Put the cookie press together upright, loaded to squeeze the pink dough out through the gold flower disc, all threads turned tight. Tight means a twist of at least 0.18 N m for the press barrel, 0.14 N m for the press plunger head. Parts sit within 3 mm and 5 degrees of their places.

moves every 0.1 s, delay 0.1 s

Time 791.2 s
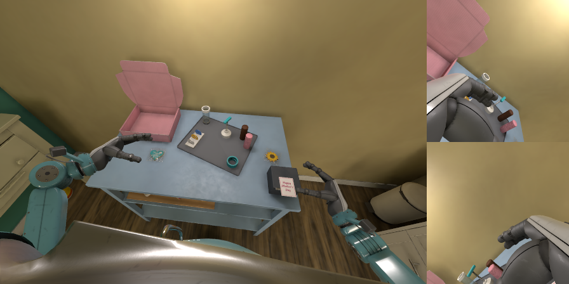C551 R575623313417501556556503583096t515488623i521606624m504606625e604590204 L442597326600507506508473404096t515512623i521394624m504394625e413605231

hold
R497498503499500499500t500506501i500494501m500494500
R492496508498500497500t500511501i500489501m500488500
R484491516496499493500t500511501i500488501m500488500
R475487523494499489500t500505500i500496500m500495500
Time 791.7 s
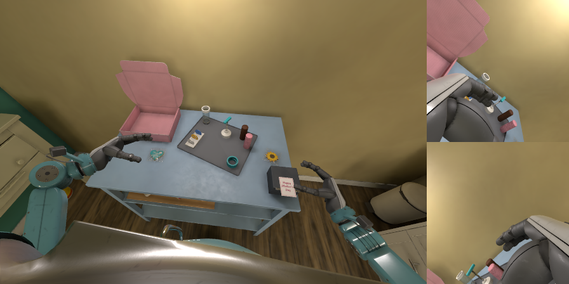C551 R573622316417505555556503583086t515496624i521596626m504598625e605590205 L442597326600507506508473404096t515512623i521394624m504394625e413605231

R468482530490500485500t500505500i500496500m500495500
R463477534487501481500t500508501i500496500m500497500
R460474534485502478500t500503500i500499500
R461473533484504476500t500506500i500497500m500498500
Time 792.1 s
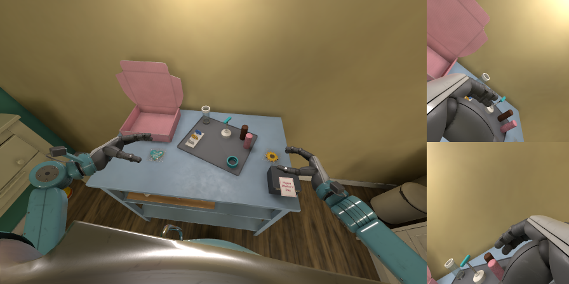C551 R558614329422533552556503583072t515504625i521591626m504592625e608590214 L442597326600507506508473404096t515512623i521394624m504394625e413605231

R465475528484504477500t500498500i500500499m500499500e491504566
R469477522485504479500i500500499e482503566
R477482516488504482500t500497500i500501500e478502556
R485487510492503487500
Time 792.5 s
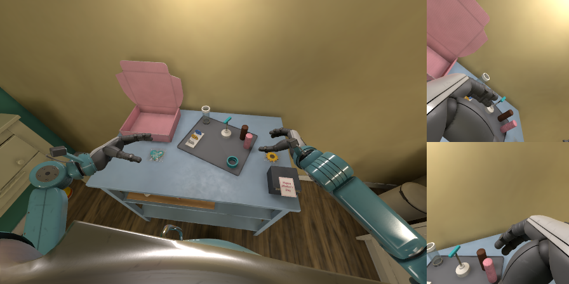C551 R544605340441566545562501579072t515503625i521590625m504591625e604592241 L442598326600507506508473404096t515512623i521394624m504394625e413605231

R493493505495502493500
R498497502
hold
R500501500
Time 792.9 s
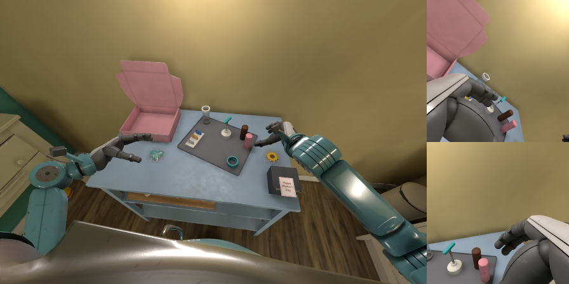C551 R541602342448574542563500577073t515503625i521590625m504591625e598592252 L442597326600507506508473404096t515512623i521394624m504394625e413605231

hold
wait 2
R500504500e493510497 L500504500e496502499
R500511500e486523494 L500510500e493507497
R500517501e484531494 L500517500e492513497
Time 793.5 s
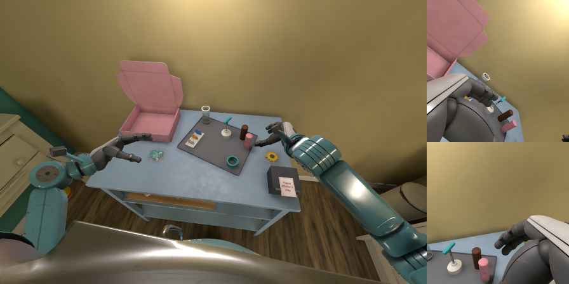C551 R541603342448574542563500577073t515503625i521590625m504591625e597593251 L442598326600507506508473404096t515512623i521394624m504394625e413605231

R500522501e483534493 L500522500e493517498
R501527500e482535491 L500526500e494518497
R501526500e485532493 L500526500e495518498
R500522500e488529496 L500522500e496518499
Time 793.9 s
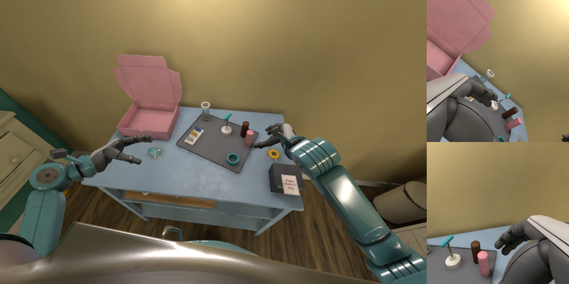C551 R541604341448574542563500577073t515503625i521590625m504591625e590599247 L442599325600507506508473404096t515512623i521394624m504394625e410603229

R500520500e489527498 L500520501e496518499
R500521500e490527498 L500520500e497518499
R500520500e490526499 L500521500e497519499
R499520500e490526499 L500520500e497518499
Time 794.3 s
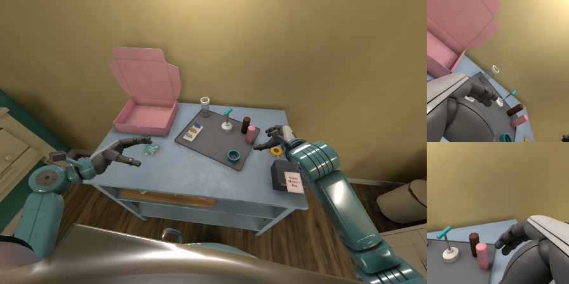C551 R541605340448574542563500577073t515503625i521590625m504591625e585604244 L442599324600507506508473404096t515512623i521394624m504394625e408603227

R500521500e489526498 L500521500e497518499
R500521500e488527497 L500521500e497518499
R500520500e488526498 L500520500e497518500
R500520500e487526498 L500520500e497518499
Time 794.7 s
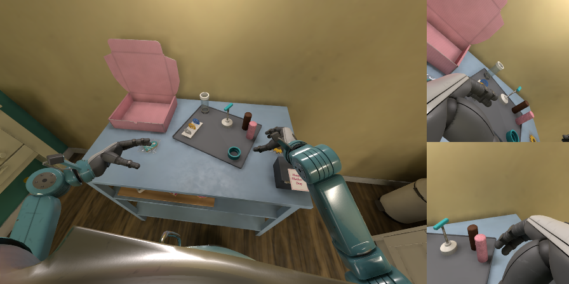C551 R541605338448574542563500577073t515503625i521590625m504591625e580605241 L441599322600507506508473404096t515512623i521394624m504394625e406601225

R500519500e485526499 L500519500e496517499
R500515500e484526501 L500515500e495516499
R500508500e484520501 L500509500e495511499
Re487509500 Le496504499
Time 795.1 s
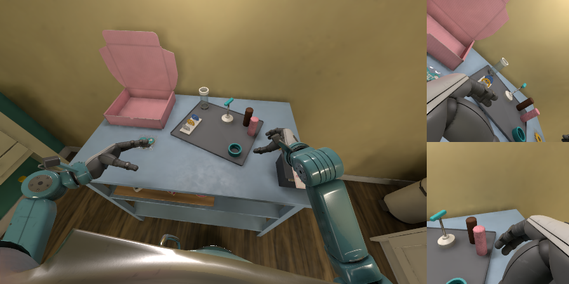C551 R540604336448574542563500577073t515503625i521590625m504591625e573608239 L441599320600507506508473404096t515512623i521394624m504394625e404600222

hold
L500500499
hold
hold
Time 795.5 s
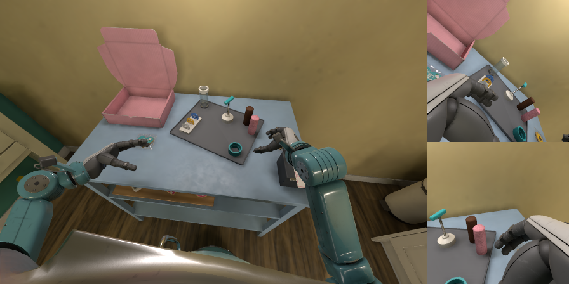C551 R540602335448574543563500577073t515503625i521590625m504591625e570608238 L441597319600507506508473404096t515512623i521394624m504394625e403598222

B501500497
B505500485
B510501467
B514501452
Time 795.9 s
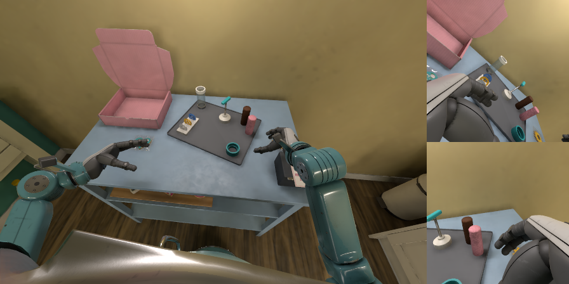C551 R540602335448574543564500577073t515503625i521590625m504591625e570608239 L441597319600507506508473404096t515512623i521394624m504394625e403598220

B517500445
B517500445
B514500454
B509501469
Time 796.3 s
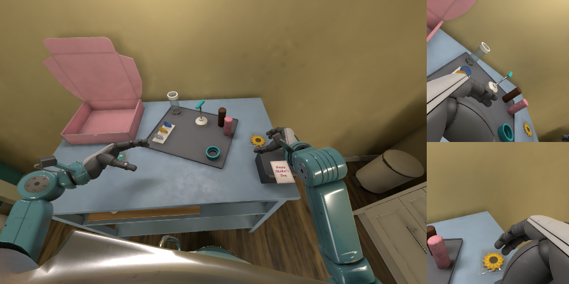C551 R540602335448574542563500577073t515503625i521590625m504591625e570608238 L441597319600507506508473404096t515512623i521394624m504394625e403598221

L499500499 B504501487
hold
hold
hold
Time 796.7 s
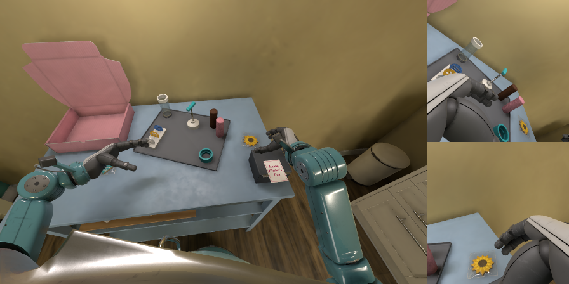C551 R540602335448574542563500577073t515503625i521590625m504591625e570608238 L441597319600507506508473404096t515512623i521394624m504394625e403598222

R500500500
hold
hold
R493502499e503499501 L500502505501501505500t500498501i500502501m500503500
R485505498500501500500e505498502 L500504512503502510500t500492501i500508501m500508500
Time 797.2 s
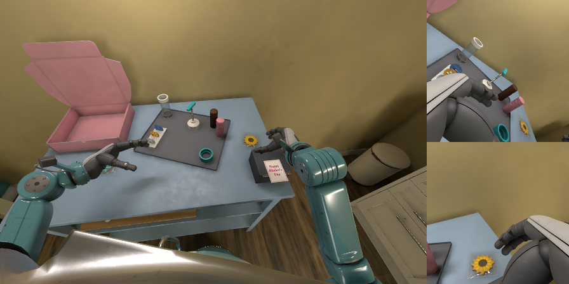C551 R540602335448574543564500577073t515503625i521590625m504591625e570608238 L441597320599508506508473404096t515512623i521394624m504394625e403598222

R473508497500502500500e505498505 L500507521505503517500t500489501i500511501m500512500
R462512496500504500500e502498510 L500509528506504523500t500488500i500512500m500512500
R453516496500505500500e496497516 L500511534508506530500t500488500i500511500m500512500
R446520496500506500500e490496522 L500513539509507534500t500488500i500511500m500512500
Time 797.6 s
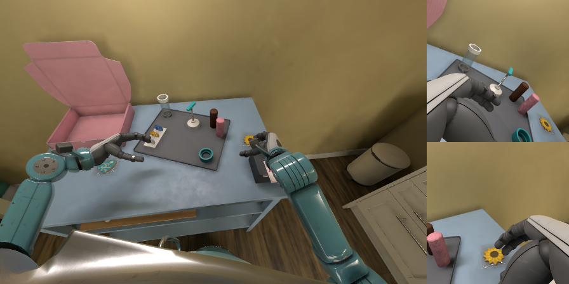C551 R526606334450574545567500574073t515503625i521590625m504591625e571607240 L441602329593536502508483402076t515499624i521408625m504408625e396597231

R445524499500507500500e477497521 L499513541509507536500t500486500i500512500m500512500
R448527503500507500500e463500513 L498513541509507538500t500488500i500511500m500512500
R457528508500505501500e462500507 L498512540509507539500t500489500i500512500m500512500
R467527512500503501500e471498507 L497512540508507539500t500491500i500512500m500512500
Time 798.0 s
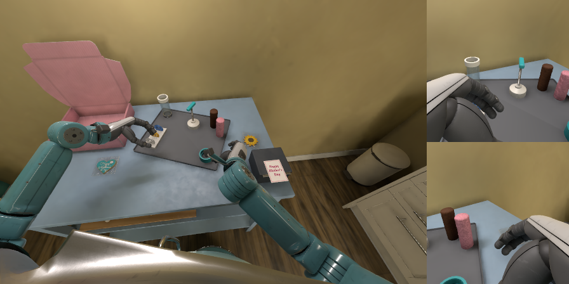C551 R504617334455574550574500567073t515503625i521590625m504591625e561606248 L439609347561580500501500400046t515483624i521423626m504423625e388591253

R480522512e486495511 L497512539508507539500t500491500i500511500m500511500
R490515509500501500500e497495514 L497511537508507539500t500492500i500506500m500505500
R496508504e501497509 L498509531507507536500t500497500i500503500m500503500
R499502501 L497508525505506530500
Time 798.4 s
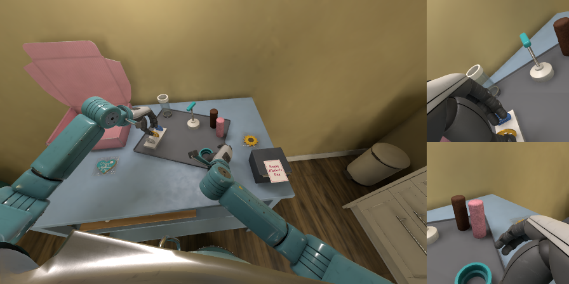C551 R496625338457574551576500565073t515503625i521590625m504591625e554605252 L436615362514599506489507401025t515474624i521434626m504434625e391586273

L497509517503504520500t500497499i500504499m500503499
L498510509502502511500t500498500i500501500m500501500
L500507503t500497499i500502499m500501499
Lt500499500i500498500m500499500
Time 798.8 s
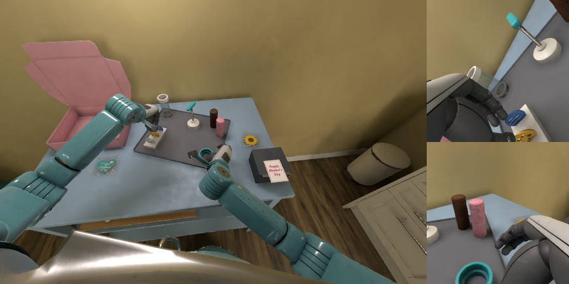C551 R496626339456574551576500565073t515503625i521590625m504591625e554604253 L433619370481598511480507402020t515471624i521437625m504436625e397585282

hold
hold
R497506504 L498506500
R494513508e498496509 L496513500t500498500i500502500m500502500
R491515510499500500500e499493515 L496516500499501500500t500496500i500504500m500504500
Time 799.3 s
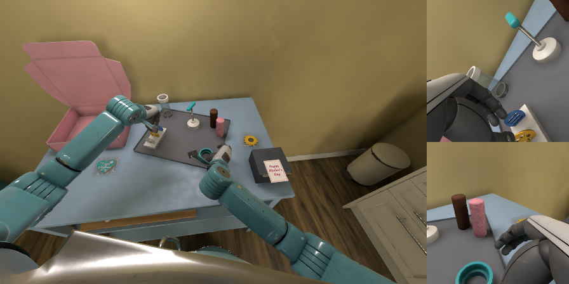C551 R495627339456574551576500565073t515503625i521590625m504591625e553604254 L433620370482598511480508402020t515470624i521436625m504436625e397586281

R491515509e499492516 L497515500i500504500m500504500
R492513508e498493513 L497513501500501500500t500497500i500504500m500504500
R494510507t500501500i500497500m500497500e498494510 L498511501t500497500i500504500m500504500
R496507505t500503500i500495500m500495500e499495508 L498508501t500497500i500505500m500504500
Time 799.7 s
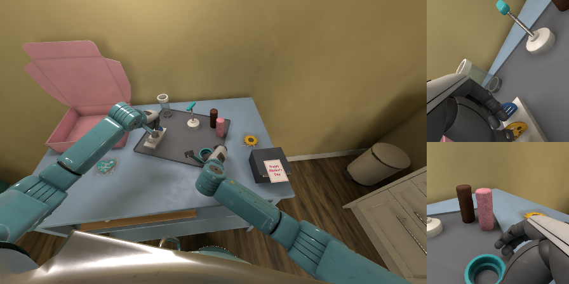C551 R492633343457575551576500565073t515503625i521590625m504591625e552601260 L432626370482598511479507402012t516467624i521440625m504440625e397587280

R498504503i500495500m500495500e501496506 L499504501t499497500i500505500m500504500
R499502502t500503500i500495500m500495500 L500502500t499497500i500505500m500505500
Rt500503500i500495500m500495500 Lt500497500i500505500m500505500
Rt500503500i500495500m500495500 Lt500496500i500504500m500504500
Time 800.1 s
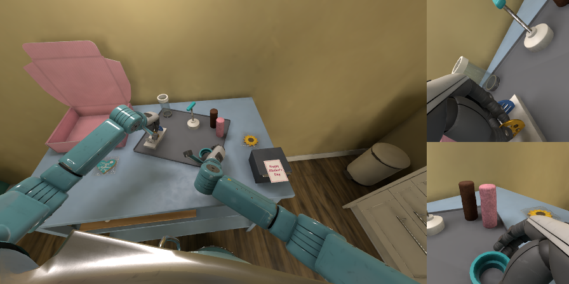C551 R491635345457574551576500565065t515505625i521585625m504586625e552599263 L431628371482598511479507402004t515463624i521445625m504444625e397587280

Rt500503500i500495500m500495500 Lt501496499i500503499m500501499
Rt500503500i500495500m500495500 Lt502486494i499509495m500504497
Rt500503500i500495500m500495500 Lt503476489i498515492m500507495
Rt500499500i500499500m500499500 Lt503474488i498517492m501508496
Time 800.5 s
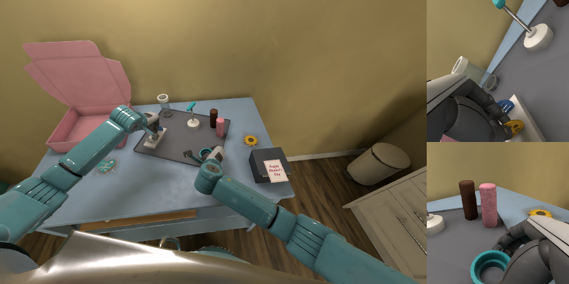C551 R491635345456575550576500565056t515508625i521579625m504580625e552600263 L431628371482598511479507402000t515462624i521448626m504447625e397587280

Rt500510499i500495499m500497499 Lm501508496
Rt501522497i500488498m500494498 Lt504476489i501517492
R500497500500499500500t502530495i500482497m500491498 L500497500
R500491500501499501500i499482496e508495507 L500490500
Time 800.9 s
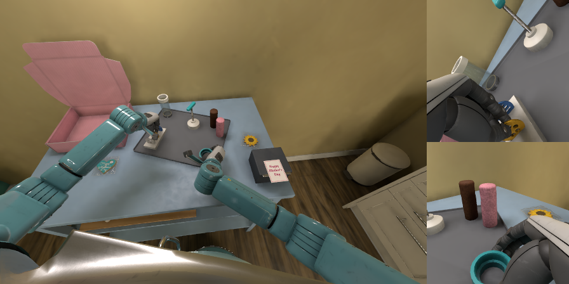C551 R491635345456575550576500565052t515510624i521577625m504578625e552600263 L431629371482598511479507402000t516460623i523449625m505447625e397587279

R501487500504497503500t502530494i499479495m500487497e516495508 L501480500500503500500
R503488500509493508500e526501499 L502471499501508499500
R505491499513490514500e533505489 L506465496501513498500
R506492498516487517500e534508481 L515462493502520497500
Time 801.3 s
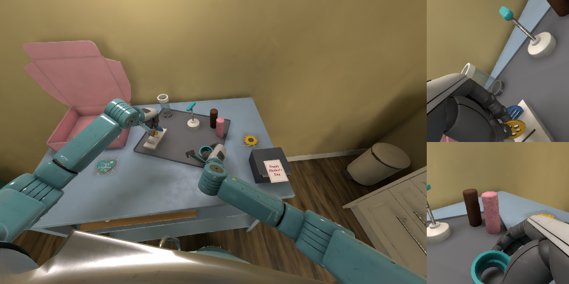C551 R490631345452571552573500568050t515511624i521576625m504577625e559599264 L431623371482598512476507403000t516460624i524450625m505447625e395585280

R506493498517486519500 L523464489502526495500
R506493499516486520500e522509476 L528469487502529494500
R505493499513487518500e509511472 L531475486502531494500
R504495498508491514500e500510475 L533481486501532493500
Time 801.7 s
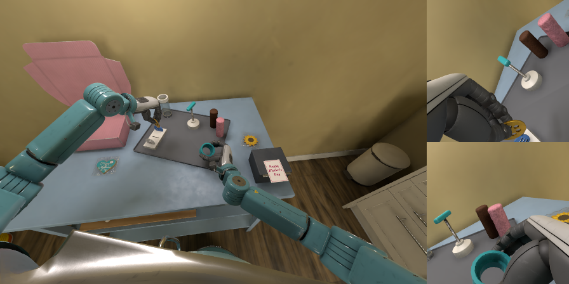C551 R492626345424538553557500582050t515511624i521576625m504577625e571602255 L441605366495598520442513419000t516460624i524450625m505447625e388577281

R503496498505495508500e497506485 L534484486500532493500
R501498500502498503500 L535488486499533493500e514501515
L536491486498533493500
R500500500500500501500 L536493486497533493500t504475488i495515492m500509495
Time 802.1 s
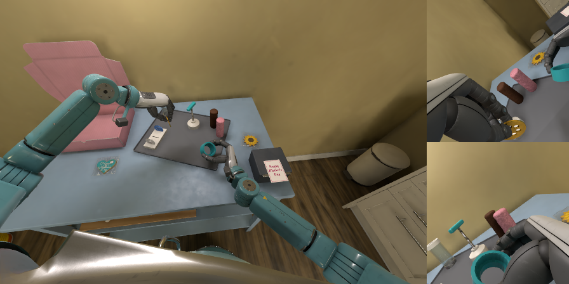C551 R493624344415523548549500587050t515511624i521576625m504577625e571605249 L454599361511597519416520450000t516460624i524450625m505447625e390575286

L537496485497533493500
R500500500 L539499485497532494500
L539505485496531495500
L539513485496529496500
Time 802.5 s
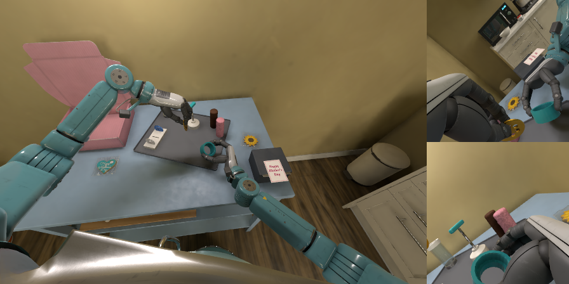C551 R493624344415522548549500587050t515511624i521576625m504577625e571605248 L473596353529596503404529500000t516460623i521449625m504447624e403576296

L535520486496526497500
L527526489496521498500
L518527493498514498500
L510522495499507499500
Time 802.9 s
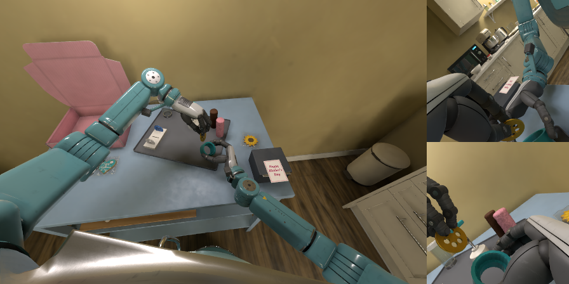C551 R493624344415522548549500587050t515511624i521576625m504577625e571605248 L487603347532594487412534532000t516460623i521449625m504448624e421577304

L505515497
hold
hold
hold
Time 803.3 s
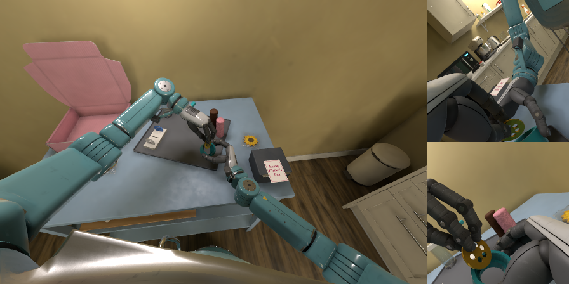C551 R493624344415522548549500587050t515511624i521576625m504577625e571605248 L491611345532593482415536539000t516460623i521449625m504448624e425578304

hold
L503506497501503500500
L505511495502505500500
L506513495502504500500
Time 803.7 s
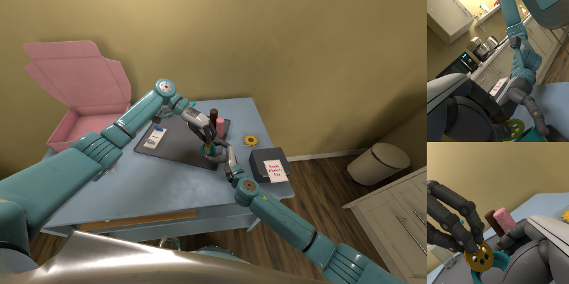C551 R493624344415522548549500587050t515511624i521576625m504577625e571605248 L492613344531593482417536542000t516460623i521449625m504448624e426578304

L505512497
L503509498t503476489
L502506499t502482492i498513494m501507496
Lt501494498i499504498m500502499
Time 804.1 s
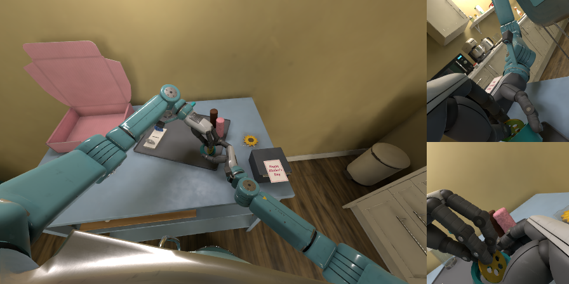C551 R493624344415522548549500587050t515511624i521576625m504577625e571605248 L494617343531594483418535544000t515460623i521449625m504448624e428579304

L501501499t501500500i501500500m500499500
L501500499t501501500i501499500m500498500
Lt500501500i501499500m500498500
L501499500t500502500i500498500m500498500
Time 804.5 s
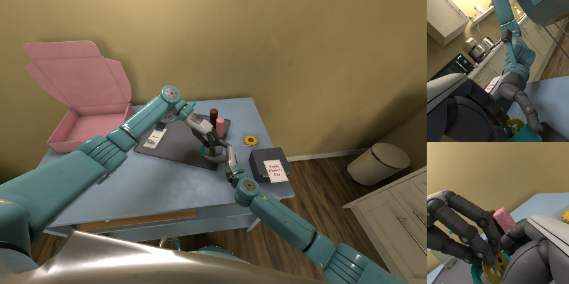C551 R493624344415522548549500587050t515511624i521576625m504577625e571605248 L494618343531594483418535544001t515462624i521446625m504446625e428580304

L500498500t500505500i500494500m500495500
L499497501t500505500m500495500
L498495501m500496501
L498493501t500501501i500498500
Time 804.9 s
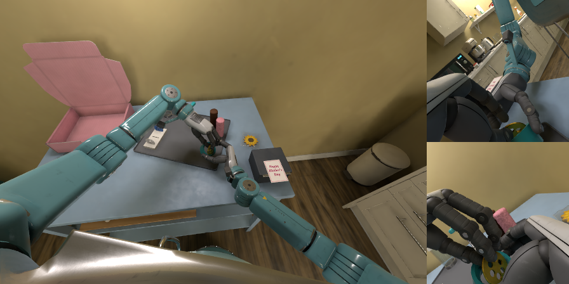C551 R493624344415522548549500587050t515511624i521576625m504577625e571605248 L494617343531594483418535544009t515466624i521442625m504442624e428579304

L498492501
hold
hold
hold
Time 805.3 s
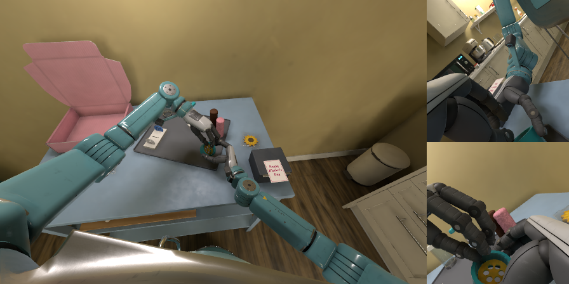C551 R493624344415522548549500587050t515511624i521576625m504577625e571605248 L493614343531594483418535544012t515467625i521440625m504440625e427579304

L497493501
L495485503500499500500
L491474506500496501500
R500500500500500499500 L487466508500491502500
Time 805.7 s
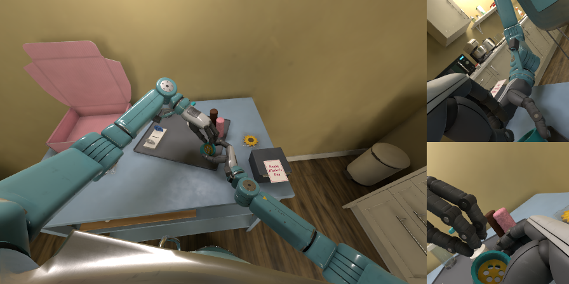C551 R493624344415522548549500587050t515511624i521576625m504577625e571605248 L492610344531594483417535543012t515467625i521440625m504440625e426578304

R499501500 L482463512499484503500
R499501500499501497500 L477464516498477504500t500502500i500498500m500498500
R498502501497502495500 L474468520497472504500t500508500i500492500m500492500
R498502502496503494500 L472474523496470504500t500513500i500487500m500487500e469490493
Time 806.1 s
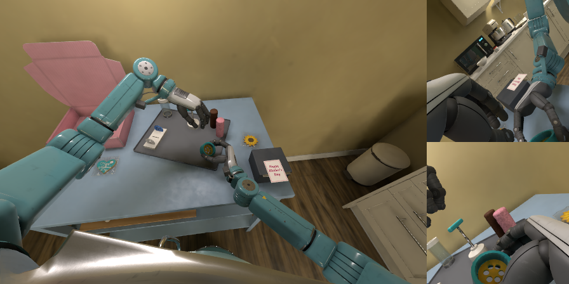C551 R493625344416526548550500587050t515511624i521576625m504577625e571605249 L483594351529595490406530518015t515468625i521438625m504438625e416575304

R497503501495503492500 L472480524496469504500t500517500i500484500m500486500
R496503501494504490500 L472483525495468503500t500518500i500483500m500484500
R496503501493504489500 L472486525495467502500t500514500i500486500m500486500
R497503501492504489500 L472489526494467502500i500492500
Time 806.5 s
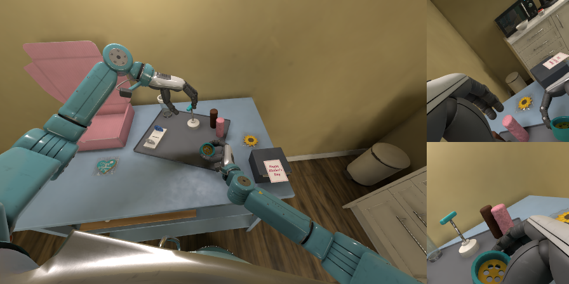C551 R492626345422538550554500584050t515511624i521576625m504577625e571603254 L472586360527596496406526477048t515485625i521421625m504423626e404571301

R497502501492505489500 L472491526494466502500
R497502501493505489500e490495513 L472492527494466501500
R497502501493504490500 L472494527494466500500
R497503501493504491500 L473495527494466500500
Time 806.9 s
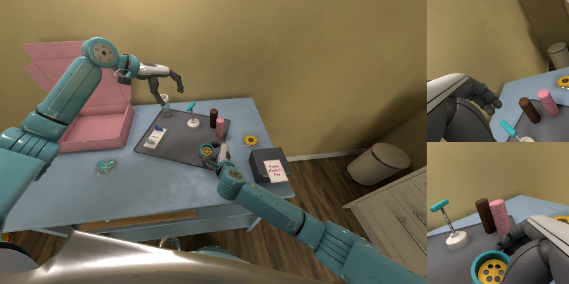C551 R491628345435557550560500580050t515511624i521576625m504577625e567601259 L458582373525597501434518428065t515493625i521414625m504414625e398567298

R498503501493504491500 L473497527494466499500
R498503501493503492500 L472499527494466498500
R498503502494503493500 L472501528495466497500
R498504502495503493500 L473503529495466496500
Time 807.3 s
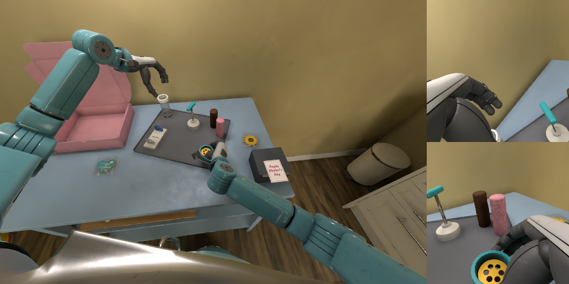C551 R491630345445570546564500577050t515511624i521576625m504577625e562599263 L446581385526596505478511403065t515493625i521414625m504414625e397565299

R499505501495503494500 L474507531496467496500
R499506500496502496500 L475512532496468496500
R500507500 L479520531497470496500
R500508500 L485528529498472496500
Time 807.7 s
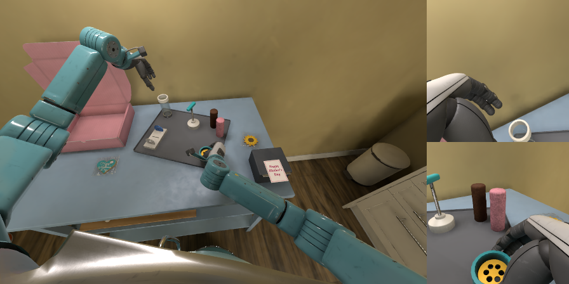C551 R490633346452576543567500574050t515511624i521576625m504577625e557598265 L434584399528595512527505404065t515493625i521413625m504413625e403564304

R500507500 L494533523498477496500
R500505500 L501533516499482497500
R500503500 L505527509500488499500
L506520505500494500500
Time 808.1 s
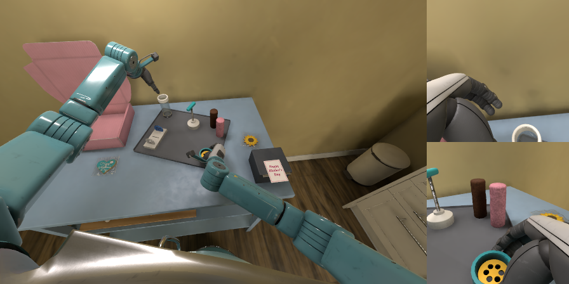C551 R490635346452576543567500574050t515511624i521576625m504577625e556599264 L432596408528594519554500416065t515493625i521413625m504413625e413565308

L503511502
hold
hold
hold
L503508501
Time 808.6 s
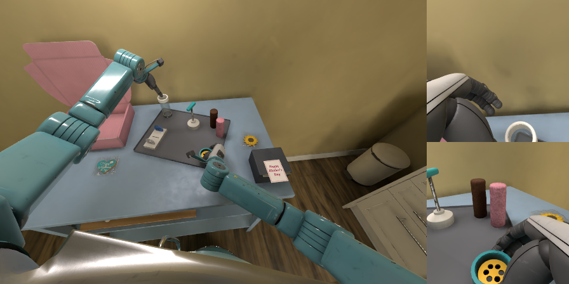C551 R490636346452576543567500574050t515511624i521576625m504577625e556599264 L433601409527594520559500419065t515493625i521413625m504413625e416566309

L505516503t500498500i500503500m500503500
L506519504t500496500i500505500m500505500
L506519503i500505500m500505500
L505517503500500499500t500497500i500505500m500505500
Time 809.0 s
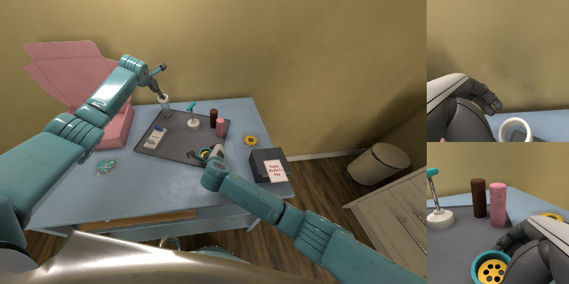C551 R490636346452576543567500574050t515511624i521576625m504577625e556599264 L435606410527594520558500419060t515491625i521416625m504416626e419567309

L504514503t500497500i500505500m500505500
L503509502t500497500i500505500m500505500
L502506501t500496500i500505500m500505500
Lt500496500i500505500m500505500
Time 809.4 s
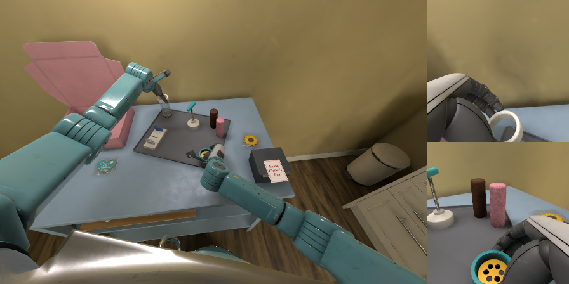C551 R490636346452576543567500574050t515511624i521576625m504577625e556599264 L436612411528594520558500419050t515488625i521422625m504422626e422568309

Lt500496500i500505500m500506500
Lt500499500i500501500m500501500
Lt500492499i500504499m500502499
Lt501484497i500508498m500504498
Lt501480497i499511498m501506498
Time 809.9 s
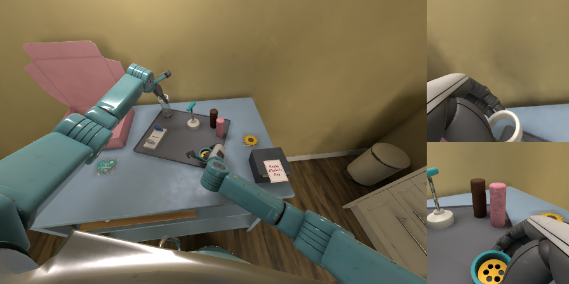C551 R490636346452576543567500574050t515511624i521576625m504577625e556599264 L437613411528594520558500419046t515487625i521426626m504426626e422568310

L500499501
L500492501t501481496i499513497m501508498
L501484500
L504471500m500508498e493491503
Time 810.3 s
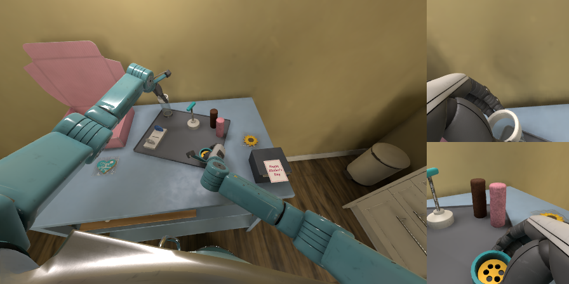C551 R490636346452576543567500574050t515511624i521576625m504577625e556599264 L437612411528594520558500419043t516484624i521427625m504426625e422567310

L510461499
L521453497
L532451495500499500500
L540454491
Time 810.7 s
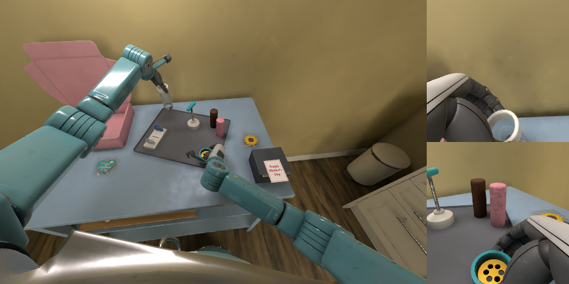C551 R490635346452576543567500574050t515511624i521576625m504577625e556599264 L442596411528594520558500419043t516484624i521427625m504426625e421563311

L544458487499499500500
L547463482499498500500
L548468477
L547475470500499500500e516497502
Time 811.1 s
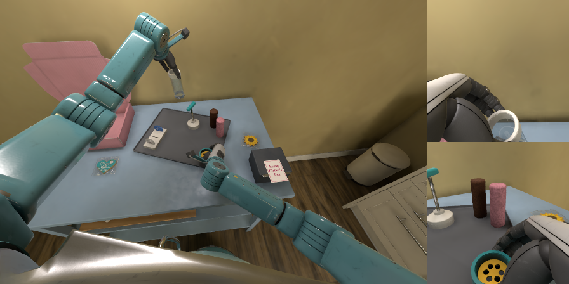C551 R490635346452576543567500574050t515511624i521576625m504577625e556599264 L460577405528594521560500420043t516484624i521427625m504426625e429558315

L545481463500499500500e514501500
L541490456500499500500e513509498
L536498450499499500500e511516495
L528507446499498500500e507521493
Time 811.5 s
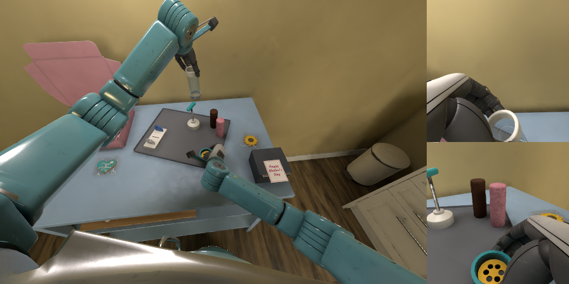C551 R490636346452576543567500574050t515511624i521576625m504577625e556599264 L478569392527594522562500421043t516484624i521427625m504426625e435560315

Re501498503 L521515444e501523491
Ri498480495m502488497 L514523446500499500500e482506496
L508529449499499500500e467486503
L501539453498499500500e469489501
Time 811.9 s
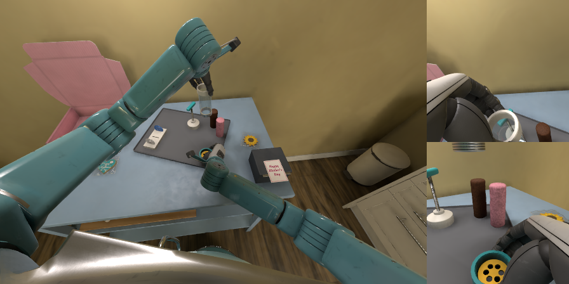C551 R490635346452576543567500574050t515511624i521576625m504577625e557598265 L489573369527593523563501423043t516485624i521427625m504426625e434566312

L498546458498499500500e478502496
L498547469e485509494
L497544481e490514492
L498534491e494513492
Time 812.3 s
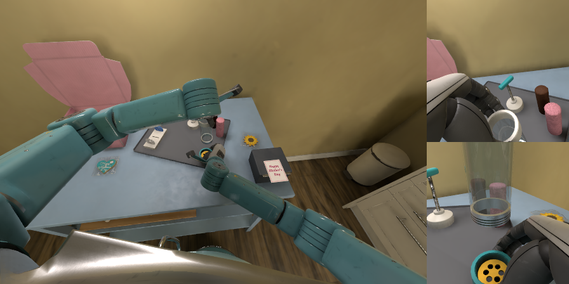C551 R490635346452576543567500574050t515511624i520576625m505577625e557598265 L490592348526594524565501424043t516485624i521427625m504426625e424565311

L499523496
L500512499499500500500t500480497i500512498
hold
hold
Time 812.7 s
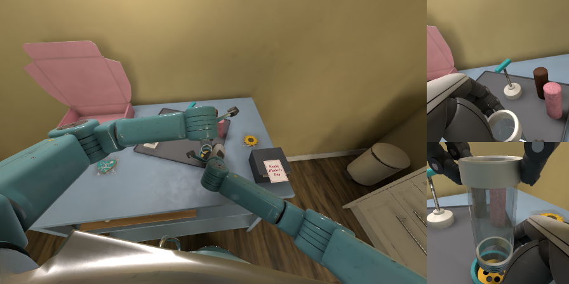C551 R490636346452576543567500574050t515511624i520576625m505577625e557598265 L490602346526594523565500424043t516484624i521427625m504426625e422570309

hold
L499500501
L499502501499499501500
L499506501
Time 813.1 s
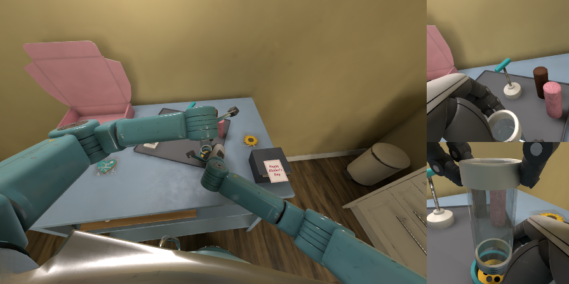C551 R490636346452576543567500574050t515511624i520576625m505577625e557598265 L490603346526594522565500424043t515485624i522428625m504426625e422570309

L500509500
L500507500
hold
hold
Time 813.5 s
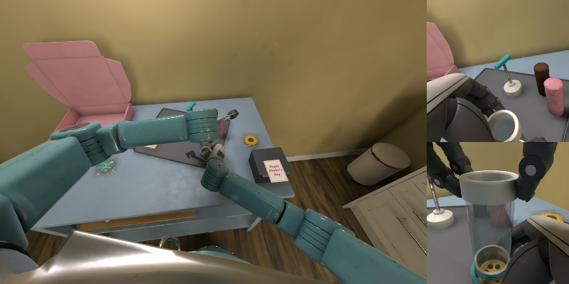C551 R490636346452576543567500574050t515511624i520576625m505577625e557598265 L489606346525594522566500425043t515485624i522428625m504426625e422571308

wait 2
L500501499t502480496
L501502499
L501504500
L500505500
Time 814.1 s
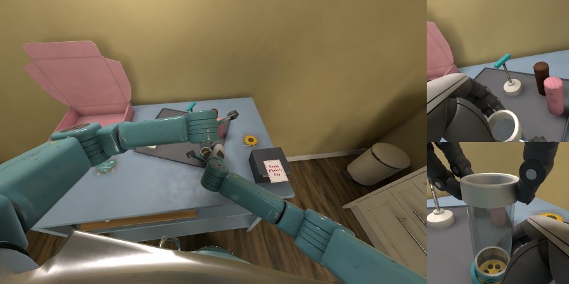C551 R490636346452576543567500574050t515511624i520576625m505577625e557598265 L489606346525594522566500425043t515484624i522427625m504426625e422571308

L500506500
L500505500
hold
R500500500 L500500500
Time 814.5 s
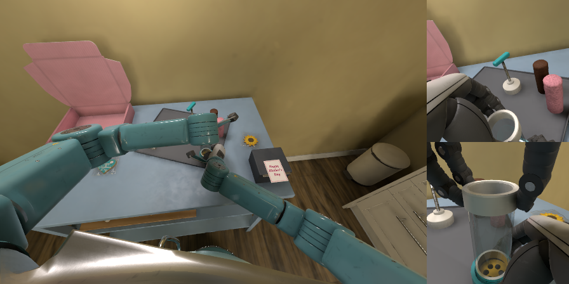C551 R490636346452576543567500574050t515511624i520576625m505577625e557598265 L489608346525594522566500425043t515484624i522427625m504426625e422572307

hold
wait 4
R500500500500495500500 L500500500500510500500t501489499i499507499m500504499
R500500501500490500500 L500500501500521500500t500499500i500501500m500501500
R500500502500485500500 L499501501500531500500t499500500i501500500m501500500
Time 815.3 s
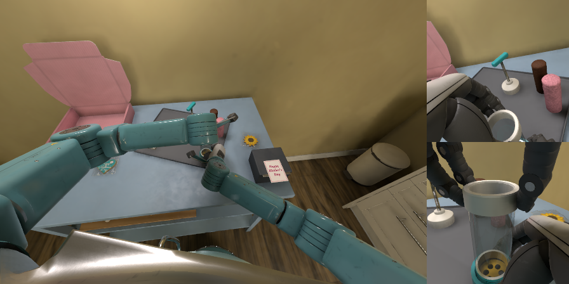C551 R490636346452576543566500575050t515511624i520576625m505577625e558598265 L490608346526594521564500423043t515484624i522427625m504426625e421571307

R500500502500481500500 L500501502500538500500t500499500i500501500m501500500e459483493
R501500502500480500500 L500501502499542500500i500501500m500501500
R501500502500480500500t501531494i500480496m499488497 L501501502499542500500t500497500i499502500m500501500
R500500502500479500500e522483514 L501501501499542500500t500493499i499504499m500502499
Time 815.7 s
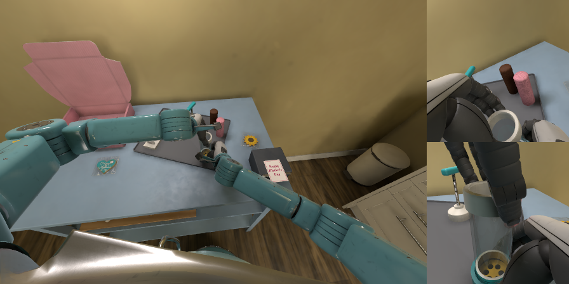C551 R490635346443577530547500588050t516511624i520576625m505577625e567596268 L490608346532595507520500402046t515487624i522426626m504425625e405565304

R500501503500479501500 L501501501499542499500t500488499i499507499m500503499
R501501503500481501500 L501501501500540499500
R501501502500482500500 L501501501500538499500t499490499e499479507
R500501502499482500500 L501501501500537500500t499491499i500506499
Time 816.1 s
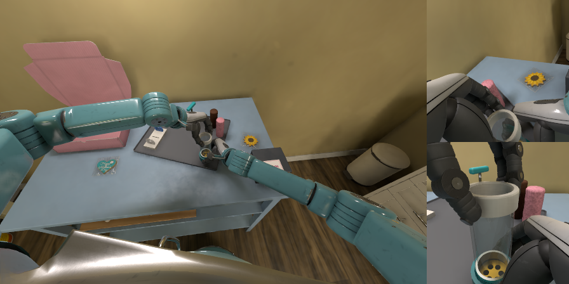C551 R490636346436576510515499599050t515511624i520575625m504576625e575589274 L490609345528594484453499412044t516485624i521427626m504425625e397557303

R500501502499483500500 L501501502500536500500t499493499i500505499
R500501501500484500500 L501501501500534500500
R499501500500485500500 L501500499500530500500t498494499i500504499
R498501499499487500500 L501500499500527500500t498493499
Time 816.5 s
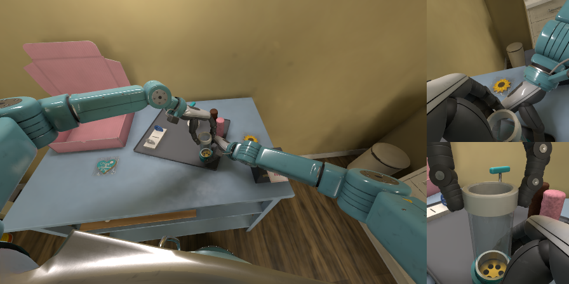C551 R490636346436576494489499599050t516511624i520576625m504576625e578577282 L490609346517594472415499448044t516485624i522427626m504426625e402554307

R498501498499488500500 L502500500500525499500t498492499i500505499
R496503497499490500500 L502500500500521499500t499491499i499506499
R500502501499492499500 L501500500500517500500t499490499
R503501503500493499500t499531494 L500500500500516500500
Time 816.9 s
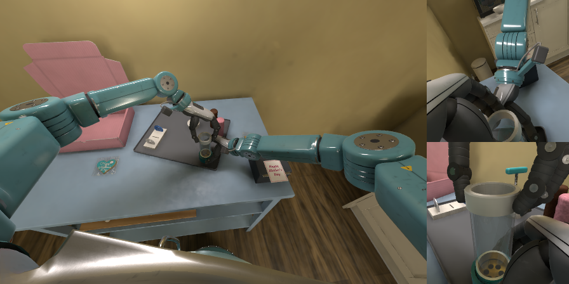C551 R489636345437576482472499596050t516511624i520576625m504576625e572559293 L490609345506594467402500481044t516486624i522427625m504426625e411556311

R503501502500493499500 L501500500500515500500i500505499
R501501500499493500500e488496501 L502500499500514501500
R500500500499492500500e493503500 L501500499501517501500
R498501500500487500500 L500501500500527500500
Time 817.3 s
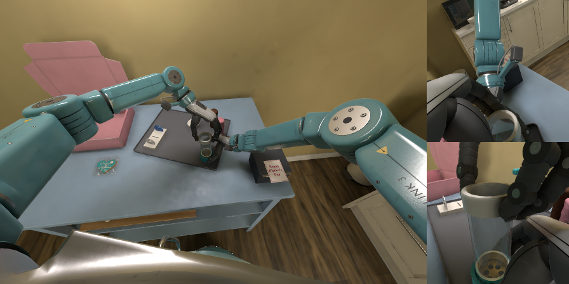C551 R490635346440576476462499592050t515511624i520576625m504576625e561549298 L490608345499594466400500504044t515485624i521427625m504425625e419557313

R498501501500483500500 L501501500500535500500t500494500i500504500m500502500
R500501500500484500500 L502500499500533500500t500498500i500501500m500501500
R501501500500488499500 L501500499500525501500t500501500i500499500m500499500
L500500499500513501500t500501500i500499500m500499500
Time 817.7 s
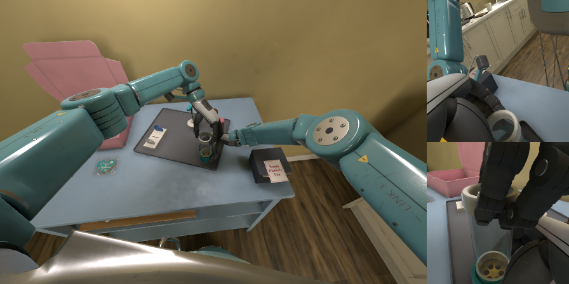C551 R489635346445576465445499584050t515511624i520576625m504577625e556555296 L490608345486594470409500542044t515485624i522427626m504425625e438554316

R500501499500498500500 Lt500502500i500498500m500498500
Lt500503500i500498500m500497500
R500501500 Lt500505500i500493500m500493500
Lt500502500i500493500
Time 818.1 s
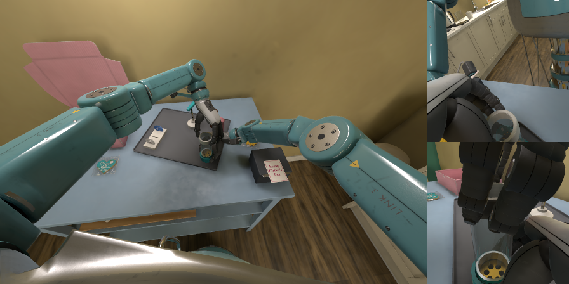C551 R490635346449576461438500579050t514511624i520576625m504577625e554557296 L490608344481594472417500556049t515488624i522424626m503422625e444553316

Lm501497500
L499500500500501500500
hold
R500501500500504500500 L500501501502493499500e482499501
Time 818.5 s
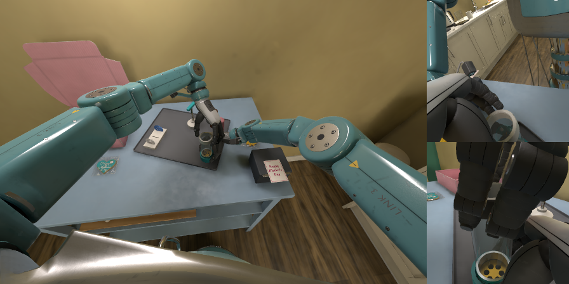C551 R490635346449576460438500579050t514511624i520576625m504577625e554557296 L490608345481594472418500557058t515490624i522417626m504417625e444553316

R500502499500509500500e518494502 L500501501505483498500
R500501499500515500500 L499500500507471497500
R501501498500521500500 L499500499507460497500
R501502497500524500500 L499499499507454498500
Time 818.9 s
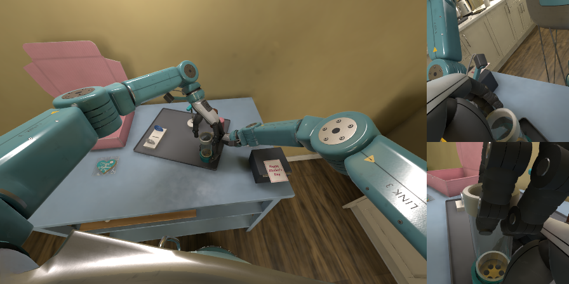C551 R490635346444576467449500586050t514511624i520575625m504577625e560554296 L490609345489596475407498536057t515490624i522417626m504417625e429554316

R500502497500523500500 L500499499507455499500e448494484
R500501497500522500500 L501499499506457500500
R501501497500521500500 L501499500505460500500
R502501498500520500500t502531494 L501500499505462501500e483497492
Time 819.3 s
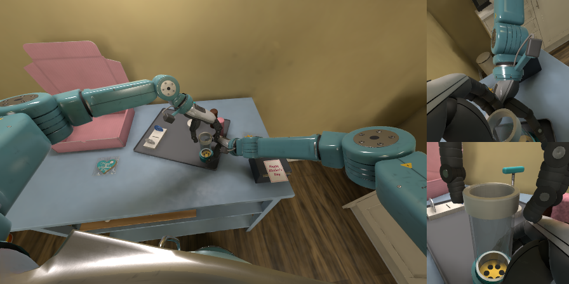C551 R489636346437576487480500598050t514511624i520575625m504577625e575563292 L490609345503599483404498470057t515490624i522417626m504417625e406553309

R502501499500520500500 L501500499505462502500
R501501499500522500500 L501500501504460503500
R501501499500523500500 L501499502504457504500
R500501498500524500500 L501499502504453506500
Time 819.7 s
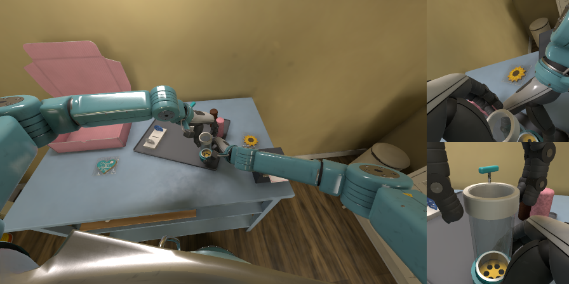C551 R490636346436576504506500600050t514511624i520575625m504577625e578578282 L491609345507599492430499428057t515490624i522417626m504417625e402553308

R500501498500526499500e480523487 L501499503503449507500
R500501497500528499500 L500500503502447506500
R500501498500528500500 L499500502501448503500t501498500i500501500m500501500e550512509
R499501498500523500500 L499500501500457501500t501494500i500505500m500505500
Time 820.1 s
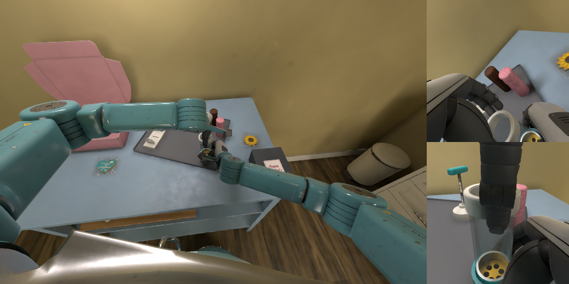C551 R490635346443577529546500589050t514511624i520575625m504577625e570588276 L491608346501600500504500400057t515490624i522417626m504417625e418560312

R499501498500516500500 L499500500500469501500e530503503
R500501499500510500500 L499501500500483501500t500495500i500505500m500505500
L500500501500494501500t500499500i500501500m499500500
R500501500500498499500 L500501500499505501500t500492499i499505499m500502499e496492503
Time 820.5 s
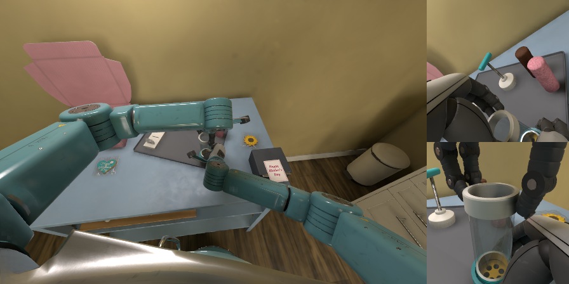C551 R490636346452576543566500575050t514511624i520575625m504577625e561592273 L490609346500600501549501413048t515485624i522422626m504422625e431562314

R500501500500493499500 L501500500500516500500t501482497i499511498m500505499
R501501501500487500500e518493505 L501500500500530500500t502474494i499516497m500508498
R501500501500482500500 L500501500499542500500t501478495i500513497
R501500501500480500500 L500501500499548500500i500513497m500509498
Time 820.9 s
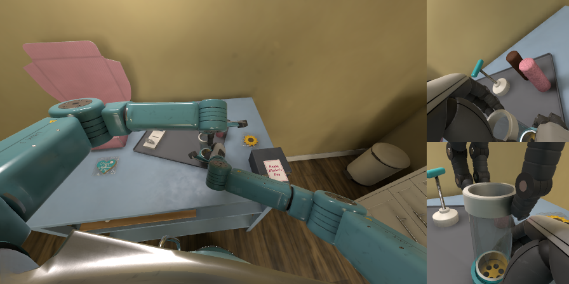C551 R490635346450576540562499579050t515511624i520576625m504577625e564590274 L491609346499600500535501406043t516482624i521425625m504423625e425558314

R500501501499479500500 L499500499500550500500t500483497i500511498m501508499
R500501501499478500500 L499501499500550500500t500485498i499509499m501507499
R500501501500478500500e518482512 L499501499500550500500t499488498i499507499m501505499
R500501501500480500500 L499501500499547499500t499490498i499505499m500504499
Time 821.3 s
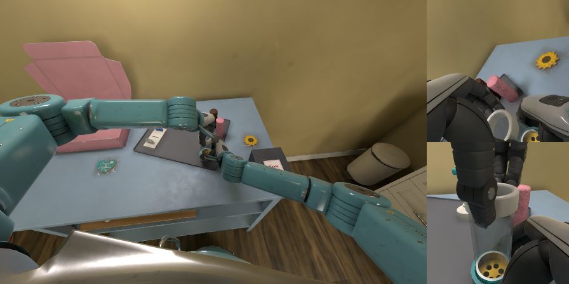C551 R490636346439577521532500595050t515511624i520576625m504577625e574586277 L491609345499600500457500410042t516482624i521426625m504424625e409554310

R500501501500481500500 L499501500499544499500t499492499i500503500m500503500
R499501501500482500500 L498501501500542500500t499493499i500502500m500502500
R499501501500483500500 L499501501500540500500t499492499
R499501501499484500500 L499501501500538499500
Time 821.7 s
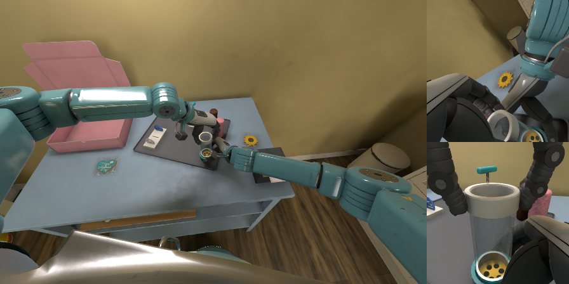C551 R490635346436577504504499600050t516511624i520576625m504577625e578577283 L491609345499600501410499456044t516483624i521426625m504424625e403548309

R498501501499483500500 L499501502499540499500
R498502501500481500500 L499501501499543500500
R498502501500480500500 L499501501500546500500
R499502502500480500500e463464519 L499501501500549500500e541503513
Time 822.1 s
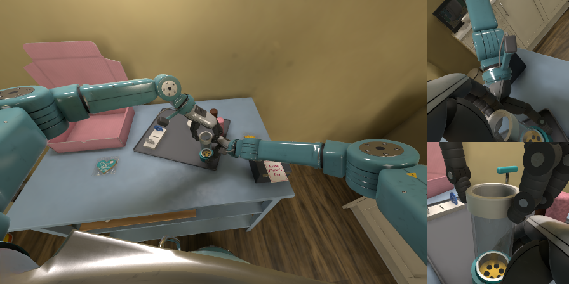C551 R490635346437576487479500598050t516511624i520576625m504576625e575563291 L490609345500600500401499514044t516483624i521425625m504424625e409551311

R499501502501480500500 L499501501499550500500
R498501501500479499500e467498504 L500501501499550500500t497492499i500504499m500503499
R498500500500481499500 L501500501500544500500t499496500i500502500m500502500
R498501500500485499500 L500500500500534501500t501500500i500500501m500501500
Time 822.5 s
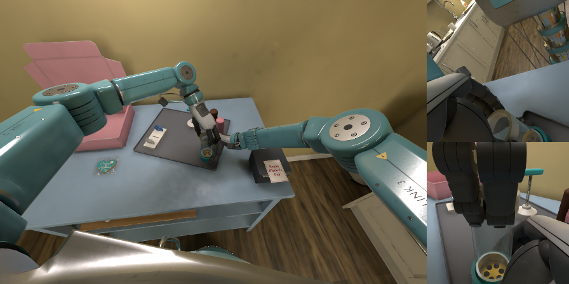C551 R490635346443576469451499587050t516511624i520576625m504576625e561554297 L490609345501600500435500576043t516483624i521425625m504424625e428552316

R498501500500491500500e487513496 L500500500500521501500t501501500i500499500m500499500
R498501499499496500500 L500500500500509500500t500502500i500498500m500498500
L501500500500503500500t499502500i500498500m500497500
Lt499503500i500497500m500497500
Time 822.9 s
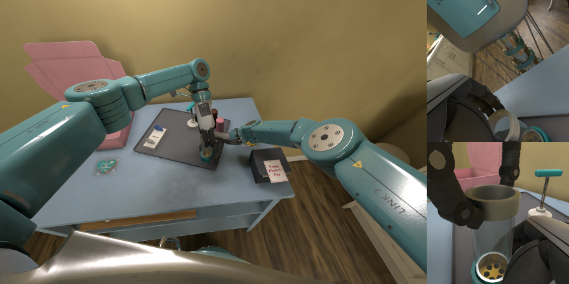C551 R490636346448576461439499579050t515511624i520576625m504577625e555558295 L490609345501600500464500593046t517485624i521424626m504423626e440551317

L500500500t499505500i500494500m500495500
Lt499503500
Lm500498500
R500501500500503500500 L500500500500494500500t499500500
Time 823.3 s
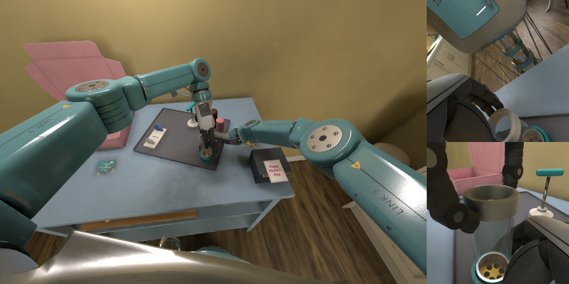C551 R490636346449576460438499579050t515511624i520575625m504577625e555558295 L490609345501600500465500594056t516489625i522418626m504417626e440551317

R501501500500507500500e516495502 L500501500500484500500
R501501500500512500500 L500501500500471500500e467503499
R501501499501517500500 L501501500500460500500
R501501498500520499500 L501500499500453500500e449501491
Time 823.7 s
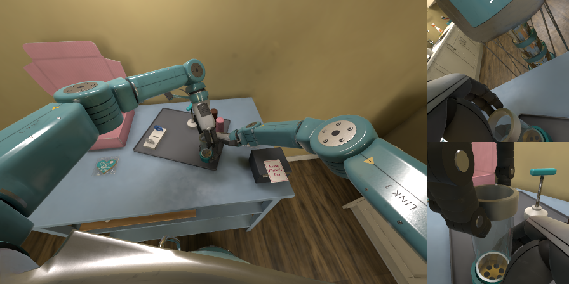C551 R490635346445576465446499584050t515511624i520575625m504577625e560556296 L490609345500600500444500583057t515489625i522417626m504417626e432551317

R501501498500521499500 L501500499500451500500
R501501498500521500500 L501499500500451499500
R502501498500520500500 L501500500500453499500e463491488
R502501498500519500500 L501500500500456499500
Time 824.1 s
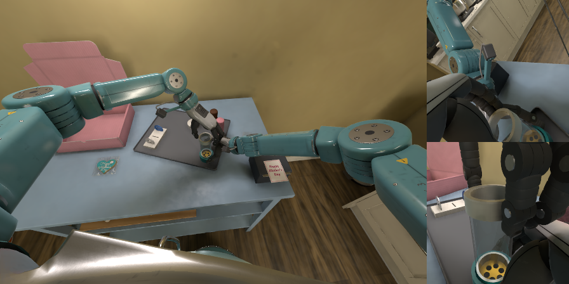C551 R490636346438576483474499596050t515511624i520575625m504577625e572559293 L490609345499600501403499526057t515489625i522417626m504417626e412551312

R502501498500518500500 L501499500500459499500
R501501499500517500500 L501500500500461499500e489497495
R501501499500517500500 L501501500499461499500
R501501499500518500500 L501500501500460499500
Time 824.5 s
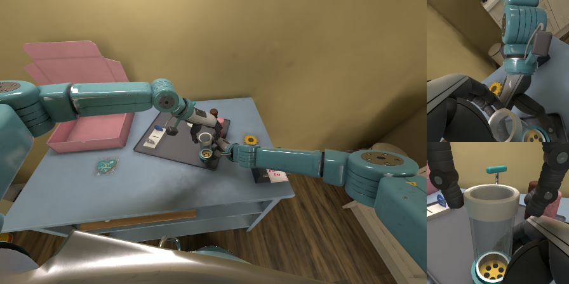C551 R490635346435576500499499600050t515511624i520575625m504577625e578571286 L490609345499600500406499465057t515489625i522417626m504417626e403547309

R502501499500518500500e494518489 L500499502500459500500
R501501499500519500500 L501499503500455500500
R501501499500521499500 L501500503501451500500
R500501498500522500500 L500501502501450500500
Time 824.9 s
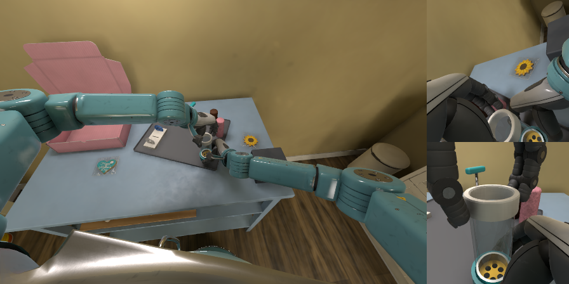C551 R490636346438576517525499597050t515511624i520575625m504577625e576580281 L491609345500600499444499417057t515489625i522417626m504417626e406552310

R500501498500522500500e480514494 L500500502500450500500e538513510
R500501498500521500500 L500500502500450500500
R500501499500520499500 L500500501500454501500t500496500i500503500m500504500
R500501499499516500500 L499500501500465501500t500495500i500504500m500505500
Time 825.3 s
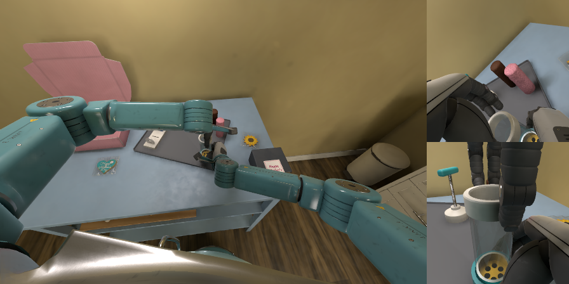C551 R490636346445576533551499586050t514511624i520575625m504577625e568586278 L491609346501600500506500400057t515489625i522417626m504417626e421558313

R500501499499510500500 L499501500500477501500t500495500i500504500m500505500e521504502
R501501499500505499500 L500501500500489501500t500496500i500505500m500506500
R501501500500501500500 L500500500500500500500t500501500i500506500m500506500
R501501501500495500500 L500500500500511500500i500506500m500501500
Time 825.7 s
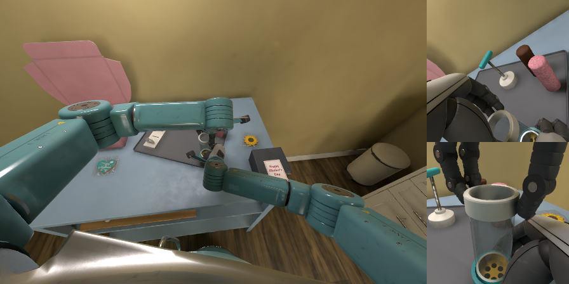C551 R490635345452577543566500575050t515511624i520576625m504577625e562588277 L491609346500600500550500413049t515485625i522421626m504422626e431560314

R501501501500490500500 L500501500500522500500i500506500
R502501502500485500500e520490505 L501501500500533500500i500507500
R502501502500481499500 L501501499500541500500t500492499i499506499m501504499
R502501503500479499500 L500501499500544500500t501480497i499511497m501507498e462488493
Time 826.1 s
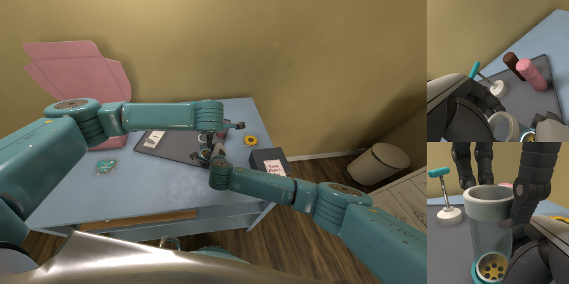C551 R490635346447576536556499583050t515511624i520575625m504577625e567587278 L491609346500600500522500403046t516487625i522428626m504424626e423558314

R502501502499479500500 L500500499499544500500t501470493i499517494m500510497
R502501502499479500500 L500500499499544500500t501470493i499518494m500510497
R501501502500478500500 L499500499500545500500t501470492i499519494m500512497e473485492
R501501502500478500500 L498500499500545500500t501470493
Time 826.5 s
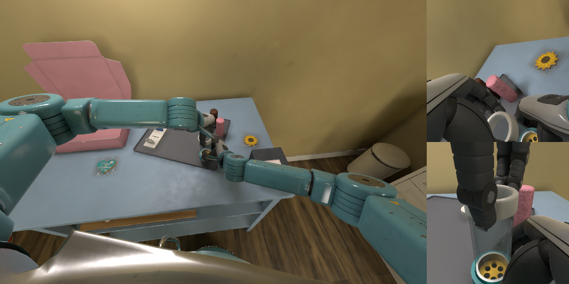C551 R490636346439577521532499595050t515511624i520576625m504577625e575581281 L491609345500600500466500406041t516484624i521430625m504426625e409554310

R501501502499479500500 L499501500499543500500
R501501502499481500500t499530494i500480495m501488497e502473517 L499501501499540499500m501511497e496482502
R501501501500482500500 L498500501499538499500
R500501501500482500500 L498500502500537500500
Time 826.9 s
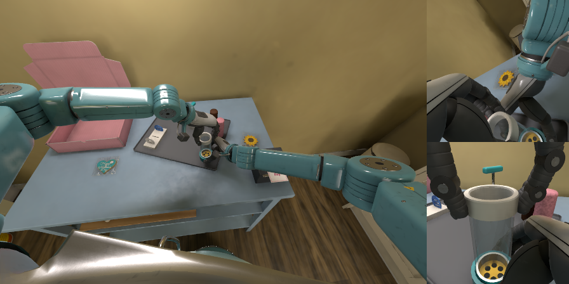C551 R490635346436577499498500600050t515511624i521576625m504577625e578571286 L491609344499600500412499453041t516484624i521430625m504427625e403546310

R499501501500482500500 L499501502500538500500
R499501501500481500500 L499500501499540500500
R499500501500480500500 L499499501499542500500t499470492i500518495
R499499501501479500500e469485509 L499499501499544500500
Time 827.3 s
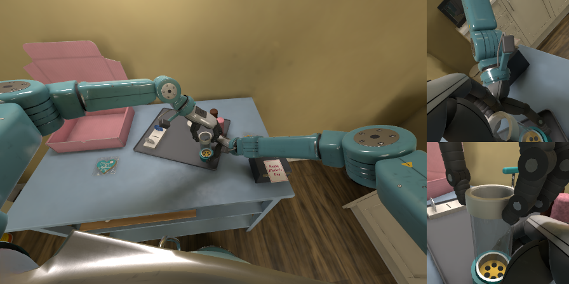C551 R490635346438576482472499596050t516511624i521576625m504577625e571558294 L490609345499600500400499508041t517484624i521430625m504427625e408548312

R498498501501478500500e472500503 L499498501499545500500
R499498501500481499500 L500497500500539500500
R500499500500487499500 L500498500500529500500
R499500499500492500500 L500498500499517500500
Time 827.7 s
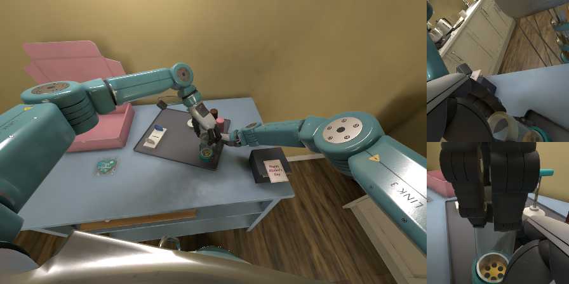C551 R490635346446577464444500583050t515511624i521576625m504577626e559555296 L490609345500600500424500565041t515483624i522430625m504426625e423550316

L500499500500507500500
hold
hold
R500500500 L500499500500508501500
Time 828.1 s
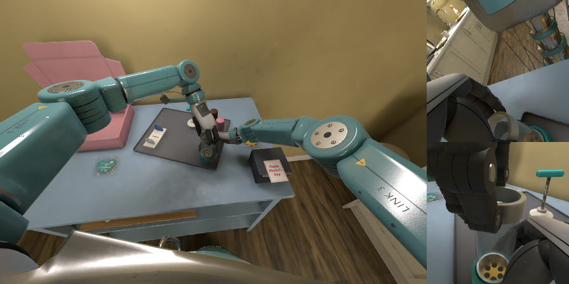C551 R490635346449576460439500579050t515511624i521576625m504577626e556557296 L490609345500600500434500575041t517483624i522430625m504426625e428551317

L500499500500515501500
L500499500500512500500
L500499500500505500500t496471493
hold
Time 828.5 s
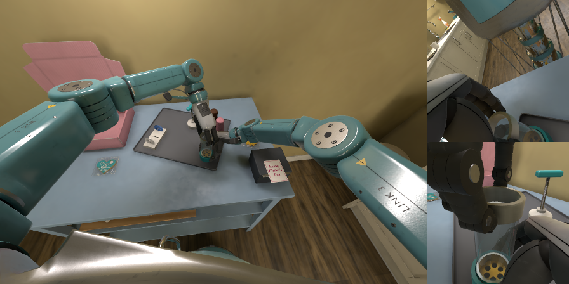C551 R490635346449576461439500579050t516511624i521576625m504577625e556557296 L490609345500600500445500584040t519483624i522430625m504427625e432550317

hold
R500502499e502506498 L500501500t496478495i499514496m501508497
R500503499 L500503500t498492499i500505499m500503499
R501503500 Lt500501500i500499500m500499500
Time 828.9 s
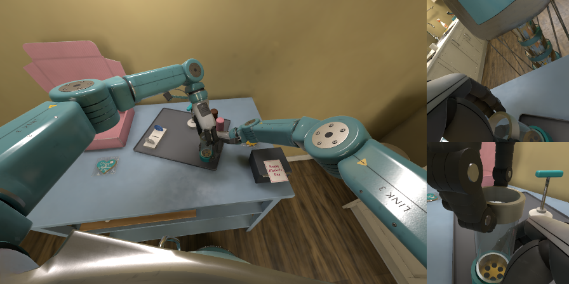C551 R490635346449576461439500579050t516511624i521576625m504576625e557558295 L490609345500600500446500584041t519484624i522430625m504427625e433550317

L500499500i500499500m500499500
L500491500t499501500i500499500m500498500
L500481501500499500500t499502500i500498500m500498500e497487503
R499501499 L501472504499492501500t498505500i500494500m500495500
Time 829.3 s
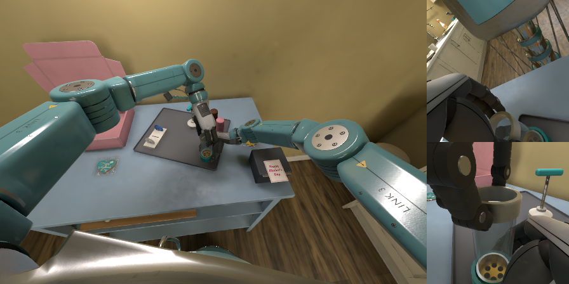C551 R490635346449576461439500579050t515511624i521575625m504577625e556559295 L490608345500600500446500584045t520486625i522427625m504425625e433550317

L502469508498484503500t497502500i500494500m500496500
R500501499500505500500 L504474516497474504500t497500500
R501501500501511500500 L506481526495466504500t497498500
R501501499501518500500 L507489530494461504500
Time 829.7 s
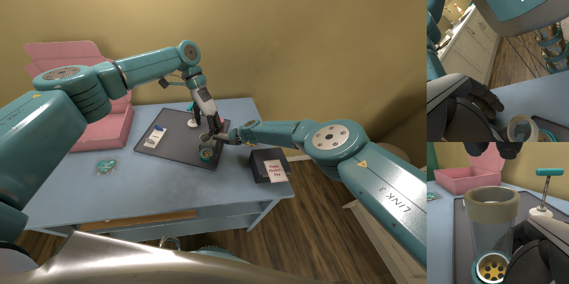C551 R490636346448577462441500581050t514511624i521575625m504577625e558558296 L491596349497600497428500569053t517488625i522421625m504420625e431544318

R501501498500524500500 L508494530494460503500e501495501
R501501497500526500500 L507498530493459502500e498496500
R501501497500527500500 L506501530493459501500t500499500e497498500
R501501497500527500500t502531494e524533481 L505504530493459500500
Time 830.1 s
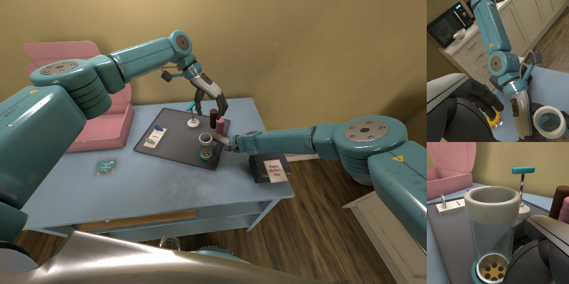C551 R490636346440577478465500594050t514511624i521575625m504577625e570557294 L493593359496599486403500524052t516487625i522420625m504420625e432542318

R501501497500528500500 L506504529493459499500
R501501498500528500500e504534482 L506509529494460497500
R501501498501528500500 L507513527495461496500
R500501498501528500500e488525488 L508519521495466496500
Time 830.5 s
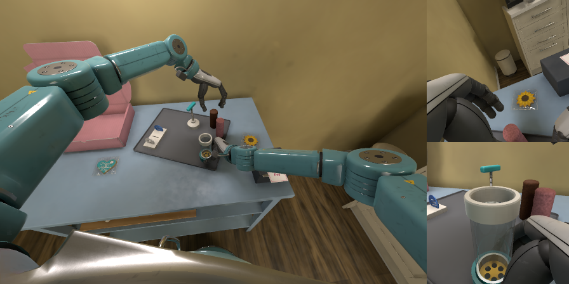C551 R490636346436577503504500600050t514511624i521575625m504577625e577571287 L497594372509597476407499464051t516486625i522420625m504420625e430542318

R499501498500528500500 L509523513496473497500
R499501498500528500500t503530494 L507522504498483498500
R499501497501526500500 L505517499500491499500
R499501498501521500500e476511496 L502510498
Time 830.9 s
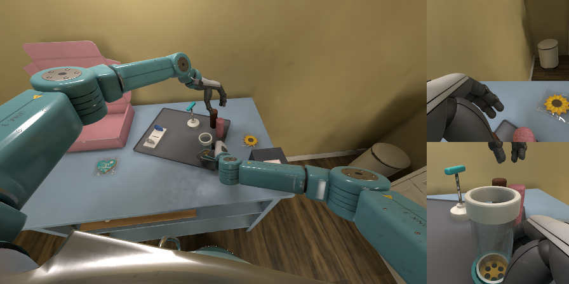C551 R490636346443577528544500590050t514511624i521575625m504577625e570581282 L501602380525594477433499426051t516486625i522420625m504420625e429545318

R499501498500515500500 L501504499
R500501499500508500500
hold
hold
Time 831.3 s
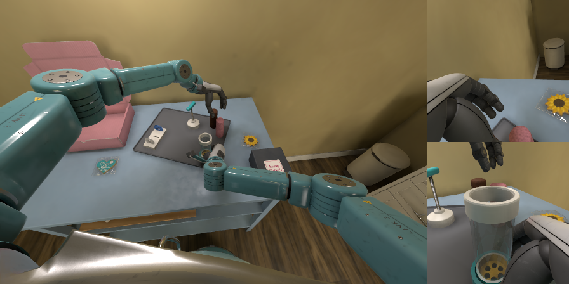C551 R490635345452577543567500574050t515511624i521575625m504577625e563584281 L502605379526594479436500423051t516486625i522420625m504420625e428546317

hold
L501508498
L502515497t499497500i499503500m500503500e503505499
L504519496t499495500i499505500m500505500e504506499
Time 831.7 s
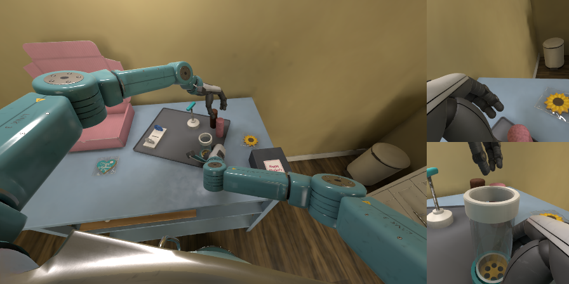C551 R490636345453577543567499574050t515511624i521575625m504577625e562584281 L502607379526594478436500423051t516486625i522420625m504420625e428546317

L504518496t500495500i500505500m500505500
L504517496499500500500t500495500i500505500m500505500
L503513498t500496500i500505500m500505500
L503509498t500496500i500505500m500505500
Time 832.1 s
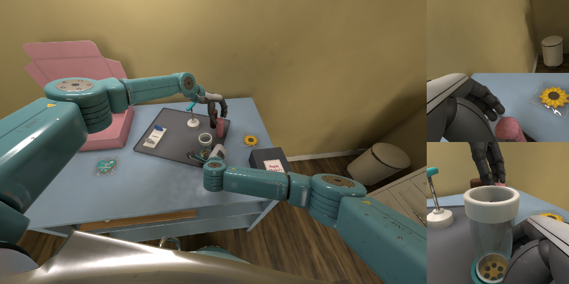C551 R490636345453577543567499574050t515511624i521575625m504576625e562584281 L504615377526594478436499423039t515480625i521427625m504427625e430550317

L502506499t500495500i500505500m500505500
Lt500495500i500506500m500505500
L500501500t500500499i500501500m500502500
Lt500495499i500502499
Lt500491498i500504499m500501499
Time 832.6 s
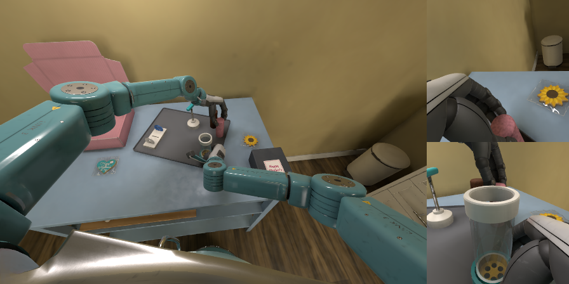C551 R490636345453577543567499574050t515511624i521575625m504576625e562584281 L504617377526594478436500423032t515478625i521432626m504432626e431551317

Rt503531494m500488496 Lt500492499
Li500505499m500502499
L500499500
L500493500
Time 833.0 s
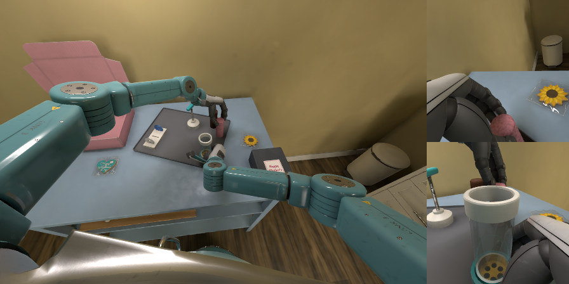C551 R490636345453577543567499574050t516511624i521575625m504576625e562584281 L504617377526594478436499423029t515476624i521432625m504432625e431552317

L500484500t501494499
L499471497t501494499m501503500
L496460492
L492452484e473463499
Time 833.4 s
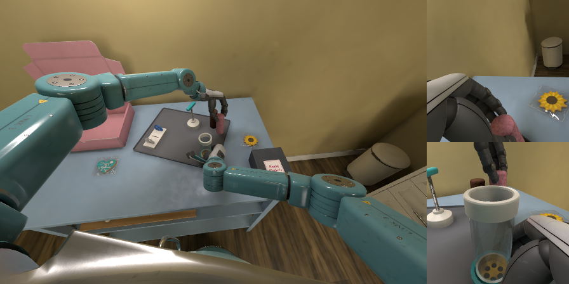C551 R490636345453577543567499574050t516511624i521575625m504576625e562584281 L504608375526594478436500423028t515476624i521433625m504432625e428547317

L488448475e467457495
L485449468
L484452463t501493499i499505499
L482456460
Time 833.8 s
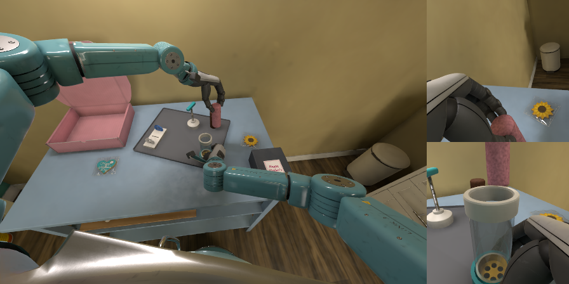C551 R490636346453577543567499574050t516511624i521575625m504576625e562584281 L499586364526594478437500423027t515475624i521433625m505433626e415531315

L481463458
L483485463e471487482
Rt501531494 L487507472e481496488
L493517485
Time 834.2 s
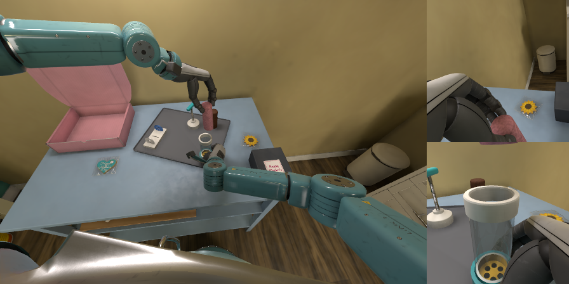C551 R491636346453577543567499574050t516511624i521575625m504576625e562584281 L491575348526594479437500423027t515475624i521433625m505433626e400521307

L498516495
L500511499
hold
hold
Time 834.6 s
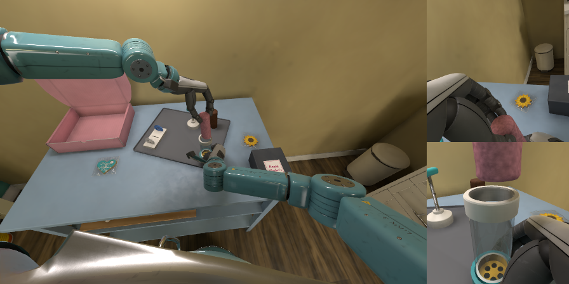C551 R490636346453577543567499574050t516511624i521575625m504576625e562584281 L490581345526594478436500423026t515475624i521433625m505433626e397523306

Li500504499m500503499
L500500501500500501500
L500504501501500502500
L500508501501500503500
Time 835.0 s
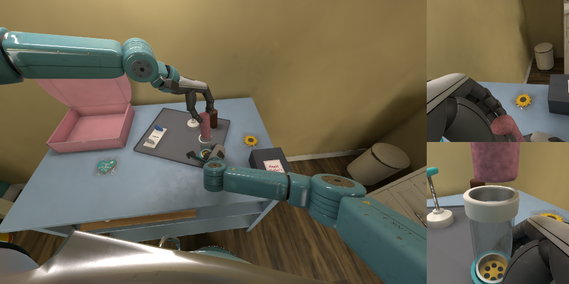C551 R491636346453577543567499574050t516511624i521575625m504576625e562584281 L490582345525594478436499423026t515475624i521434625m504434625e398523306

L500511500501500502500
L499514500
L499520500
L500525500
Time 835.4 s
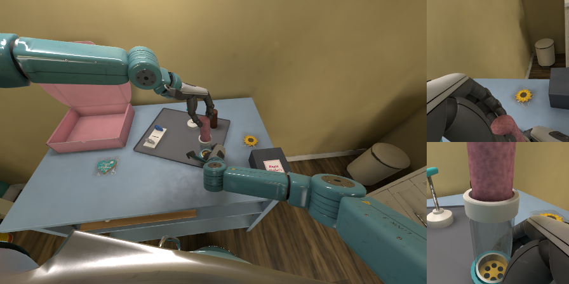C551 R490636346453577543567499574050t516511624i521575625m504576625e562584281 L490587345523595479436498423026t515475624i521434625m504434625e399524307

L500527500
L500526501e503509503
L500523500e504507503
L500519500
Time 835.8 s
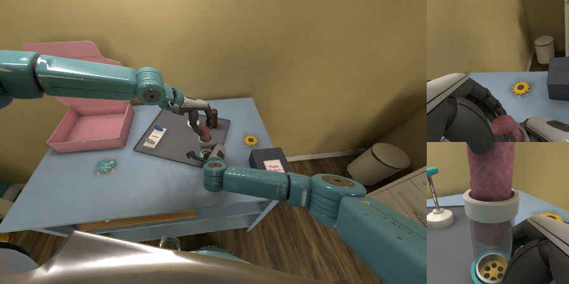C551 R490636345453577543567499574050t516511624i521575625m504576625e562584281 L490598346523595479436499423026t515475624i521434625m504434625e400529308

L499516500
L499512500
hold
L500503500t501495499i500503499m500501499
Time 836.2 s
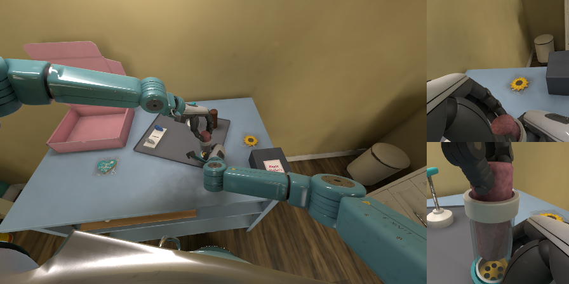C551 R490636346453577543567499574050t516511624i521575625m504576625e562584281 L490604345523595479436499423026t516475624i521434625m504434625e401532309

Lt500498500i500501500m500501500
Lt500501500i500499500m500499500
Lt500501500i500499500m500498500
Lt500502500i500498500m500497500
Lt500502500i500497500m500497500
Lt500506500i500494500m500493501
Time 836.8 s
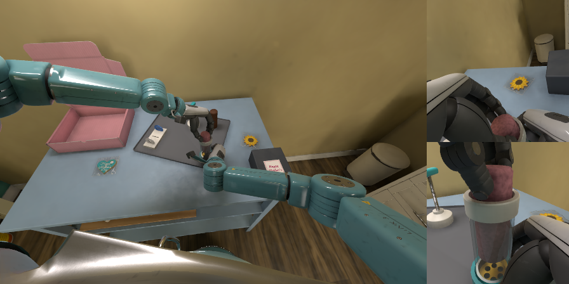C551 R490636346453577543567499574050t516511624i521575625m504576625e562584281 L490604345523595479436499423029t516477625i521432625m504433625e401532309

Lt500507500i500492500m500489501
Lt500505500m500488501
Lm500493500
Lm500499500
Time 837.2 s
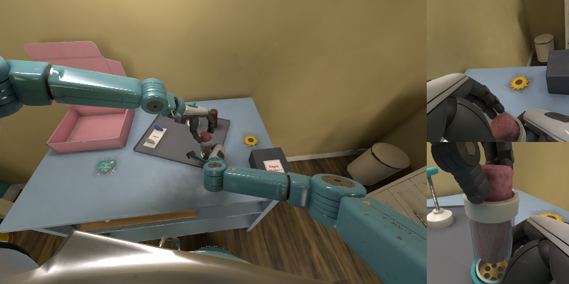C551 R491636346453577543567499574050t516511624i521575625m504576625e562584281 L490604345523595479436499423045t515483625i521424625m504422625e401532309

Lm500502500
Rt500531494
Lm500502500
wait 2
L500494500
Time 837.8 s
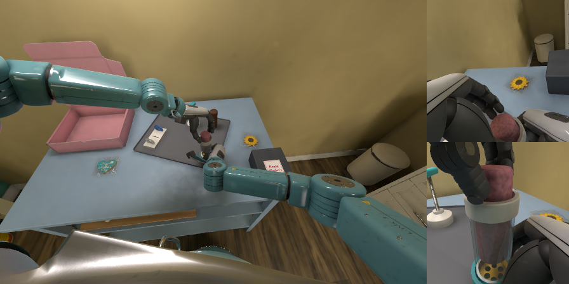C551 R490636346453577543567499574050t515511624i521575625m504576625e562584281 L490604345523595479436499423046t515484625i521423625m504423625e401532309

L500488501
L501487502
L503490504
L507494508
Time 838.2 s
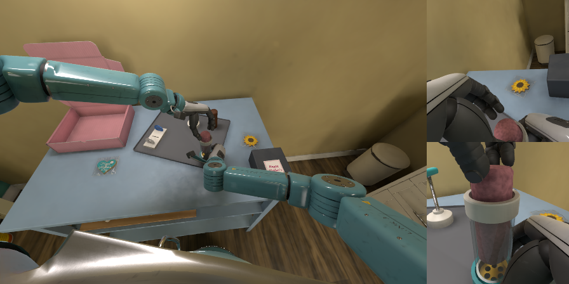C551 R491636346453577543567500574050t515511624i521575625m504576625e562584281 L490600346523595479436499423046t515484625i521423625m504423625e401531309

L510498512
L510502513
L508504511
L505508506
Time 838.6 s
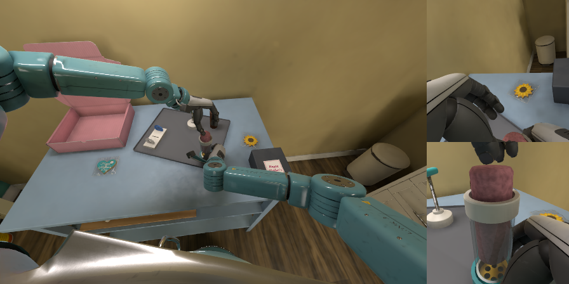C551 R490636346453577543567500574050t515511624i521575625m504576625e562584281 L494599350523595479436498423046t515484625i521423625m504423625e405531311

L502512502e504502502
L500515500t499499500
L499516500
L499516500
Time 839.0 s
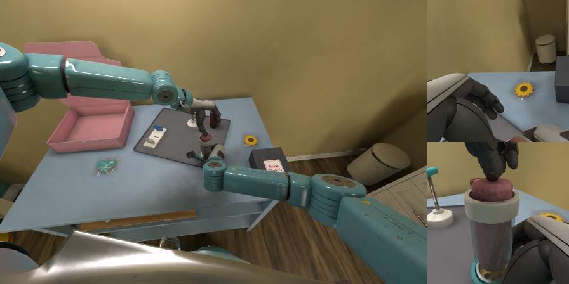C551 R491636346453577543567500574050t515511624i521575625m504576625e562584281 L495602352523595479436498423046t516484625i521423625m504423625e407532313

L499515500
L500512500t499498499
L500508500
hold
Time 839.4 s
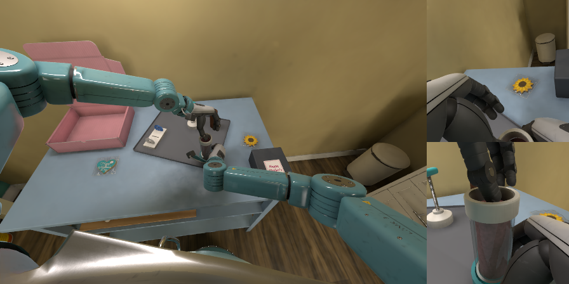C551 R491636346453577543567500574050t515511624i521575625m504576625e562584281 L495609352523595479436498423046t516484625i521423625m504423625e408535313

L499503500t499498500
Rt502531495i499480495m501488497
hold
L500500500
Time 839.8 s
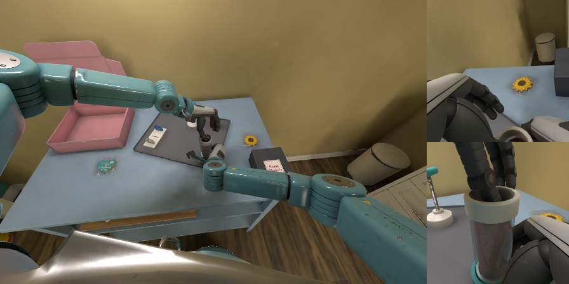C551 R491636346453577543567500574050t515511624i521575625m504576625e562584281 L495609351523595479436498423046t515484624i521423625m504423625e408535313

L500494500
L500484501t499498500
L499471501500497499500t500500501
L496461503499494498500t500504500i500497500m500497500e491480495
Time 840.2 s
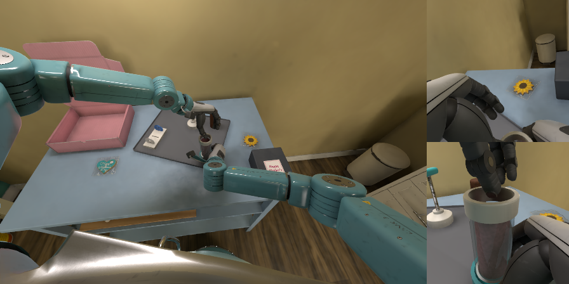C551 R490636345452577543567500574050t515510625i521575625m505576625e562584281 L495606351523595479436499423044t515482624i521423625m504423625e408534312

L485461514498489497500t501509500i500492500m500492500e487479492
L473470525497485496500t501514500i500487500m500487500
L464487534498482495500t500512500i500488500m500488500
L461504537498481495500i500493500
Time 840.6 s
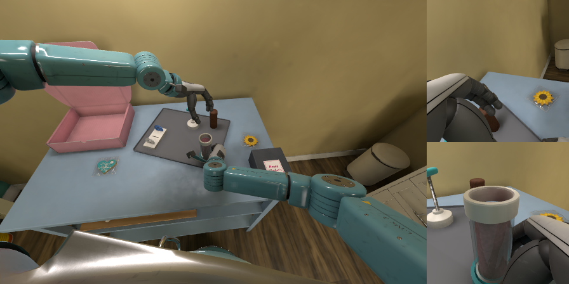C551 R491636346453577543567500574050t515510625i521575625m505576625e562584281 L487590359532593482452499412066t515493625i521413625m504413626e402527309

L461516537498480495500
L463522536498479494500
L466527535499478494500e497515499
L468532534500479494500e502515502
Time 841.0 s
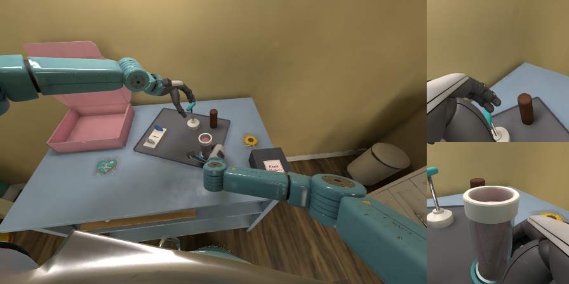C551 R490636346452577543567500574050t515510625i521575625m505576625e562584281 L473596373543590489477499403075t515498624i521408625m504408625e396532306

L474539531501480494500
L482543528501482495500
L496544519501485496500
L507541512501489497500
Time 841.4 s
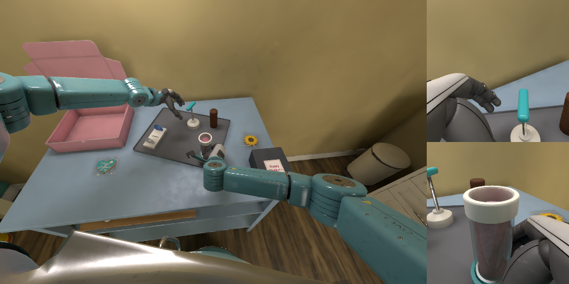C551 R491635345453577543567500574050t515510625i521575625m505576625e563584281 L461613388552585504509499400075t515498624i521408625m504408625e399541308

L511530507501493498500
L511519503
L507509501
hold
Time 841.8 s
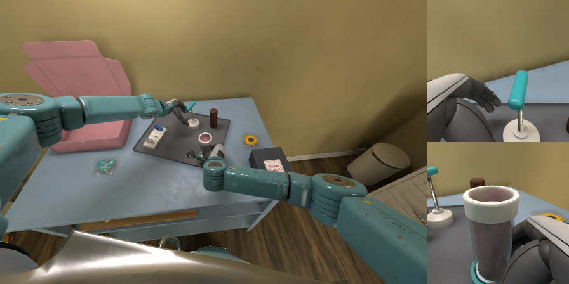C551 R490635345453577543567500574050t515510625i521575625m505576625e562584281 L465624391554584509518500402075t515498624i521408625m504408625e405553309

L500500500500499500500
hold
hold
L505507501
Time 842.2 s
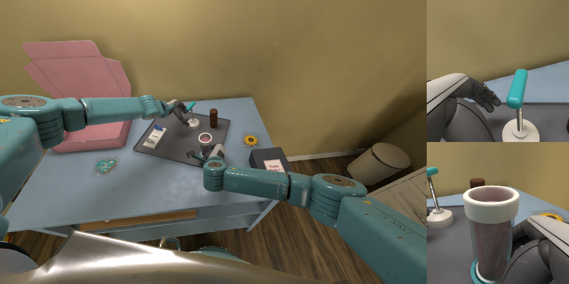C551 R490635345453577543567500574050t515510625i521575625m505576625e563584281 L465625391554584510519500402075t515498624i521408625m504408625e406554309

L509514503t500497500i500503500m500503500
L510517503t500495500i500505500m500505500
L510517503i500505500m500505500
L509515502t500495500i500505500m500505500
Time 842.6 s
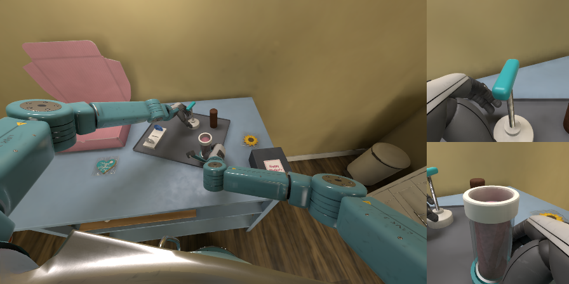C551 R490635345453577543567500574050t515510625i521575625m505576625e562584281 L469631392554584510518500402068t515495624i521412625m504412625e410557310

L507512502t500496500i500505500m500505500
L505508501t500496500i500505500m500505500
L504505501t500496500i500505500m500505500
Lt500496500i500505500m500505500
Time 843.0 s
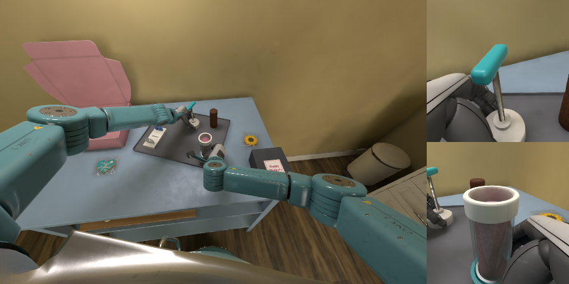C551 R490635345453577543567500574050t515510625i521575625m505576625e562584281 L472635392554584510518500402058t515490624i521418625m504418625e415561310

Lt500501500i500505500m499500500
Lt500496500i500502500m500501500
Lt501488499i500505499m500503499
Lt501481498i500509499m500506499
Lt501481498i500511499
Lt501481498i499513499m500508499
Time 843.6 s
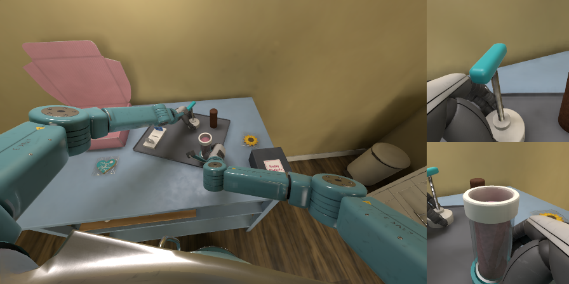C551 R490635345453577543567500574050t515510625i521575625m505576625e562584281 L472635393554584510518500402054t515488624i521420625m504419625e416561311

L500495500i499514498m500509499e499494501
L500487499e494490501
L501473498500498500500t501480497e486487499
L502464493500495500500e480486497
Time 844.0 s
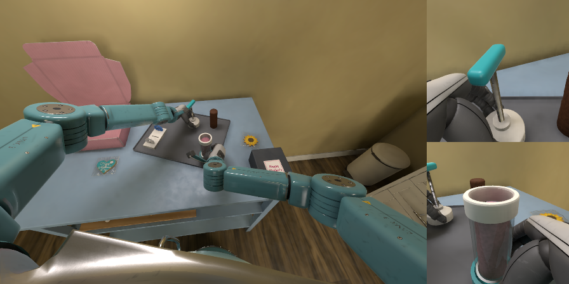C551 R490636345453577543567500574050t515510625i521575625m505576625e562584281 L472633393554584510518500402053t515488624i521421625m504420625e414560311

L506457485500492500500e476484495
L509454477500489500500e477485494
L511455469500487500500e482487495
Rt502532494m500489498 L513457464500486500500e489488497
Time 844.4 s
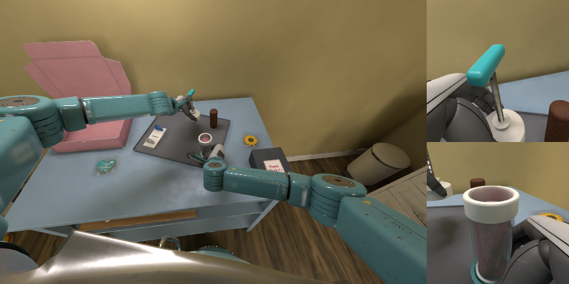C551 R490636345452577543567500574050t515510625i521575625m505576625e562584281 L475613385551584518532500405053t515488624i521421625m504420625e405554309

L515462460500486500500e496491500
L516465459500485500500e504492504
L517469456499485500500e512494508
L518472454499486500500e519495510
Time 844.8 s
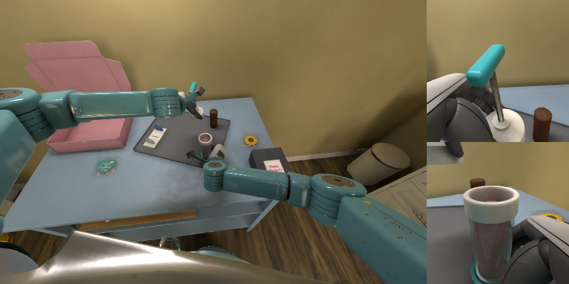C551 R490636346453577543567500574050t516511625i521575625m504576625e562584281 L480599370547584528550501413053t515488624i521421625m504420625e403550309

L519481451499487500500e526499512
L519490452499488500500e531504512
L515509464499490500500e528513508
L509525478499493500500e521518502
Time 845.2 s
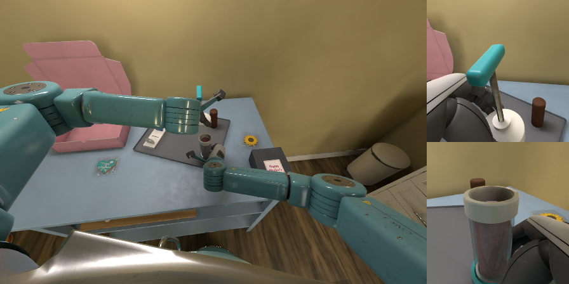C551 R490635345453577543567499574050t516510625i521575625m504576625e562584281 L488590349541583538568500426053t515488624i521421625m504420625e412549313

L504527489499496501500
L502519497
L501510500
L500504500
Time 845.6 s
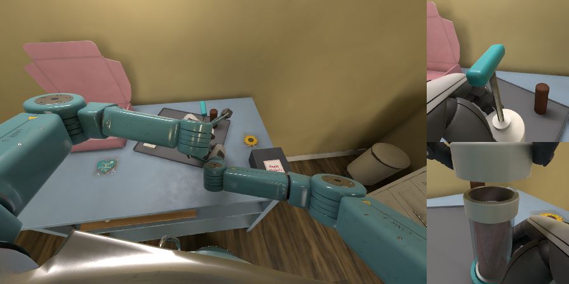C551 R491636346453577543567499574050t516510625i521575625m504576625e562584281 L490599345538584539572500430053t515488624i521421625m504420625e418556313

hold
hold
L499500501499500500500
L499502502498500501500
L500505502
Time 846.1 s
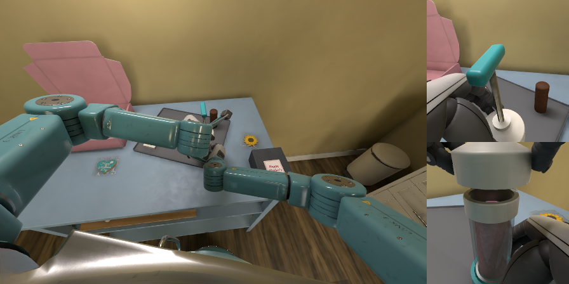C551 R490636345453577543567499574050t516510625i521575625m504576625e562584281 L489600345538584539571500430053t515488624i521421625m504420625e418556313

L500508501
hold
hold
L500500500
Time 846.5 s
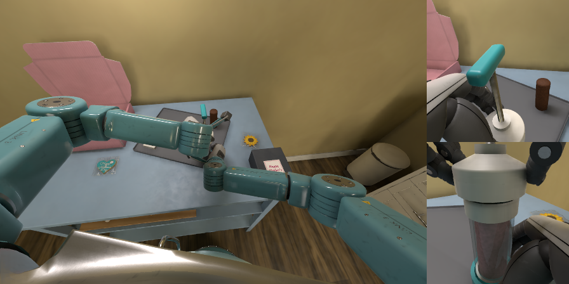C551 R490636345453577543567499574050t516510625i521575625m504576625e562584281 L489603345537585537571500430053t515488624i521421625m504420625e418557313

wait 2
L500501500
hold
L500503499
L500505499
L500506500
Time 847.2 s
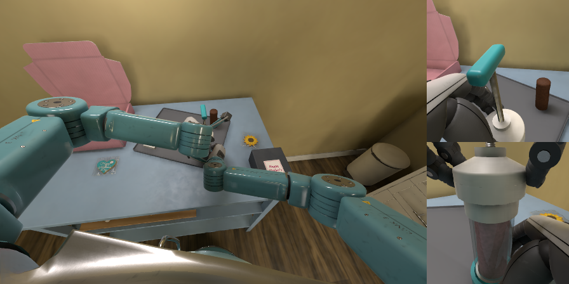C551 R490636345453577543567499574050t516510625i521575625m504576625e562584281 L489603345537585537571500430053t515488624i521421625m504420625e418558313

L500505501
L501503500
R500500500 L500500500
hold
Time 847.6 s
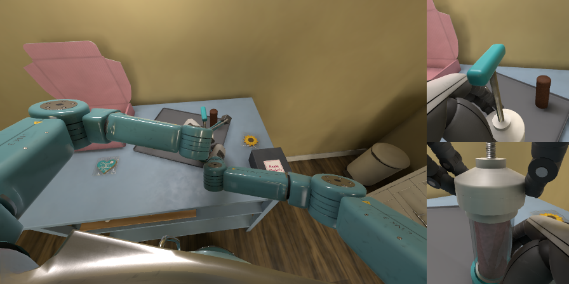C551 R491636346453577543567499574050t516511625i521575625m504576625e562584281 L489605345537585538571500430053t515489624i521422625m504420625e418559312

hold
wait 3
R500500500500499500500 L500500500500502500500t502481498i499511499m500507499
R500500501500493500500 L500500501500510500500t501491499i500505499m500503499
R501500502500486500500 L499501502500520500500t499500500i500501500m500501500
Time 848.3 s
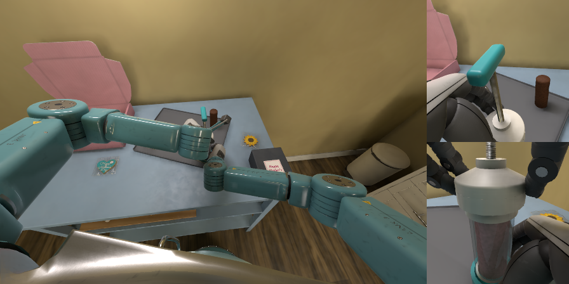C551 R490636345452577542566500575050t516511625i521575625m504576625e563584281 L489605345538585536569500428053t515488624i521421625m504420626e418558312

R500500502500478500500 L499501503500531500500t499500500i500501500m500501500
R500500503500472500500e528483507 L499501503500539500500t500499500i500501500e454479485
R500500503500470500500 L499501503499543500500t501494500i500502500
R499501503500469501500t501531494m501489497e519476511 L499502503499544500500t501489499i500505499m500503499
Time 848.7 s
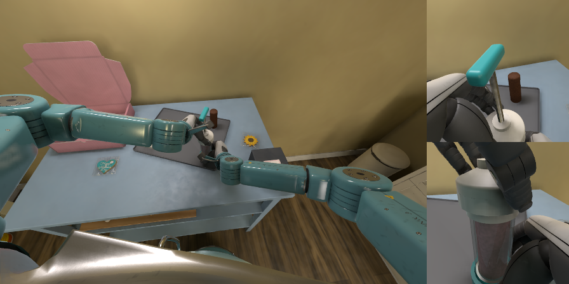C551 R490636346442577527541499591050t516510625i521575625m504576625e572579283 L490605345549585518535500406056t515491624i521421625m504420625e403553308

R499501503500470501500 L500502502499543500500t501484499i500509499m500505499
R499501503500472500500 L501502502499540499500t500484499e495467501
R500500503500480500500 L501501503500529499500t500486499
R500500503500488500500 L501500503500517499500t499488499i499508499
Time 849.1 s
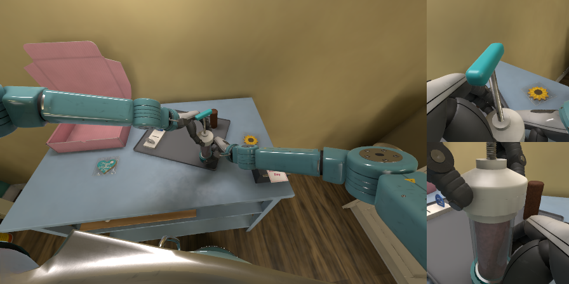C551 R490636346436577497495499600050t516510625i521575625m505576625e577569288 L489606345550585482468499405053t516488624i522421625m504420625e394541305

R500500501500493500500 L501500500500511500500t499489499i499507499
R500500500499494500500 L501500500500509500500t499490499i499506499m501504499
R500500501500494500500 L500501499499509500500t499491499e513481507
R500500501500494500500 L500500500500508500500i500506500e513482506
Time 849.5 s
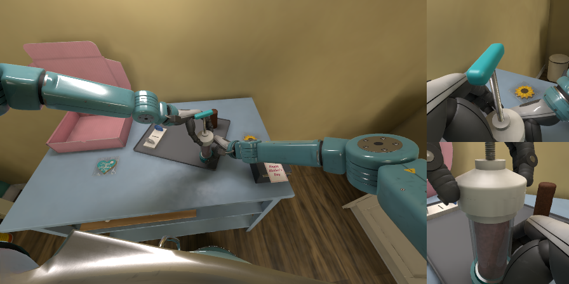C551 R490636346437577490483500599050t516510625i521575625m505576625e576563291 L490606345546585474452499412054t515489624i521421625m504420625e398531307

R500500501500494500500 L501500502501507501500i500507500
R500500501500494500500 L501500502500508501500t500490499
R499500500500494500500 L500500501500509500500
R499500500500494500500 L499500501500510499500
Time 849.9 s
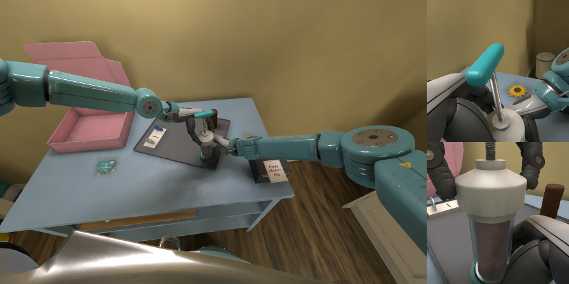C551 R490636346438577485475499597050t516510625i521575625m505576625e573560293 L490606346543585470444499417054t515489624i521421625m504420625e400531309

R499501501500488500500 L500501501500516500500
R498500502500481500500 L501501502500526501500
R498500502500478500500e472500504 L502501502500531500500t500493500i500504500m500503500
R499500501500480500500 L502500501500529499500t500498500i500501500m500501500
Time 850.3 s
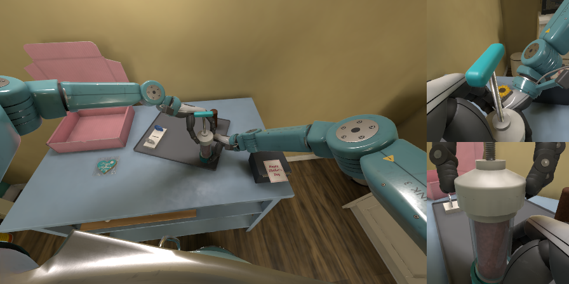C551 R489636346442577472455499589050t516510625i521575625m505576625e566556296 L490606346531585458421499439054t515489624i521421626m505420625e401543308

R500500500500484500500 L502500499500524499500t500501500i500499500m500499500
R500500499500491500500t499531494 L501500499500514500500t500501500i500499500m500499500
Lt500502500i500498500m500498500
Lt500503500i500498500m500498500
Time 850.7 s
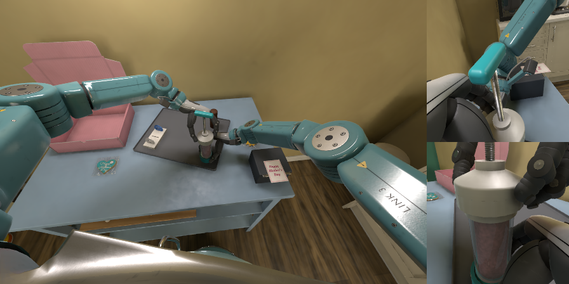C551 R489636346449577461439499579050t515510625i521575625m505576625e557559295 L490605345519584450407500463057t515490624i522419626m504418625e410549312

L500500500501500500500t500505500i500493500m500494500
Lt500503500m500495500
Li499496500m500497500
R500501500500503500500e507501500 L500501500500496500500e496495499
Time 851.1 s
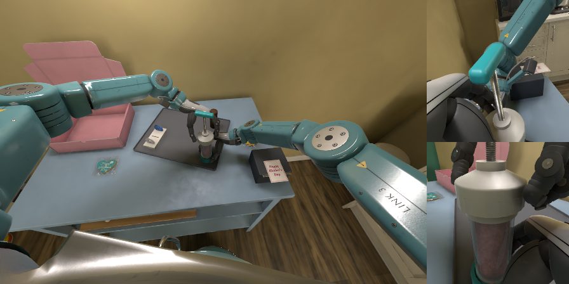C551 R489636346449577461439499579050t515510625i521575625m505576625e557559295 L490605345519585451407500463067t515494624i522412626m504413625e410549312

R501501500500510500500e520497500 L499501500500486500500
R501501499500516500500 L499501500500476500500
R501501498500521500500t502532494 L498501499500471500500
R501501498500523500500 L498501499500468500500
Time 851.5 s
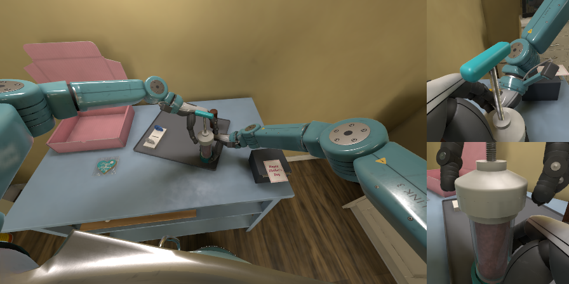C551 R489636346443577470453500588050t514510624i521575625m505576625e563558295 L490606346531585457419500441067t515494624i521412626m504413625e404546310

R501500498501519500500 L499500499500474499500i500501500
R500500499501512500500 L500499499499484499500e501472502
R500501499500508501500 L499500500499488500500e507472504
R500501499500507501500 L499500499500490500500e507476503
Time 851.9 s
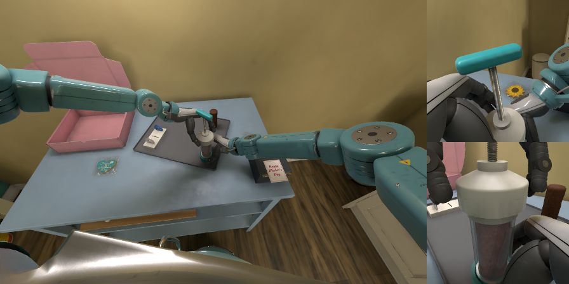C551 R490636346438577485475499597050t515510625i521575625m505576625e572558294 L490606346543585469442500418067t515495624i521413626m504413625e399535308

R500500499500507500500 L500500497499491499500t500499500e499493499
R499501499500507500500 L500500498499491500500
R499501500500506500500 L500500501500490500500
R500500500500506500500 L499500501501490500500
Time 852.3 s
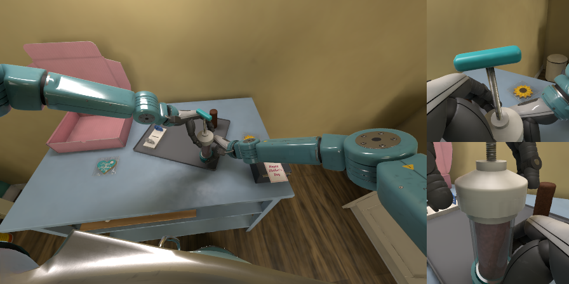C551 R490636346436577491486500599050t515510625i521575625m505576625e574561292 L490606345547584475454499411067t515494624i521413626m504413625e399532308

R500501499500508500500 L499500501500489500500
R500501498501514500500 L500501499500480500500
R501501498501522500500 L500502498500469500500
R501501498500527500500e497525489 L498500499501461499500
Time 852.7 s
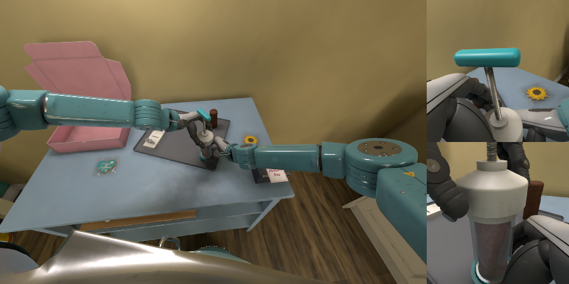C551 R490636346436577502503500600050t515510625i521575625m505576625e576565290 L490607345552585487478499403066t515494624i521413626m504413625e394543304

R500501497500530500500 L499499499501458499500
R499501497500531500500e480523492 L500500498501457499500
R499501497500531500500 L502500497501457500500t500499500i500499500
R498500498501527500500t503532494m500489497 L502500496500463501500t500495500i500503500m500505500e546520515
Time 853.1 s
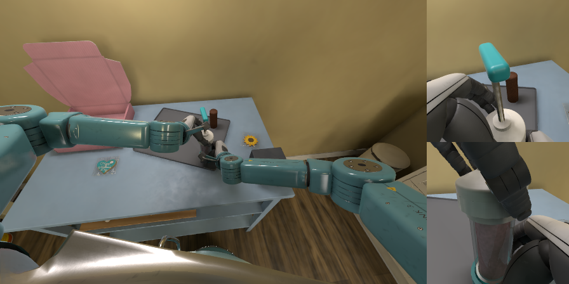C551 R490636346443577529545500589050t515510625i521575625m505576625e572575286 L489606346550584521539500408066t515494624i521413626m504413625e401556305

R498500498501521500500e476518490 L502501497500472501500e539513511
R499500499500513500500 L501501498500482501500t500495500m500505500
R500500500500505500500 L501501499t499500500i500504500m500504500
R500501501501497500500 L500501501500505501500t500501500
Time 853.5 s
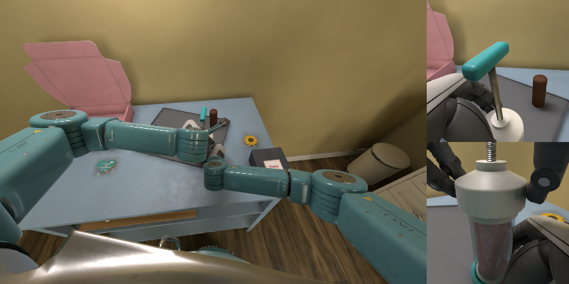C551 R490636345452577542566500575050t515510625i521575625m505576625e562582282 L489606345540584537569500427059t515490624i521415626m504417625e416563310

R500501501501489500500 L500501502500516500500i500504500
R500500502500481500500 L499501502500527500500t501493500m500502500
R500500503500474500500 L499501503500536500500t501481498i500509499m500506499e456478487
R500500503500470500500 L499501504499542500500t501471496i500515498m500509498
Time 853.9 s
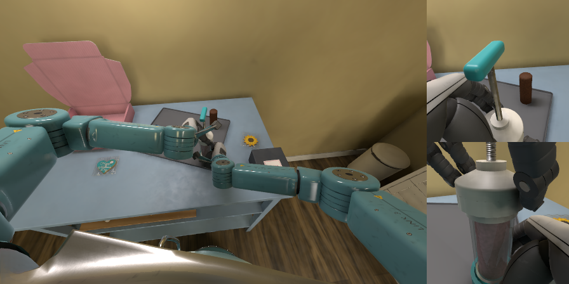C551 R490636346445577533550499586050t516510625i521575625m505576625e567580283 L490607346548584525546501411055t516490624i521420626m504419625e408561308

R500501502500469500500 L499501503499544500500t501475496i500513498m500510498
R500501502499471500500e515476511 L499501503500541500500t500478497m500511498
R499501502499473500500 L500501503500538500500t500483498i499509499m500508499e489470500
R499500502500476501500 L500501503499533500500t499486498i499507499m500507499
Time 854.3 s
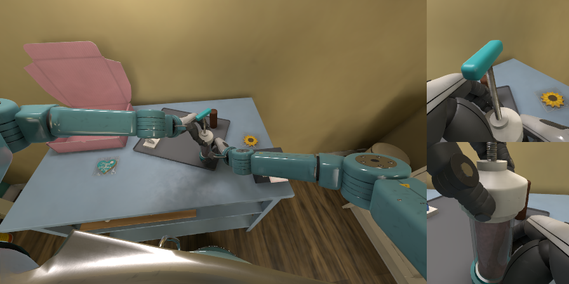C551 R490636346437577506509500600050t517510625i521575625m505576625e576572287 L490607345553585493486500401053t516488625i521421625m504419625e394551303

R499500501500483501500 L500500503499523499500t499489499i500505500m501506500
R500500500500490500500 L500500502500515499500t499491499i500504499
R499500500500493500500 L500500502500511500500t499491499i500503499m501505499
R499500500499493500500 L499501502499510501500t499492499m500505499
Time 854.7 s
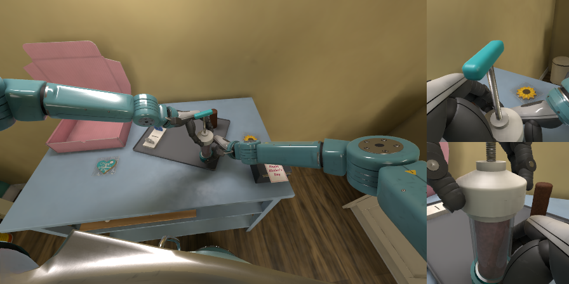C551 R490636346436577493487499599050t517510625i521575625m505576625e576564291 L490607345549584477457501410054t516488624i521421626m504419626e395538306

R499500500499492500500 L500500502500509501500i499503500
R499500501500492500500 L500500503501509500500t499490499m500505499
R499500500500493500500t499532494 L500500501500510500500t499489499i500504500m500506499
R499501500500493500500 L500500500500511500500t498488499
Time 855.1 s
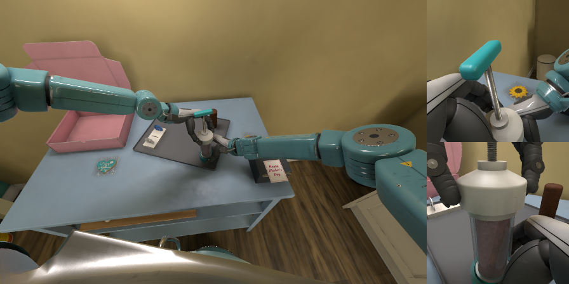C551 R490636346438577484475500597050t517510625i521575625m504576625e573559293 L490607346545584470443500418054t516489624i521421625m504420625e399534308

R499501500500487500500 L501501501500518500500t498489499
R498501501501480500500e477495505 L502501502500527500500
R497501502501478500500 L502501502500532500500t499493500i500503500m500504500
R498501501500480500500e474512499 L502500501500530500500t500498500i500501500m500501500
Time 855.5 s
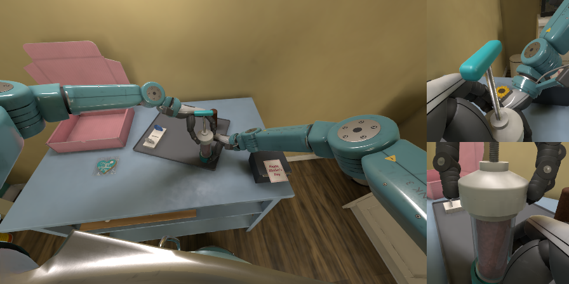C551 R489636346443577471455499589050t517510625i521575625m504576625e566556295 L490607346533584457421500439054t516489624i522421625m504420625e401546308

R499500500500484500500 L502500500500523499500t500501500i500499500m500499500
R500500499500491500500 L501500500500512499500t500501500i500498500m500498500
Lt500502500i500498500m500498500
L500499500t500502500i500497500m500497500
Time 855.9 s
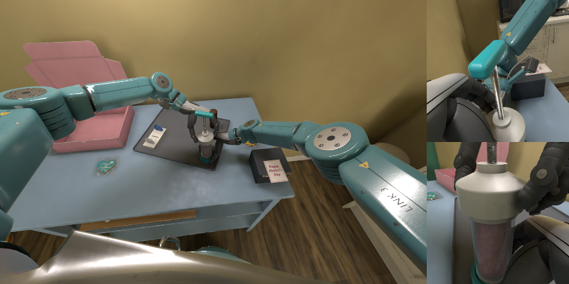C551 R489636346449577461438500579050t515510625i521575625m504576625e557560295 L490607346521584450407501463058t516491624i522419625m504418626e410551312

Lt499505500i500494500m500494500
Lt499503500m500495500
Lt499501500
R501501500500506500500 L499501500500492501500
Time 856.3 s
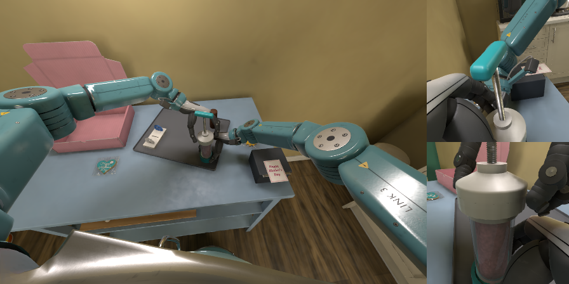C551 R489636346449577461438500579050t515510625i521575625m505576625e557560295 L490607346521584450407501463067t516495624i522413625m504413626e411551312

R501501499500514500500e525495501 L498501500500481501500i499499500e477490493
R501501499500519500500 L497500499500473501500
R501500498500521500500 L497500499500469500500
R501500498500521500500 L498500499500470499500
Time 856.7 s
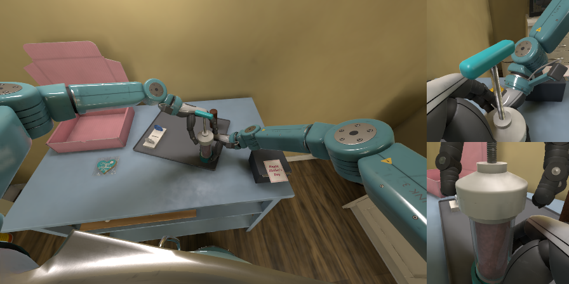C551 R489636346444577470453500588050t515510625i521575625m505576625e565558295 L490607346531585456419499442067t515495624i521412625m504412625e403547309

R501501498500516500500 L499499498499478499500e493470499
R500501499500510500500 L500499499499486500500
R500501500500507500500 L500500500500490500500
R500501499500506500500 L499500498499491500500e505480502
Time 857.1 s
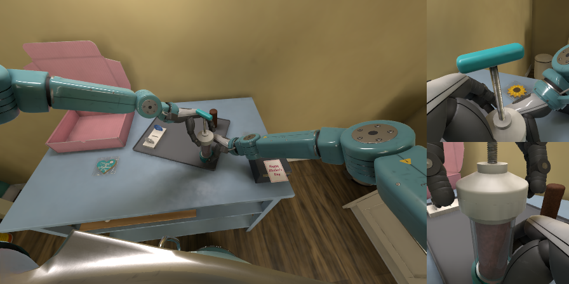C551 R490635346438577485476500597050t515511624i521575625m505576625e572558294 L490606346545584470444500417067t515494624i521412625m504412625e399535308

R500501499500507500500 L499500497499491500500e497499498
R500501499500507500500 L500501499500491500500
R500501499500506500500 L500501501500490500500
R500501500501506500500 L499499502500490500500
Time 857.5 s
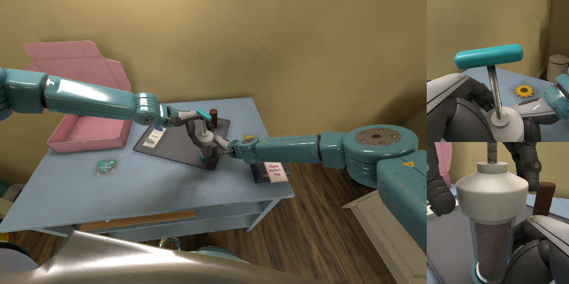C551 R490636346437577491486500599050t515511624i521575625m505576625e574559293 L490607345548584475456499410067t515494624i521412625m504412625e398534307

R500501499501508501500 L499500500500489500500
R500501498500515500500 L500501498500479500500
R500501498500523500500t503531494 L499501498500467500500
R500501497500527500500 L498499499501460500500
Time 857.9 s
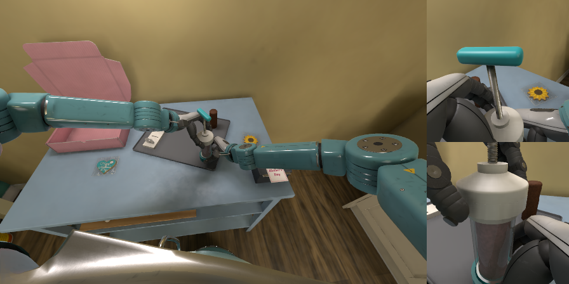C551 R490636346436577503504500600050t515511624i521575625m505576625e575563291 L490607345553584488480499402067t515494624i521412625m504412625e393544304

R500500497500529500500 L500498498501457500500
R499500497500531500500 L502499497500456499500
R498500497501531500500e474531486 L502500496500456499500t500499500i500501500m500501500e546524517
R498500497501526500500 L502501496500463500500t500495500i500505500m500505500e546518515
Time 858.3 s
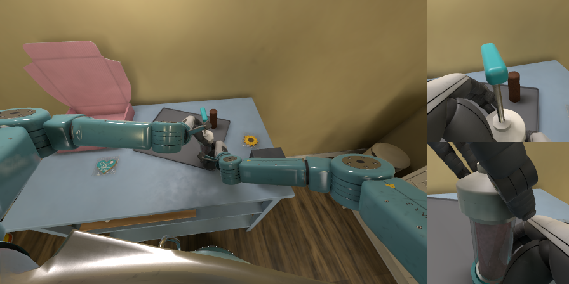C551 R490636346444577530546500589050t515510625i521575625m505576625e571574287 L489606346550584522543498410067t515494624i521412625m504412625e401558305

R499500498500520501500 L502500497500473501500e538513510
R499500500500512500500 L501501499500484502500t500495500i500505500m500505500
Lt500499500i500501500m500501500
R500500501500496500500 L500501500500506500500t500491500i500504500m500502500
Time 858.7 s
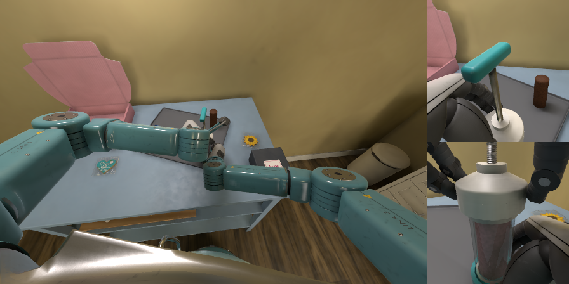C551 R490635345453577543567500574050t515510625i521575625m505576625e562581283 L489606345539584539571499430058t515490624i521418625m504418626e417564310

R500500501500488500500 L499501501500517500500t501481498i500510499m500505499
R501500502500480500500 L499501503500528501500t501474496i500516498m500508498
R501501502500474500500e528485505 L499501503500538501500t500480497i500513498m500507498e455477487
R501501502500470501500 L498501504499544500500t500480497i500513498m500509498
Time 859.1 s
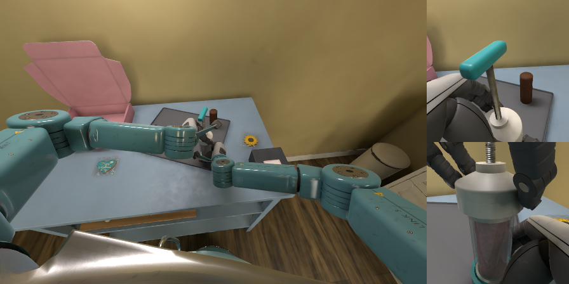C551 R490636346445577532550500587050t516510625i521575625m505576625e567579284 L490607346548584525547500412052t516487624i521420625m504418625e409562308

R500500502500468501500 L498501503499545500500t499484498i500511499m500508499
R499500502500471500500e513476510 L499501503500542500500t499486498i500508499m500506499e477473492
R499501502499474500500 L500501503500537500500t498489499i499506500m500505500
R500500502499477500500 L500501503500533499500t498490499i499505500m501504500
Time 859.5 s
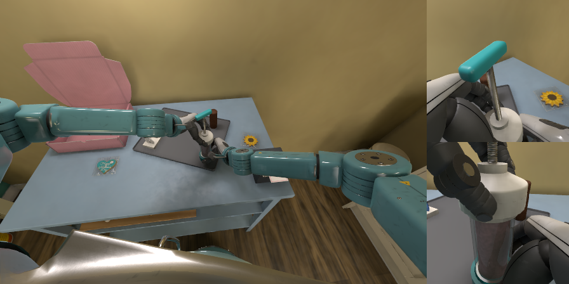C551 R490636346437577509514499599050t516510625i521575625m505576625e576571287 L490607345554584495492499400053t516488624i522421625m504419625e394550303

R500500501500482500500 L500501503500525499500t498491499i499504500
R499500501500487500500 L499501503500518500500t499492499
R499500500500490500500 L499501502500515500500e513479510
R499500500500491500500t500531494 L499500503500513500500
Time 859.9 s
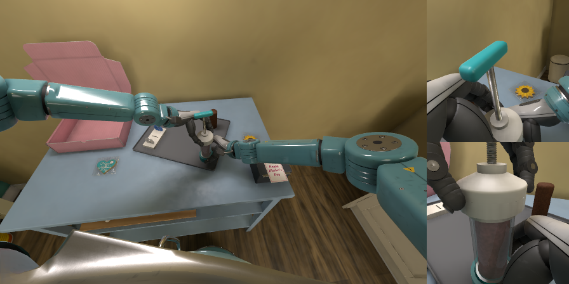C551 R490636346437577492486499599050t516510625i521575625m505576625e575563291 L490607345548584475455499411054t516488624i521420625m505419625e396538306

R500501500499490500500 L500500503500513500500
R499501500500490500500 L501501502500514500500
R499501501500486500500 L501501502500520501500e506533500
R498501501500480500500 L502501503500530501500
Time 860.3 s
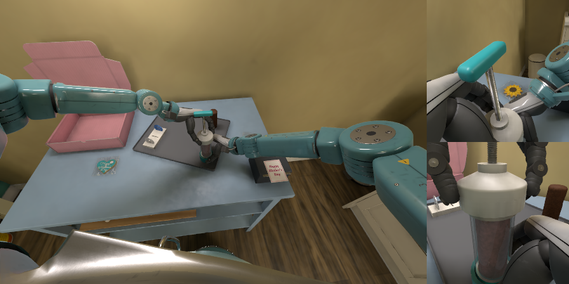C551 R490636346438577483472500596050t517511625i521575625m504576625e571558294 L490607346543584466438499421054t516489624i521421625m505419625e398541307

R497500502500477500500e471502503 L501501503500534499500t499494500i500503500m500502500
R498500501500479500500 L502501501500530499500t500499500i500501500m500501500
R499501500500484500500 L502500500500523499500t500501500i500499500m500499500
R499500499500491500500 L501500500500513500500t500501500i500498500m500498500
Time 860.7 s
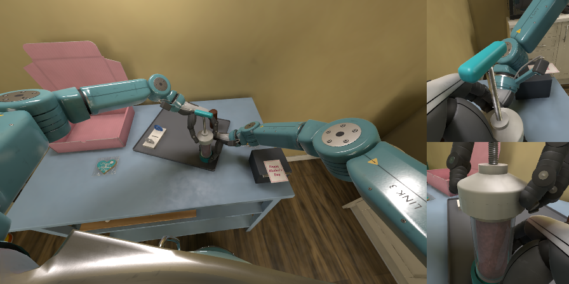C551 R489636346447577465445500583050t516511625i521575625m504576625e560558295 L490607346524584451411499455055t517489624i521420626m505419626e408552310

L500500500500504500500t500502500i500498500m500498500
Lt499502500i500497500m500497500
Lt499505500i500494500m500495500
Lt499504500
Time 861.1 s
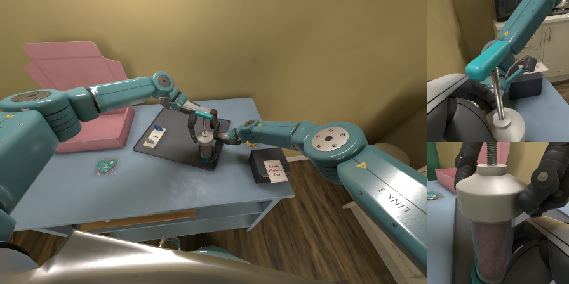C551 R489636346450577461438500579050t515511624i521575625m505576625e556560295 L490607346519584449406500465060t517492624i521417626m505416626e412553312

L500500501500499500500t499502500
R501501500500506500500e515499500 L499500501500491500500t499500500
R501501499500514500500 L498500500500481501500
R502501499500519500500 L497500499500473501500
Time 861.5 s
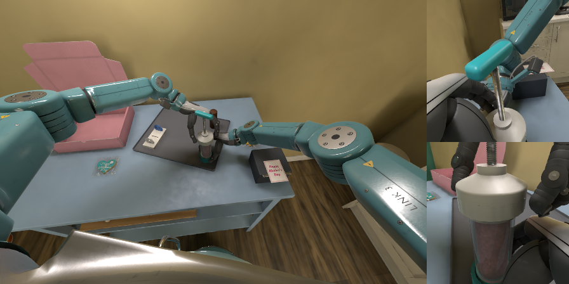C551 R489636346448577462441500581050t515511624i521575625m505576625e559560295 L490607346521584450408500460067t516495624i521413626m505413625e410553311

R502501498500522500500 L497500499500468500500
R501500498500522500500 L498501498501469499500e476475491
R501500498500517500500 L499500498500476499500
R501501499500513500500 L499499499500482499500e497472501
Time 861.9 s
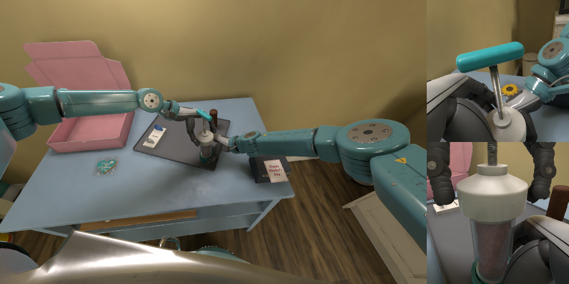C551 R490636346439577480468500595050t515511624i521575625m505576625e570558294 L490607346540584464433499425067t515495624i521413626m505413625e398545307

R501501499500511500500 L499500500500484500500
R500501499500510500500 L500500498499485500500e495495497
R500501499500510500500 L500500498499486500500
R500501499500513500500 L499501499500482500500e489531489
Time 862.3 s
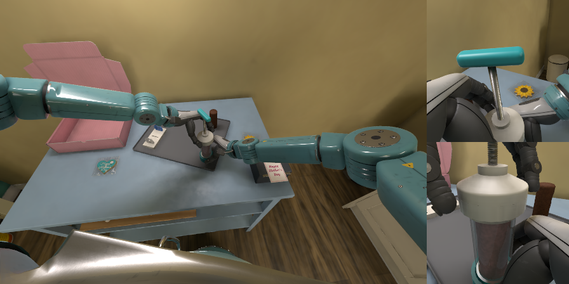C551 R490636346437577492487500599050t515511624i521575625m505576625e574560293 L490607345548584475456499410067t515495624i521413626m505413625e396538306

R500501498500519500500 L499500499500473500500e490541486
R501501497500523500500 L498500499500465500500
R500501497500527500500e494521492 L498499499501460500500
R499501497500530500500 L500499499501457500500
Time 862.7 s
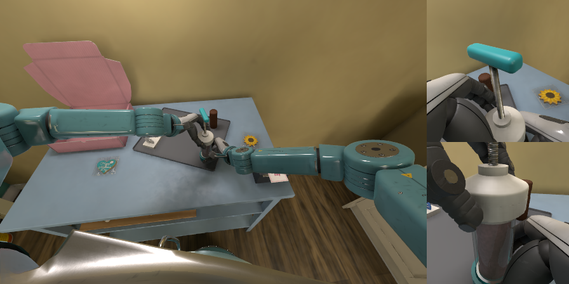C551 R490636346437577511517500599050t515511624i521575625m505576625e576566290 L489607345554584497497498400067t515495624i521413626m505413625e393552301

R499501497500530501500e480532486 L501499498501456499500e538527514
R499501498500530501500 L502499497501457500500t500498500i500502500m500502500
R499501498500525500500 L503500496500465501500t500495500i500504500m500505500
R499501498500518499500 L502501497500474501500i500504500
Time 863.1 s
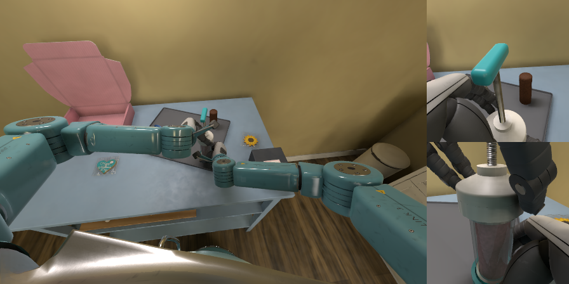C551 R490636346447577536557501582050t514511624i521575625m505576625e568577285 L489606346546584531557499418065t515494624i521414626m505414625e407564306

R499501499500510500500 L501501499500486501500t500495500i500505500m500505500
R499501500501503500500 L501501500t500501500i500505500m499505500
R500501501501494500500 L500501501500507500500i500505500m499505500e491493500
R501501502500486500500 L500501502500517500500i500505500m500505500
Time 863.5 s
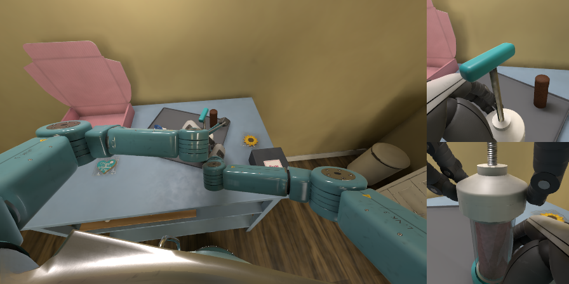C551 R490636346452577542566500575050t515511624i521575625m505576625e562581284 L489607345539584538570500428057t515492624i521420626m504420626e416569307

R501501502500477500500 L499501503500527500500i500505500m501500500
R500501503500471500500e528483506 L499501503500533500500t500499500i500501500m500501500e460480489
R500501504500469500500 L499501503500536500500t500488500i500505499m500504499
R500501504500469500500 L500501502499537500500t501476498i499512498m500508498
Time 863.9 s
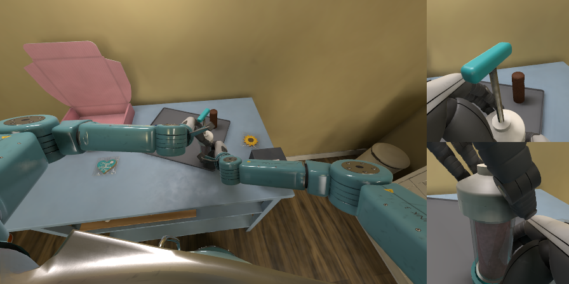C551 R490636346441577523536500593050t515510624i521575625m505576625e571576285 L489607346551584519535500406056t516493624i521422626m504421626e403562305

R500501503500469500500e510473512 L500501502499537500500t501469495i499519496m500511497
R500501503500469500500 L500501502499536500500
R500500503499472500500 L500501503500531500500t501470494i500520495m501513497e494474503
R501500503500477500500 L501500502500526499500
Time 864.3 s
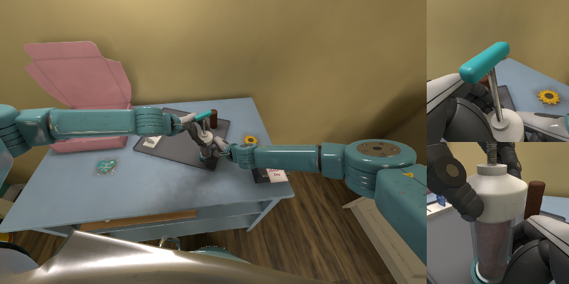C551 R489636346436577495492500600050t516510625i521575625m505576625e576566290 L490607346553584490482499402052t516489625i521423625m504422625e393553301

R500499502500480500500 L500500502499523500500t500470494i499520496e509466513
R500499502500482500500 L500499502499521500500
R501498503500484500500 L500498503500518500500e509483508
R500498502500485499500 L500498503501516500500
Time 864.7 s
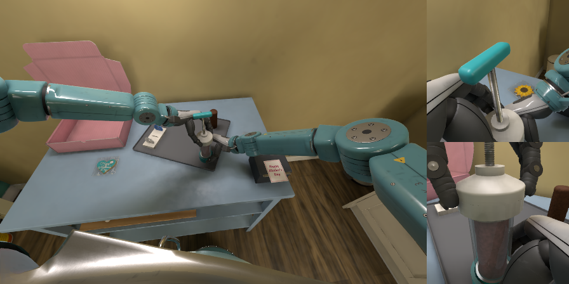C551 R489636346439577479467499594050t516510625i521575625m505576625e570557295 L490607345548584474453499412052t515489624i522423625m504422625e396539306

R499498501500486500500 L501499501500516500500
R499498501500486500500e484506500 L501498501500517500500e505524500
R499499501500486500500 L502499500500518500500
R500499500500488500500 L502499499500515500500
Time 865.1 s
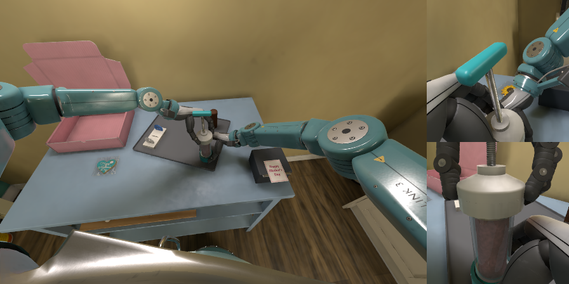C551 R489635346446577465446500584050t517510625i521575625m504576625e562557296 L489606346539584463432500427052t517490625i521424625m504423625e398545306

R500499500500493500500 L501499499500509500500
hold
Rt497531494i500481495m500490498
L500500499
R500500500t496532494i500480495 Lt499481498i500512498m500507499
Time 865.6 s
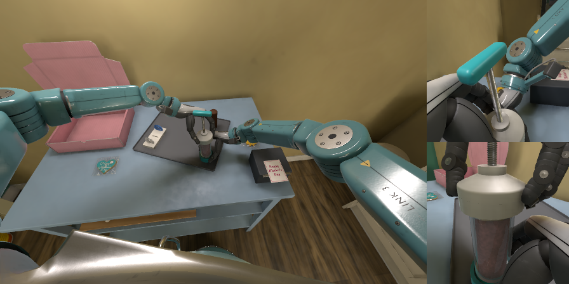C551 R489635346449577461439500579050t518510625i521575625m504575625e557559295 L490606346536584459424500434052t517490625i521424625m504423625e400549307

R500502499 L500502499t500497500i500502500m500501500
R500503499t497520498i500488498m501494499e499508497 L500503499t500501500i500499500m500499500
Rt500503500i500498500m500499500e500507498 Lt499501500i500499500m500498500
Rt502499500i500501500m500501500 Lt499501500i500498500m500498500
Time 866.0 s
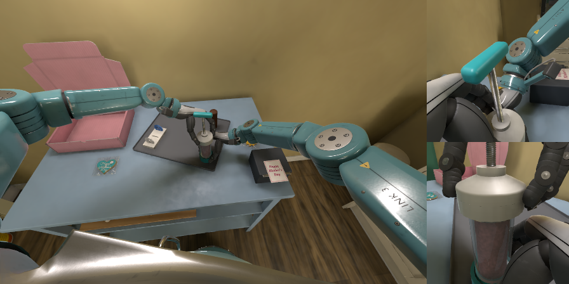C551 R489636346449577461439500579050t517510625i521575625m504576625e557561295 L490607346536584459424500435055t519492625i521422625m504422625e400549307

R501501500500499500500t502499500i499502500 Lt499502500i500498500m500498500
Rt501499500i499502500m500502500 Lt499506500i500491500m501492500
Rt500498500i500502500m499503500 Lt498504500i500489500m501492500
Rt499495499i500509500m499510500 Lt498501500i500493500
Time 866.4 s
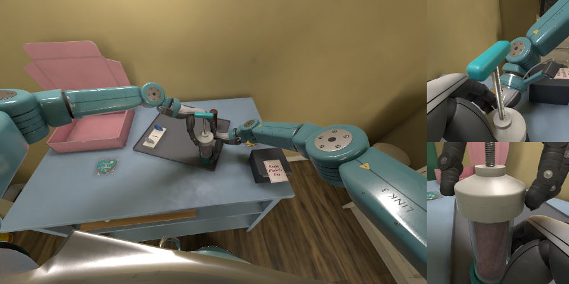C551 R489636346449577461439500579055t518507625i521577625m504577625e557561294 L490607346535584458424500435062t517494625i521418625m504418625e400549307

Rt498494499i500510500m499514500 Li500499500
Rt498498500i500508500m500514500
Rt499501500m500510500 Lt499499500
R500499500t499500500i500504500m500510500 L499498501t500502500i500497500m500497500
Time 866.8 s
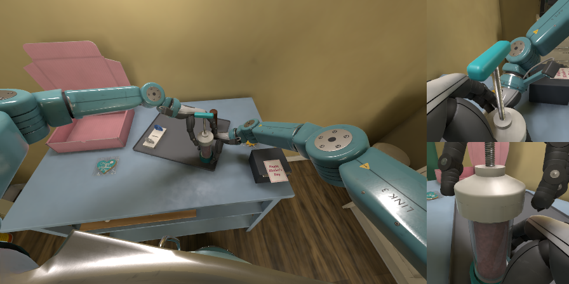C551 R489636346449577461439500579071t516502624i521587625m504589625e557561294 L490607346535584458424500435069t516496625i521411626m504412625e400549307

R502495502 L497493504i500497500
R506490505i500503500m500501500 L493485508
R511484508m500495500e511492502 L489475513
R516478511500500498500e516487503 L485474518
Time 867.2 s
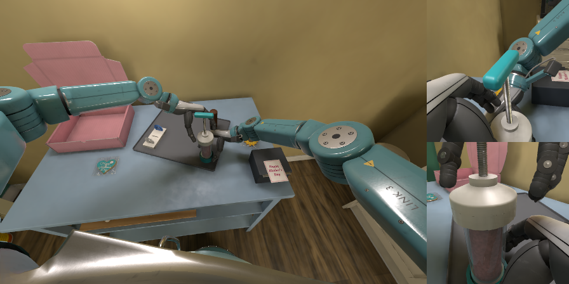C551 R491633347450577461438500579076t515503624i521591625m504597625e559560295 L488603348535584458424500435073t515497625i521409626m504409625e400548307

R521473512501501494500m500496500e519474506 L480484524
R525473509501502490500t500496500i500504500m500502500e519460507 L479496525t500504500i500496500m500495500
R529478504501503486500 L483502519
R530484500501503484500 L490504512
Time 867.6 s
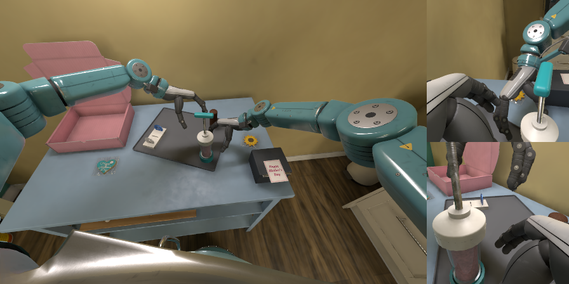C551 R501622352458583463441505580078t515500624i521594625m504594625e566549297 L479597358535584458424500435078t515500625i521406626m504407625e400546308

R528488498501503486500
R523491497501502489500 L499501501
R517494498500501493500
R510496499500500496500
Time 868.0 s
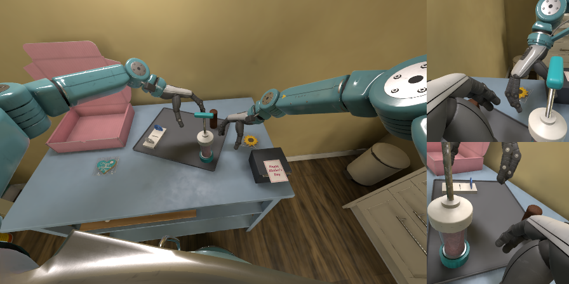C551 R512618351471590466446514583082t515499624i521595625m504595625e570532298 L478598360535584458424500435082t515501625i521405626m504404625e401547308

R505499499
hold
R500500500
hold
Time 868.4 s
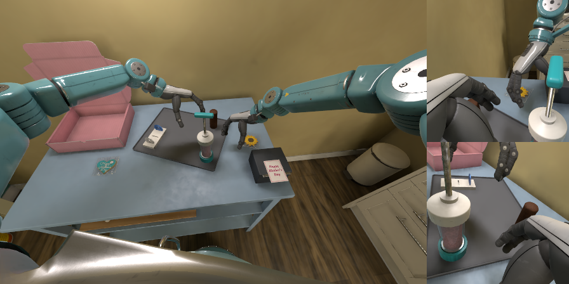C551 R515617351475591466446516583082t515499624i521595625m504595625e571529297 L478598360535584458424500435082t515501625i521405626m504404625e401547308

hold
hold
hold
hold
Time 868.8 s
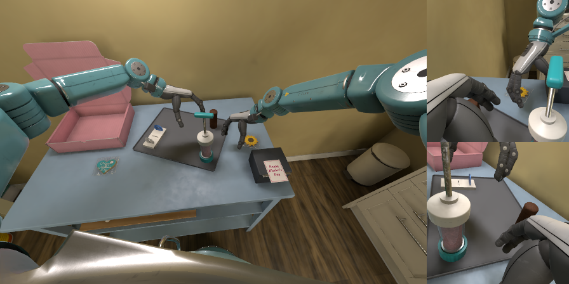C551 R515617351475590466446516583082t515499624i521595625m504595625e571529298 L478598360535584458424500435082t515501625i521405626m504404625e401547308

hold
hold
hold
hold
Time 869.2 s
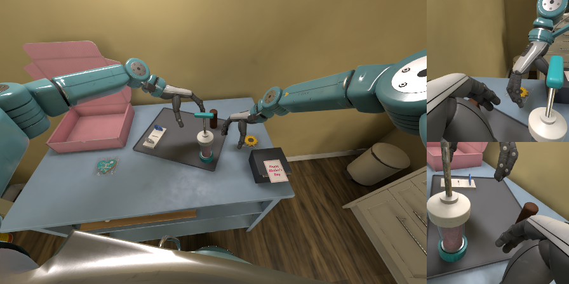C551 R515617351475590466446516583082t515499624i521595625m504595625e571529298 L478598360535584458424500435082t515501625i521405626m504404625e401547308

done
